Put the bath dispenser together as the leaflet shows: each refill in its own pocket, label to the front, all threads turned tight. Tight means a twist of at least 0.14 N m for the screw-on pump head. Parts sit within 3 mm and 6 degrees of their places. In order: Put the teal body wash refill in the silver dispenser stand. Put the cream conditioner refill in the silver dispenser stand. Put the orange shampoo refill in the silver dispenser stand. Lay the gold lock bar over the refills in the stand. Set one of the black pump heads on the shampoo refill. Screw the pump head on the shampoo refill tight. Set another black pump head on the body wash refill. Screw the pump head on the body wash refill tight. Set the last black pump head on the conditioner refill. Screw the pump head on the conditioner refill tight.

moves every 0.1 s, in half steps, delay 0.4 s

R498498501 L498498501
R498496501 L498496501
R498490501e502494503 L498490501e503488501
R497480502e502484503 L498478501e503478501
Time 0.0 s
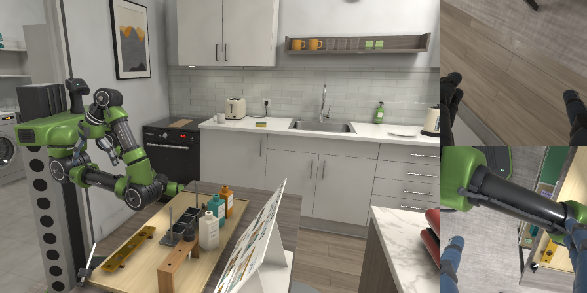C516 R387582491500600500600500501126t500425646i512574647m488574647e431606477 L509737632548588501412548499126t500575645i512426647m488426647e412666632

R497468502e502472503 L498466501e503464501
R497454502e502458503 L498454501e503452501
R498442501e502446503 L497442499e503444501
R498432501e502436503 L497432499e502440499
R498428501e502432503 L497428499e502438499
R497432502e502436503 L498430501e503436501
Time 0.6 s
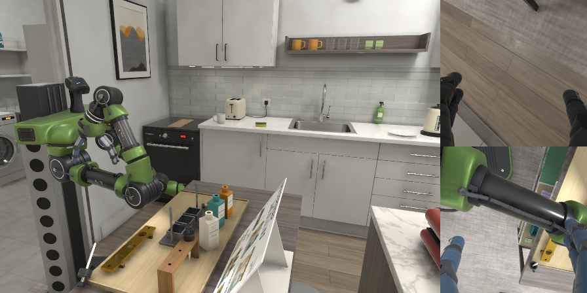C516 R387579491499600500600501501126t500425646i512574647m488574647e431603477 L509734632548588501412548499126t500575645i512426647m488426647e412662632

R497436502e502440503 L498434501e503436501
R497438502e502442503 L498438501e504436500
R498438501e502442503 L498438501e504436500
R498436501e502440503 L498436501e504436500
R498438501e502442503 L498438501e504436500
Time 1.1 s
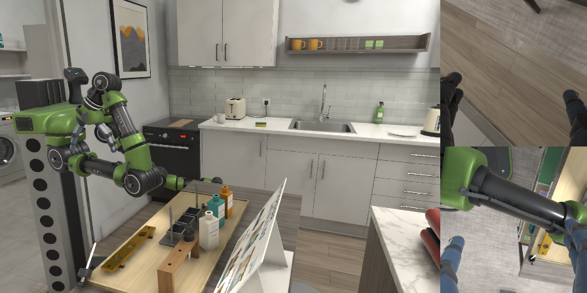C516 R387567491499600500600501501126t500425646i512574647m488574647e431590477 L508722632548588501412548499126t500575645i512426647m488426647e411651632

R497440502e502444503 L498440501e504436500
R497440502e502444503 L498440501e504436500
R497442502e502446503 L498440501e504436500
R498438501e502444503 L498436501e504436500
R498436501e502442503 L498436501e503436501
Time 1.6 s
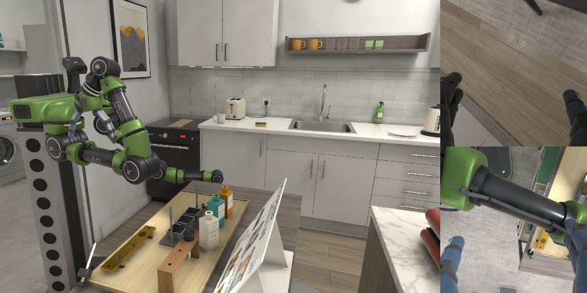C516 R387555491499600500600501501126t500425646i512574647m488574647e431578477 L509710632548588501412548499126t500575645i512426647m488426647e411640632

R498438501e502442503 L498438501e504436500
R497438502e502444503 L498438501e504436500
R497440502e502444503 L498440501e504436500
R497440502e502444503 L498438501e504436500
R496442500e502446503 L497440499e504436500
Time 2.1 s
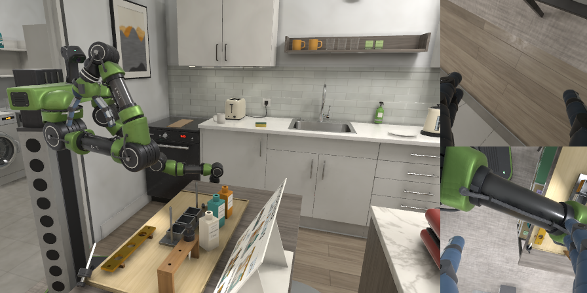C516 R387544491499600500600501501126t500425646i512574647m488574647e431567477 L509699632548588501412548499126t500575645i512426647m488426647e411629632

R497440499e501444502 L497440499e504436500
R498438501e502444503 L497438499e504436500
R498438501e502442503 L498438501e504436500
R497438502e502444503 L498438501e504436500
R497442502e502446503 L498442501e504436500
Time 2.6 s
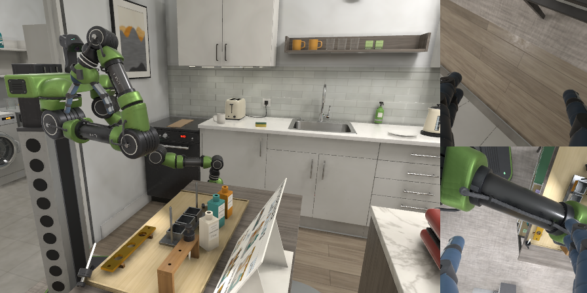C516 R387533491499600500600501501126t500425646i512574647m488574647e431556477 L509688632548588501412548499126t500575645i512426647m488426647e411617632

R497448502e500452504 L498448501e506436501
R497458502e500462504 L498456501e507438500
R497470502 L498468501e507454500
Le504470500
hold
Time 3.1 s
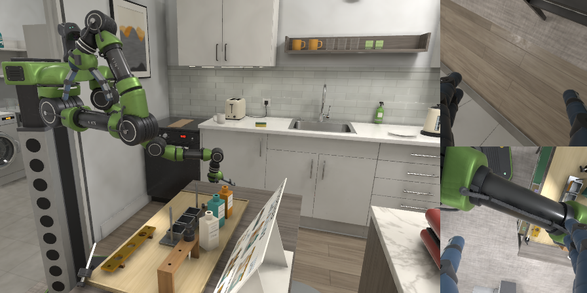C516 R387522491499600500600501501126t500425646i512574647m488574647e431545477 L509677632548588501412548499126t500575645i512426647m488426647e411606632

R498494501
hold
hold
hold
hold
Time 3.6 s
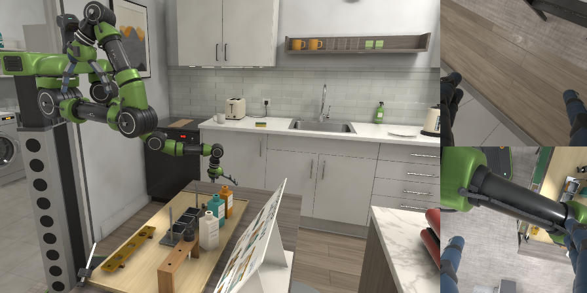C516 R387518491499600500600501501126t500425646i512574647m488574647e431542477 L509672632548588501412548499126t500575645i512426647m488426647e412601632

R497496502 L498494501
R497490502e502494503 L498488501e504488500
R497478502e502484503 L498478501e504476500
R497466502e502470503 L498466501e504462500
R497454502e502458503 L497454502e503450501
R497442502e502448503 L496442500e503442501
R497432502e502436503 L496430500e503438501
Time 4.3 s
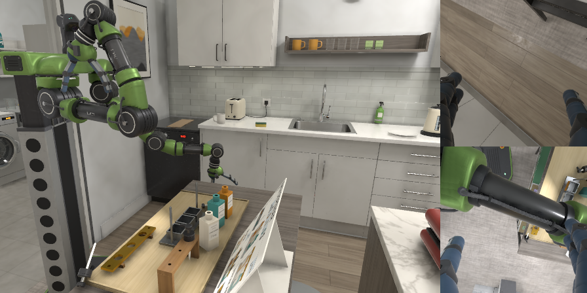C516 R387517491499600500600501501126t500425646i512574647m488574647e431540477 L509671632548588501412548499126t500575645i512426647m488426647e412600632

R498428501e502432503 L498426501e503436501
R498430501e502436503 L498430501e504436500
R498436501e502440503 L498434501e504436500
R497438502e502442503 L498436501e504436500
R497438502e502442503 L498436501e504436500
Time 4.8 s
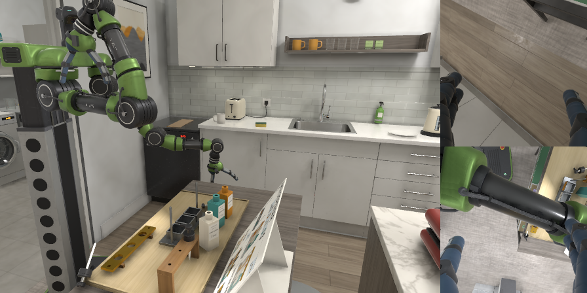C516 R387507491499600500600501501126t500425646i512574647m488574647e431530477 L509662632548588501412548499126t500575645i512426647m488426647e411591632

R497440502e502444503 L498440501e504436500
R497438502e502442503 L498438501e504438500
R497444502e502448503 L498444501e504438500
R497440502e502446503 L498440501e504440500
R497446502e502450503 L497444502e504440500
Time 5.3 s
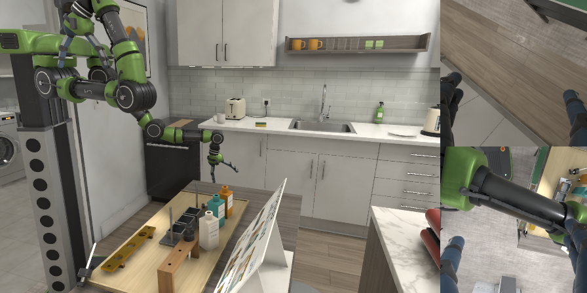C516 R387495491499600500600501501126t500425646i512574647m488574647e431518477 L509650632548588501412548499126t500575645i512426647m488426647e411579632

R497442502e502446503 L497440502e504440500
R497442502e502448503 L496442500e504438500
R497440502e502444503 L497440499e504436500
R497440502e502446503 L497442499e504436500
R497440502e503446505 L498440501e504436500
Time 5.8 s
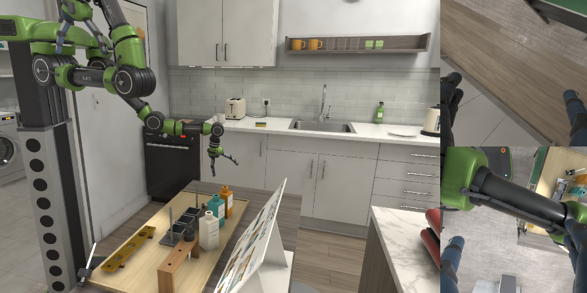C516 R387484491499600500600501501126t500425646i512574647m488574647e431508477 L509639632548588501412548499126t500575645i512426647m488426647e411569632

R497440502e503446505 L498440501e506436501
R497440502e503446505 L497438502e506436501
R497440502e502444503 L497438502e504436500
R497442502e502446503 L497440502e504436500
R497440502e502446503 L497440502e506436501
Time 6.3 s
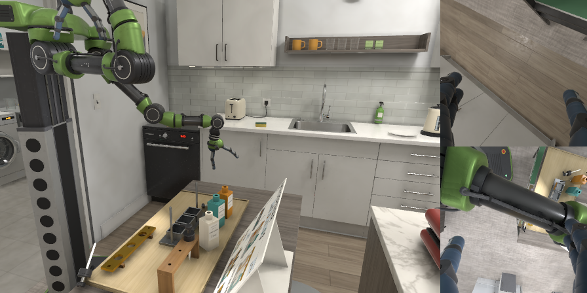C516 R387474491499600500600501501126t500425646i512574647m488574647e431497477 L509628632548588501412548499126t500575645i512426647m488426647e411558632

R497442502e502446503 L498442501e506436501
R497442502e502448503 L498442501e506436501
R497446502e500450504 L498444501e507436500
R497452502e500456504 L498450501e507436500
R497460502e500466504 L497460502e507442500
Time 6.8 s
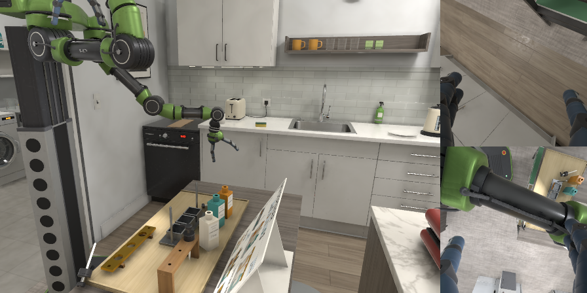C516 R387463491499600500600501501126t500425646i512574647m488574647e431486477 L509617632548588501412548499126t500575645i512426647m488426647e411547632

R497472502 L496472500e507458500
hold
hold
R498496501 L498496501
hold
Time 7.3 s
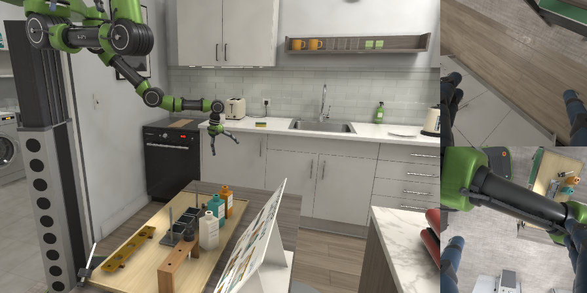C516 R387453491500600500600500501126t500425646i512574647m488574647e431477477 L509608632548588501412548499126t500575645i512426647m488426647e412537632

hold
hold
R508500497499494510500t500503500i500497500m500497500 L499490517500498496500
R521506491501488523500t500511500i500489500m500489500 L501480535501494490500
R542514485502480539500t500512500i500488500m500488500 L502466563501490483500
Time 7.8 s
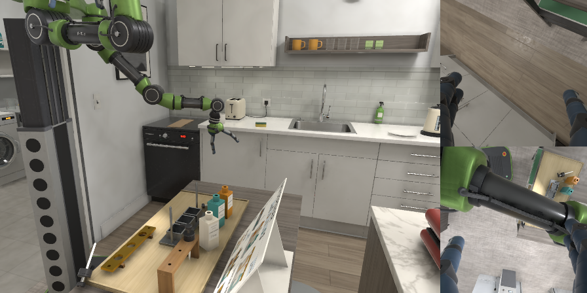C516 R387452491499600500600501501126t500425646i512574647m488574647e431477477 L509607632548588501412548499126t500575645i512426647m488426647e412536632

R564522480501472554500t500511499i500489499m500489499 L502452584501486476500
R586536475497464569500t500510499i500490499m500490499 L497438606502482470500
R601550473493456578500t500511500i500489500m500489500 L488424622503478465500
R611568473488450584500t500512500i500488500m500488500 L475412631504476462500
R617580475482446586500t500513500i500487500m500487500 L461406632506476461500
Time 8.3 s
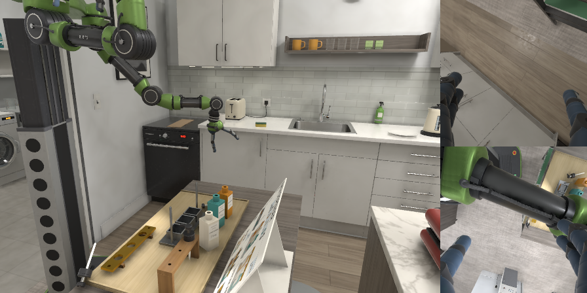C516 R392454489483599500598516509107t500437646i512561647m488561647e433486484 L509603639553584503416554496126t500575645i512426647m488426647e408539634

R619594478476440585500t500512500i500488500m500488500 L448400626507476462500
R619604478472436582500t500507500i500494500m500494500 L438396621508476464500
R620612475469432577500t500510500i500493500m500493500 L427392612509476463500
R620618472467430574500t500503500i500497500m500497500 L420392604511476465500
R620622468465426568500t500508499i500493499m500493499 L410392594512478466500
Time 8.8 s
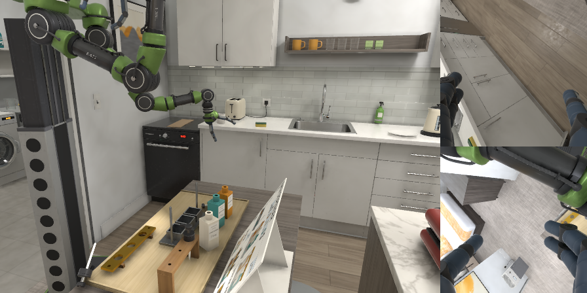C516 R412465483438576481569565532073t500455645i512544646m488544646e428515505 L506588663570570514432572487126t500575645i512426647m488426647e394548641

R619626466466422562500t500521495i500483497m500483497 L407394584511480469500
R619626464468418554500t500506500i500496500m500496500 L410402570510482472500
R620624461471416547500t500495501i500503501m500503501 L417414556510484475500
R622620460475414542500 L433430541509486480500
R624618460479414537500 L447446529507490486500
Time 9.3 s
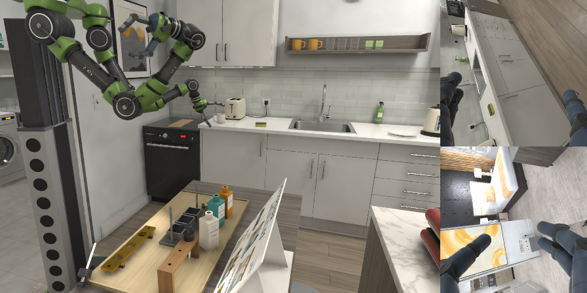C516 R434486477429533437513593533050t500467644i512534646m488534646e409539519 L491567683581552528451586483126t500575645i512426647m488426647e379555642

R626616464486412533500 L466464517
R629614467490412528500 L481482507501496494500
R629610471497412525500 L492492503501498497500
R630608476501412523500
R630606483507412522500
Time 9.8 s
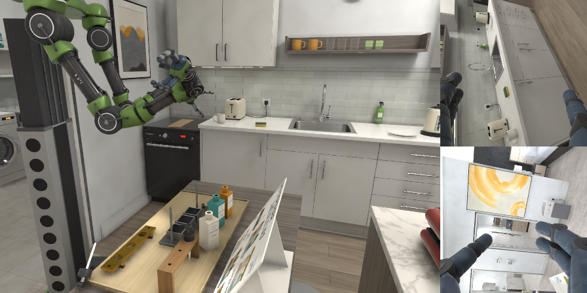C516 R458507470467503405473595513057t500463645i512537647m488537647e390551522 L479554691584540538464592484126t500575645i512426647m488426647e370558642

R630604492512412523500 L497498499
R629604500518410524500
R629604507522410526500
R624610515528410529500
R618614521532412534500
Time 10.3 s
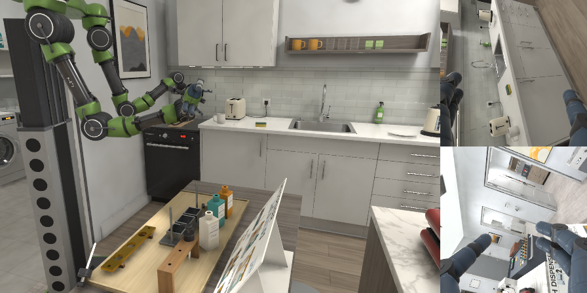C516 R485528466522502403457590492057t500462645i512537647m488537647e379556520 L478553692584539538465592484126t500575645i512426647m488426647e369558641

R607620529536414541500
R594624532539416546500
R573628532542422554500
R552630529542428558500
R525632524542436568500
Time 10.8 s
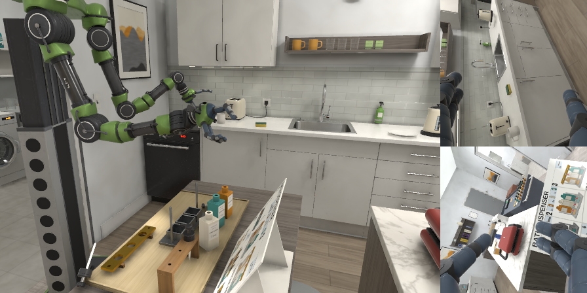C516 R509550470568526431447583480057t500462645i512537647m488537647e377557516 L478553691584539538465592484126t500575645i512426647m488426647e369558641

R501638521543442577500
R475634516543448584500
R451630513543452589500
R427616512541458593500
R408600509539464594500
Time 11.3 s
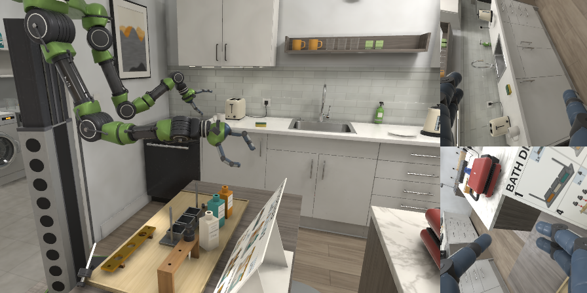C516 R520577477571566477430565471057t500462645i512537647m488537647e385553510 L478553691584539538465592484126t500575645i512426647m488426647e369558641

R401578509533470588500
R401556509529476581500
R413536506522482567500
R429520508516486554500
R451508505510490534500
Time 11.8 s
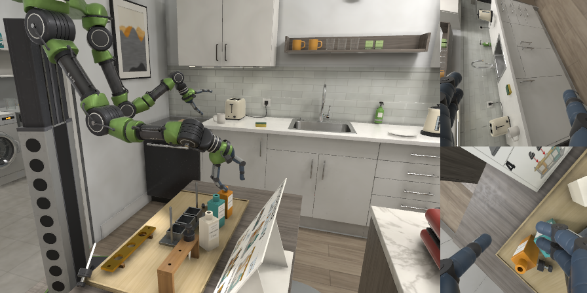C516 R507600480524596512412527461057t500462645i512537647m488537647e398544500 L478553691584539538465592484126t500575645i512426647m488426647e369558641

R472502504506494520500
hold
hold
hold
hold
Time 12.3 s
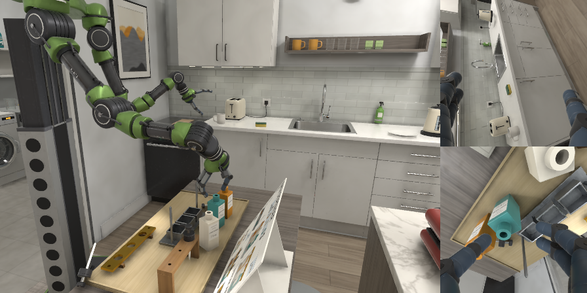C516 R494605482490597523411501454057t500462645i512537647m488537647e405538495 L478553691584539538465592484126t500575645i512426647m488426647e369558641

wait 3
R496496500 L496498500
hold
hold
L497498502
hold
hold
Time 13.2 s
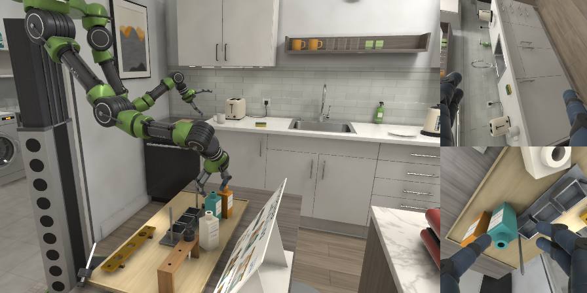C516 R493605482488597523411500454057t500462645i512537647m488537647e406537495 L478553691584539538465592484126t500575645i512426647m488426647e369558641

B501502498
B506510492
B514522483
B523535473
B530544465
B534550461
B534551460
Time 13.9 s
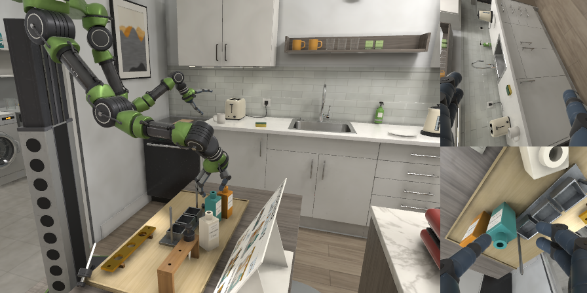C516 R493605481489596524411500455057t500462645i512537647m488537647e406537497 L481552691585538537465592485126t500575645i512426647m488426647e373558644

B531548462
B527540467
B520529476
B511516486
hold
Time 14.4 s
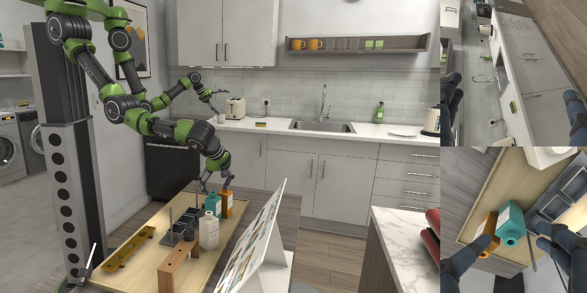C516 R497605485491597524406500467057t500462645i512537647m488537647e412537511 L512554695588539526463592489126t500575645i512426647m488426647e398558662

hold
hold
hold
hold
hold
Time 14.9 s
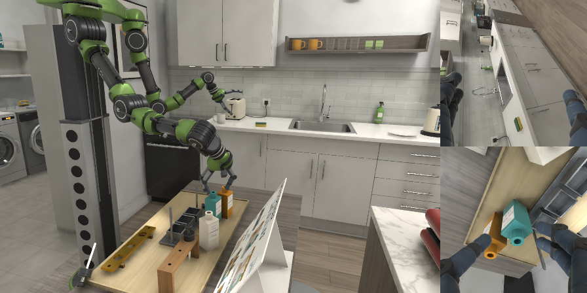C516 R497605485493597525404500472057t500462645i512537647m488537647e414538515 L525553694590539521462592491126t500575645i512426647m488426647e407558666

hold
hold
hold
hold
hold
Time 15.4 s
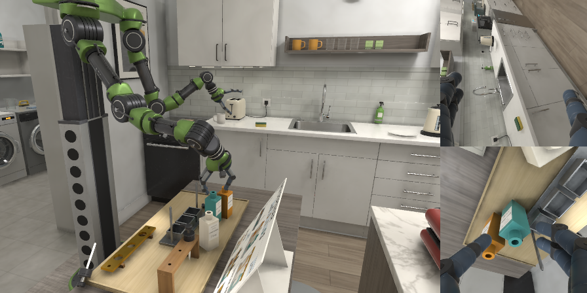C516 R497605485493597525404500472057t500462645i512537647m488537647e414537515 L525553694590539521462592491126t500575645i512426647m488426647e408558666

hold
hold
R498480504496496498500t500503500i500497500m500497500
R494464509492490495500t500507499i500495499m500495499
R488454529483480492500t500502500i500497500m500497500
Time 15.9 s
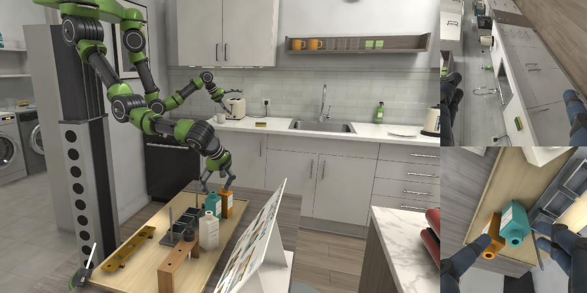C516 R497605485493597525404500472057t500462645i512537647m488537647e414537515 L524553693590539521462592491126t500575645i512426647m488426647e408558666

R484458549476470489500t500510498i500492499m500492499
R482484564471464488500t500498500i500501500m500501500
R483512566468464487500
R485536550472470490500t500495501
R489544531478478492500
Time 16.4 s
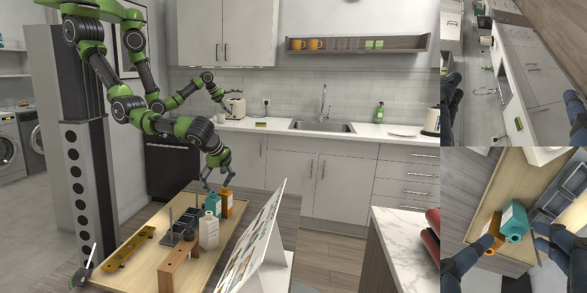C516 R497601486494598520406501467050t500467645i512533646m488533646e411542520 L524553693590539521462592491126t500575645i512426647m488426647e408558666

R493534514
R494520506493494497500
R497508502
hold
hold
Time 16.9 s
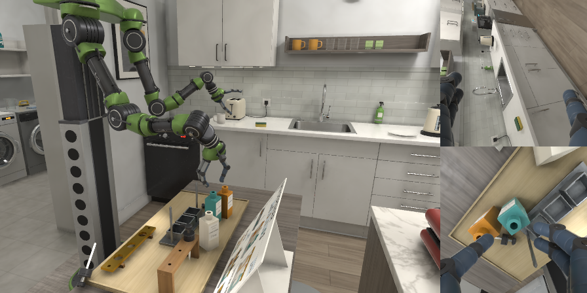C516 R494604496499600502414500449052t500465645i512534646m488534646e404549529 L524553694590539521462592491126t500575645i512426647m488426647e408558666

hold
R497510499t500505500i500496500m500496500
R497522499502498499500
R497534499t500505500i500496500m500496500
R497540499t500505500i500496500m500496500
R497538499t500505500i500496500m500496500
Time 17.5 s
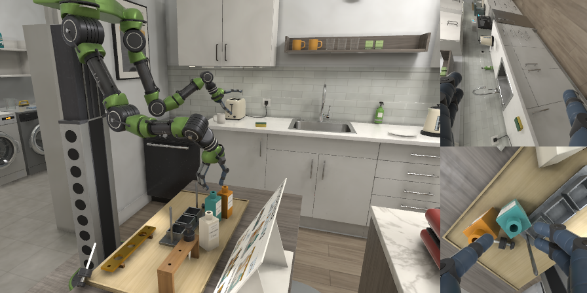C516 R494606496500600500415500447052t500465645i512534646m488534646e403549529 L524553694590539521462592491126t500575645i512426647m488426647e408558666

R497536499t500505500i500496500m500496500
R497528499t500505500i500496500m500496500
R497522499t500505500i500496500m500496500
Rt500505500i500496500m500496500
R498506501t500505500i500496500m500496500
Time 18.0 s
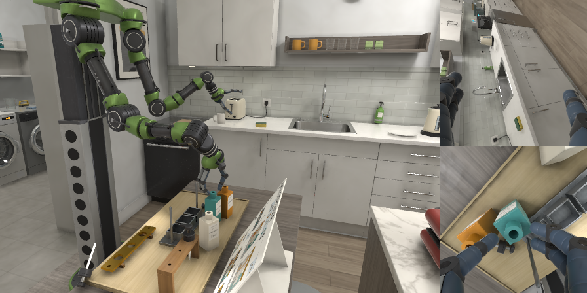C516 R494612496500600500416500447038t500473645i512528646m488528646e403549529 L524553694590539521462592491126t500575645i512426647m488426647e408558666

Rt500505500i500496500m500496500
Rt500499500i500496500m500496500
Rt500499500i500496500m500496500
Rt500498500i500496500m500496500
Ri500496500m500496500
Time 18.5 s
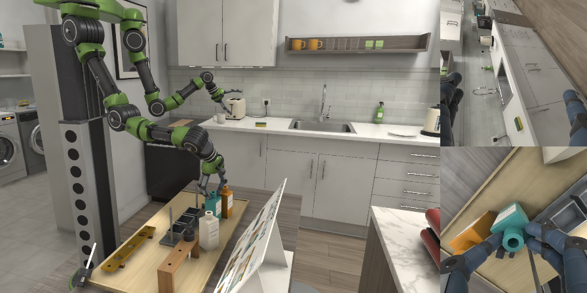C516 R494616496500600500415500447026t500480645i512523646m488523646e404549528 L524553694590539521462592491126t500575645i512426647m488426647e408558666

Ri500496500m500496500
Ri500496500m500496500
Ri500496500m500496500
Ri500501500m500496500
R497498499m500496500
Rt500506498i500496499m500497499
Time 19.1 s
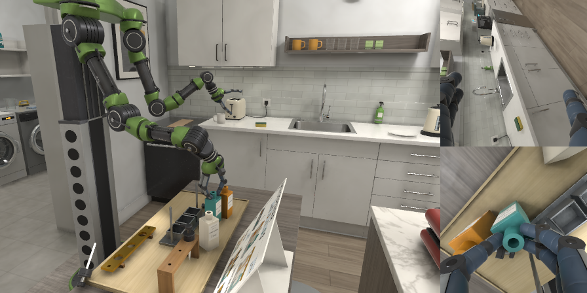C516 R494616496500600500415500447019t500479645i512515646m488515646e404549529 L524553694590539521462592491126t500575645i512426647m488426647e408558666

R497496499t500511496i500492497m500494497
R497490499t500508497i500494498m500496498
R497472499497498499500m500495498
R499454498497490499500t500508497i500494498m500494497
R500450496496472498500t500509497i500492498m500492497
R498456494496452493500
R499466491492430491500t500510497i500491497m500491497
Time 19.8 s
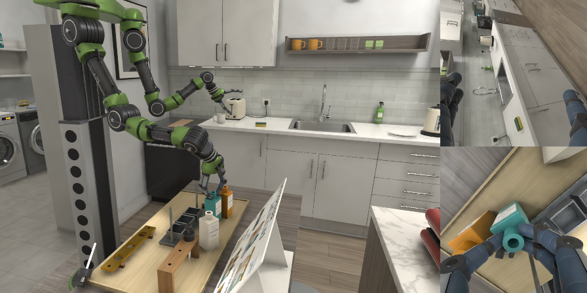C516 R493615496500600500416500446016t500481644i512514646m488513646e403549529 L525553693590539521462592491126t500575645i512426647m488426647e408558666

R500474488488412489500t500512496i500490496m500490496
R500480486484402486500t500514495i500489496m500489496
R500484486480396484500
R501486487478396484500m500488495
R500490488474394486500i500488495
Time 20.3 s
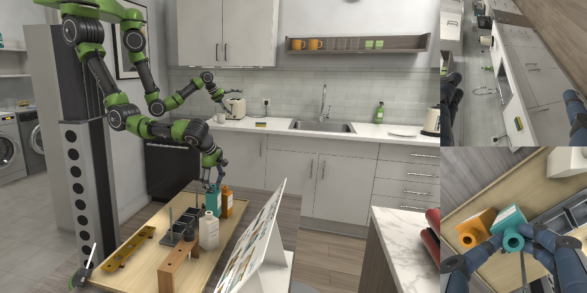C516 R494608494505600496436500423015t500481644i512514646m488513646e405547527 L524553694590539521462592491126t500575645i512426647m488426647e408558666

R501490487471396488500
R501492487469396489500
R501494487467396490500
R501494487465396494500
R500494486464396499500
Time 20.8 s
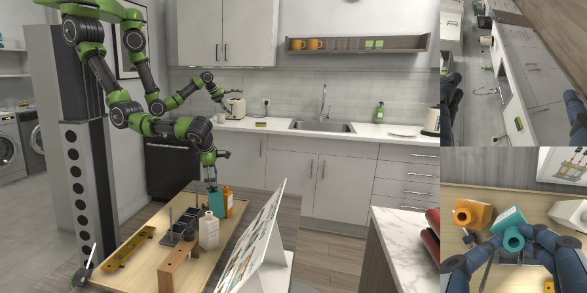C516 R495606491520597489498489401014t500482644i512514646m488513646e409545524 L524553693590539521462592491126t500575645i512426647m488426647e408558666

R497494485463396505500
R496492483463396509500
R494492483465398516500
R490490480469398522500
R487488480473400529500
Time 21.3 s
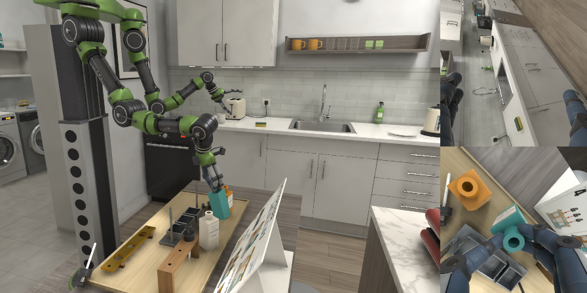C516 R495606488532594485558468425014t500482644i512514646m488513646e412543525 L524553693590539521462592491126t500575645i512426647m488426647e408558666

R480486477479400537500
R474484474485400543500
R463480469492402546500
R452480467499402546500
R438478464504404543500
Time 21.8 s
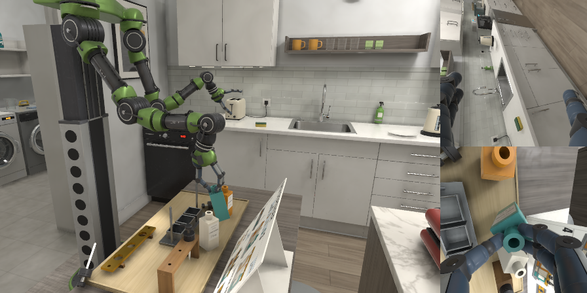C516 R494605484529595488594470485014t500482644i512514646m488513646e416540526 L524553694590539521462592491126t500575645i512426647m488426647e408558666

R427476461506408534500
R415476460505426526500
R404478457503446515500
R394486454
R393494455
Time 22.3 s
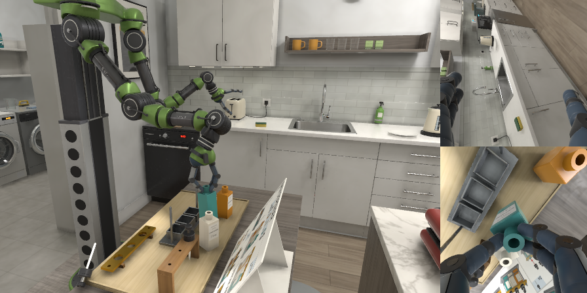C516 R485602478507600498589495546014t500482644i512514646m488513646e419537525 L525553693590539521462592491126t500575645i512426647m488426647e407558666

R410510463501494502500
R433520474
R460520486
hold
hold
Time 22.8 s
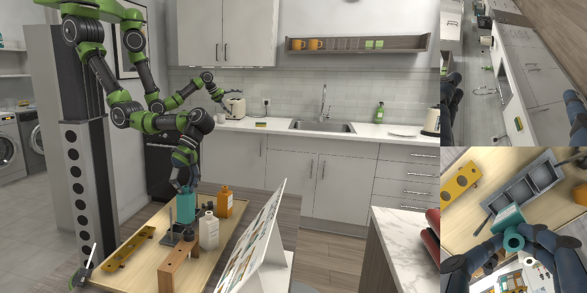C516 R467600469501600500576500565014t500482644i512514646m488513646e406547526 L524553694590539521462592491126t500575645i512426647m488426647e408558666

hold
hold
hold
hold
R499502503500496500500
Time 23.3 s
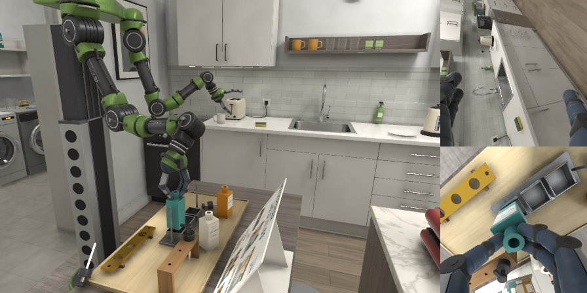C516 R462603467500600500575500566014t500482644i512514646m488513646e403548526 L524553693590539521462592491126t500575645i512426647m488426647e408558666

R499508503502492499500
R500512504503490498500
R499516503503492498500
R499520503503494498500
R498524501
R498528501t500512496i500488495
R498530501
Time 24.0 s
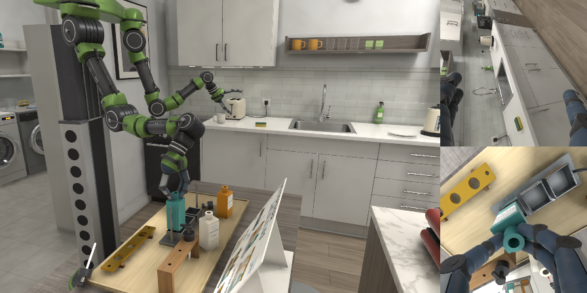C516 R462604467500600501573499568014t500482644i512514646m488513646e402549526 L524553693590539521462592491126t500575645i512426647m488426647e408558666

R498528501
R498526501
R498520501
R498514501
hold
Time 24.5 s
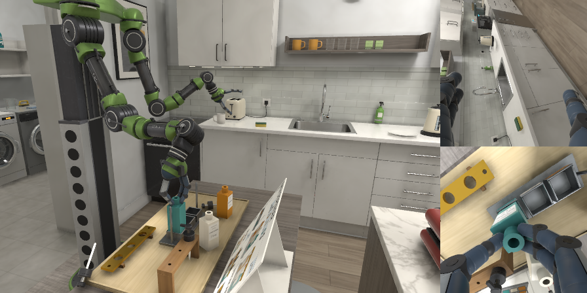C516 R463610468501600503572498570015t500481645i512513646m488513646e402549526 L524553693590539521462592491126t500575645i512426647m488426647e408558666

hold
hold
hold
R496496500t500507498i500494498m500494498
R496488500t500501500i500499500m500499500
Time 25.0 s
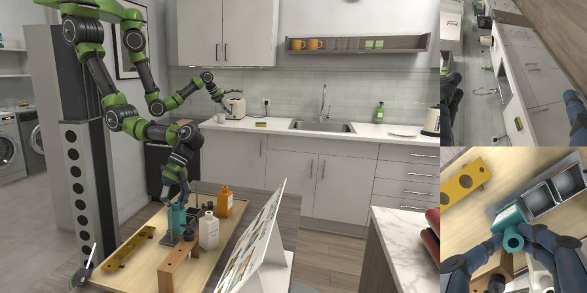C516 R463613467501600502572498570015t500481645i512513646m488513646e403548526 L524553694590539521462592491126t500575645i512426647m488426647e408558666

R496470500t500498500i500502500m500502500
R497452499499502498500t500497500i500503500m500503500
R499444498497516485500t500497499i500504499m500504499
R499450498495534470500t500492500i500510500m500511500
R502458499492554455500t500485500i500517500m500518500
R507466496494570447500t500489501
R513470494496580443500i500510500
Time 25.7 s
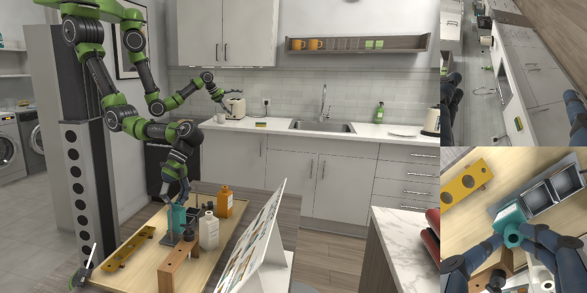C516 R463608467502600502573497569021t500478645i512516646m488516646e402549526 L524553693590539521462592491126t500575645i512426647m488426647e408558666

R517474494500586445500t500498500
R520478494502590448500t500499500
R523480492505594452500
R525484491507596455500
R527488490509596459500
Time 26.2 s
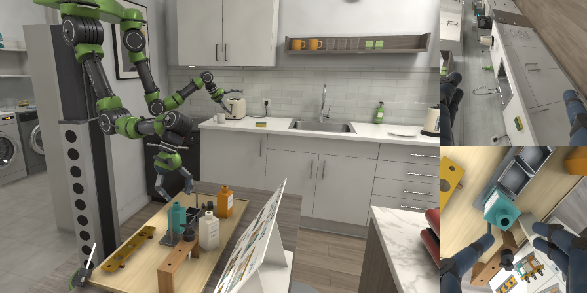C516 R465602466533594491590472533050t500466645i512533646m488533646e394553529 L524553694590539521462592491126t500575645i512426647m488426647e408558666

R530490490511598462500
R530492490513598465500
R531492492516600466500
R532494491518600469500
R532496491519600471500
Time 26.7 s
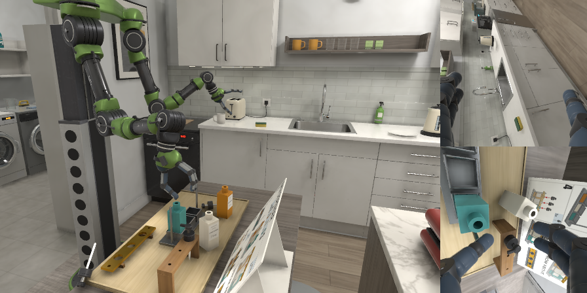C516 R471599464546583469581446477051t500465645i512533646m488534646e391554530 L524553694590539521462592491126t500575645i512426647m488426647e408558666

R532498491522600471500
R531500489524600475500
R532502491527600475500
R533504488531600478500
R534506490533598477500
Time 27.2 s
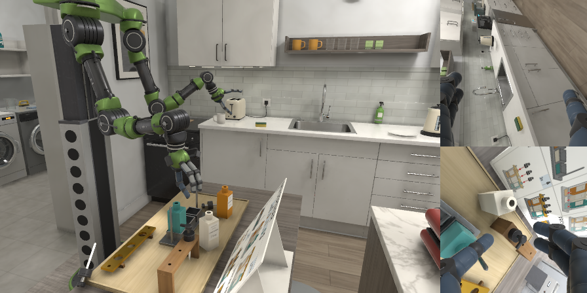C516 R477598462536579450538439430051t500465645i512533646m488534646e395553528 L524553694590539521462592491126t500575645i512426647m488426647e408558666

R533508488536598479500
R530510488539596480500
R530512488543594482500
R527514487546592482500
R524518489549590483500
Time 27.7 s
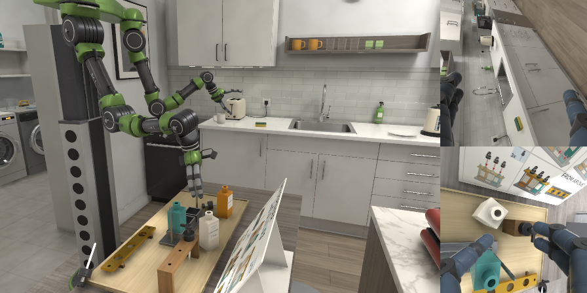C516 R484599459514585450477453415051t500465645i512533646m488534646e402548523 L524553694590539521462592491126t500575645i512426647m488426647e408558666

R520520490551588484500
R516522492551578486500
R512520492547568489500
R506516494538552492500
R502512496529540493500
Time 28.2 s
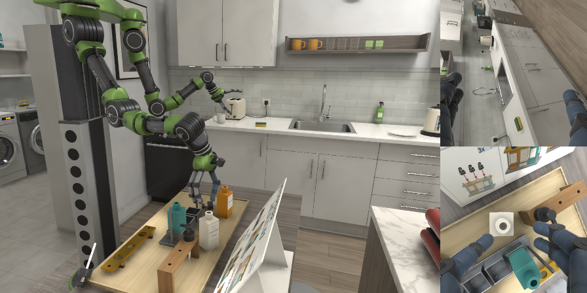C516 R489603457499596473426481435051t500465645i512533646m488534646e408541515 L524553693590539521462592491126t500575645i512426647m488426647e408558666

R499508498518524495500
hold
hold
hold
hold
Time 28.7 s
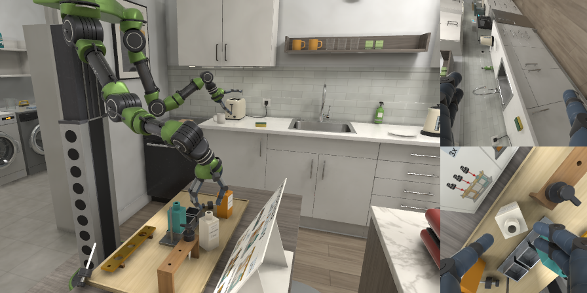C516 R491606457499600498407499462051t500465645i512533646m488534646e411535508 L524553693590539521462592491126t500575645i512426647m488426647e408558666

R498508501t500504500i500496500m500496500
R499520503t500505500
R499530503t500505500i500495500m500496500
R499534503t500505500i500495500m500496500
R499534503t500505500i500495500m500496500
R498532501t500505500i500496500m500496500
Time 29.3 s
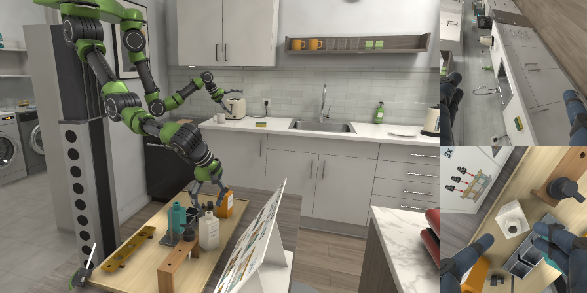C516 R491608457500600500407500464047t500468645i512531646m488531646e411535507 L524553693590539521462592491126t500575645i512426647m488426647e408558666

R497526502t500505500i500496500m500496500
R498518501t500505500i500496500m500496500
Rt500505500i500496500m500496500
Rt500505500i500496500m500496500
R497500502t500505500i500496500m500496500
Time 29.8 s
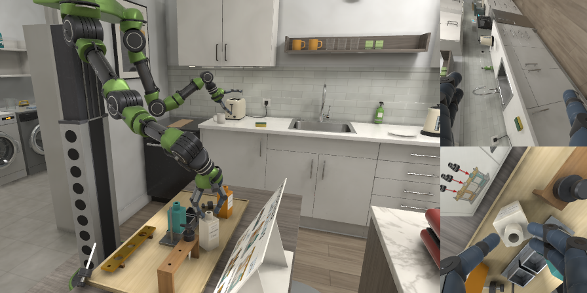C516 R491614457500600500407500464034t500475645i512525646m488526646e413532506 L524553693590539521462592491126t500575645i512426647m488426647e408558666

Rt500505500i500496500m500496500
Rt500499500i500496500m500496500
Rt500499500i500496500m500496500
Ri500496500m500496500
Ri500496500m500496500
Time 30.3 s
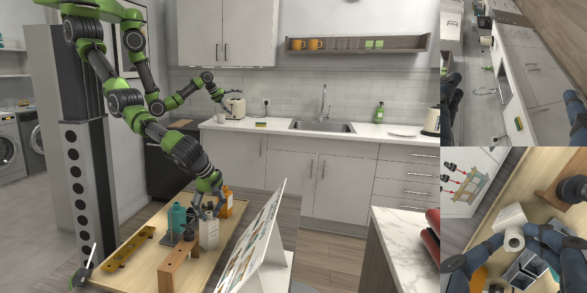C516 R491616457500600500407500464021t500482646i512519646m488521646e414531505 L524553693590539521462592491126t500575645i512426647m488426647e408558666

Ri500496500m500496500
Ri500495500m500496500
Rt500505498i500498499m500498499
R499496503501500497500t500511496i500494497m500494497
R499492503501498497500t500517493i500490495m500490495
R499478503501492497500m500489496
R497462502499482498500i500489496
R497454502496466498500
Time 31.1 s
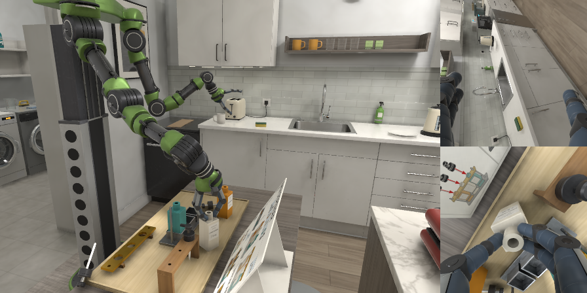C516 R491616457500600500407500464016t500481645i512514646m488515646e414531505 L524553693590539521462592491126t500575645i512426647m488426647e408558666

R496454500494448499500
R496456500491430497500i500488495
R496456500490414495500
R495460503487404494500
R496460505483398496500
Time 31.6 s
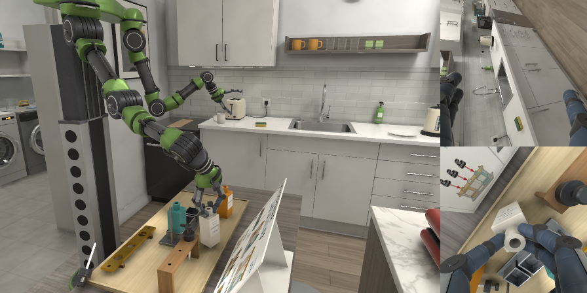C516 R491611457501600499413501451014t500483644i512514646m488515646e413532505 L524553693590539521462592491126t500575645i512426647m488426647e408558666

R495464508482396498500
R496468512480396499500
R497472514479396501500
R499474517479396504500
R500478519478396507500
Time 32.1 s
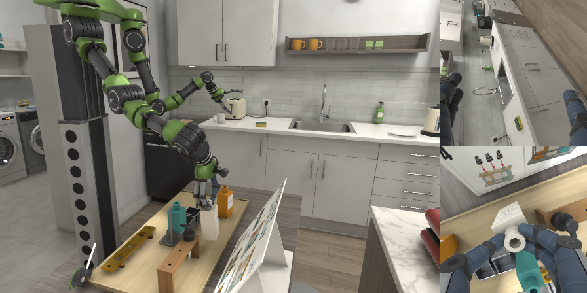C516 R491604456507599492455496411014t500483644i512514646m488515646e417526502 L524553693590539521462592491126t500575645i512426647m488426647e408558666

R500482522479396509500
R500484522480396513500
R499486524481396515500t500513495m500488495
R498490527483396518500
R498492530487396520500
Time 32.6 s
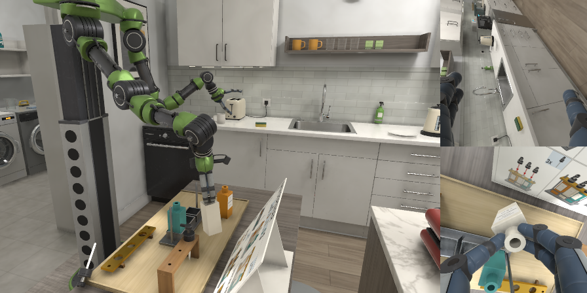C516 R491600459514598485521482404014t500483644i512514646m488515646e421523504 L524553693590539521462592491126t500575645i512426647m488426647e408558666

R497492533490396521500
R496492534491396523500
R492494536495396522500
R489494535498396523500
R486496538501396523500
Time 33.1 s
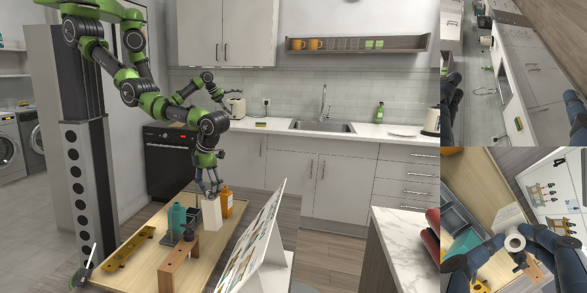C516 R491599463514598484578479441014t500483644i512514646m488515646e427521509 L524553693590539521462592491126t500575645i512426647m488426647e407558666

R483496540504396524500
R477496541504396521500
R472496542506396520500
R464496540506398517500
R457494540507400515500
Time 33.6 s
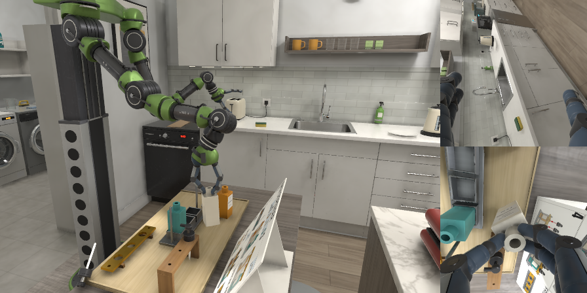C516 R490599469509599491599491505014t500483644i512514646m488515646e427526516 L524553693590539521462592491126t500575645i512426647m488426647e407558666

R447494539507414510500
R436492541504432507500
R421496539502456503500
R410504537
R419518526
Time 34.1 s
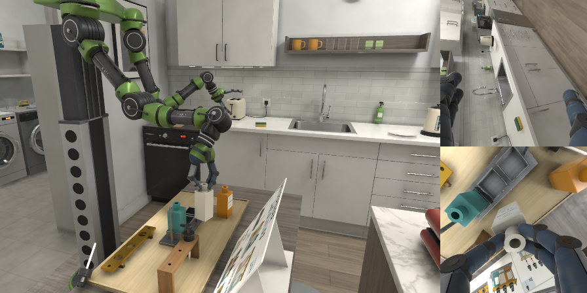C516 R484599477502600499577499564014t500483644i512514646m488515646e418539526 L524553694590539521462592491126t500575645i512426647m488426647e407558666

R440528517
R465524508
R483516504t500512496
hold
hold
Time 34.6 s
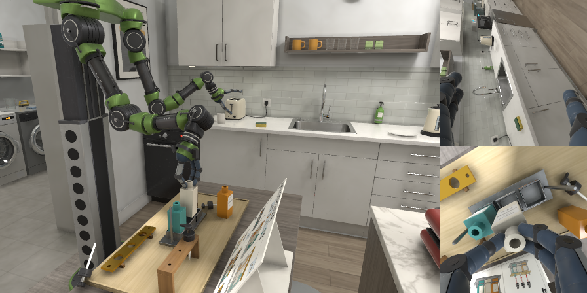C516 R470600483501600500563499578014t500483644i512514646m488515646e402551533 L524553694590539521462592491126t500575645i512426647m488426647e408558666

hold
hold
R496506500502502499500
R496516500502504499500
R496524500
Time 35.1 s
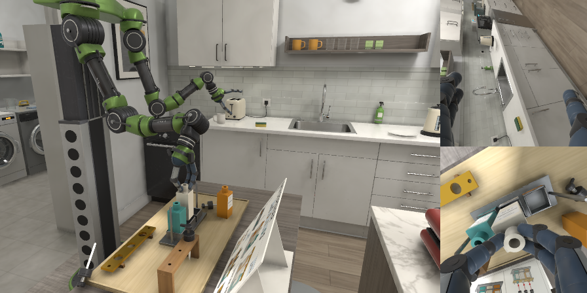C516 R468603483501600500563499578014t500483645i512513646m488515646e400552534 L525553693590539521462592491126t500575645i512426647m488426647e408558666

R498528501
R498530501
R498532501
R498530501
R497526499
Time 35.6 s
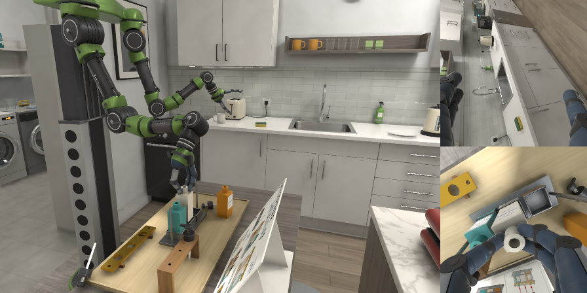C516 R468606483501600501564499577014t500483645i512513646m488515646e400552534 L524553693590539521462592491126t500575645i512426647m488426647e408558666

R497520499
R497514499
hold
hold
hold
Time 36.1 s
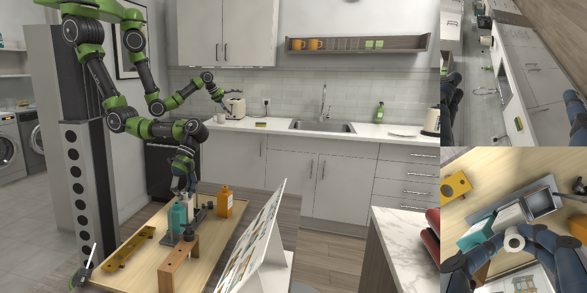C516 R468612483501600501564499577014t500483645i512513646m488514646e401552534 L524553694590539521462592491126t500575645i512426647m488426647e408558666

hold
R498496501502500499500t500507498i500494498m500494498
R498488501t500499500i500500501m500499500
R498468501t500499500i500502500m500502500
R499448498501504497500t500498500i500503500m500503500
R506438491505518485500t500497499i500504499m500504499
R518438484510538472500t500492500i500510500m500509500
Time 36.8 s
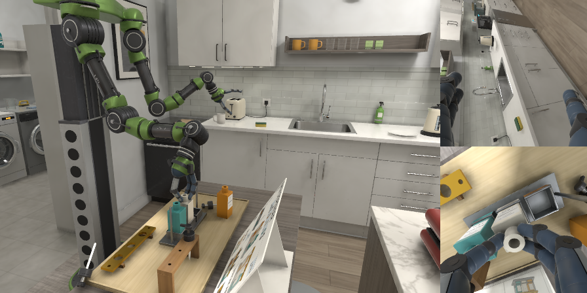C516 R468613483501600502564498577016t500482645i512514646m488515646e401552533 L524553694590539521462592491126t500575645i512426647m488426647e408558666

R539448475516560459500t500485500i500517500m500516500
R563456472522576453500m500514501
R581470478526588455500i500510500
R594480491529594460500
R597490511532600468500i500502500m500502500
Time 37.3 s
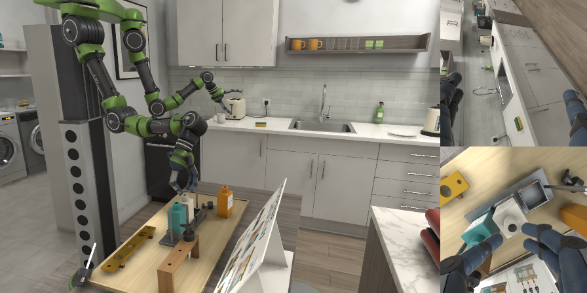C516 R471603481513599504574488566033t500473645i512524646m488524646e400551531 L524553694590539521462592491126t500575645i512426647m488426647e408558666

R596494531534602476500
R589498550537602483500t500500501
R580502565540602491500
R567506578542602502500
R554510587544600510500
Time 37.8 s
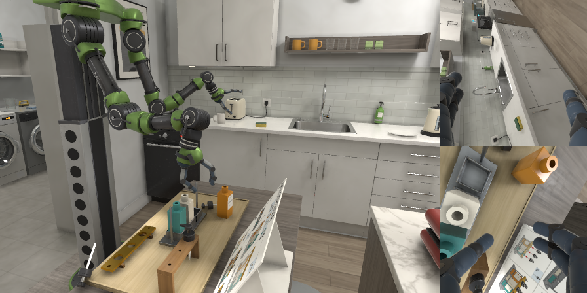C516 R488600480541591505591459509051t500465645i512533646m488533647e408545524 L524553693590539521462592491126t500575645i512426647m488426647e408558666

R538512592547598517500
R522514593547594525500
R508518583546584527500
R501520568542572528500
R497522547535556525500
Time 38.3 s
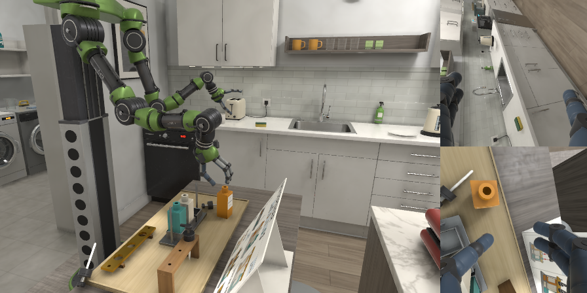C516 R502601494542591500574466442052t500465646i512534646m488534646e415541524 L524553694590539521462592491126t500575645i512426647m488426647e408558666

R498520530527542520500
R498514516518526512500
hold
hold
hold
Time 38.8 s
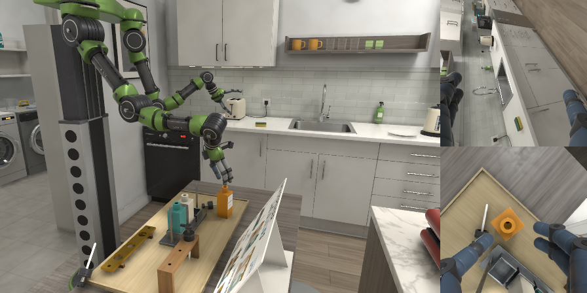C516 R503605506527596508543495410052t500465646i512534646m488534646e418538524 L524553694590539521462592491126t500575645i512426647m488426647e408558666

hold
R499508503t500505500i500496500m500496500
R502520503501500502500m500495500
R503532505t500506500i500495500
R505536504t500506500i500495500m500495500
R505536504498498501500t500506500i500495500m500495500
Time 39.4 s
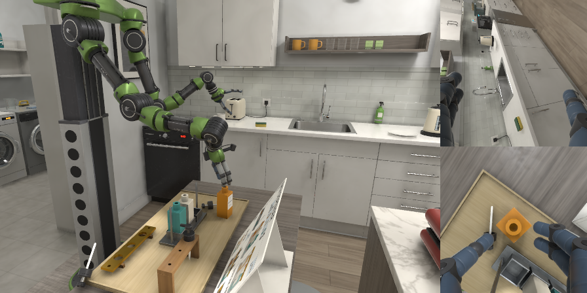C516 R503606507525596510537500407052t500465646i512534646m488534646e419537523 L524553694590539521462592491126t500575645i512426647m488426647e408558666

R505534504t500506500i500495500m500495500
R505526504t500506500i500496500m500495500
R500520504t500506500i500496500m500495500
Rt500506500i500496500m500495500
Rt500506499i500496500m500495500
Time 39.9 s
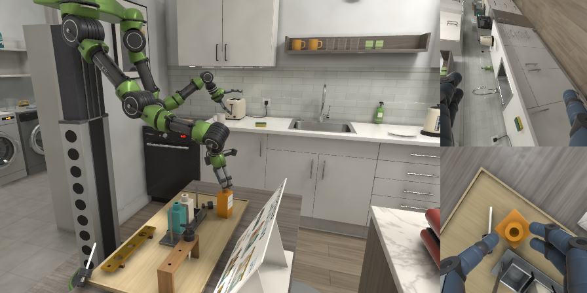C516 R504612508524597510537501407036t500474646i512527646m488527647e423533522 L524553694590539521462592491126t500575645i512426647m488426647e408558666

Rt500501499i500496500m500500501
Ri500496500
Ri500496501
Ri500496500
Rt500499500i500495500
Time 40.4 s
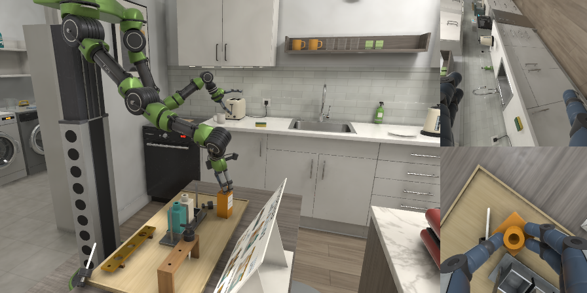C516 R505615508523597510538500407024t500481646i512521646m488522647e425531522 L524553694590539521462592491126t500575645i512426647m488426647e408558666

Rt500501500i500499499m500499499
Rt500506498i500495498m500494498
Rt500513495i500491496m500490497
R497500502t500516493i500488495m500487496
R498500501502502499500t500514494i500487495
R498500501t500513495m500493498
R498496501
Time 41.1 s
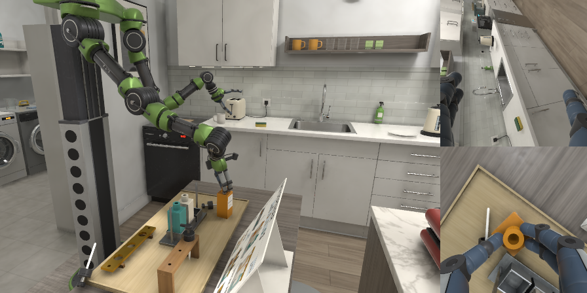C516 R505615508523597510538500407021t500481645i512516646m488520646e425531522 L524553694590539521462592491126t500575645i512426647m488426647e408558666

R497492502
R498476501500492500500
R500458500501482497500
R504446495498464494500
R505442490493446490500
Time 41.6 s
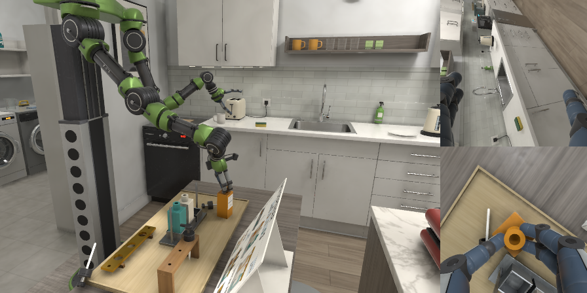C516 R505616508524597510537500407016t500483644i512516646m488515645e425531522 L524553694590539521462592491126t500575645i512426647m488426647e408558666

R511444481489428486500
R516446473483414480500
R519450466479406478500
R517456460473400477500
R515460457468398480500
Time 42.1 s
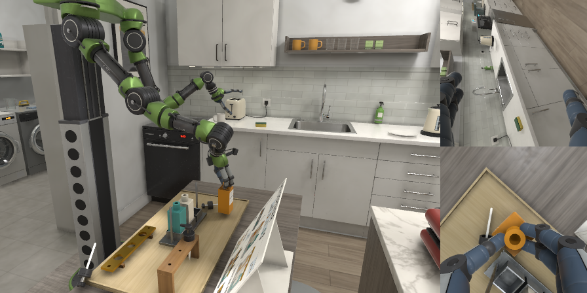C516 R506609507525596513554498416016t500483644i512517646m488515645e427529521 L524553694590539521462592491126t500575645i512426647m488426647e407558666

R508464454465398482500
R500468455462398489500
R493470457461398492500
R484474460461398499500
R477476465462398503500
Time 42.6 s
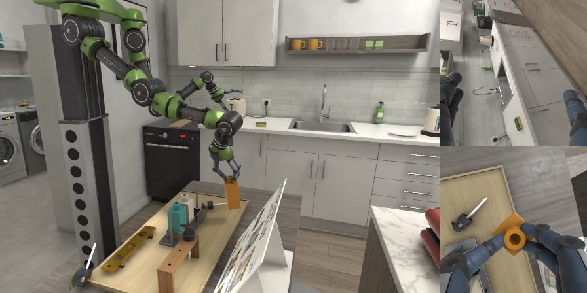C516 R510601500530594515590478464016t500483644i512517646m488515645e433521520 L525553693590539521462592491126t500575645i512426647m488426647e407558666

R466480470463398512500
R457482478466398517500t500512496i500486495m500492497
R448484486469398522500
R439486494475398528500
R430490502478398533500
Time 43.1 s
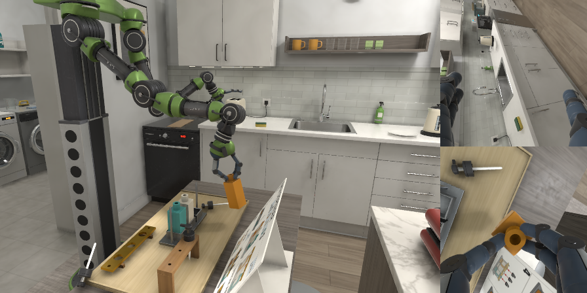C516 R509596492524596511591473533016t500483644i512517646m488515645e431527525 L524553694590539521462592491126t500575645i512426647m488426647e407558666

R424494511482398535500
R417498518488398536500
R410502527492398536500
R406510535496398534500
R407518541499398532500
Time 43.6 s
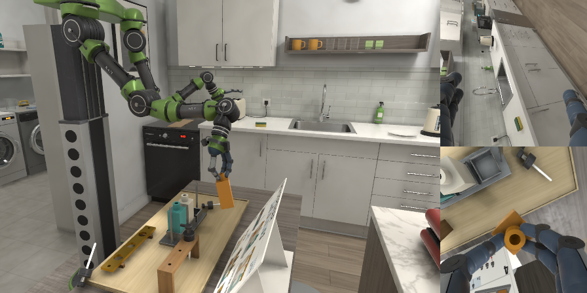C516 R498594490504600504552495585016t500483644i512516646m488515645e422538532 L524553694590539521462592491126t500575645i512426647m488426647e407558666

R416526540501404528500
R432532534502414522500
R452534526503432515500
R470534517501448509500
R483524511502468503500
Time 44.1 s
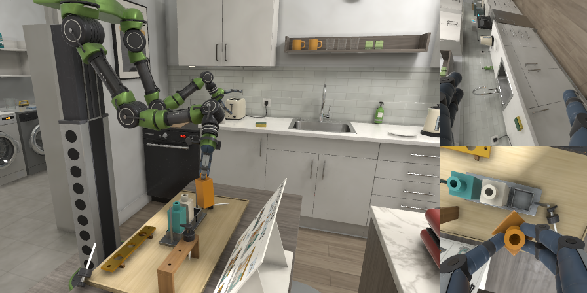C516 R482596495483598495488503599016t500483644i512516646m488515645e404551540 L524553694590539521462592491126t500575645i512426647m488426647e408558666

R492514505501482502500
hold
hold
hold
hold
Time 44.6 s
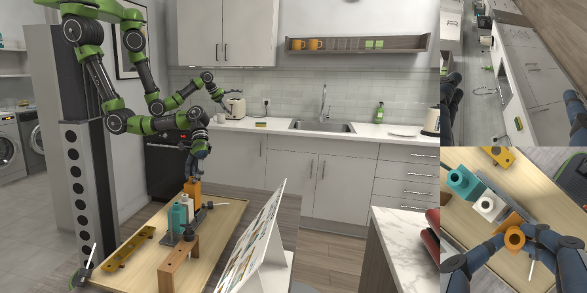C516 R474602499478597488451500587016t500483644i512516646m488515645e394556543 L524553694590539521462592491126t500575645i512426647m488426647e408558666

hold
R499504498503498498500
R498514497506498498500
R498522497506498498500
R499528498
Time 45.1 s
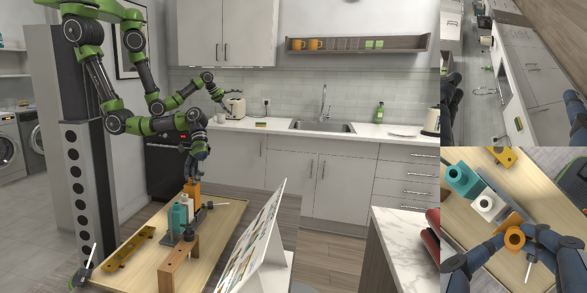C516 R474603499478597487449499586016t500483644i512516646m488515645e394556544 L524553694590539521462592491126t500575645i512426647m488426647e408558666

R499530498
R497532499502500499500
R497530499
R497526502t500512496m500492496
R498520501
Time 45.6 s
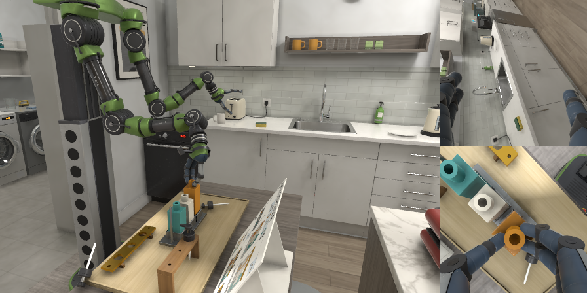C516 R474606499478597490448497585016t500483644i512516646m488515645e394556543 L524553694590539521462592491126t500575645i512426647m488426647e408558666

R498514501
hold
hold
hold
R498496501t500509497i500490497m500494498
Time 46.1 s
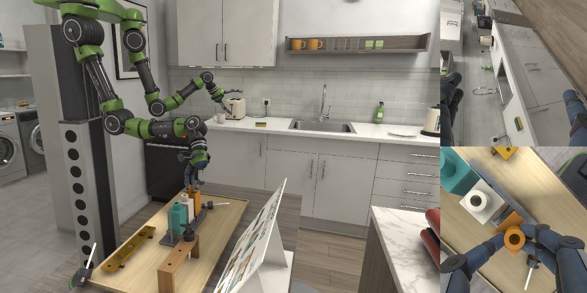C516 R474612499479597490448497585016t500483644i512516646m488514645e393556543 L524553694590539521462592491126t500575645i512426647m488426647e408558666

R500488500t500503499i500497499m500498499
R504470502t500499500i500501500m500501500
R508452505501502497500t500498500i500502500m500502500
R506446501507516486500t500497500i500503500m500503500
R501454497516534473500t500496500i500505500m500505500
R490462488524556460500t500487500i500514500m500514501
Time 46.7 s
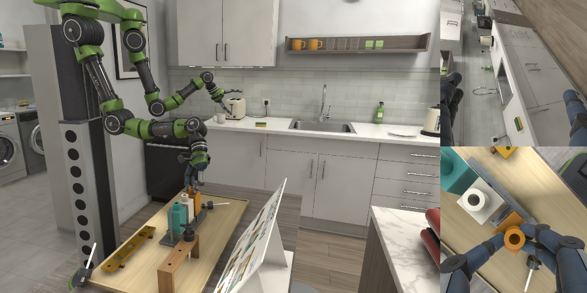C516 R474612499479597490448497585018t500482645i512517647m488515645e394556543 L524553694590539521462592491126t500575645i512426647m488426647e408558666

R481468479531570452500t500479501i500521500m500522502
R476470470535578447500t500480501i500520500m500521502
R470472465536582446500m500515501
R468476461535586447500
R464480459536588448500
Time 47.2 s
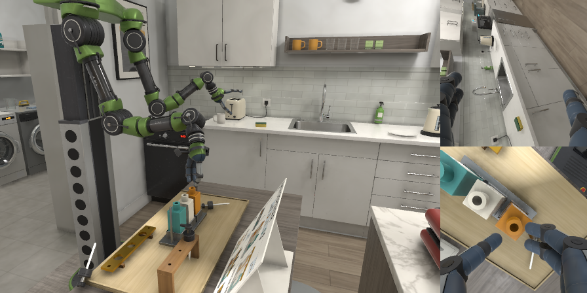C516 R475603498495600503468495595042t500470645i512529647m488528646e391557542 L524553694590539521462592491126t500575645i512426647m488426647e408558666

R463484457534590449500
R462486456533590452500
R459490455533590452500
R459494455533592455500
R459498455533592455500
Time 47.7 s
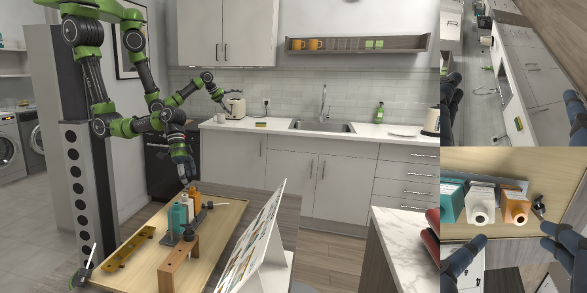C516 R470599492535592518517475595069t500457646i512543647m488542647e380559542 L524553694590539521462592491126t500575645i512426647m488426647e408558666

R460500457532594458500
R460504457532594458500
R460506457532594458500
R461508458532594461500
R461510458532596461500
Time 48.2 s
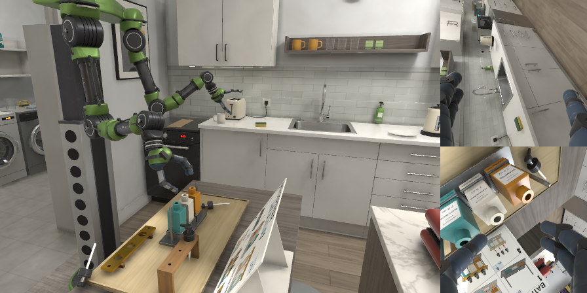C516 R464598483568573504555446564069t500457646i512543647m488542647e370561546 L524553694590539521462592491126t500575645i512426647m488426647e408558666

R462512460533596462500
R462516460533596462500
R462516463533596462500
R462518463534596464500
R463520464534596464500
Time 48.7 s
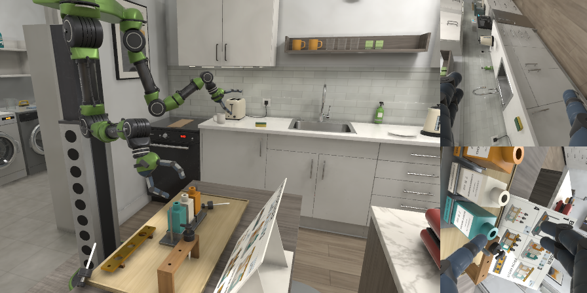C516 R458599474578556472561422512069t500457646i512543647m488542647e363562551 L524553694590539521462592491126t500575645i512426647m488426647e408558666

R463522464535596466500
R464524466537596464500
R464524466537596464500
R463526469537596464500
R463526469537596464500
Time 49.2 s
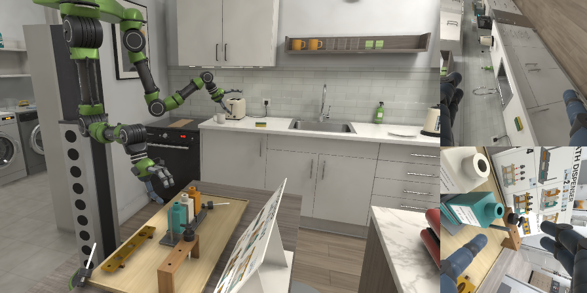C516 R451602466561550439533413462069t500457646i512543647m488542647e361561554 L524553694590539521462592491126t500575645i512426647m488426647e408558666

R463528472539594465500
R463528472541594464500
R464532473542594466500
R464532473544592465500
R463532476544592465500
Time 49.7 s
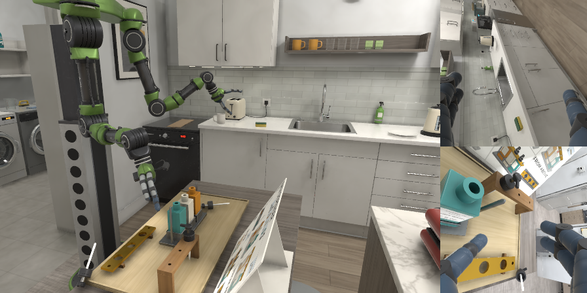C516 R444607459529557423481424438069t500457646i512543647m488542647e363562552 L524553694590539521462592491126t500575645i512426647m488426647e408558666

R462534477545592464500
R463536479545592464500
R462538482548590464500
R465538482548588464500
R464540485551588465500
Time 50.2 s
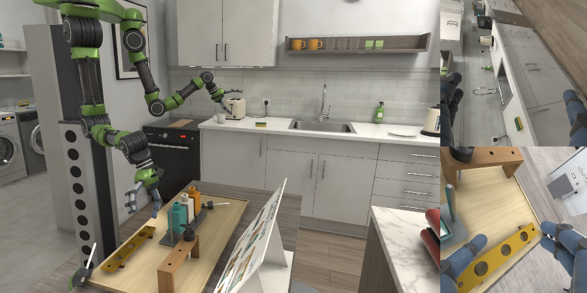C516 R437614454499575433430452447069t500457646i512543647m488542647e367561547 L524553694590539521462592491126t500575645i512426647m488426647e408558666

R467542486551586465500
R467544490551584465500
R473542491548576467500
R480538494543568470500
R485532495534554476500
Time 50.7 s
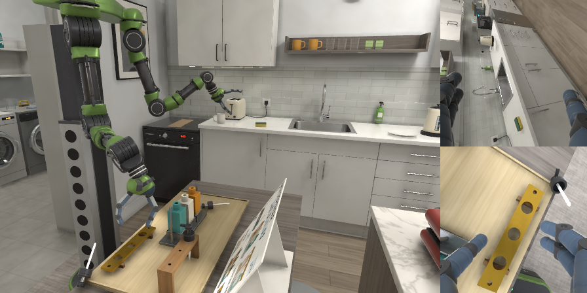C516 R430622452488593466402482487069t500457646i512543647m488542647e371560540 L524553694590539521462592491126t500575645i512426647m488426647e408558666

R490526499527540483500
R494516499517524489500
hold
hold
hold
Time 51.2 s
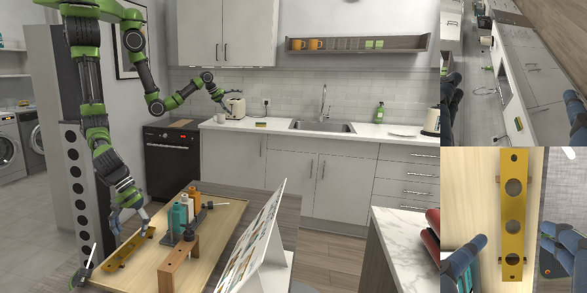C516 R427630451497600496404499527069t500457646i512543647m488542647e372559534 L524553693590539521462592491126t500575645i512426647m488426647e408558666

hold
R498510501499502498500t500504500i500496500m500496500
R497520502i500495500m500495500
R497532502t500504500
R498536501t500505500i500495500m500495500
R498536501t500505500i500495500m500495500
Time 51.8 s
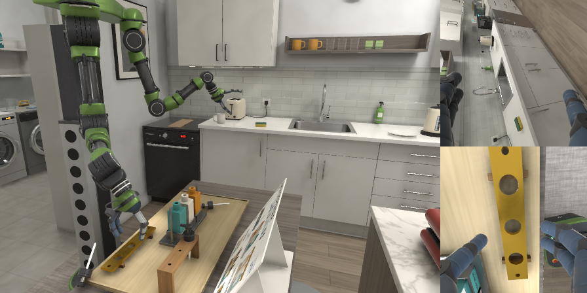C516 R427631451500600500405500532068t500457646i512542647m488542647e372559533 L524553693590539521462592491126t500575645i512426647m488426647e408558666

R498534501t500505500i500495500m500495500
R498528501t500505500i500495500m500495500
R498520501t500505500i500495500m500495500
Rt500506500i500495500m500494500
R498506501t500506500i500495500m500494500
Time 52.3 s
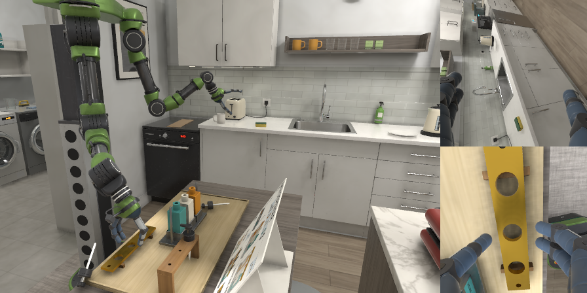C516 R426637451500600500406500533054t500464646i512535647m488535647e373559532 L524553693590539521462592491126t500575645i512426647m488426647e408558666

Rt500506500i500495500m500494500
Rt500501500i500494500m500494500
Ri500494500m500499500
Rt500505498i500497499m500497499
Rt500513497i500494498m500493498
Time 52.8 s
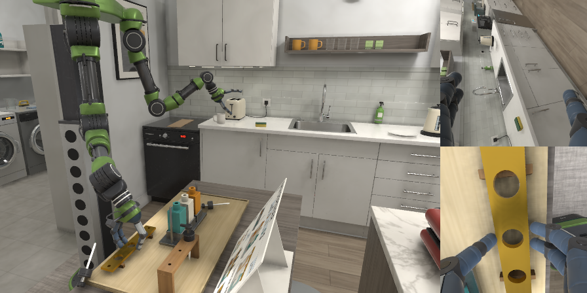C516 R427640451500600500406500533040t500471646i512528647m488527647e373558531 L524553693590539521462592491126t500575645i512426647m488426647e408558666

Rt500519494i500490496m500488496
Rt500519494i500488496m500487496
hold
Rm500486496
R499494503
R499488503
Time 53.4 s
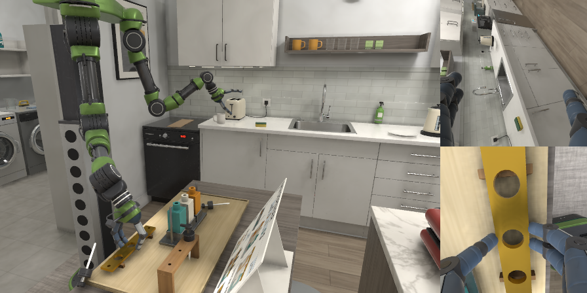C516 R426640451500600500406500533037t500472645i512526646m488526647e373559531 L524553693590539521462592491126t500575645i512426647m488426647e408558666

R500470504
R503450505500500500500
R511430514
R524414523
R542402539
R558392553
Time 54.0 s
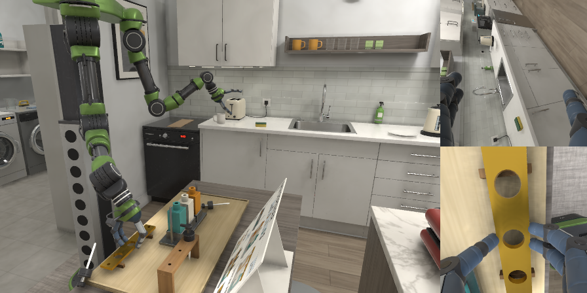C516 R427638451500600500406500533037t500473645i512526646m488526647e372559532 L524553693590539521462592491126t500575645i512426647m488426647e408558666

R574388567
R584388574
R594394580
R604402583
R609416584
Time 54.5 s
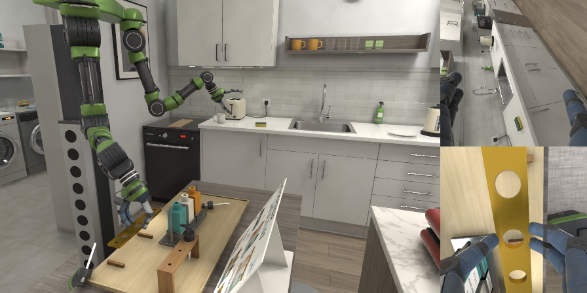C516 R435620458500600500406500533037t500473645i512526646m488526647e372560537 L524553693590539521462592491126t500575645i512426647m488426647e408558666

R612430582
R605454575
R594476565
R572500549
R548516533
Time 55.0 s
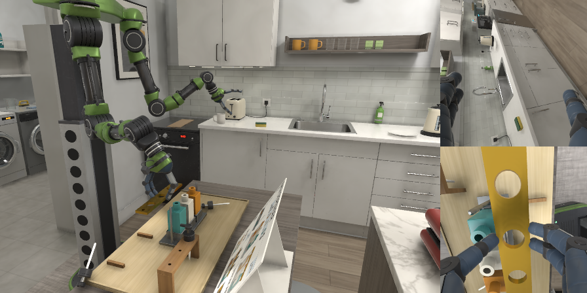C516 R454603473500600500406500533037t500473645i512526646m488526647e376560539 L524553693590539521462592491126t500575645i512426647m488426647e408558666

R526518519
hold
hold
hold
hold
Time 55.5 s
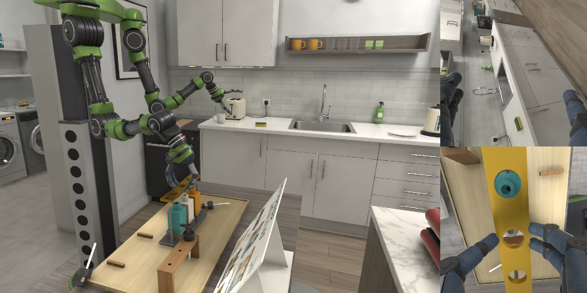C516 R467602483500600500406500533037t500473645i512526646m488526647e381559539 L524553694590539521462592491126t500575645i512426647m488426647e408558666

R498508501502500499500
R497518499
R497528499
R497530499
R498534501
R498534501
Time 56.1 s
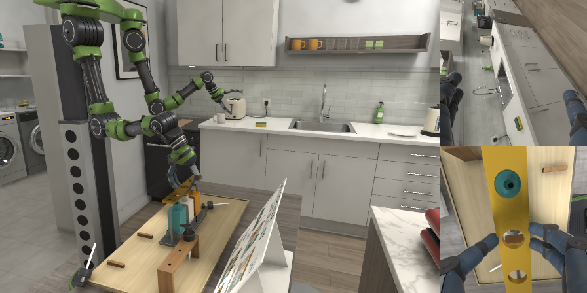C516 R468603483500600500406500533037t500473645i512526646m488526647e381559538 L524553694590539521462592491126t500575645i512426647m488426647e408558666

R498534501
R498530501
R498524501
R498518501
R498510501500498500500
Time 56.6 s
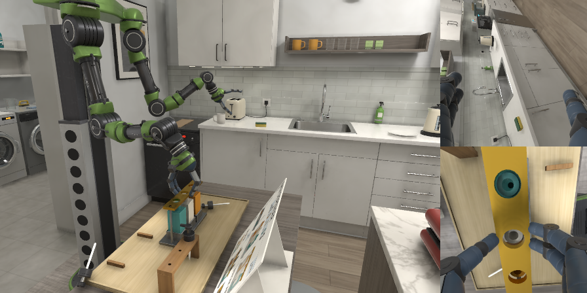C516 R468610483500600501406500533037t500473645i512526646m488526647e381559539 L524553694590539521462592491126t500575645i512426647m488426647e408558666

hold
hold
hold
hold
R497496499t500508498i500493498m500493498
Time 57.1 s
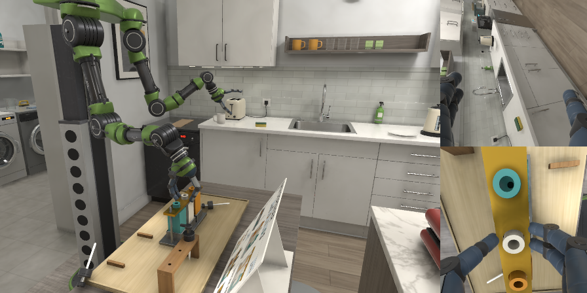C516 R468614483500600501405500533037t500473645i512526646m488526647e381559539 L524553694590539521462592491126t500575645i512426647m488426647e408558666

R497488499t500499500i500499500m500499500
R497470499t500498500i500501500m500501500
R498452501498498501500t500498500i500503500m500503500
R501446502488486508500t500497500i500504500m500504500
R502448503475468516500t500493500i500508500m500509500
R508454505460450526500t500490500i500510500m500511500
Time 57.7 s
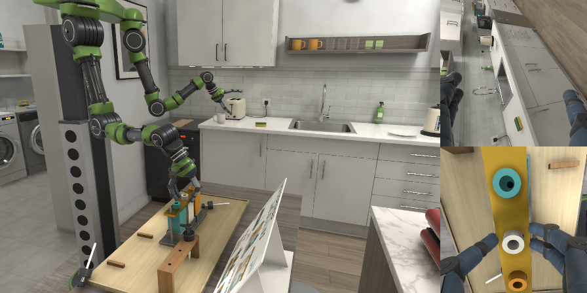C516 R468613483500600501405499532039t500471645i512527646m488527647e381559539 L524553694590539521462592491126t500575645i512426647m488426647e408558666

R513458506450436533500
R520460509445428536500m500505500
R524462511444424539500i500503500
R528466510444420539500
R532468513445420540500
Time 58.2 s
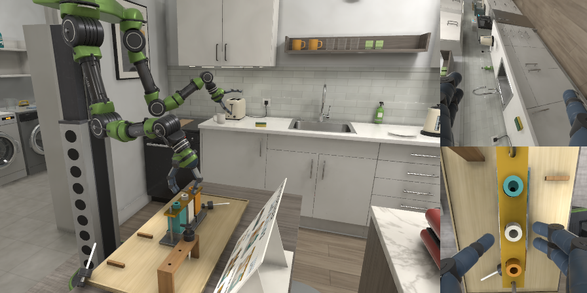C516 R469605483493599487402495517056t500463645i512535646m488536647e383558539 L524553694590539521462592491126t500575645i512426647m488426647e408558666

R535472513445418540500
R536478515446418542500
R539482516448416541500
R540486517449416542500
R541488519452416543500
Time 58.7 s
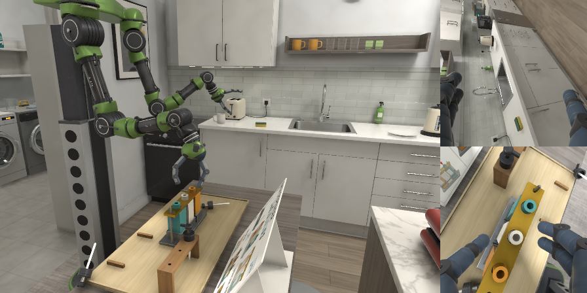C516 R473598484487584447409469474062t500460645i512539646m488539647e386558542 L524553694590539521462592491126t500575645i512426647m488426647e408558666

R539492520453416545500
R538496523454416544500
R537500524455414545500
R537502524455414545500
R535504525457414547500
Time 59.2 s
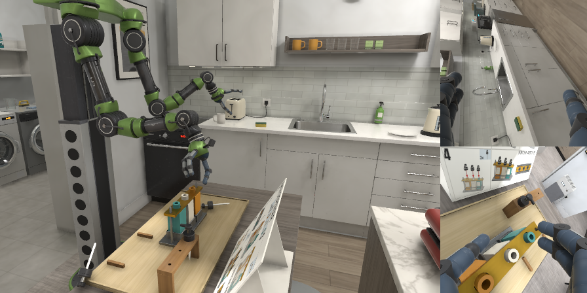C516 R482594486505559419444435449062t500460645i512539646m488539647e386558546 L524553694590539521462592491126t500575645i512426647m488426647e408558666

R535508528458414549500
R531510530460414549500
R528514529460414549500
R527514530462416551500
R523518533462416551500
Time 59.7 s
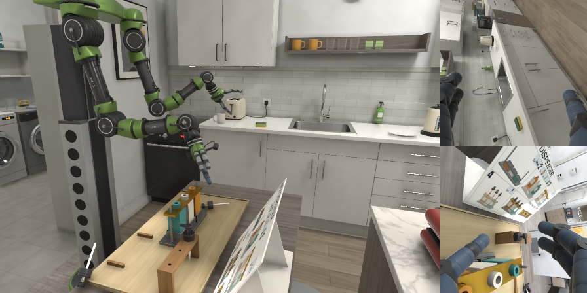C516 R490594490537540416495411455062t500460645i512539646m488539647e383559548 L524553694590539521462592491126t500575645i512426647m488426647e408558666

R522518534463416553500
R517522537464416554500
R514524536465416556500
R511526538466416558500
R507528541466416558500
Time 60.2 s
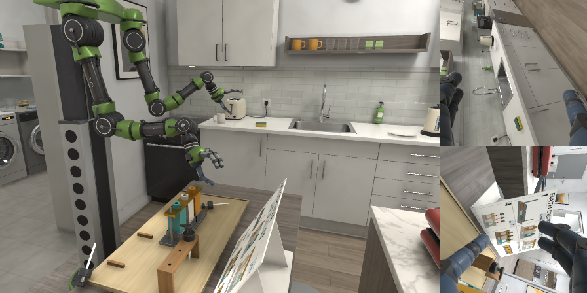C516 R496596497567538436542410490062t500460645i512539646m488539647e381560548 L524553694590539521462592491126t500575645i512426647m488426647e408558666

R503530541467418559500
R499534543467418559500
R493536545468420561500
R489540545468420561500
R484542546467420564500
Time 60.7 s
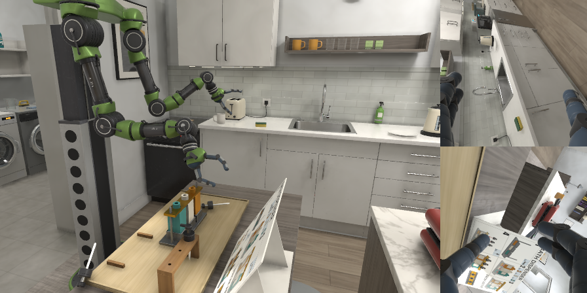C516 R499602504578553466563433539062t500460645i512539646m488539647e382559548 L524553694590539521462592491126t500575645i512426647m488426647e408558666

R482546545468420566500
R476550544468422566500
R473554543468424568500
R471556540468426568500
R472558537470428567500
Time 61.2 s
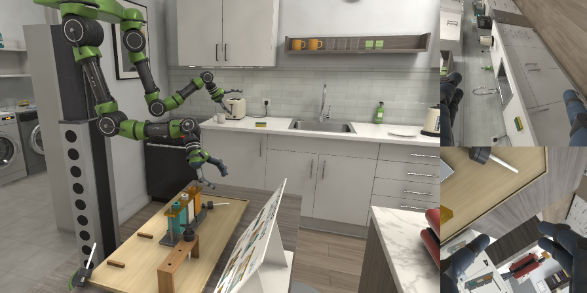C516 R498610513563577490550470581062t500460645i512539646m488539647e387558548 L524553694590539521462592491126t500575645i512426647m488426647e408558666

R475558528472434561500
R480554520475442554500
R488546510480454544500
R492536505484466534500
R497522502490480521500
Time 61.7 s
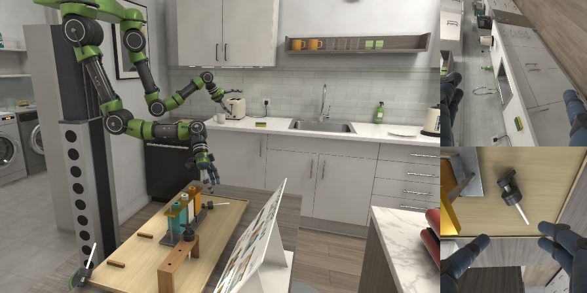C516 R492621521527596495510503599062t500460645i512539646m488539647e394556549 L524553694590539521462592491126t500575645i512426647m488426647e408558666

R496512500
R498504501498496504500
hold
hold
hold
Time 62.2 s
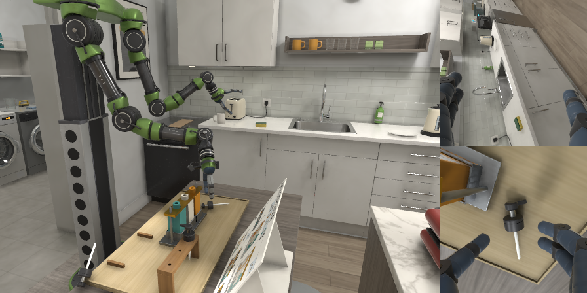C516 R490629523505599487482514597062t500460645i512539646m488539647e401554551 L524553694590539521462592491126t500575645i512426647m488426647e408558666

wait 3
R496500498
hold
hold
R498512497t500505500i500495500m500495500
R497524495499498503500
R497536492t500505500i500495500m500495500
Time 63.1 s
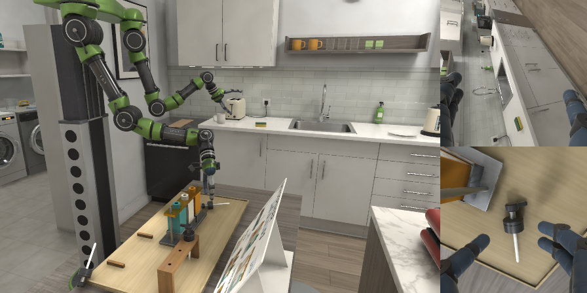C516 R490629523504599486481514597062t500460645i512539646m488539647e401553551 L524553694590539521462592491126t500575645i512426647m488426647e408558666

R497542492t500505500i500495500m500495500
R500542493t500505500i500495500m500495500
R498540494t500505500i500495500m500495500
R498532494t500505500i500495500m500495500
R498522497t500505500i500495500m500495500
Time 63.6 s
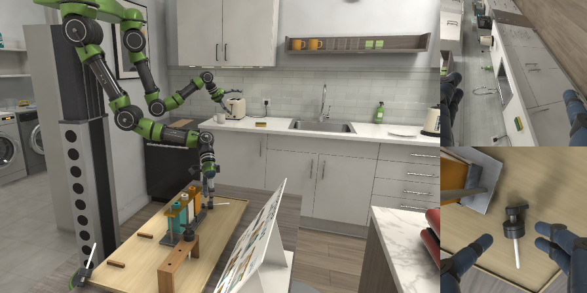C516 R490634522503599486480514597052t500465645i512534647m488534647e403552550 L524553694590539521462592491126t500575645i512426647m488426647e408558666

R498514497t500505500i500495500m500495500
Rt500505500i500495500m500495500
R497502499t500505500i500495500m500495500
Rt500504500i500495500m500495500
Rt500502499i500498499m500498499
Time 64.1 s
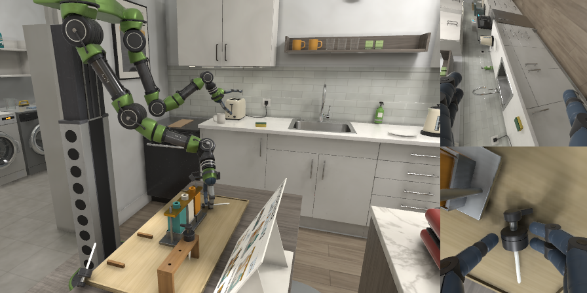C516 R490640521502599486480514597037t500473645i512527647m488527647e406551550 L524553694590539521462592491126t500575645i512426647m488426647e408558666

Rt500508497i500494498m500494498
Rt500515495i500490497m500490497
Rt500516494i500488496m500488496
hold
Ri500487496m500487496
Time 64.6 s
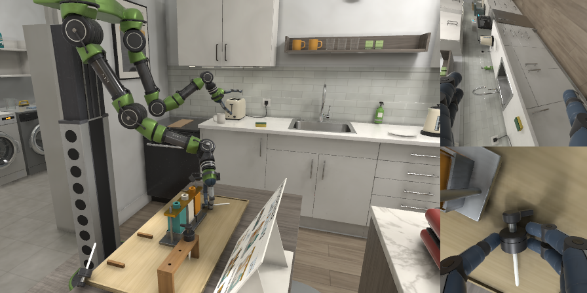C516 R490640521503599486480514597032t500475645i512524646m488524647e406551550 L524553694590539521462592491126t500575645i512426647m488426647e408558666

Rt500509498i500491498m500491498
hold
R498496501
R498494501i500492498
R498488501
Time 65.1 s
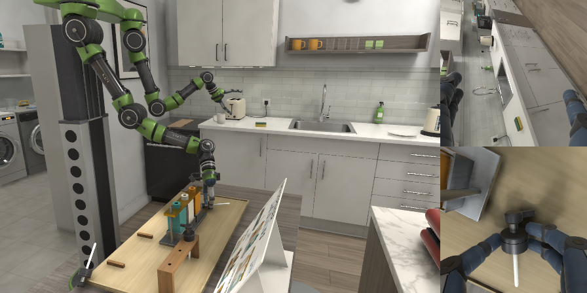C516 R490640521503599486480514597029t500477644i512524646m488523646e406551550 L524553694590539521462592491126t500575645i512426647m488426647e408558666

R498470501
R497448499499500503500
R498424504490494511500
R497406509482486524500
R493388519467474541500t500512497i500492498
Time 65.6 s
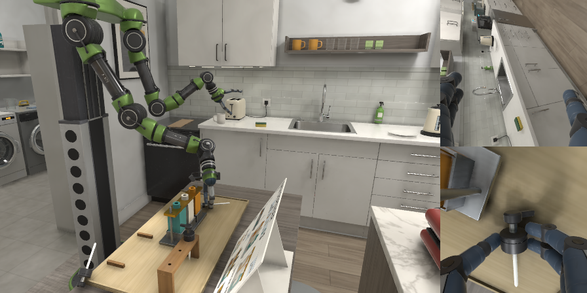C516 R490639522503599486480514597030t500476645i512523646m488523646e406551550 L524553694590539521462592491126t500575645i512426647m488426647e408558666

R489374524455464555500t500513496i500490498m500490497
R488362522445456566500t500515495i500489497m500488497
R486358516441452571500i500488496m500488496
R484356501438452573500
R480358484438450573500
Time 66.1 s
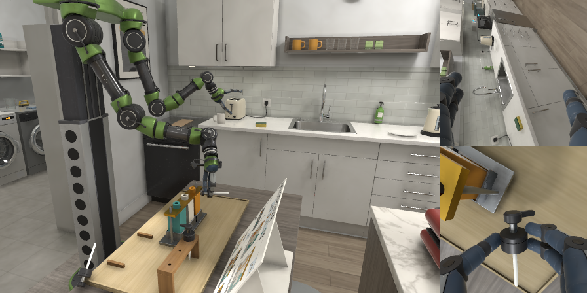C516 R489622523489596473467523592030t500477645i512524646m488523646e405551553 L524553694590539521462592491126t500575645i512426647m488426647e408558666

R473368462436450574500
R466382443435450573500
R456406421434450571500
R447434406435450568500
R442474402439454563500
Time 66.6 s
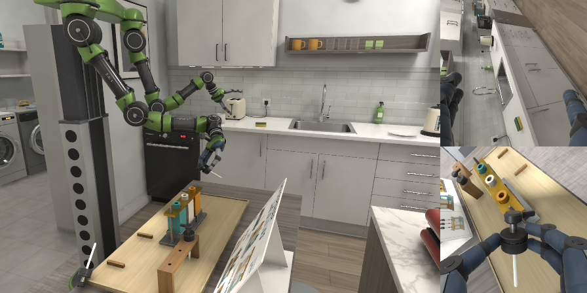C516 R486595522467566432429529564029t500477645i512523646m488523646e407550558 L525553694590539521462592491126t500575645i512426647m488426647e408558666

R443508411446458556500
R455532434455466545500
R468542458468474535500
R481534479479482523500t500512496i500491498m500490497
Rt500510497i500493498m500492498
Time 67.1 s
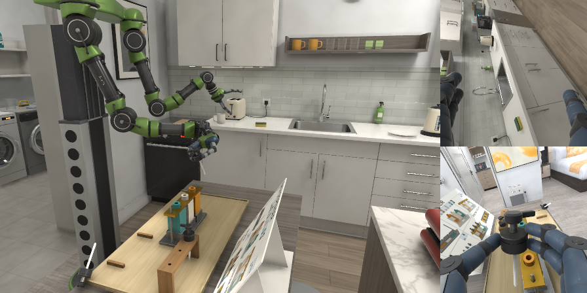C516 R477583506474518405405512529029t500477645i512523646m488523646e391557555 L524553694590539521462592491126t500575645i512426647m488426647e408558666

hold
Ri500492498
hold
R497500499
hold
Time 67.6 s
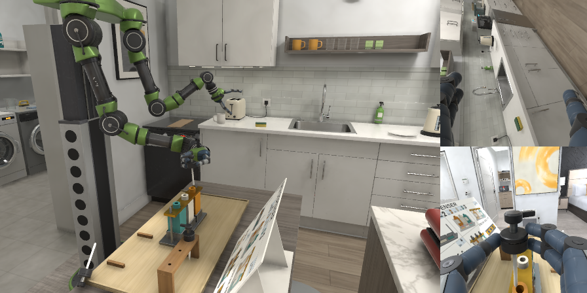C516 R474588500484500401401499516029t500477645i512523646m488523646e384559553 L524553694590539521462592491126t500575645i512426647m488426647e408558666

R497508499500500504500
R499516498502500511500
R499528498
R499538498
R497552499
R497564499
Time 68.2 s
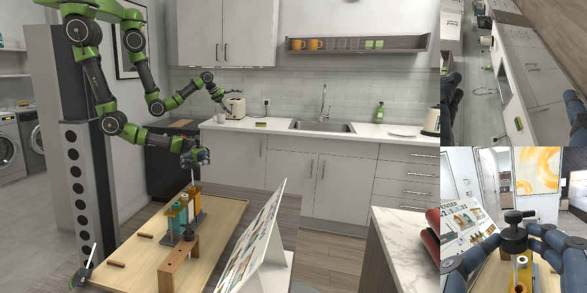C516 R474589500484500401401498516029t500477645i512523646m488523646e384559553 L524553694590539521462592491126t500575645i512426647m488426647e408558666

R497570499
R497572499
R500564500
R500554500
R498538501
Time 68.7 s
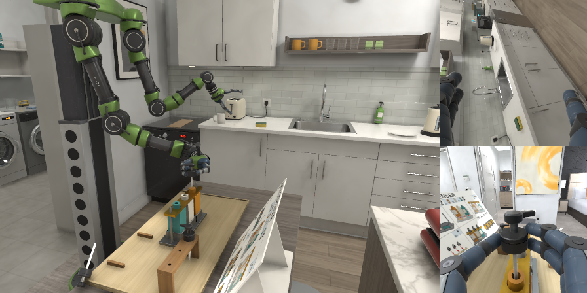C516 R474599500484500401401494516029t500477645i512523646m488523646e388558553 L524553694590539521462592491126t500575645i512426647m488426647e408558666

R497524502
hold
R494506499
hold
R497502495
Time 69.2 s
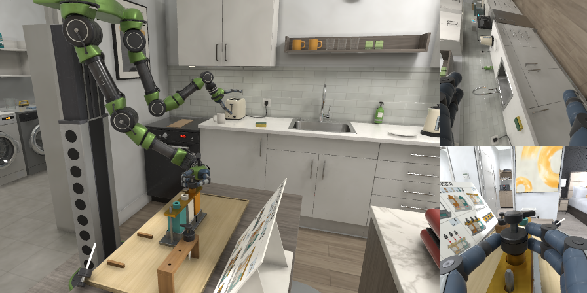C516 R474609500484500401401495516029t500477645i512523646m488523646e397555554 L525553694590539521462592491126t500575645i512426647m488426647e408558666

R500502496t500511497i500491498m500490497
Rt500510497i500492498m500491497
R500500500
R499500503t500511496i500491497m500490497
R498500501t500513496i500489497m500488497
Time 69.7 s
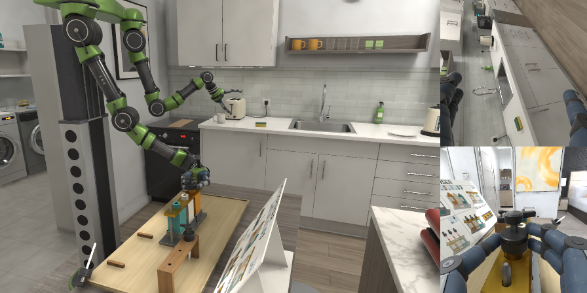C516 R474610500484500401401495516029t500477645i512523646m488523646e397555554 L524553694590539521462592491126t500575645i512426647m488426647e408558666

Rt500514495i500488496m500487496
R497502499
hold
hold
hold
Rt500511497i500491498m500490498
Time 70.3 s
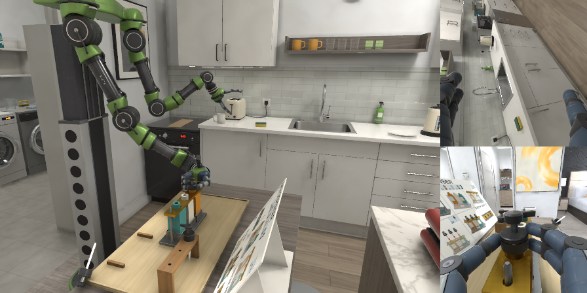C516 R474610500484500401401494516029t500478645i512523646m488523646e398554554 L524553694590539521462592491126t500575645i512426647m488426647e408558666

Rt500504499i500497499m500497499
Rt500499500i500501500m500501500
Rt500498500i500502500m500502500
Rt500497500i500503500m500503500
Rt500496500i500504500m500504500
Rt500487500i500512500m500511500
Rt500484501i500515500m500514500
Ri500512500
hold
Rt500497500
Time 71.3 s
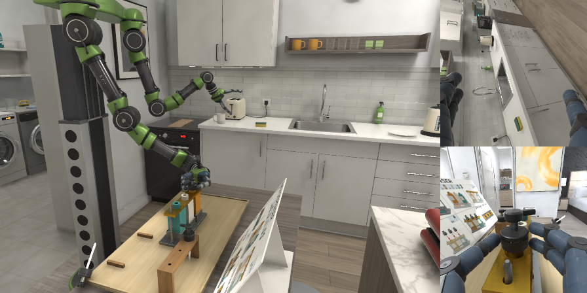C516 R474610500484500401401494516041t500471645i512530647m488529647e398554554 L524553694590539521462592491126t500575645i512426647m488426647e408558666

R497498499
Rm500501500
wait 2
R498498504
R500498512
R502498529
R506498546502502499500
R507496548513510487500
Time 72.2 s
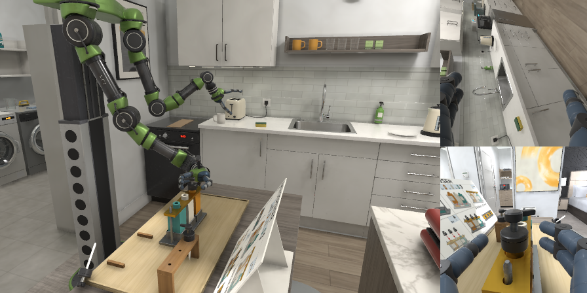C516 R474610500484500401401495516067t500458646i512541647m488541647e398554554 L524553694590539521462592491126t500575645i512426647m488426647e408558666

R507490541527520471500
R504484528541532452500
R503478519548542438500
R501474513552548429500
R501472509554552425500
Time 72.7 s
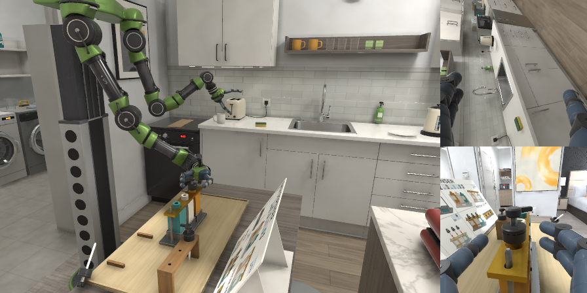C516 R475610506482503402402497518067t500458646i512541647m488541647e401553557 L524553694590539521462592491126t500575645i512426647m488426647e408558666

R499468506552554421500
R497466502549556421500
R494466499545558419500
R492466495542560421500
R491466494539562420500
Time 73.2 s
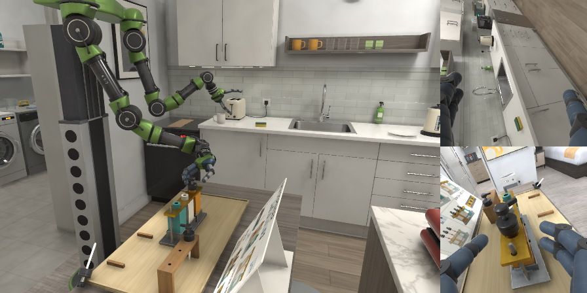C516 R475607510467544416415525547067t500458646i512541647m488541647e399554556 L524553694590539521462592491126t500575645i512426647m488426647e408558666

R490466492537564421500
R489468490534568421500
R488470489533570422500
R485472488529572424500
R486472485528572425500
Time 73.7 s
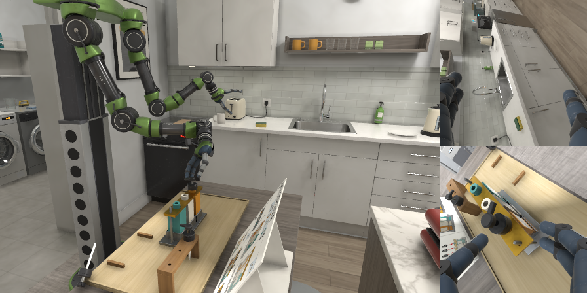C516 R475602511474581447458540582067t500458646i512541647m488541647e395556552 L524553694590539521462592491126t500575645i512426647m488426647e408558666

R483474485527574428500
R485476484527576428500
R483480485527578431500
R484480482525580432500
R484482482524582434500
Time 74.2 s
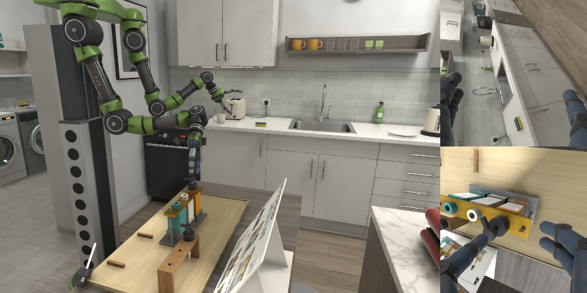C516 R474597509502596473518527595067t500458646i512541647m488541647e389558549 L524553694590539521462592491126t500575645i512426647m488426647e408558666

R484482482525584436500
R484486482525586439500
R485486481526588440500
R485488481526590445500
R486490478527592447500
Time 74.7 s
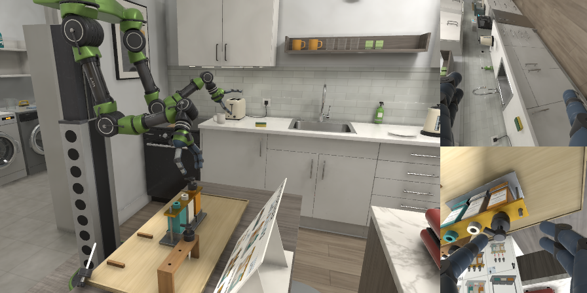C516 R472594507534592480567491574067t500458646i512541647m488541647e381560548 L524553694590539521462592491126t500575645i512426647m488426647e408558666

R486492478530592450500
R486492478529594453500
R488494477531594456500
R488496477533596459500
R487496475537596462500
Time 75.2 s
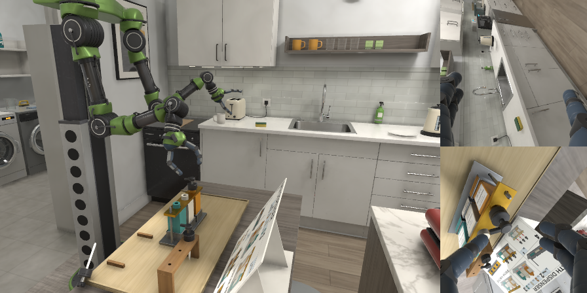C516 R470591503552579469585453523067t500458646i512541647m488541647e375561548 L524553694590539521462592491126t500575645i512426647m488426647e408558666

R488498474538596463500
R490498473540596467500
R490500473544596472500
R492502472548596474500
R490504470551594476500
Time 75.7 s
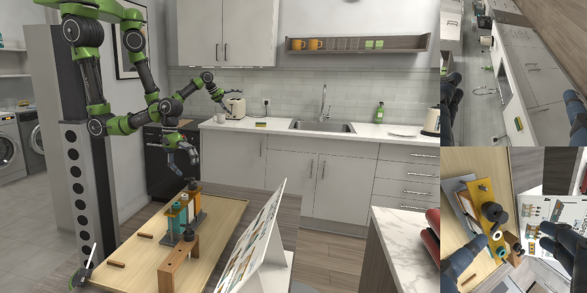C516 R468590498549574453564433462067t500458646i512541647m488541647e375561547 L524553694590539521462592491126t500575645i512426647m488426647e408558666

R492506469554592480500
R492508469557590482500
R492510469560590485500
R492512469565588489500
R494514468568584492500
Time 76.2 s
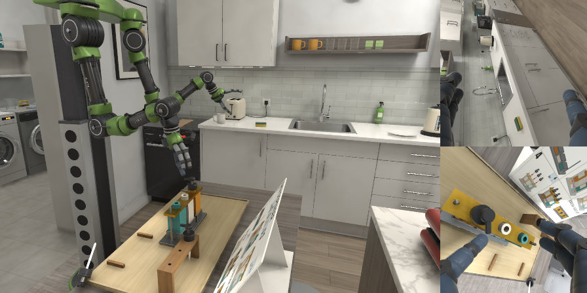C516 R467591493531581450513444418067t500458646i512541647m488541647e378560544 L524553694590539521462592491126t500575645i512426647m488426647e408558666

R495516470571580492500
R494520473571574495500
R495520477567564497500
R495520484558552498500
R495518492548540497500
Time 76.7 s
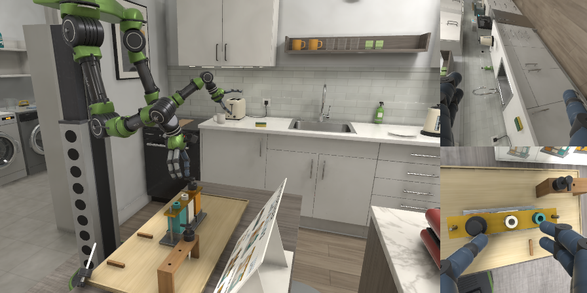C516 R466593487515595473459481411067t500458646i512541647m488541647e383558536 L524553694590539521462592491126t500575645i512426647m488426647e408558666

R486530500532526498500
R475540509
R469538518
R467526523
R472512530
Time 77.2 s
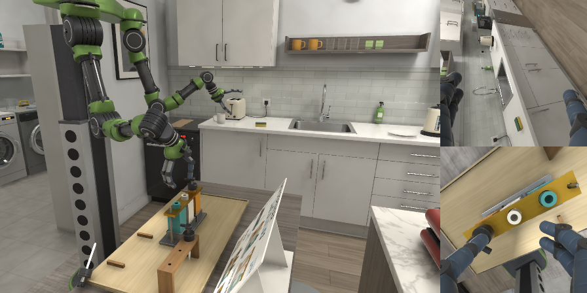C516 R465598485512599508428514432067t500458646i512541647m488541647e385556529 L524553693590539521462592491126t500575645i512426647m488426647e408558666

R478504536
R485502536
R491498534
R494486520t500499500
R495472510
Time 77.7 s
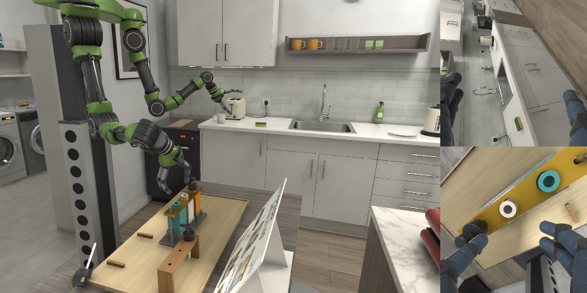C516 R460603488513598512425518436067t500458646i512541647m488541647e380558533 L524553694590539521462592491126t500575645i512426647m488426647e408558666

R497462507
R504458514
R516468528
R529486538
R542512532
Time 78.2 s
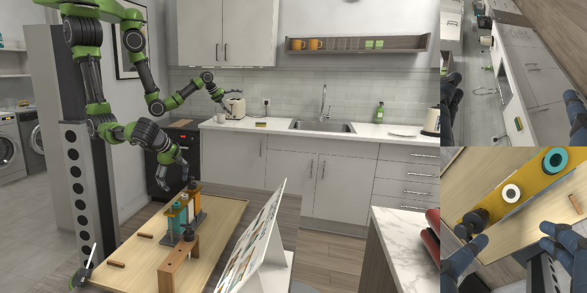C516 R458602492513598512425517436066t500459646i512541647m488541647e378559536 L524553693590539521462592491126t500575645i512426647m488426647e408558666

R546532520
R533536510
R512532504
R498520504
hold
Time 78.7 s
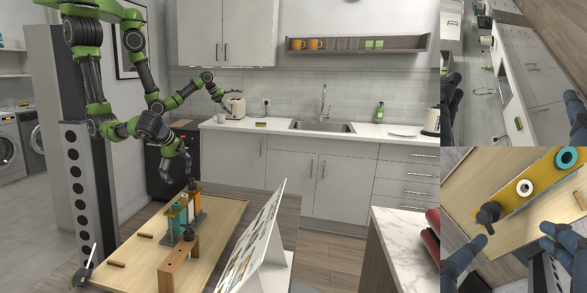C516 R463598497513598512426517436067t500457646i512541647m488541647e380559536 L524553694590539521462592491126t500575645i512426647m488426647e408558666

hold
hold
hold
hold
R483498496
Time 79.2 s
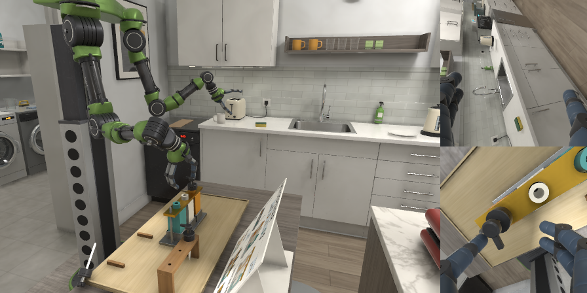C516 R466603498513598512426518436067t500457646i512541647m488541647e380559537 L524553693590539521462592491126t500575645i512426647m488426647e408558666

R469498492
R458498479
R457498466
R470498453
R485500443t500501500
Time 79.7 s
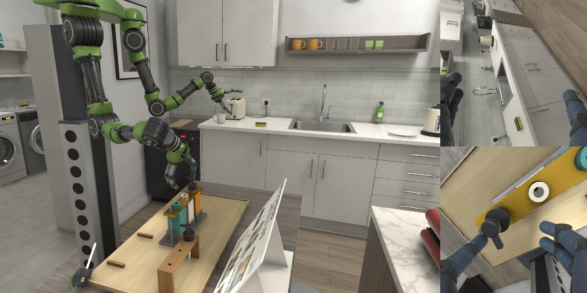C516 R465603498513598512426518436067t500457646i512541647m488541647e379559537 L525553694590539521462592491126t500575645i512426647m488426647e408558666

R506500444t500502500
R527500449t500503500
R542500466t500501500
R552498485
R555496507
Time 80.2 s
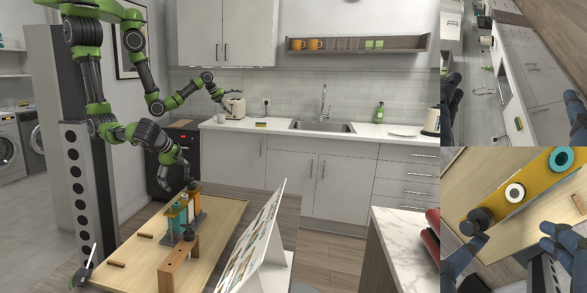C516 R459603491513598512426518436068t500456646i512541647m488541647e380558534 L524553694590539521462592491126t500575645i512426647m488426647e408558666

R548496526
R536498537
R522498541
R510498534
R501498528
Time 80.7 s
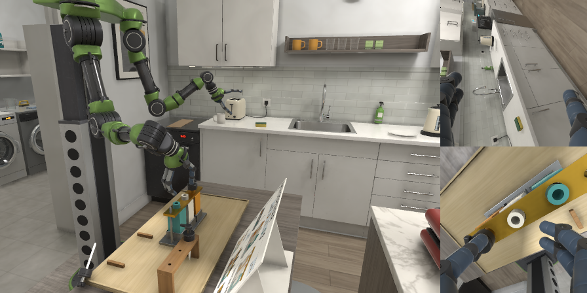C516 R468604486513598512426518436067t500458646i512541647m488541647e386555529 L524553693590539521462592491126t500575645i512426647m488426647e408558666

hold
hold
hold
hold
R497498485
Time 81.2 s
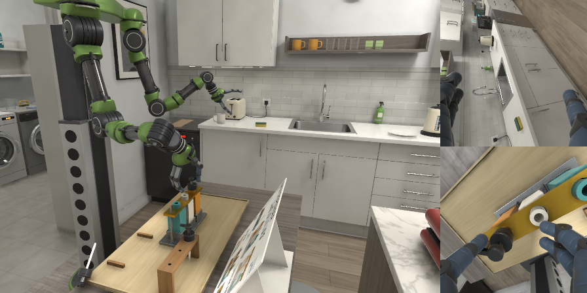C516 R472603493513598512426517436067t500458646i512541647m488541647e386556531 L524553694590539521462592491126t500575645i512426647m488426647e408558666

R495496470499500498500
R482496457
R465496456
R446498468
R437498488
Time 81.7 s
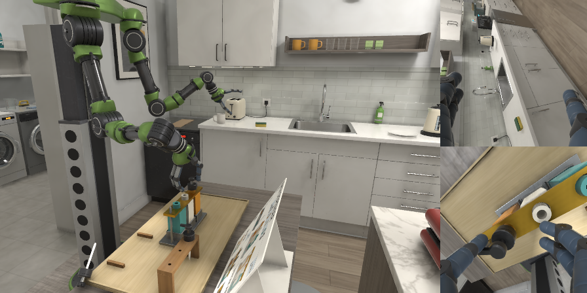C516 R471604492513598512426518436067t500458646i512541647m488541647e386556531 L524553694590539521462592491126t500575645i512426647m488426647e408558666

R439498516
R448498538
R469498556
R493500564
R522500557
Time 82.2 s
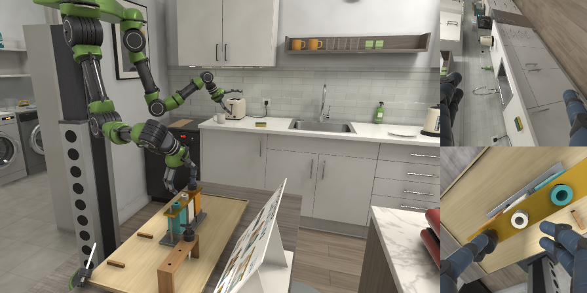C516 R464603486514598512426518436067t500458646i512541647m488541647e383557531 L524553693590539521462592491126t500575645i512426647m488426647e408558666

R543500544
R557498518
R559498495500500500500
R550498467
R532498451
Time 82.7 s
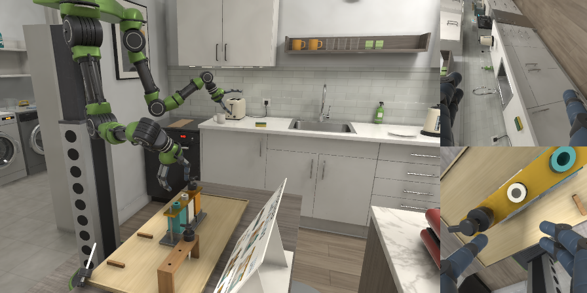C516 R461603496513598511426518435067t500458646i512541647m488541647e379559537 L524553694590539521462592491126t500575645i512426647m488426647e408558666

R507498441
R481498441
R456500454
R441500471
R436500501
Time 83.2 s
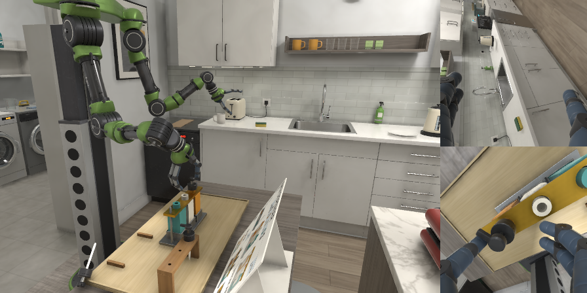C516 R471603493513598512426517435067t500457646i512541647m488541647e386556531 L525553694590539521462592491126t500575645i512426647m488426647e408558666

R440500525t500503500
R458500549
R478500562
R508500564t500502499
R533502555
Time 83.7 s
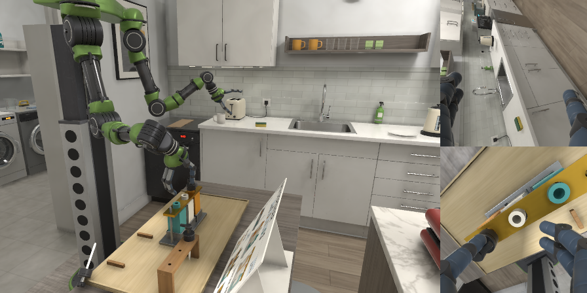C516 R463603486514598511426518436069t500455646i512541647m488541647e382557532 L524553693590539521462592491126t500575645i512426647m488426647e408558666

R552502533t500499500
R561502510t500497500
R556500480
R545500459t500496500
R521498441
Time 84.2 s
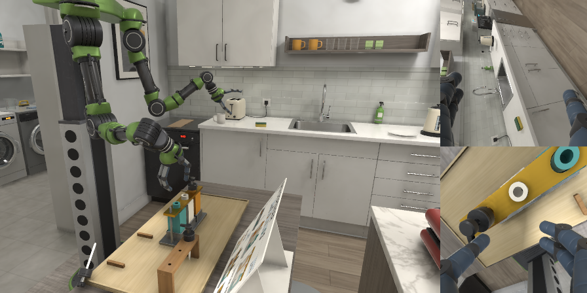C516 R462604496513598511425517436063t500461645i512541647m488541647e379559537 L524553694590539521463592491126t500575645i512426647m488426647e408558666

R497500436t500497501
R470500446t500498501
R449500462
R437500488t500502500
R435500513
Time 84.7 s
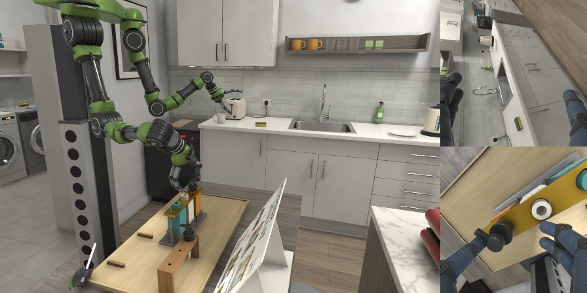C516 R471604492513598512426518435068t500457645i512541647m488541647e386556531 L524553694590539521462592491126t500575645i512426647m488426647e408558666

R448500538t500504500
R466502558t500504500
R493500564t500503500
R520500561
R543500544
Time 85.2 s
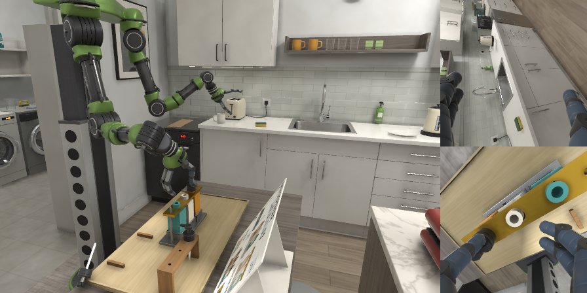C516 R462604487514598511425518436070t500455646i512541647m488541647e381558533 L524553693590539521462592491126t500575645i512426647m488426647e408558666

R557502523
R561502494
R554500470t500497499
R534500449
R510498439t500497499
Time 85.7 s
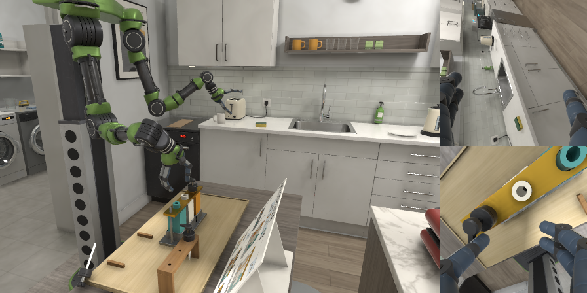C516 R463605497513598511426517436064t500460646i512541647m488541647e379559537 L524553694590539521462592491126t500575645i512426647m488426647e408558666

R481498441t500498500
R459500451
R444500472
R440500491
R449500509t500503500
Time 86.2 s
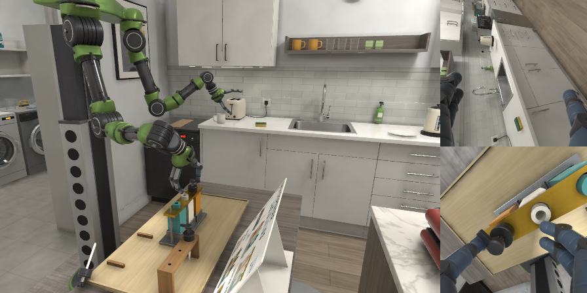C516 R471605491513598512426518435068t500456645i512541647m488541647e386556530 L525553694590539521462592491126t500575645i512426647m488426647e408558666

R461498518t500504501
R477484512
R496466505498500501500t500503501
R529452522492500510500t500502500
R560450549485500517500
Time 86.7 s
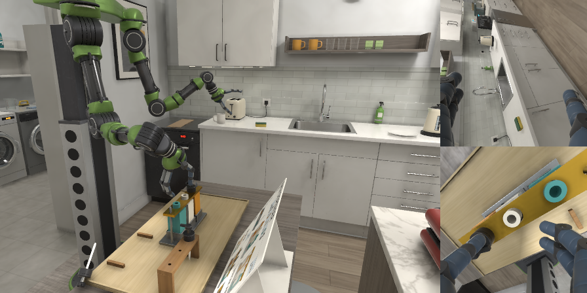C516 R462605486514598511425518436069t500455645i512541647m488541647e381557532 L524553693590539521462592491126t500575645i512426647m488426647e408558666

R576464570481500522500
R575480573481500522500t500499500
R555492555t500498500
hold
hold
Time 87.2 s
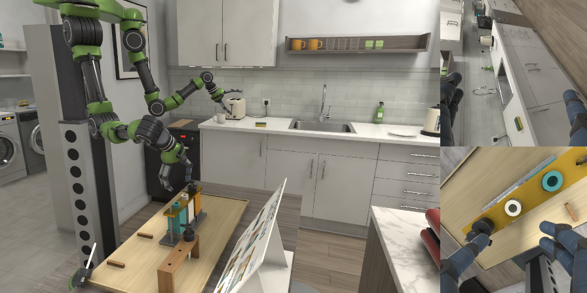C516 R465599491508599507425511435065t500459646i512541647m488541647e384557533 L524553693590539521462592491126t500575645i512426647m488426647e408558666

hold
hold
R498498501500500500500
hold
R500502500t500504500i500496500m500496500
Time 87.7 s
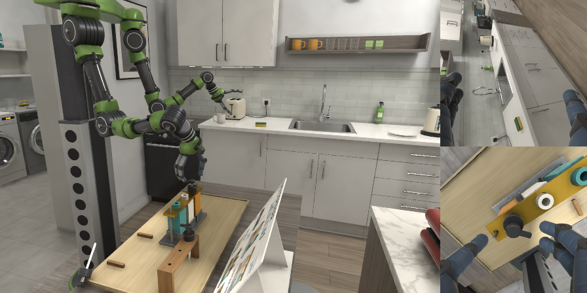C516 R473598499500600500424500435067t500458646i512541647m488541647e389556535 L524553694590539521462592491126t500575645i512426647m488426647e408558666

R500514500t500505500i500495500m500495500
R499528498i500495500m500495500
R499540498t500505500i500495500m500495500
R497548499500498500500t500505500i500495500m500495500
R497548499t500505500i500495500m500495500
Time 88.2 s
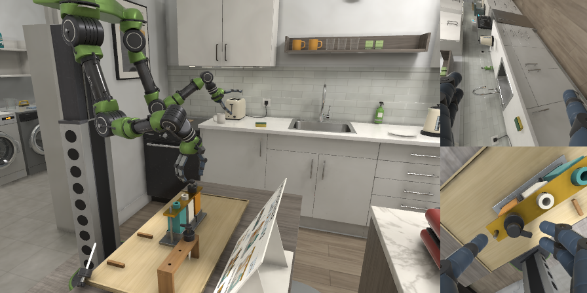C516 R474598499500600500424500435064t500459646i512540647m488540647e389556534 L524553694590539521462592491126t500575645i512426647m488426647e408558666

R497546499t500505500i500495500m500495500
R498536501t500506500i500495500m500495500
R498528501t500506500i500495500m500495500
Rt500506500i500495500m500495500
Rt500506500i500495500m500495500
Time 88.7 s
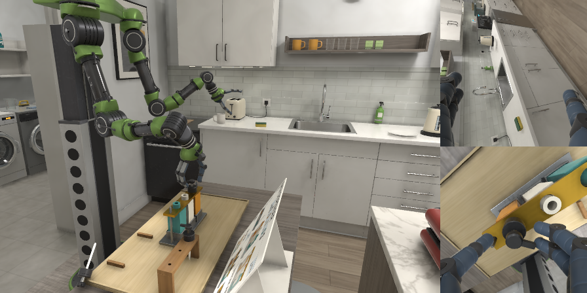C516 R474606499500600500425500434050t500466646i512533647m488533647e388556535 L524553694590539521462592491126t500575645i512426647m488426647e408558666

Rt500506500i500495500m500495500
Rt500506500i500495500m500495500
Rt500501500i500495500m500495500
Ri500495500m500499500
Rt500503499i500499500m500499500
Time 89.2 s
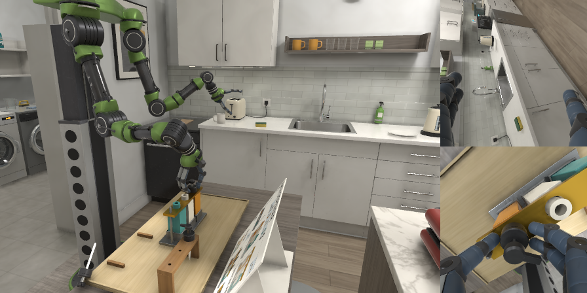C516 R474610499500600500425500434034t500475646i512526647m488526647e388556535 L524553694590539521462592491126t500575645i512426647m488426647e408558666

R497500499500504500500t500510497i500496498m500495498
R497500499500518500500t500516494i500492497m500490497
R497500499500536500500t500519493i500488496m500487496
R497498499500558500500i500488496
R498498501500576500500t500516494m500487496
R498498501500586500500
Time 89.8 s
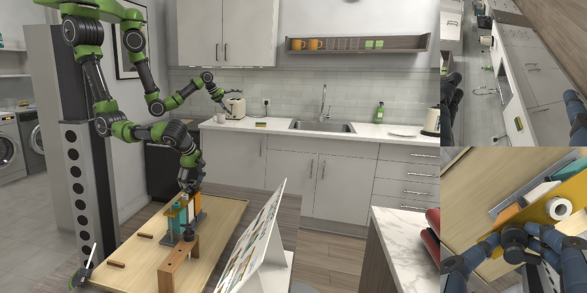C516 R474611499500600500424500435028t500477646i512522647m488523647e388556535 L524553694590539521462592491126t500575645i512426647m488426647e408558666

R498498501499590498500
R498498501499586498500
R498498501499580498500
R498498501499570498500
R498498501499562498500
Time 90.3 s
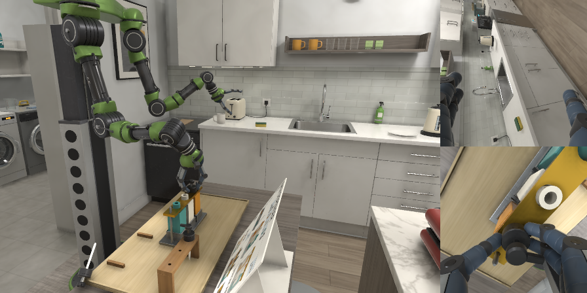C516 R474611499499600500405499470027t500479645i512522646m488523646e383558539 L524553694590539521462592491126t500575645i512426647m488426647e408558666

R498498501499544498500
hold
hold
hold
hold
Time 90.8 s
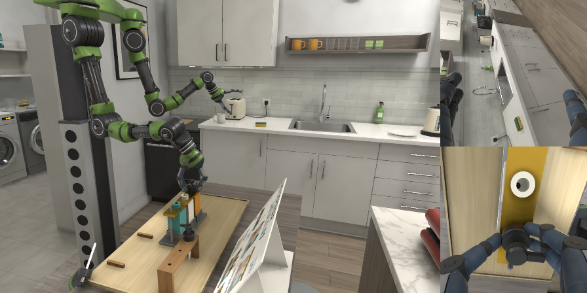C516 R474611498499600500401499517026t500479645i512521646m488523646e380559542 L524553694590539521462592491126t500575645i512426647m488426647e408558666

Rt500515495m500485496
Rt500512497i500492498m500489497
R497492502t500504499i500497499m500496499
R497486502t500499500i500501500m500501500
R497470502t500498500i500503500m500502500
R497450502t500497500i500504500m500503500
R491432497507500500500t500497500i500504500m500504500
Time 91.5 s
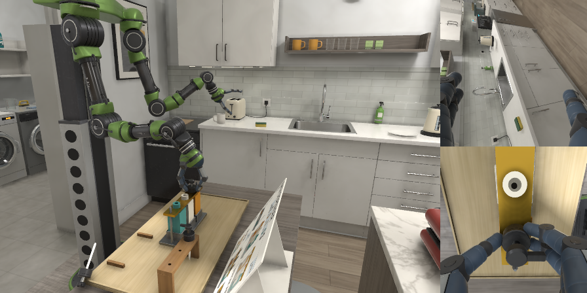C516 R474611498500600500403500524027t500478645i512521646m488524647e380559543 L524553693590539521462592491126t500575645i512426647m488426647e408558666

R477426491517498501500t500487500i500512500m500511500
R449442483533496500500t500482500i500518500m500518499
R418466477548494500500m500518499
R389504486564492499500m500509500
R373534503577490498500i500504500m500502500
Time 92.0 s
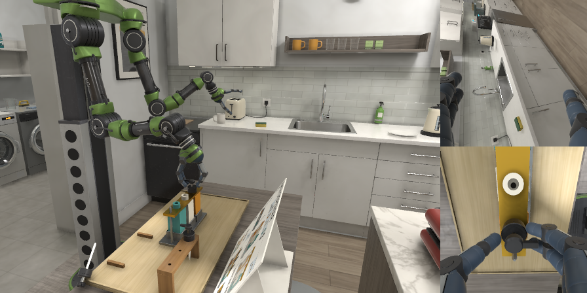C516 R473604499500600501403500525036t500474645i512525646m488528647e381559542 L524553694590539521462592491126t500575645i512426647m488426647e408558666

R377560531583488496500m500498500
R389580557585486495500
R416578569577488493500
R435574568568490494500
R451562558553492494500
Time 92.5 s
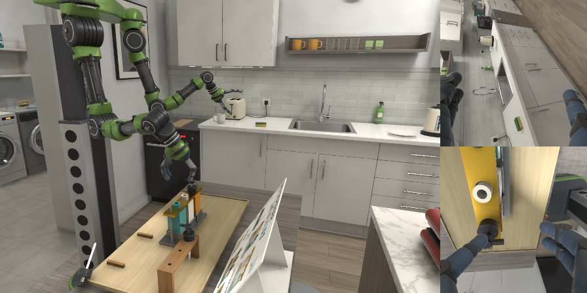C516 R457601497499594535402492519070t500456645i512542646m488544647e376560538 L524553694590539521462592491126t500575645i512426647m488426647e408558666

R462548541540494496500
R473530525525496498500
R484516513
hold
hold
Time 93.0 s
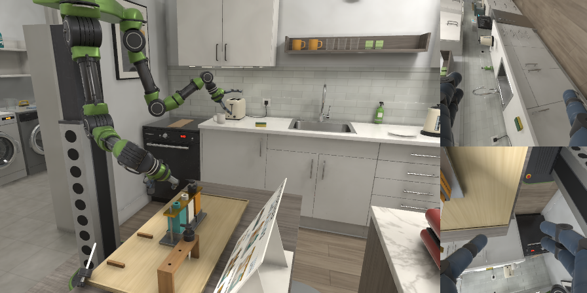C516 R442614509498568573401489508069t500457645i512542646m488543646e374560537 L524553694590539521462592491126t500575645i512426647m488426647e408558666

hold
hold
B500498500
B499492500
B498484500
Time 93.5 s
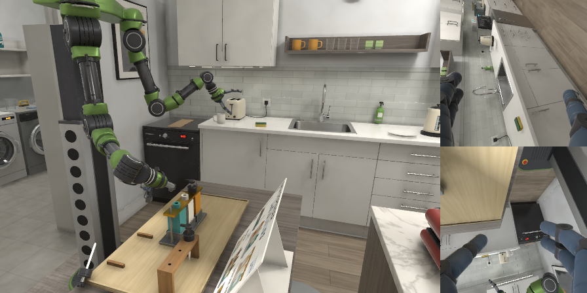C516 R440617511497562579401489505069t500457645i512542646m488543646e374559536 L524553694590539521462592491126t500575645i512426647m488426647e408558666

B496475500
B495466500
B494457500
B493450499
B492445499
B491440500
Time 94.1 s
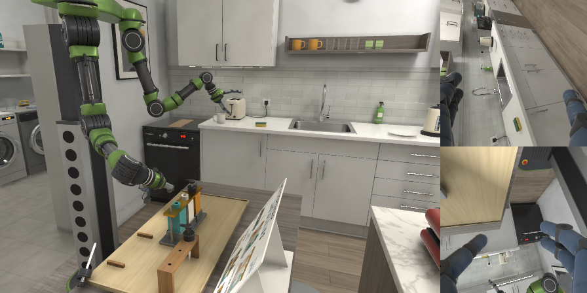C516 R438617505497562578401489505069t500457645i512542646m488543646e371559527 L522554688590539521462592491126t500575645i512426647m488426647e404558657

B491436500
B490432499
B490431499
B490430500
B490430500
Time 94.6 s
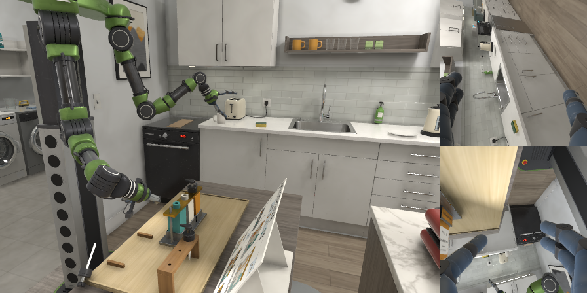C516 R428617478497562578401489505069t500457645i512542646m488543646e362559500 L513553660590539521462592491126t500575645i512426647m488426647e395558630

B490431499
B491435499
B491439500
B492444500
B493450500
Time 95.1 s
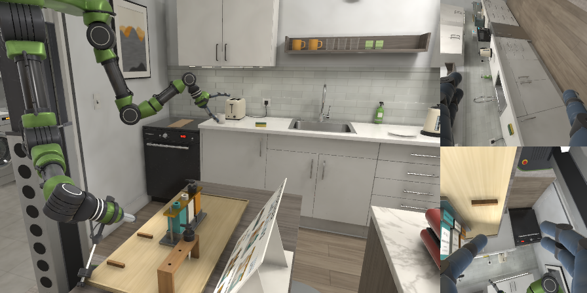C516 R416617444497562579401489506069t500457645i512542646m488543646e350559466 L501553626590539521462592491126t500575645i512426647m488426647e383558596

B494457499
B495465500
B496473500
B497482500
B498491500
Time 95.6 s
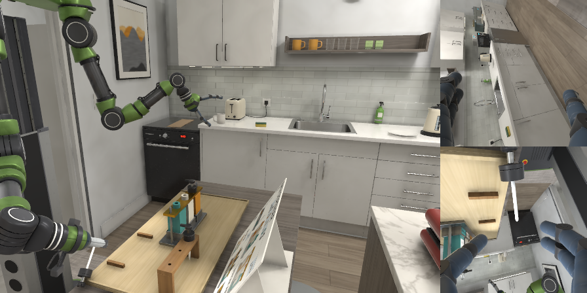C516 R406617416498562579401489506069t500457645i512542646m488543646e340559439 L492553598590538521463592492126t500575645i512426647m488426647e374558569

hold
hold
hold
hold
hold
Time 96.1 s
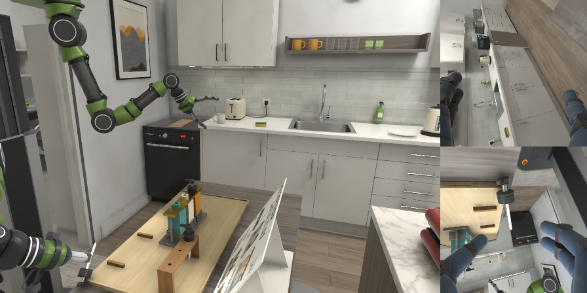C516 R403617406498562579401489506069t500457645i512542646m488543646e337559432 L488553588590538521462592492126t500575645i512426647m488426647e372558562

R495496484501502497500t500502500i500498500m500498500
R492498477500502496500t500503500
R492520477498506489500t500508499i500494500m500494500
R491550487497508485500t500503500i500498500m500498500
R494574502499510484500t500499500
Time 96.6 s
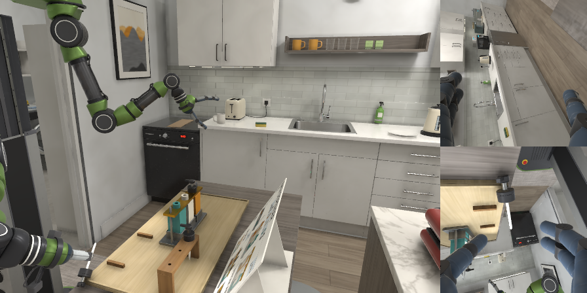C516 R403617407497562578401489506069t500457645i512542646m488543646e337559431 L488553589590539520462592491126t500575645i512426647m488426647e371558562

R496582512500510486500
R497574521500508488500t500498500
R498558523
R499536520
hold
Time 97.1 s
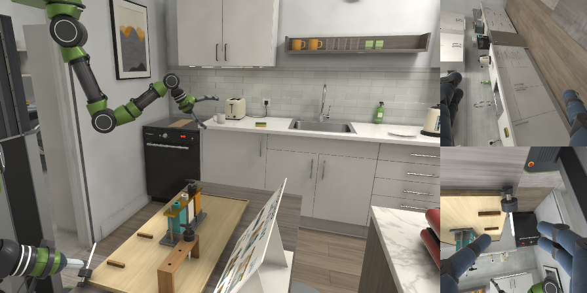C516 R402624404505562578401496510062t500461645i512539646m488539646e337559430 L488553588590539520462592491126t500575645i512426647m488426647e371558562

hold
hold
hold
hold
hold
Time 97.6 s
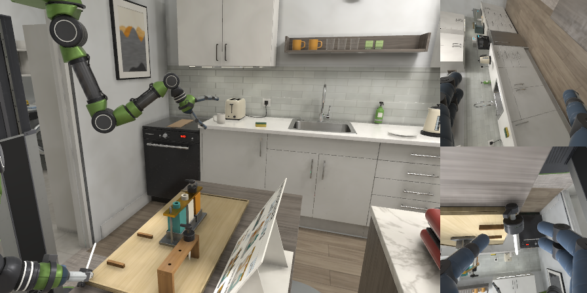C516 R402633407510562578401500513063t500459645i512539646m488540646e337559430 L488553588590539520462592491126t500575645i512426647m488426647e371558562

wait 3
R500506512t500505500i500495500m500495500
R502514522498500501500
R503522534t500505500i500495500m500495500
R503526538497500499500t500505500i500495500m500495500
R505526537t500505500i500495500m500495500
R504526536t500505500i500495500m500495500
R502520529t500505500i500495500m500495500
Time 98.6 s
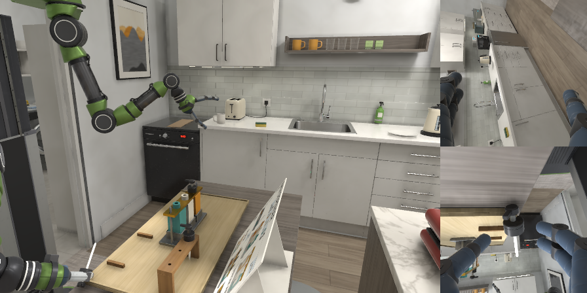C516 R403635409510562578401500513055t500463645i512535646m488536646e337559431 L488553588590539520462592491126t500575645i512426647m488426647e371558562

R500516522t500505500i500495500m500495500
Rt500505500i500495500m500495500
R499504506t500505500i500495500m500495500
Rt500505500i500495500m500495500
Rt500505500i500495500m500495500
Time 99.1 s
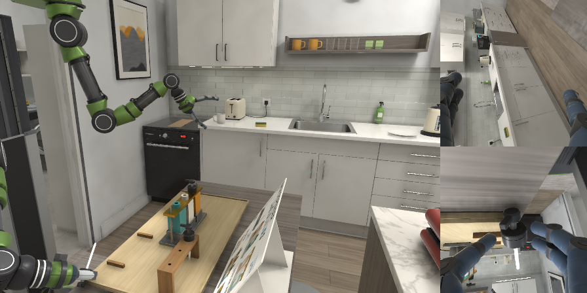C516 R404639415510563577401500513042t500470645i512529647m488530647e336560434 L488553588590539520462592491126t500575645i512426647m488426647e371558562

Rt500499500i500501500m500495500
Rt500505498i500496499m500496499
Rt500512496i500491497m500492497
Rt500518494i500487496m500489496
Ri500487496
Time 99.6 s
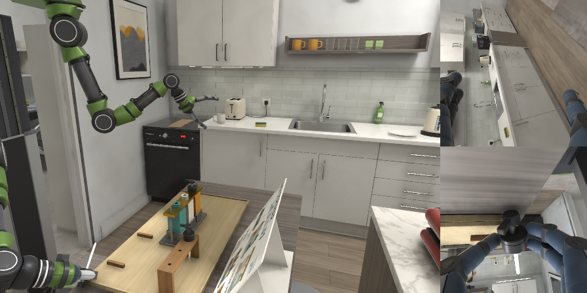C516 R404640416510563577401500513032t500475646i512524647m488524647e336560434 L488553588590539520462592491126t500575645i512426647m488426647e371558562

Rt500515495m500488496
hold
R498496501
R498490501
R498470501
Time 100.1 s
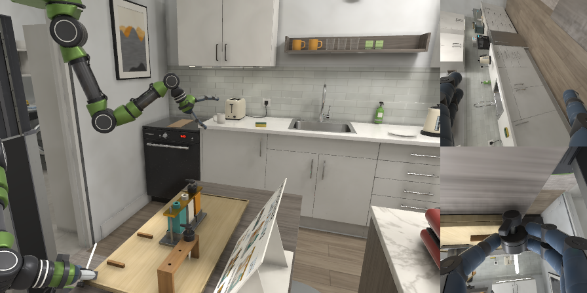C516 R404640416510563577401500513030t500477645i512524646m488523646e336560434 L488553588590539520462592491126t500575645i512426647m488426647e371558562

R500450500499498498500
R502428499495492489500
R507412500488486474500
R523396499480476454500
R539388501473468436500
R558380505466460422500
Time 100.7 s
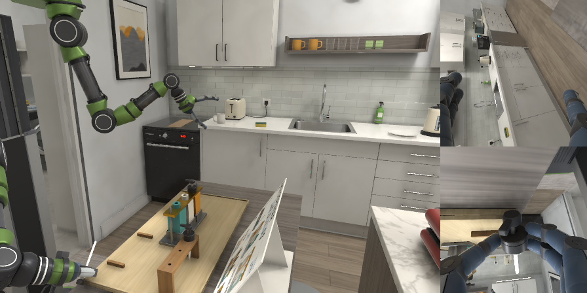C516 R404636416510563577401501512030t500477645i512524646m488523646e334561437 L488553588590539520462592491126t500575645i512426647m488426647e371558562

R570378512465458416500
R577378519464456411500
R581380529463454410500
R581384541462454408500
R582390550462454408500
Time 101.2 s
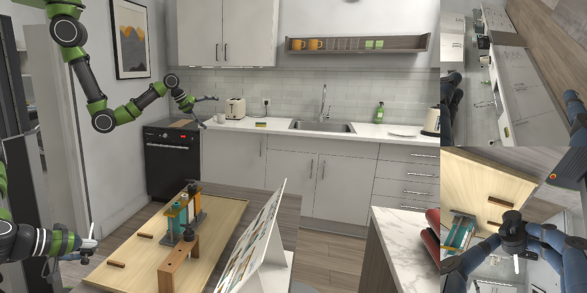C516 R410617416519570569406534493030t500477645i512524646m488523646e331561441 L488553589590539520462592491126t500575645i512426647m488426647e371558562

R580398561463454410500
R580404569463456410500
R580414579463456410500
R578424588463456410500
R578436595463454410500
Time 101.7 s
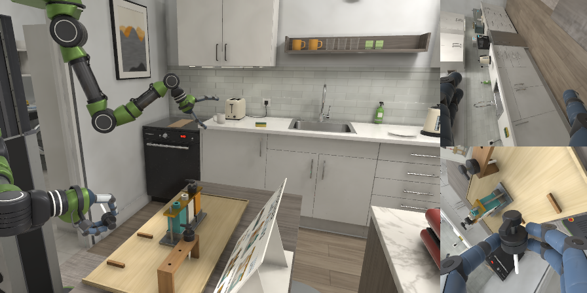C516 R426595422541568561446572456030t500477645i512524646m488523646e333561441 L488553588590539520462592491126t500575645i512426647m488426647e371558562

R578450602464454411500
R578466607463454410500
R576482610463454410500
R575502609463454410500
R570522605464456414500
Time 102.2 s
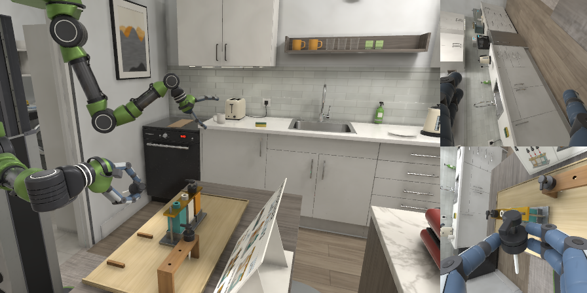C516 R442580438559554560507571430030t500477645i512524646m488523646e339560439 L488553588590539520462592491126t500575645i512426647m488426647e371558562

R560540590466460422500
R547550572469464430500
R529550548476472444500
R514544529482478457500
R504530514487486473500
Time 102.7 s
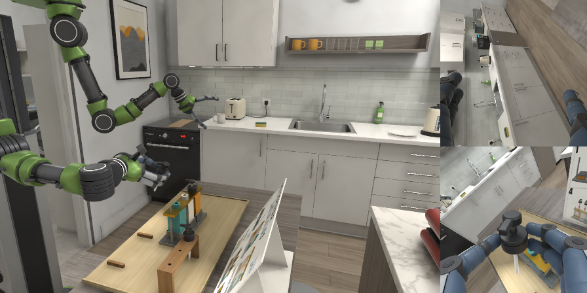C516 R456579458565532569560534427030t500477645i512524646m488523646e352557438 L488553589590539521462592491126t500575645i512426647m488426647e371558562

R500516504493492485500
hold
hold
hold
R498498501
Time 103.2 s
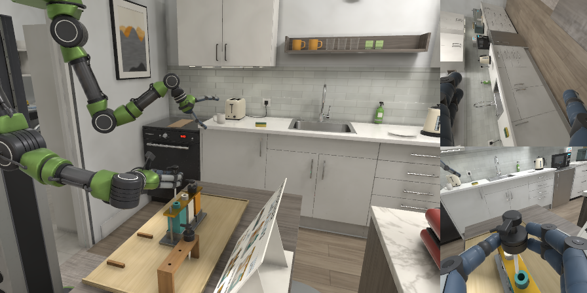C516 R462587466562521576577502436030t500477645i512524646m488523646e360554437 L488553589590539520462592491126t500575645i512426647m488426647e371558562

R498500501
R498506501496500500500
R498514501493500500500
R500526500492500498500
R499536498
R497552499
R497562499
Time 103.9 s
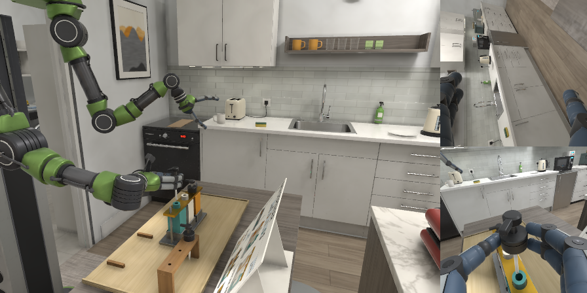C516 R462588467562522576578500437030t500477645i512524646m488523646e361554437 L488553589590539520462592491126t500575645i512426647m488426647e371558562

R497572499
R497572499
R497564499
R497554499
R498536501
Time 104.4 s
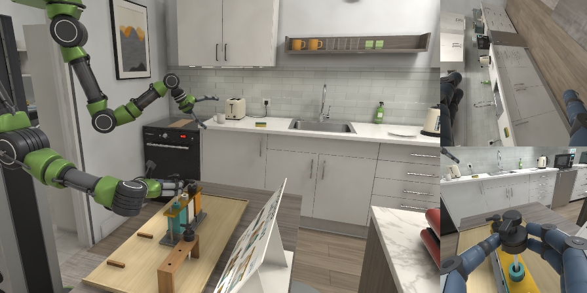C516 R462597467562523575578497437030t500477645i512524646m488523646e364553436 L488553589590539520462592491126t500575645i512426647m488426647e371558562

R497522502
R495512503
R493506500
hold
R497502495
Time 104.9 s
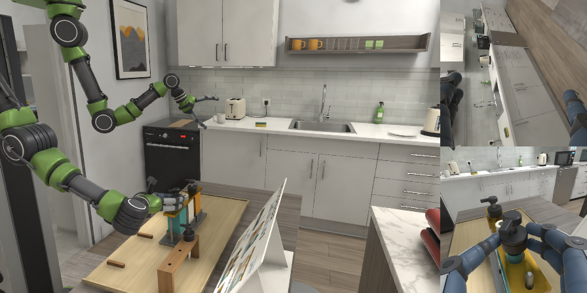C516 R462608466562523575578497437030t500477645i512524646m488523646e371549434 L488553589590539520462592491126t500575645i512426647m488426647e371558562

R500502496
R502502496
R502502499
R499500503
hold
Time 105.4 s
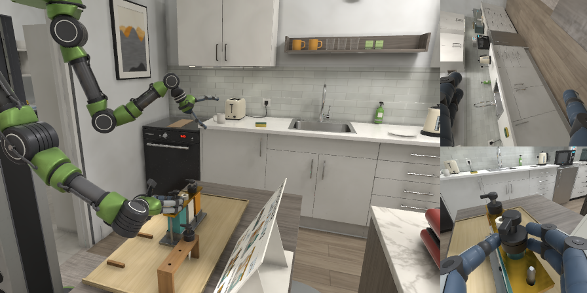C516 R462609467562523575578497437030t500477645i512524646m488523646e371549434 L488553589590539520462592491126t500575645i512426647m488426647e371558562

R497500502
hold
hold
Rt500507498i500493498m500494498
Rt500501500i500499500m500499500
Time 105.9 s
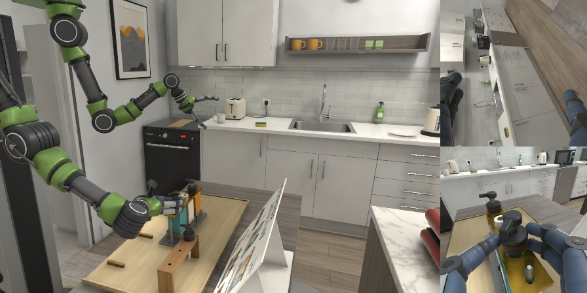C516 R462610466562523575578498437030t500477645i512524646m488523646e372548434 L488553589590539520462592491126t500575645i512426647m488426647e371558562

Rt500499500i500502500m500502500
Rt500498500i500503500m500503500
R498500501t500497500i500504500m500504500
Rt500492500i500508500m500508500
Rt500483500i500515500m500515500
Rt500485500m500514500
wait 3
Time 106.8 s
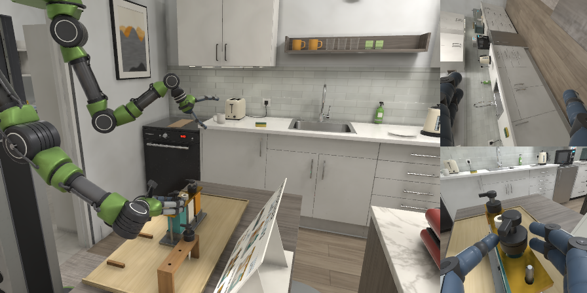C516 R462610466562524575578497437048t500467645i512532647m488532646e372548434 L488553589590539520462592491126t500575645i512426647m488426647e371558562

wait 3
R494498499
R491496494
R483494485
R473488470
R466486462495498492500
R468482461485492476500
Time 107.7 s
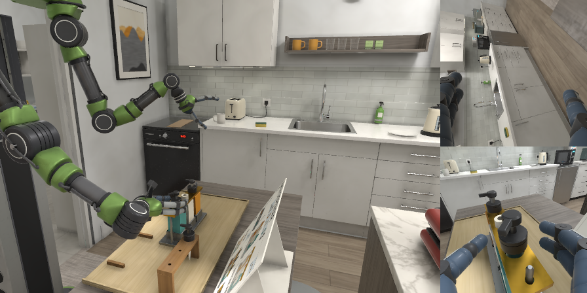C516 R462610466562524575578497437067t500457645i512541646m488541646e372548434 L488553589590539520462592491126t500575645i512426647m488426647e371558562

R471480466471482459500
R480476473460474442500
R486472478453466430500
R491472482451462424500
R493470485450456423500
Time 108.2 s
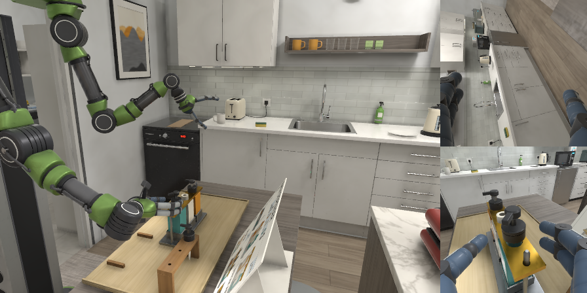C516 R457608461562523575578491439067t500457645i512541646m488541646e365552433 L488553589590539520462592491126t500575645i512426647m488426647e371558562

R495472489450454423500
R496472493448450424500
R497474495450446425500
R499476498450444425500
R500478500449442428500
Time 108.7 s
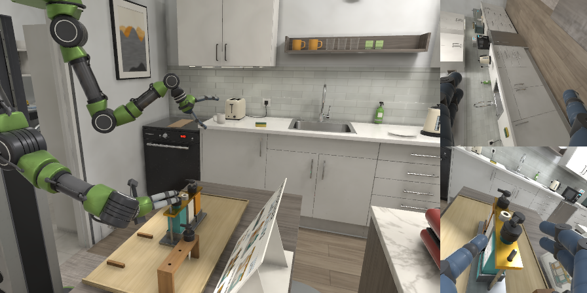C516 R455603457553519582573441467067t500457645i512541646m488541646e362553434 L488553589590539520462592491126t500575645i512426647m488426647e371558562

R500480500450440430500
R499480503449438433500
R500482504449436435500
R500482507445434438500
R498484508445434440500
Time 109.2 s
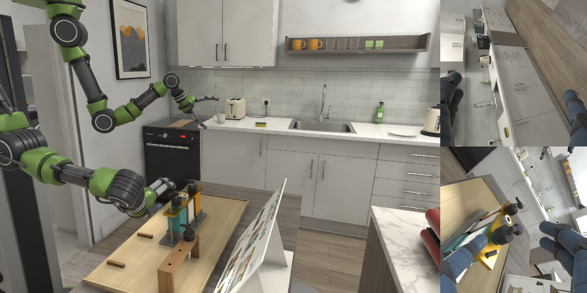C516 R455599457533526591538408512067t500457645i512541646m488541646e362553436 L488553589590539520462592491126t500575645i512426647m488426647e371558562

R499484510443434441500
R498486511443434444500
R499488513441432445500
R499488513440432448500
R498490516437432450500
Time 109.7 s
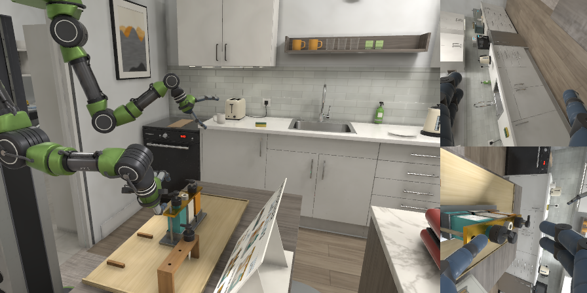C516 R455596458510548587486414549067t500457645i512541646m488541646e362554439 L488553589590539520462592491126t500575645i512426647m488426647e371558562

R496492517435434451500
R496492517432434453500
R496494517430436455500
R496498517430438457500
R496502517429442460500
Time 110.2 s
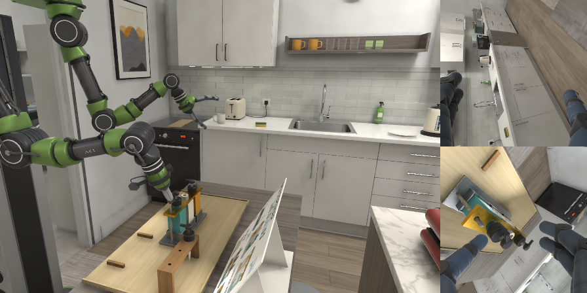C516 R454595460498577564436449558067t500457645i512541646m488541646e358556444 L488553589590539520462592491126t500575645i512426647m488426647e371558562

R495506515431448463500
R496510512439456468500
R495512508449464473500
R490520507464474481500
R476536504
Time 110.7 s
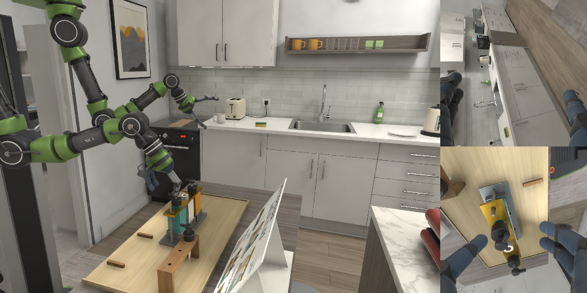C516 R454596462504597524408495538067t500457645i512541646m488541646e350558450 L488553589590539520462592491126t500575645i512426647m488426647e371558562

R467540504
R461534506
R464520514
R464510521
R471502528500500500500
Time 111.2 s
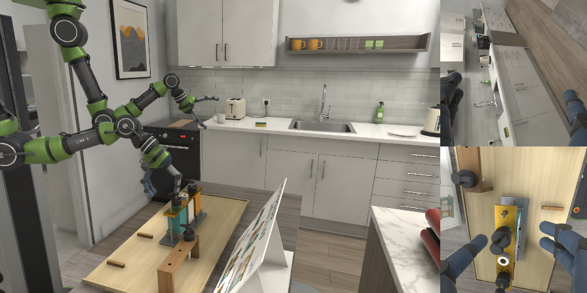C516 R453600463517599498403517517067t500457645i512541646m488541646e341560451 L488553589590539520462592491126t500575645i512426647m488426647e371558562

R476502530
R484492522t500501501
R490480511t500502501
R494466506
R497460509t500502500
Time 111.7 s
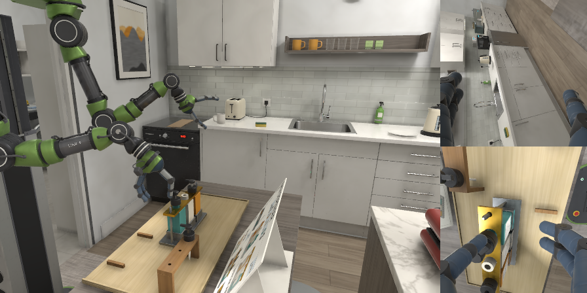C516 R447603466517598498403518516068t500456645i512541646m488541646e336561450 L488553589590539520462592491126t500575645i512426647m488426647e371558562

R501464521t500502500
R511478538t500501500
R524500544t500499500
R536524541t500499500
R532536527
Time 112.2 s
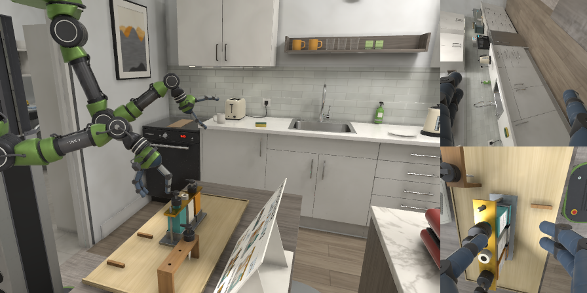C516 R445599468517599497403517516067t500458646i512541646m488541646e336561450 L488553589590539520462592491126t500575645i512426647m488426647e371558562

R517534515
R494524499
R474512486
R466506470
R467502452
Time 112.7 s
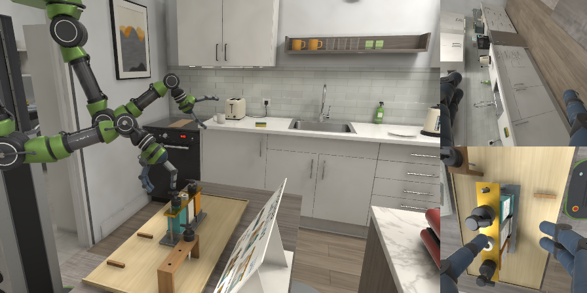C516 R450601475517599497403517516067t500458646i512541646m488541646e342560453 L488553589590539520462592491126t500575645i512426647m488426647e371558562

R482500443
R502500437
R524500444
R544500457
R556498483
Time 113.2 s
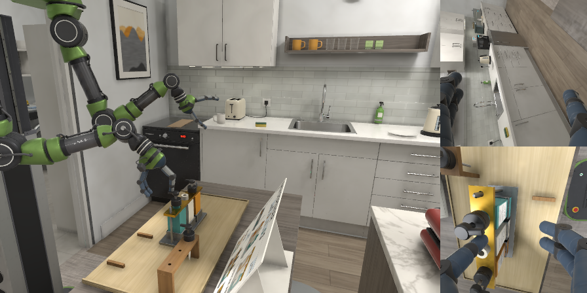C516 R447603472517598498403517516067t500457646i512541646m488541646e337561451 L488553589590539520462592491126t500575645i512426647m488426647e371558562

R558498508
R549496528
R534498538
R518498539
R506498532
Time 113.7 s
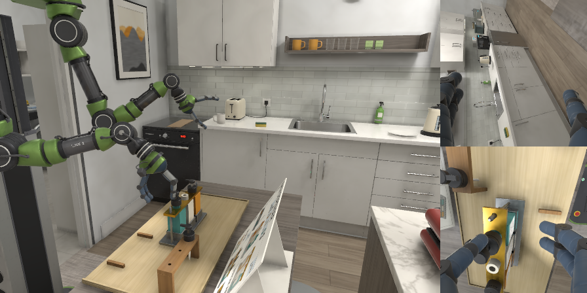C516 R453603464517599498403517516067t500457646i512541646m488541646e343560451 L488553589590539520462592491126t500575645i512426647m488426647e371558562

R500498522
hold
hold
hold
hold
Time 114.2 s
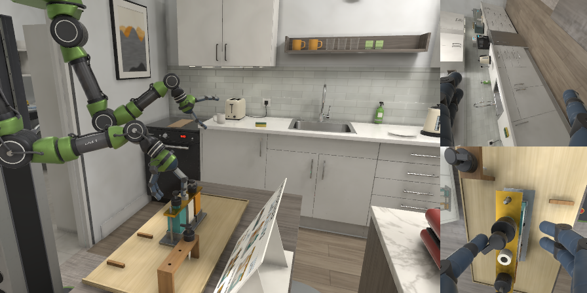C516 R458603470517599497403517516067t500457646i512541646m488541646e348559453 L488553589590539520462592491126t500575645i512426647m488426647e371558562

hold
hold
R498498497
hold
hold
R496498498
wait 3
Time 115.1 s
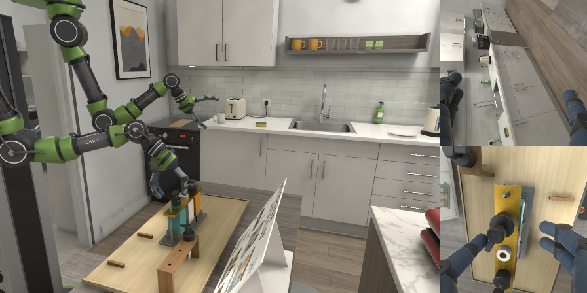C516 R458603471517599497403517516067t500457646i512541646m488541646e348559453 L488553589590539520462592491126t500575645i512426647m488426647e371558562

R496498483
R494498466
R481498453
R464498452
R447498465
R436498486
R438498514
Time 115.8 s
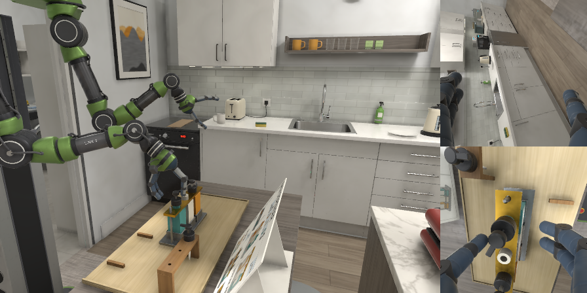C516 R458603467517599498403517516067t500457646i512541646m488541646e347559452 L488553589590539520462592491126t500575645i512426647m488426647e371558562

R447498536
R471500554
R494500561
R521500555
R543498541
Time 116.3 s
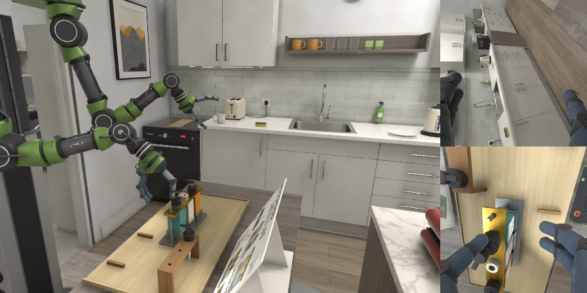C516 R448603465517598498403517516067t500457646i512541646m488541646e337561450 L488553589590539520462592491126t500575645i512426647m488426647e371558562

R556498516500500500500
R559498493
R549498469
R531498449
R506500439
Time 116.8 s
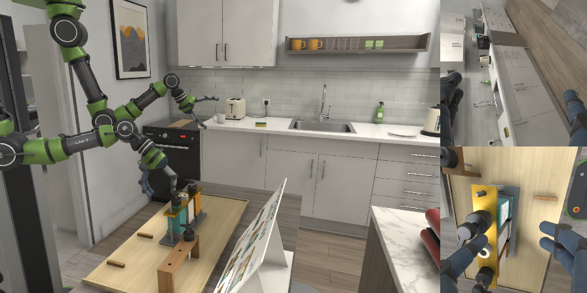C516 R451603475517599497403517516067t500457646i512541646m488541646e342560453 L488553589590539520462592491126t500575645i512426647m488426647e372558562

R482500438
R457500452
R442500469
R437500498
R440500522
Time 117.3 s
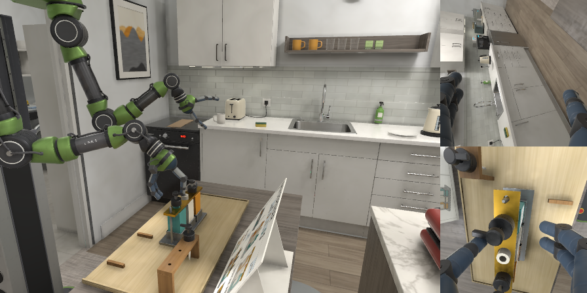C516 R457603467517599497403517516067t500458646i512541646m488541646e346559452 L488553589590539520462592491126t500575645i512426647m488426647e371558562

R458502546t500502499
R480500561t500503499
R509500561
R532500553t500503500
R552500533
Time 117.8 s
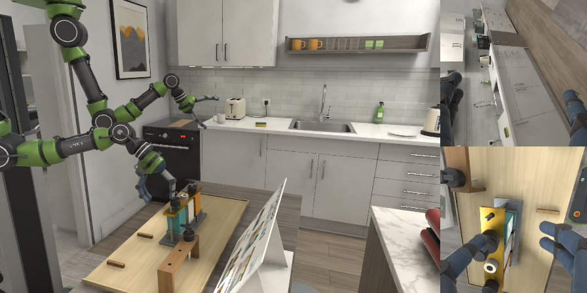C516 R447603466517598497403517516069t500455646i512541646m488541646e337561450 L488553589590539520462592491126t500575645i512426647m488426647e371558562

R560500509
R556500480
R544500457t500498500
R519500440t500496500
R495500434
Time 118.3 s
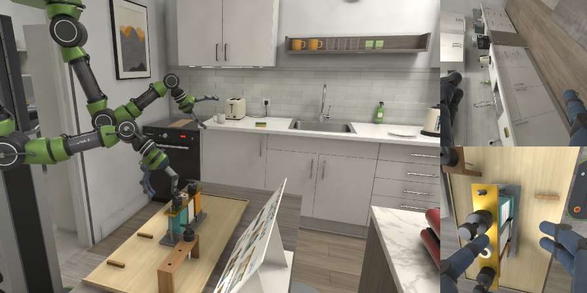C516 R452604475517599497403517516064t500460645i512541646m488541646e343560453 L488553589590539520462592491126t500575645i512426647m488426647e371558562

R468500442t500496500
R447500458t500497500
R435502485
R435502511t500500501
R449502535t500502501
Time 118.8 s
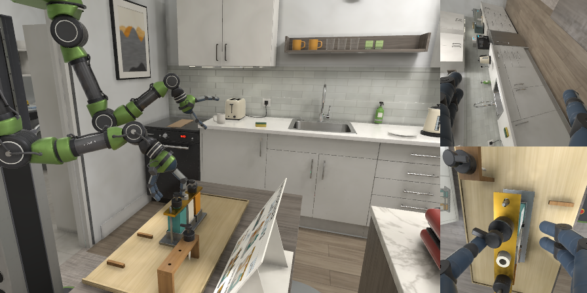C516 R457604466517599497403517516067t500457645i512541646m488541646e345559452 L488553589590539520462592491126t500575645i512426647m488426647e371558562

R468502554t500504501
R494500561
R520500561t500505500
R544500543
R559500521
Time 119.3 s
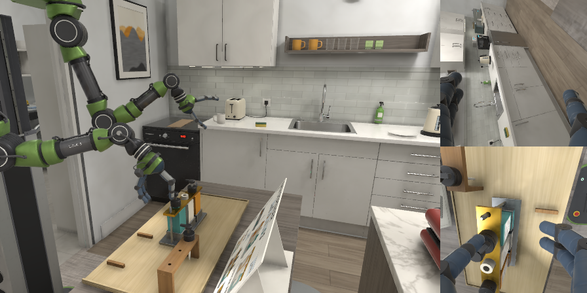C516 R447605467517598497403517516071t500454646i512541646m488541646e336561450 L488553589590539520462592491126t500575645i512426647m488426647e371558562

R561500494
R553500468
R532500446t500497499
R508500435
R480500439t500496499
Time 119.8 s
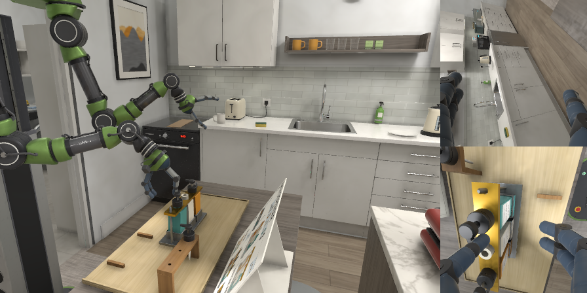C516 R453605474517599497403517516064t500461646i512541646m488541646e344559453 L488553589590539520462592491126t500575645i512426647m488426647e371558562

R458500449
R444500469t500498500
R441500490
R449500506t500501501
R459498514
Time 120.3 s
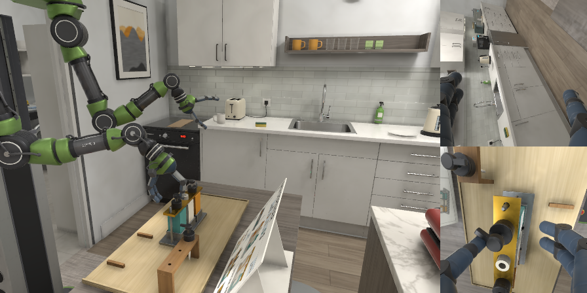C516 R456605465517599497403517516068t500457645i512541646m488541646e344560451 L488553589590539520462592491126t500575645i512426647m488426647e371558562

R477482508t500503501
R496466498499500503500t500504500
R535452499502500511500t500504500
R572450508504500521500
R591464515504500528500
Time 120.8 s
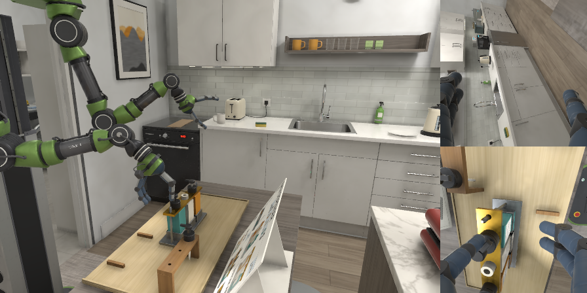C516 R447605465517598497403517516070t500454646i512541646m488541646e336561450 L488553589590539520462592491126t500575645i512426647m488426647e371558562

R590480518504500528500t500500499
R565492513504500521500t500499500
Rt500499500
hold
hold
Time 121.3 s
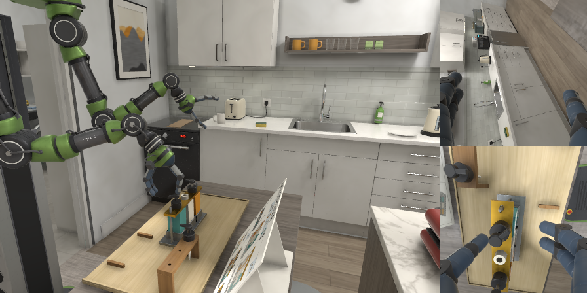C516 R458598466505600499402505516066t500458646i512541646m488541646e354557453 L488553589590539520462592491126t500575645i512426647m488426647e371558562

hold
hold
hold
hold
R500500500
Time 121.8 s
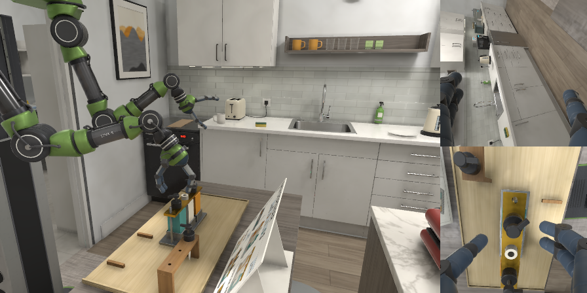C516 R462598467500600500401500516067t500457646i512541646m488541646e361554454 L488553589590539520462592491126t500575645i512426647m488426647e371558562

hold
hold
hold
hold
hold
R499514498t500505500i500495500m500495500
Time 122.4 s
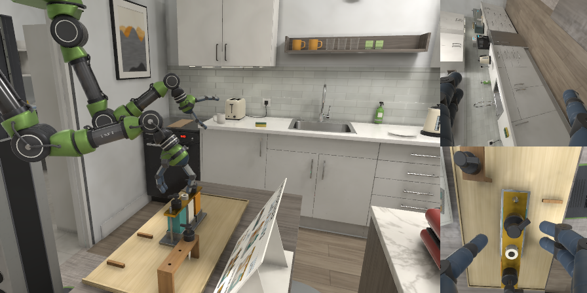C516 R463598467500600500401500516067t500457646i512541646m488541646e361554454 L488553589590539520462592491126t500575645i512426647m488426647e371558562

R498528497
R496542498t500505500i500495500m500495500
R496548498t500505500i500495500m500495500
R496548498t500505500i500495500m500495500
R496546498t500505500i500495500m500495500
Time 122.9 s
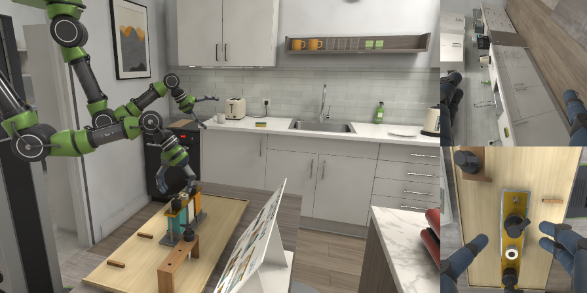C516 R463599467500600500401500516061t500460646i512538647m488538646e361554454 L488553589590539520462592491126t500575645i512426647m488426647e371558562

R496536498t500505500i500495500m500495500
R497526499t500505500i500495500m500495500
R497516499t500505500i500495500m500495500
Rt500505500i500495500m500495500
Rt500505500i500495500m500495500
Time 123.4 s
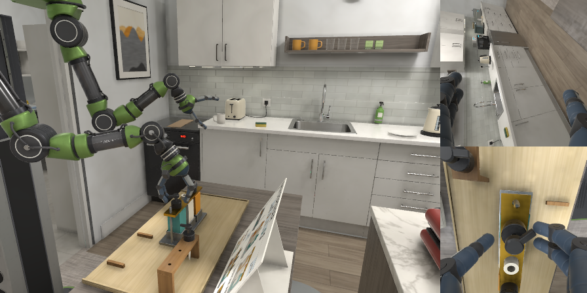C516 R463608467500600500401500516048t500467646i512532647m488532646e360555454 L488553589590539520462592491126t500575645i512426647m488426647e371558562

Rt500505500i500495500m500496500
Rt500505500i500495500m500496500
Rt500505500i500495500m500496500
Rt500500499i500495500m500496500
R496498498500504500500t500504499i500498500m500498500
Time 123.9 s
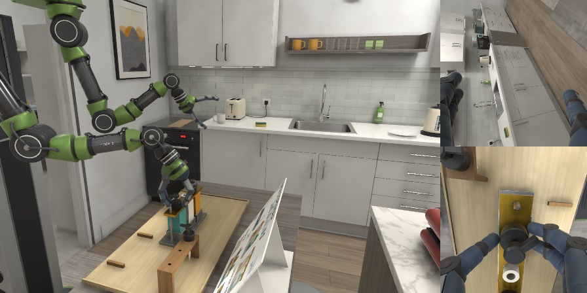C516 R463610467500600500401500516034t500474646i512525647m488525646e360555454 L488553589590539520462592491126t500575645i512426647m488426647e371558562

R497500499500520500500t500510497i500494498m500494498
R499500498500540500500t500517495i500490497m500490497
R499500498500566500500t500517494i500488496m500488496
R497498499500586500500t500517494i500487496m500488496
R497498499499596498500
R497498499499600498500
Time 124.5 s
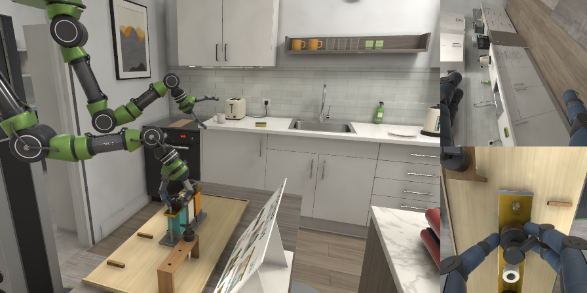C516 R463610467500600500402500521028t500477645i512521647m488523646e361555454 L488553589590539520462592491126t500575645i512426647m488426647e371558562

R499498498499596498500
R499498498497590499500
R499498498497580499500
R499498498497570499500
R497496499500550500500
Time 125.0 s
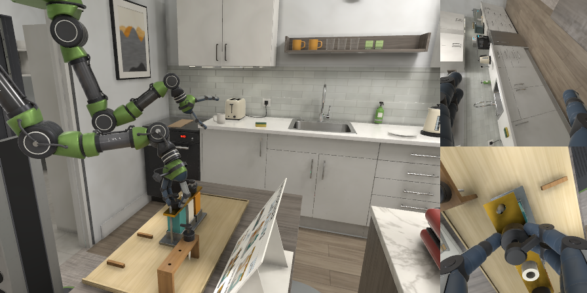C516 R463611467500600501427499569027t500478645i512521647m488522646e367552458 L488553589590539520462592491126t500575645i512426647m488426647e371558562

hold
hold
hold
R500496500
hold
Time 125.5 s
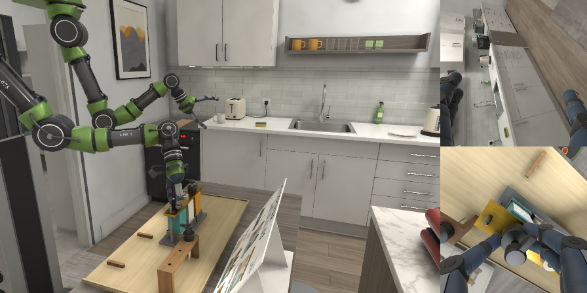C516 R462611467500600500465500594026t500478645i512520646m488522646e373548461 L488553589590539520462592491126t500575645i512426647m488426647e371558562

Rt500512496i500492497m500490497
R500492500t500504499i500497499m500496499
R500484500t500499500i500501500m500501500
R501468502t500498500i500502500m500502500
R500448500t500497500i500504500m500503500
R502428492t500496500i500504500m500503500
R506420480t500488500i500514500m500511500
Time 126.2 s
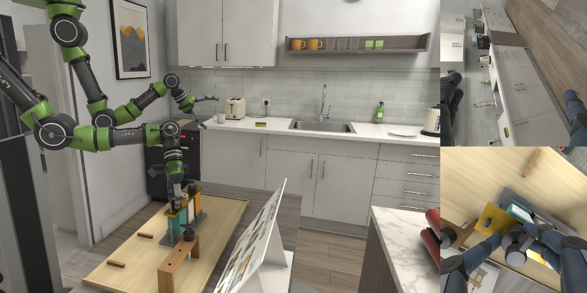C516 R462611467499600500469500595028t500477645i512520646m488524646e374547461 L488553589590539520462592491126t500575645i512426647m488426647e371558562

R520432449500498500500t500482500i500519500m500517500
R533456419500496500500i500519499m500514500
R545488390i500510500
R552516374500494500500
R551534377
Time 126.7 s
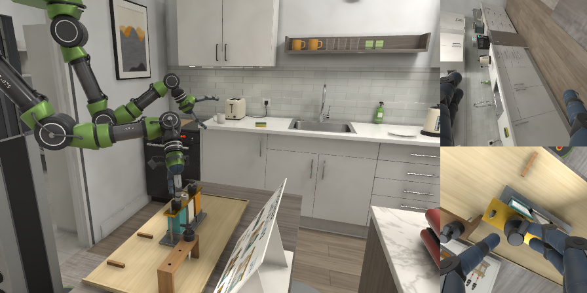C516 R463600466500600500469500595045t500469645i512530647m488531647e374547460 L488553589590539520462592491126t500575645i512426647m488426647e371558562

R543544389499496498500
R530546417499496498500
R517544446
R508532471
hold
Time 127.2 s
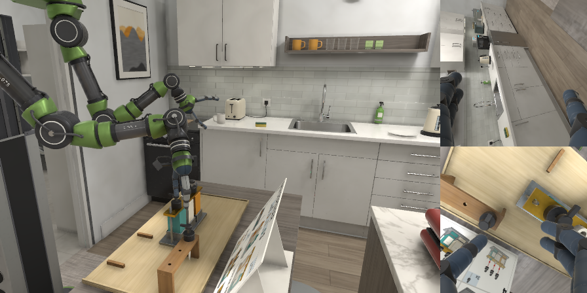C516 R473600446499600500466499594069t500457645i512543647m488542647e381543453 L488553589590539520462592491126t500575645i512426647m488426647e371558562

hold
hold
hold
hold
hold
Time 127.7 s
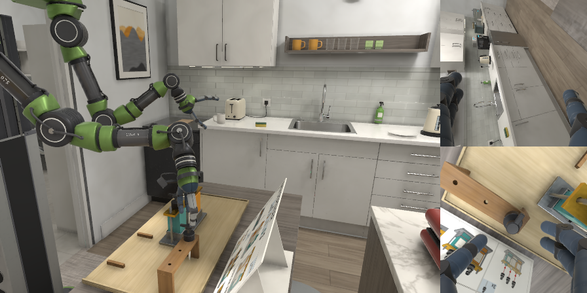C516 R476607437500600500465500594069t500457645i512543647m488542646e384542450 L488553589590539520462592491126t500575645i512426647m488426647e371558562

R496498498
hold
R494498499
hold
hold
R497498499
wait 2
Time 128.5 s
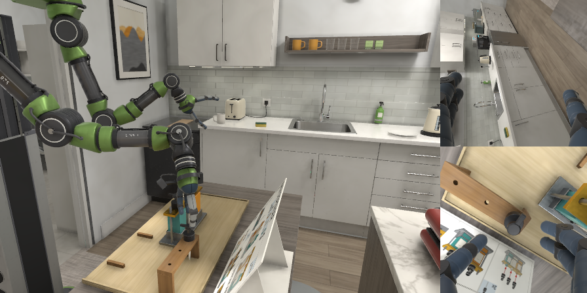C516 R476607437500600500465500594069t500457645i512543647m488542646e383542450 L488553589590539520462592491126t500575645i512426647m488426647e371558562

R499510498t500505500i500495500m500495500
R499524498
R499538498500498500500t500505500i500495500m500495500
R499544498t500505500i500495500m500495500
R499548498t500505500i500495500m500495500
R497548499t500505500i500495500m500495500
R497544499t500505500i500495500m500495500
R497538499t500505500i500495500m500495500
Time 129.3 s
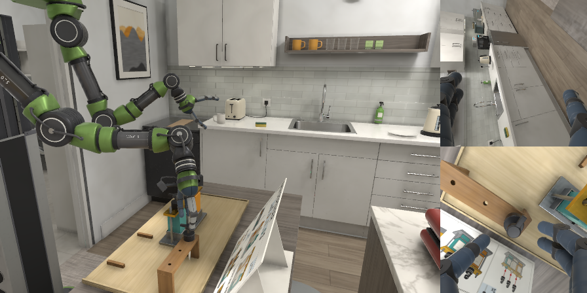C516 R476610437500600500465500594060t500461645i512538647m488538647e384541450 L488553589590539520462592491126t500575645i512426647m488426647e371558562

R497530499t500505500i500495500m500495500
R497522499t500505500i500495500m500495500
R497512499t500505500i500495500m500495500
Rt500505500i500494500m500495500
Rt500505500i500494500m500495500
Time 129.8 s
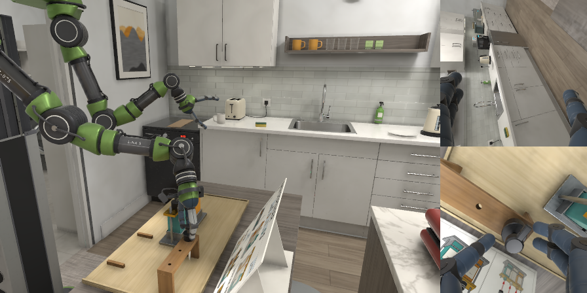C516 R476619437500600500464500593046t500469645i512532647m488531647e387539450 L488553589590539520462592491126t500575645i512426647m488426647e371558562

Rt500505500i500494500m500495500
Rt500505500i500494500m500495500
Rt500499500i500499500m500498500
Rt500506498i500495498m500496499
Rt500512495i500490496m500491497
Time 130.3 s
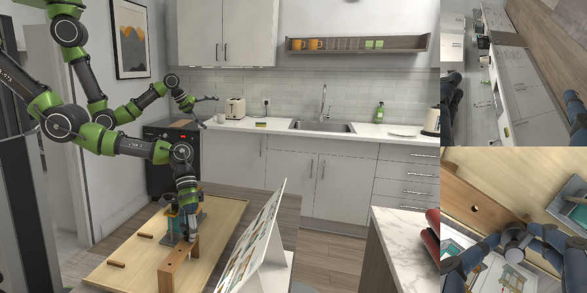C516 R476621437500600500464500593031t500476645i512524647m488524647e387538450 L488553589590539520462592491126t500575645i512426647m488426647e371558562

Rt500518494i500487496m500488496
Rt500516494
Rt500515495i500487496m500488496
R496494498502500499500
R496490498
R496472498
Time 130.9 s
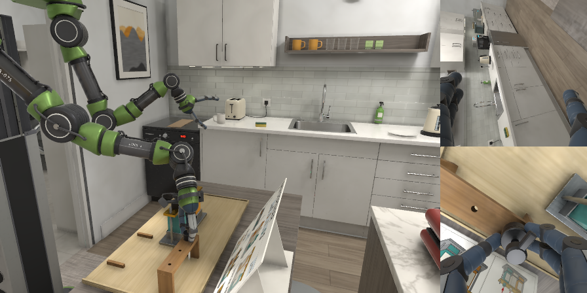C516 R476622437500600500464500593027t500478645i512522646m488522646e387539450 L488553589590539520462592491126t500575645i512426647m488426647e371558562

R496450498
R494424499
R494404499
R497396499500506500500
R497400499499516498500
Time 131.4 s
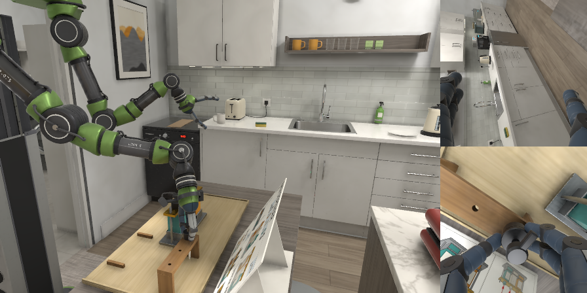C516 R476620437500600500464500593027t500478644i512522647m488522646e386540450 L488553589590539520462592491126t500575645i512426647m488426647e371558562

R502418506500538496500
R509438513500560493500
R516456521501580487500
R521470529504592483500t500512497i500489497m500489497
R526478536505598478500t500510497i500490497m500491497
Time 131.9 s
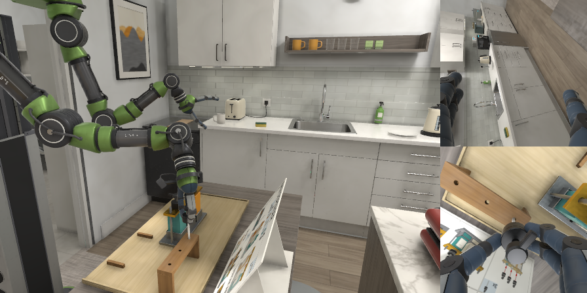C516 R476603437501600500468500595027t500478644i512522647m488522646e383542450 L488553589590539520462592491126t500575645i512426647m488426647e371558562

R526484540506602477500t500512497i500489497m500489497
R525488543509602477500t500514495i500487496m500488496
R524490544512602478500t500515495
R520490546516602480500
R516490547520604483500
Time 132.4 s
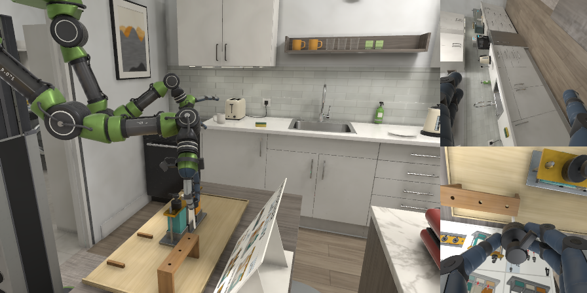C516 R480596442511599499520498598027t500478645i512522647m488522646e392534453 L488553589590539520462592491126t500575645i512426647m488426647e371558562

R511488547522604486500
R507486548523604492500
R504484550524602496500
R498482552527602502500
R492480550525602505500
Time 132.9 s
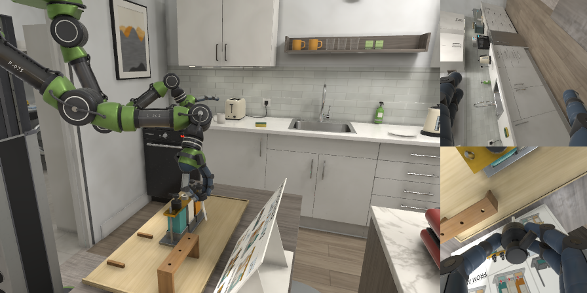C516 R485594451523597497575484564027t500478645i512522647m488522646e400525455 L488553589590539520462592491126t500575645i512426647m488426647e371558562

R486478552525604510500
R479476552523604514500
R473474553522604516500
R464470554522602519500
R458470556519602519500
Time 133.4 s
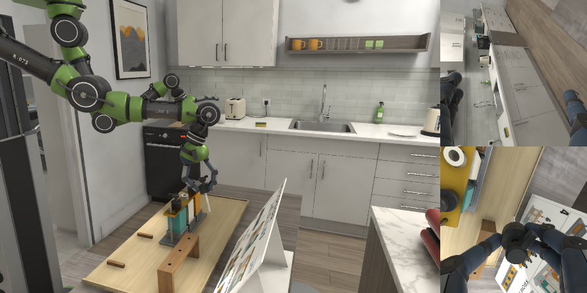C516 R486592461522597496597478501027t500478645i512522647m488522646e406516455 L488553589590539520462592491126t500575645i512426647m488426647e371558562

R449470557515602519500
R444470557512598518500
R439476556510586515500
R437482553507568510500
R443500541504544507500
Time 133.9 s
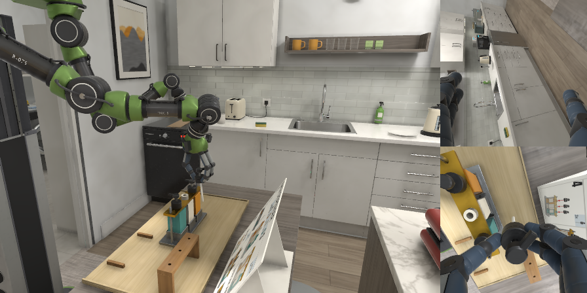C516 R481587471510600498577491437027t500478645i512522647m488522646e402523454 L488553589590539520462592491126t500575645i512426647m488426647e371558562

R453512530
R469516518
hold
R492504503502502499500
hold
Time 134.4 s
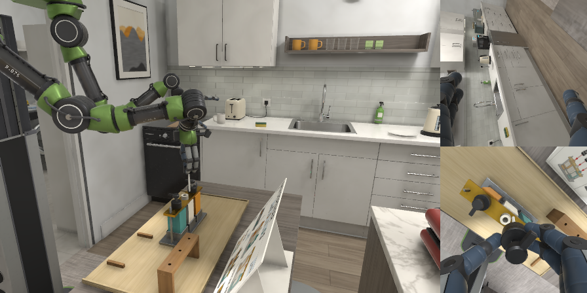C516 R470584481501600500540499408027t500478645i512522647m488522646e390536455 L488553589590539520462592491126t500575645i512426647m488426647e371558562

hold
hold
R497510499496498500500
R497522502493498500500
R498534504
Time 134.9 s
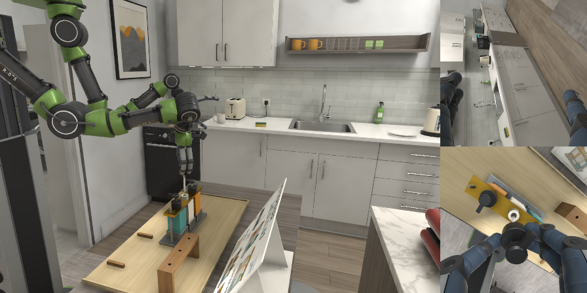C516 R468586483501600500537500407027t500478645i512522647m488522646e388538455 L488553589590539520462592491126t500575645i512426647m488426647e371558562

R497542502494498499500
R497552499
R496562498
R496570498
R497572499
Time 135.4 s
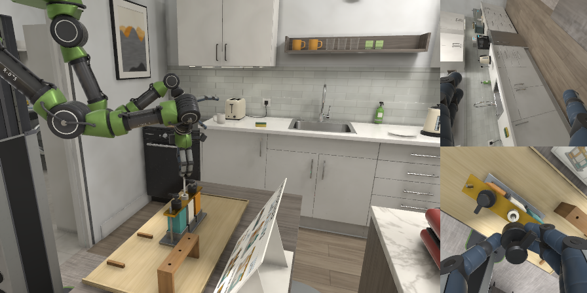C516 R468589483500600498538498408027t500478645i512522647m488522646e388537456 L488553589590539520462592491126t500575645i512426647m488426647e371558562

R499564498
R499554498
R498536501
R497522502
R494510502
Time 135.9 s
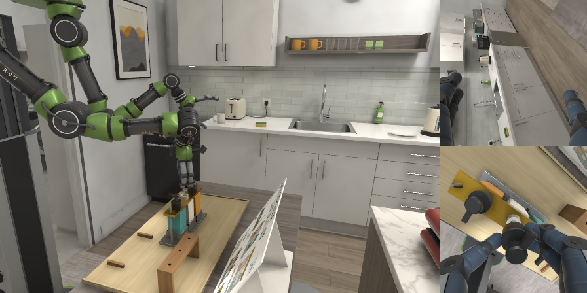C516 R468601484501600497539497408027t500478645i512522647m488522646e389537457 L488553589590539520462592491126t500575645i512426647m488426647e371558562

R492506498
R494502494
R496504493t500512496i500488496
R498504494t500514496i500487496m500488496
R500504496t500514495
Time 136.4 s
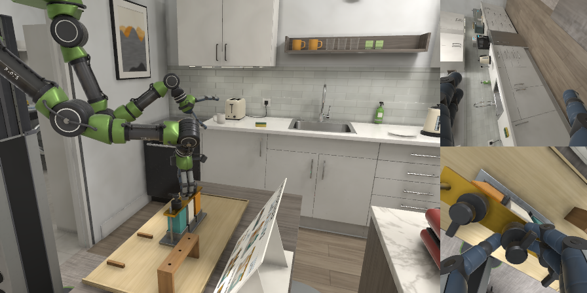C516 R468608484501600497539497408027t500478645i512522647m488522646e389536457 L488553589590539520462592491126t500575645i512426647m488426647e371558562

R501504497
R499504498
R497504499
R496506498
hold
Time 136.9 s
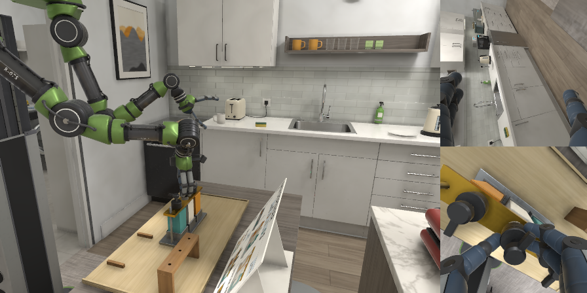C516 R468608484501600497539496408027t500478645i512521646m488521646e390536457 L488553589590539520462592491126t500575645i512426647m488426647e371558562

hold
R496502498
R496500498
R498496497506500501500t500513496i500489497m500490497
R497496495508500502500t500514495i500488496m500488496
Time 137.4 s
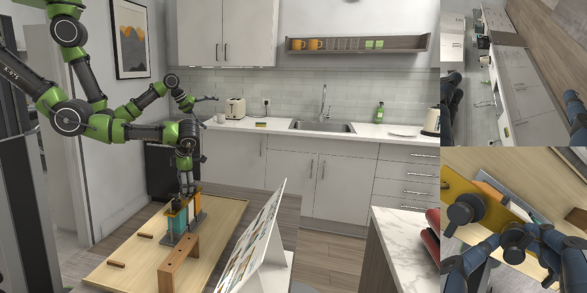C516 R468608484501600497539496408026t500477645i512521646m488521646e390536457 L488553589590539520462592491126t500575645i512426647m488426647e371558562

R498498497508500502500t500510498i500492498m500492498
R494502499
hold
R492504498
R492504495t500512496i500490497m500491497
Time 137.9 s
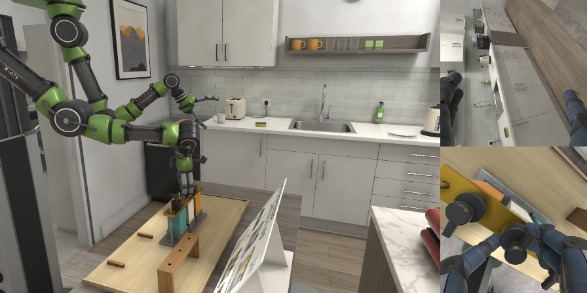C516 R468608483500600499539499408027t500478645i512522646m488521646e390536456 L488553589590539520462592491126t500575645i512426647m488426647e371558562

R493506493t500514496i500489497m500489497
R496506493t500515494i500488496m500488496
R498506494
R499506498
Rt500515495
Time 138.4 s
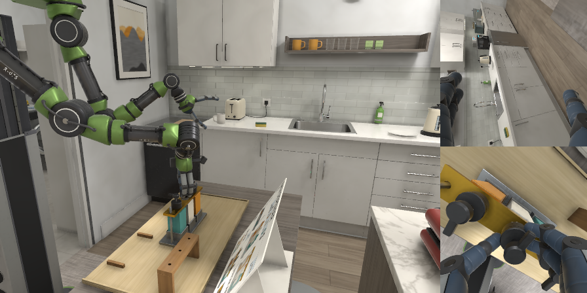C516 R468608483500600501539500408027t500478645i512522646m488521646e390536456 L488553589590539520462592491126t500575645i512426647m488426647e371558562

R497506499
R494506499
hold
hold
hold
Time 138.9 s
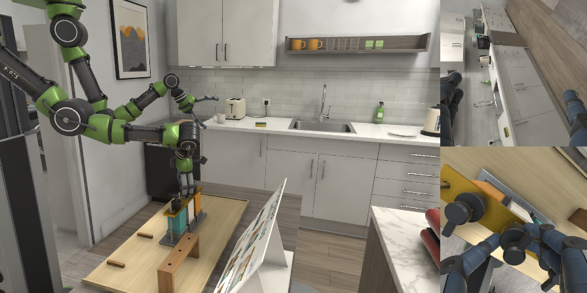C516 R468609483500600501539501408026t500477645i512521646m488520645e391535456 L488553589590539520462592491126t500575645i512426647m488426647e371558562

R495508496t500511497i500492498m500492498
Rt500504499i500497499m500497499
Rt500499500i500501500m500501500
Rt500498500i500502500m500502500
Rt500497500i500503500m500503500
R496502498t500496500i500504500m500504500
Rt500487500i500513500m500513500
Rt500483500i500517501m500517501
Rt500487501m500515501
Rt500493500
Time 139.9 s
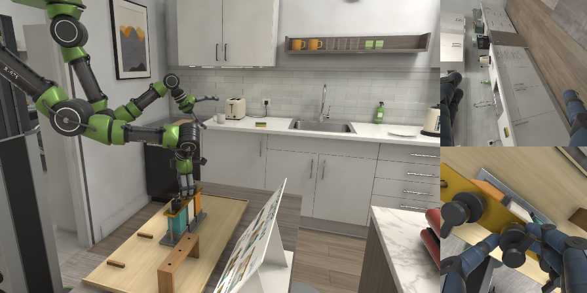C516 R468610483500600501539501408032t500474645i512524646m488523645e390535456 L488553589590539520462592491126t500575645i512426647m488426647e371558562

hold
Rt500499500
hold
R497494499
R496486498
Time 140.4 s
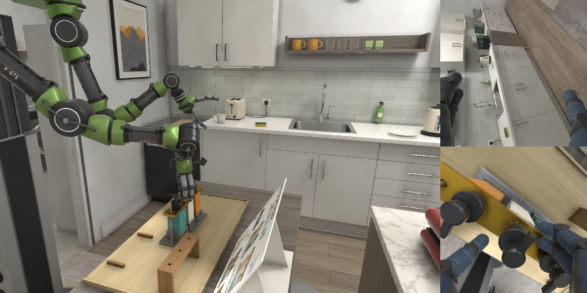C516 R468610483500600501539501408066t500458645i512541647m488541647e390535456 L488553589590539520462592491126t500575645i512426647m488426647e371558562

R496466498
R496450498501496497500
R494446499497484485500
R493450500495468470500
R488460500489450453500
R487466501483434444500
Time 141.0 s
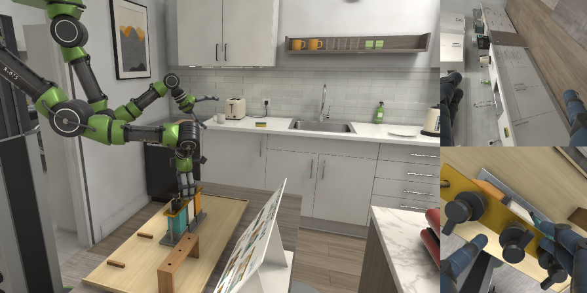C516 R468606483500600501539501408067t500457646i512541647m488541647e389536456 L488553589590539520462592491126t500575645i512426647m488426647e371558562

R484470501478424440500
R485474503476416441500
R484478501474412445500
R485482503472410449500
R485484503471408455500
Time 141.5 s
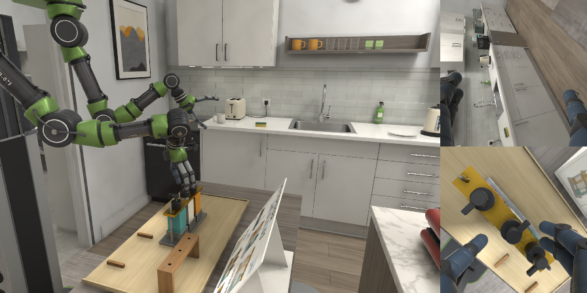C516 R467599483528596498563481425067t500457646i512541647m488541647e377546456 L488553589590539520462592491126t500575645i512426647m488426647e371558562

R487486501468406458500
R488488503466402462500
R488490503467402467500
R488490503466400470500
R489492505467400474500
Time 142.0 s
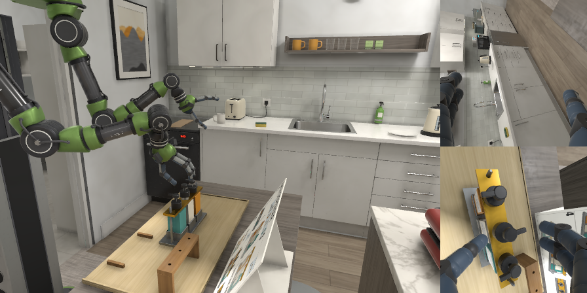C516 R466595484557582509581447475067t500457646i512541647m488541647e365553456 L488553589590539520462592491126t500575645i512426647m488426647e371558562

R489494505465400475500
R491496504466400477500
R492496505464400478500
R492496505464400481500
R493496507462400482500
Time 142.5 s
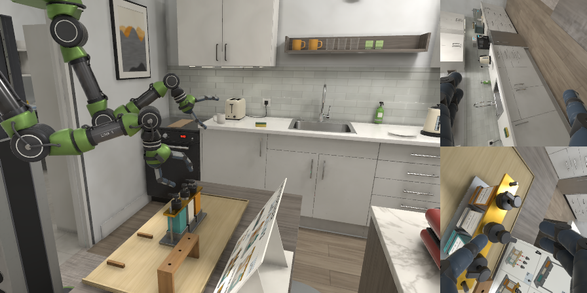C516 R464593485560574531564433537067t500457646i512541647m488541647e359555455 L488553589590539520462592491126t500575645i512426647m488426647e371558562

R491498508460400483500
R494498509459400484500
R493500512456402483500
R495500510453402483500
R494502513450404485500
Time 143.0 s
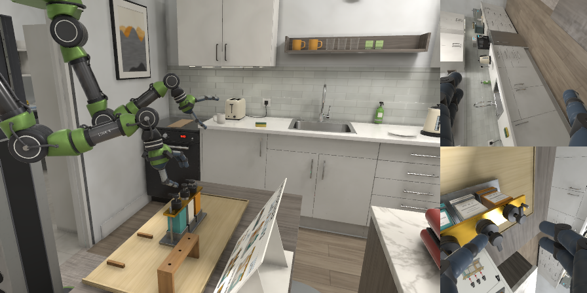C516 R463593487543576548516441579067t500457646i512541647m488541647e359555455 L488553589590539520462592491126t500575645i512426647m488426647e371558562

R494504513447406484500
R494508513444408484500
R494510513440412484500
R494512513437414484500
R495514515434420486500
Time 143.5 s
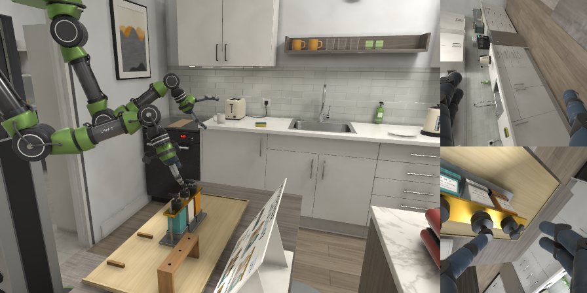C516 R462593490521587544456468584067t500457646i512541647m488541647e360555457 L488553589590539520462592491126t500575645i512426647m488426647e371558562

R496518512435428487500
R497518509440438489500
R499520506449452490500
R504532495465468494500
R511542484
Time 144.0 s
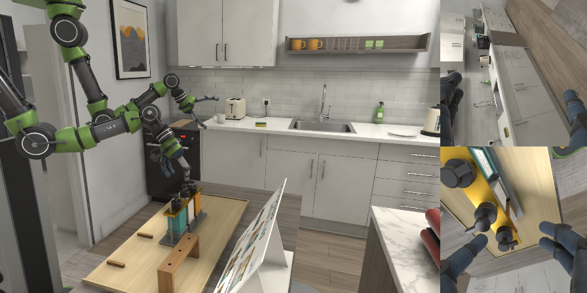C516 R461596492513598515415503553067t500457646i512541647m488541647e359554461 L488553589590539520462592491126t500575645i512426647m488426647e371558562

R511538481
hold
hold
hold
hold
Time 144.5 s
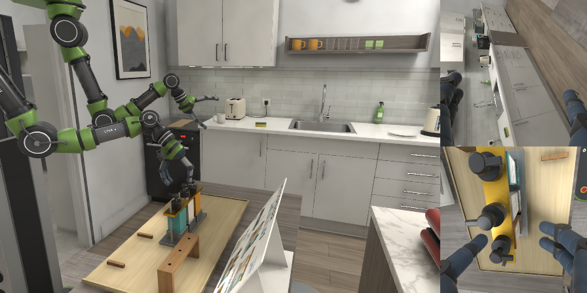C516 R462602490516599495406517531067t500457646i512541647m488541647e358554463 L488553589590539520462592491126t500575645i512426647m488426647e371558562

hold
R502496484
R505494468499500498500
R497494452
R483496444
R463498450
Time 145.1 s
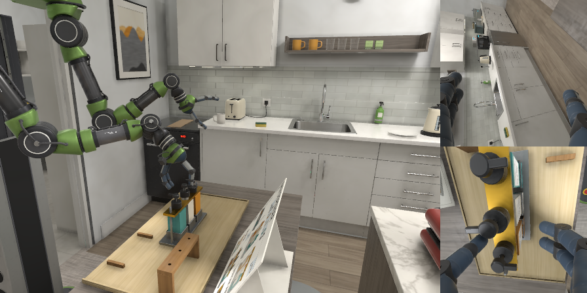C516 R463604490516599495406517531067t500457646i512541647m488541647e358554462 L488553589590539520462592491126t500575645i512426647m488426647e371558562

R447500465
R437500488
R438500511
R451500534
R466502551t500502500
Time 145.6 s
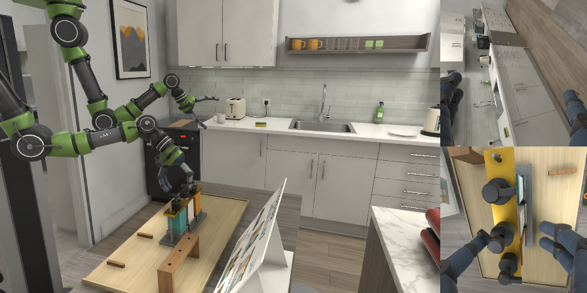C516 R460603481517598495406518531067t500457646i512541647m488541647e353557458 L488553589590539520462592491126t500575645i512426647m488426647e371558562

R493502559t500503500
R516500558
R539500546t500503500
R553498527
R558500501
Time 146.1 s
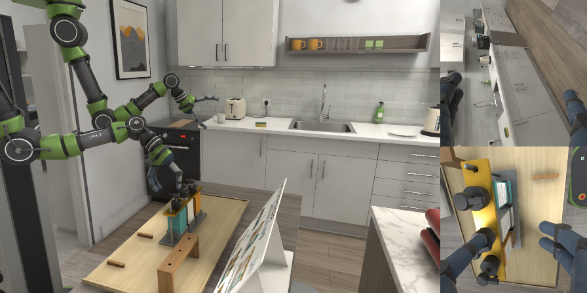C516 R452604486517598494407518531068t500456646i512541647m488541647e348558458 L488553589590539520462592491126t500575645i512426647m488426647e371558562

R555500474t500498500
R538500452
R519498440t500497500
R490500437t500496500
R468500442
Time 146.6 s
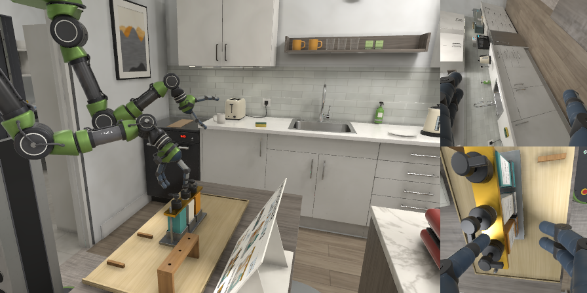C516 R461604491517598494406518531064t500460646i512541647m488541647e357555462 L488553589590539520462592491126t500575645i512426647m488426647e371558562

R449500462t500497500
R438500481
R439502509
R447502532
R466502551t500502500
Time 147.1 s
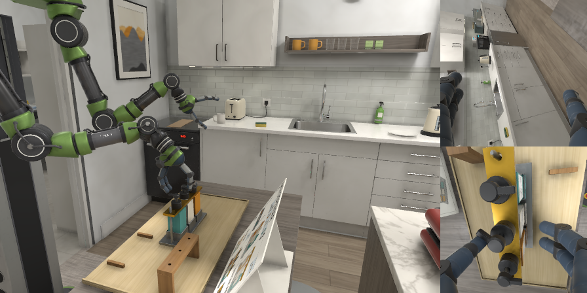C516 R461604481517598495406518530068t500456646i512541647m488541647e354557458 L488553589590539520462592491126t500575645i512426647m488426647e371558562

R487500561t500503500
R514500558t500504500
R536500548
R552500529t500503500
R558500505
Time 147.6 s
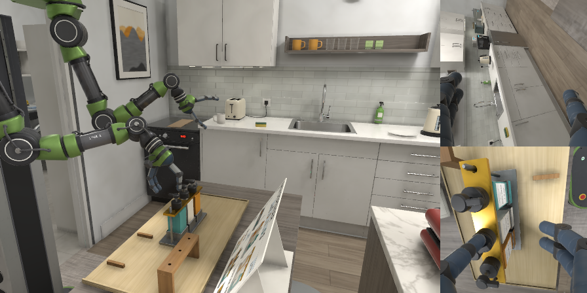C516 R452605486517598494407518531069t500455646i512541647m488541647e348558458 L488553589590539520462592491126t500575645i512426647m488426647e371558562

R554500477
R543498456t500498500
R520498442
R497500436t500497500
R470500443t500496500
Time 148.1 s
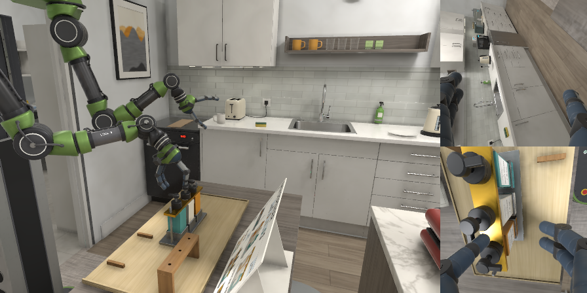C516 R460605492517598494407518531064t500460645i512541647m488541647e357555462 L488553589590539520462592491126t500575645i512426647m488426647e371558562

R452502455
R443500477
R443500496
R451500513
R464498518
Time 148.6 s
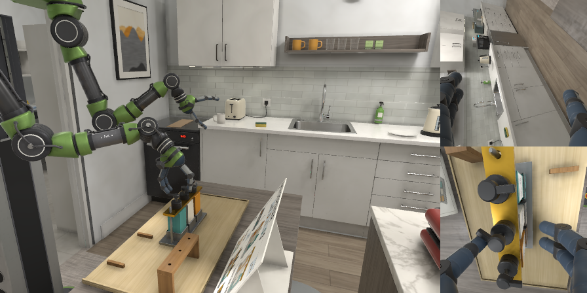C516 R461605482517598495406518530068t500456645i512541647m488541647e354557459 L488553589590539520462592491126t500575645i512426647m488426647e371558562

R480482510t500502500
R498466497501500502500t500503500
R534452494505500511500t500504500
R570448498507500522500
R590464504508500528500t500501500
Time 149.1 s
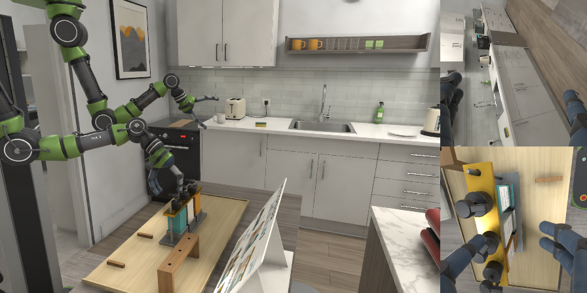C516 R453605482517598494407518531069t500455645i512541647m488541647e347559457 L488553589590539520462592491126t500575645i512426647m488426647e371558562

R590480504508500528500
R564492504
R533496500505500511500
hold
hold
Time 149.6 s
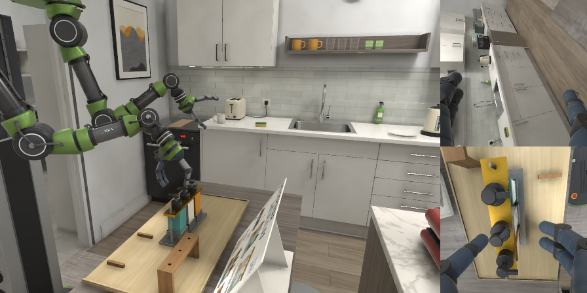C516 R464598483505600498405505531066t500458645i512541647m488541647e363553461 L488553589590539520462592491126t500575645i512426647m488426647e371558562

hold
hold
hold
hold
R499500498
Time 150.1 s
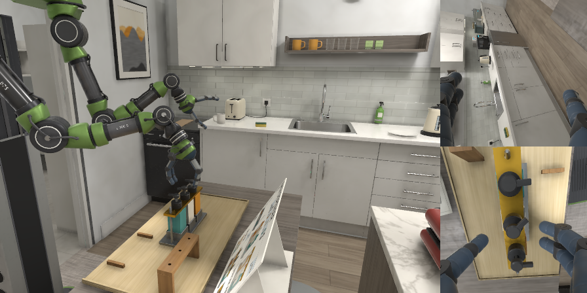C516 R468598483500600500405500531066t500458645i512541647m488541647e369550462 L488553589590539520462592491126t500575645i512426647m488426647e371558562

R499500498
hold
hold
R499498498
hold
hold
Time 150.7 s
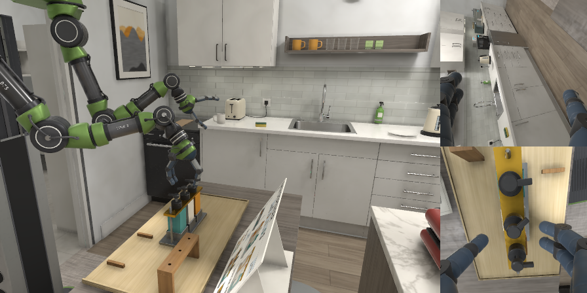C516 R468598483500600500405500531066t500458645i512541647m488541647e369550462 L488553589590539520462592491126t500575645i512426647m488426647e371558562

R497512499t500505500i500495500m500495500
R496526498
R496540498t500505500i500495500m500495500
R496548498t500505500i500495500m500495500
R497548499t500505500i500495500m500495500
R497546499t500505500i500495500m500495500
R497536499t500505500i500495500m500495500
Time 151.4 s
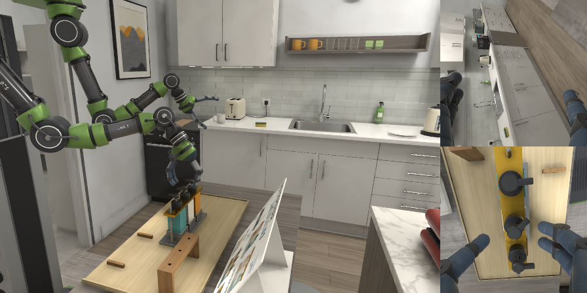C516 R468600483500600500405500531059t500462645i512537647m488537647e369550462 L488553589590539520462592491126t500575645i512426647m488426647e371558562

R497526499t500505500i500495500m500495500
R497516499t500505500i500495500m500495500
Rt500505500i500494500m500495500
Rt500505500i500494500m500495500
Rt500505500i500494500m500495500
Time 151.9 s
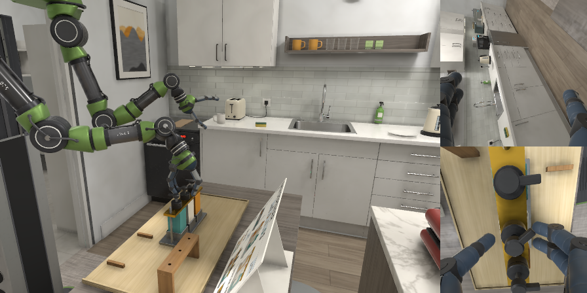C516 R468609483500600500405500531046t500468646i512531647m488531647e369550462 L488553589590539520462592491126t500575645i512426647m488426647e371558562

R498498497t500505500i500494500m500495500
R498498497500498500500t500500499i500494500m500495500
Rt500499500i500499500m500495500
R496498498500502500500t500504499i500497499m500498499
R499498498500518500500t500512497i500493497m500494498
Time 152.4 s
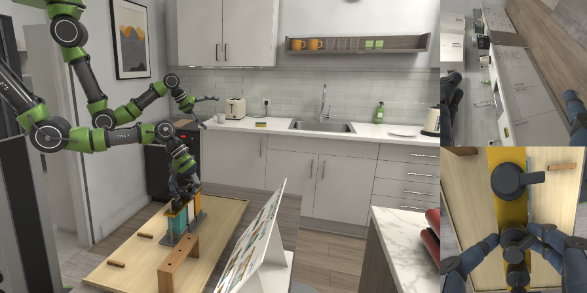C516 R468611483500600500405500531031t500475646i512523647m488524647e369550462 L488553589590539520462592491126t500575645i512426647m488426647e371558562

R499498498500538500500t500517495i500489496m500491497
R499498498500562500500t500513496i500491497m500492497
R497498499499580498500i500490497m500491497
R497498499499590498500
R497496499499592498500t500512496
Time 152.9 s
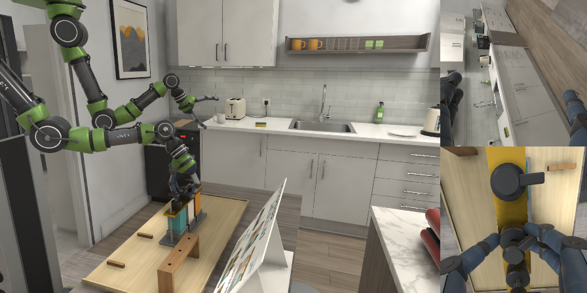C516 R468611483500600500406500534028t500477645i512521647m488522647e370549462 L488553589590539520462592491126t500575645i512426647m488426647e371558562

R499496498499588498500t500514495i500489496m500490497
R499496498499582498500t500515494i500487496m500489496
R499496498499574498500t500516494m500488496
R497496499500564500500
R497496499500546500500
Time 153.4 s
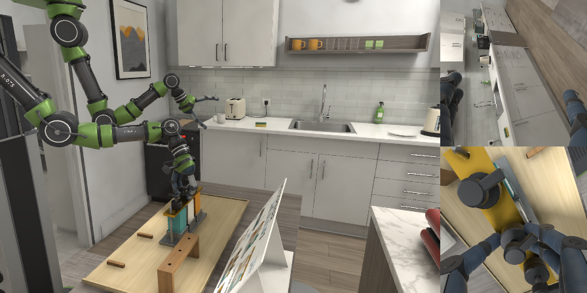C516 R468611483500600500435500576027t500477645i512521647m488521646e377544467 L488553589590539520462592491126t500575645i512426647m488426647e371558562

R499496498500528500500
hold
hold
R500496500
hold
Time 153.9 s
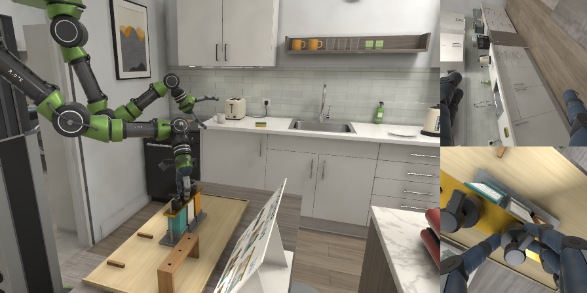C516 R468611483500600500471500596026t500478645i512520646m488522646e383539469 L488553589590539520462592491126t500575645i512426647m488426647e371558562

Rt500512496i500491497m500489497
R500492500t500504499i500497499m500496499
R500484500t500499500i500501500m500501500
R500470500t500498500i500502500m500502500
R498452501t500497500i500504500m500503500
R492430503t500496500i500504500m500504500
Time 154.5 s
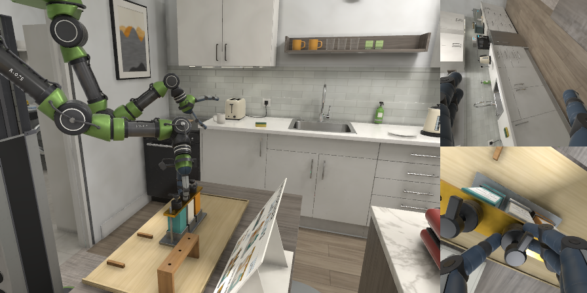C516 R468611483500600500475500597027t500477645i512520646m488523646e384538470 L488553589590539520462592491126t500575645i512426647m488426647e371558562

R481418503501500497500t500488500i500514500m500511500
R454412513497500492500t500482500i500519500m500517500
R424416523494500487500
R399422535494500483500t500491500
R383428540493500481500
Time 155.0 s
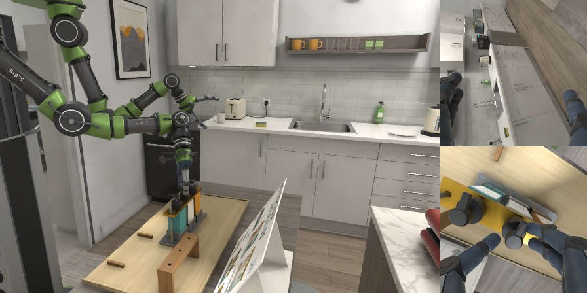C516 R468602483501600500476500597039t500471645i512527647m488528647e382540469 L488553589590539520462592491126t500575645i512426647m488426647e371558562

R386438540494500483500
R396448534493500485500
R416462525495500489500
R436474520
R458484513
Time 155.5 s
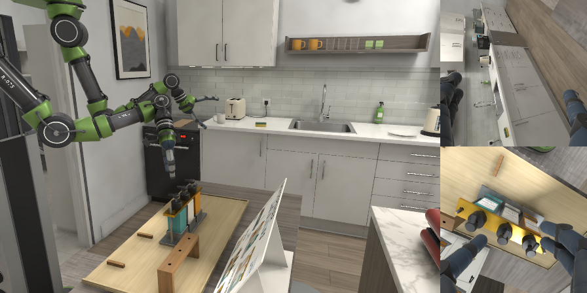C516 R452587489511599496476506597069t500456645i512542647m488543647e366550469 L488553589590539520462592491126t500575645i512426647m488426647e371558562

hold
hold
hold
hold
hold
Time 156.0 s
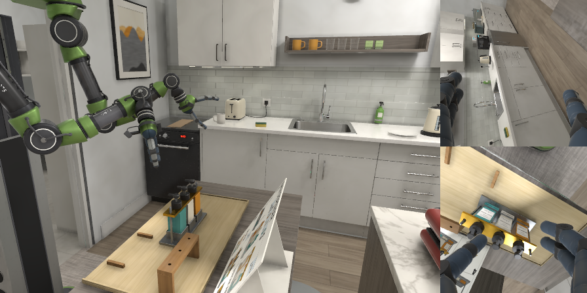C516 R440582493517598494476510597069t500456645i512543647m488543647e357554468 L488553589590539520462592491126t500575645i512426647m488426647e371558562

hold
hold
R496498498
hold
hold
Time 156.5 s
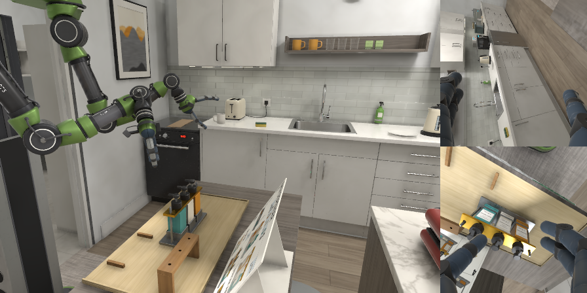C516 R440582493516599494476510597069t500456645i512543647m488543647e357554468 L488553589590539520462592491126t500575645i512426647m488426647e371558562

hold
hold
hold
hold
hold
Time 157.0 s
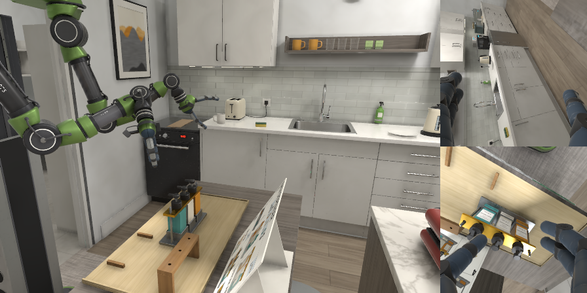C516 R440582493516599494476510597069t500456645i512543647m488543647e357554468 L488553589590539520462592491126t500575645i512426647m488426647e371558562

done
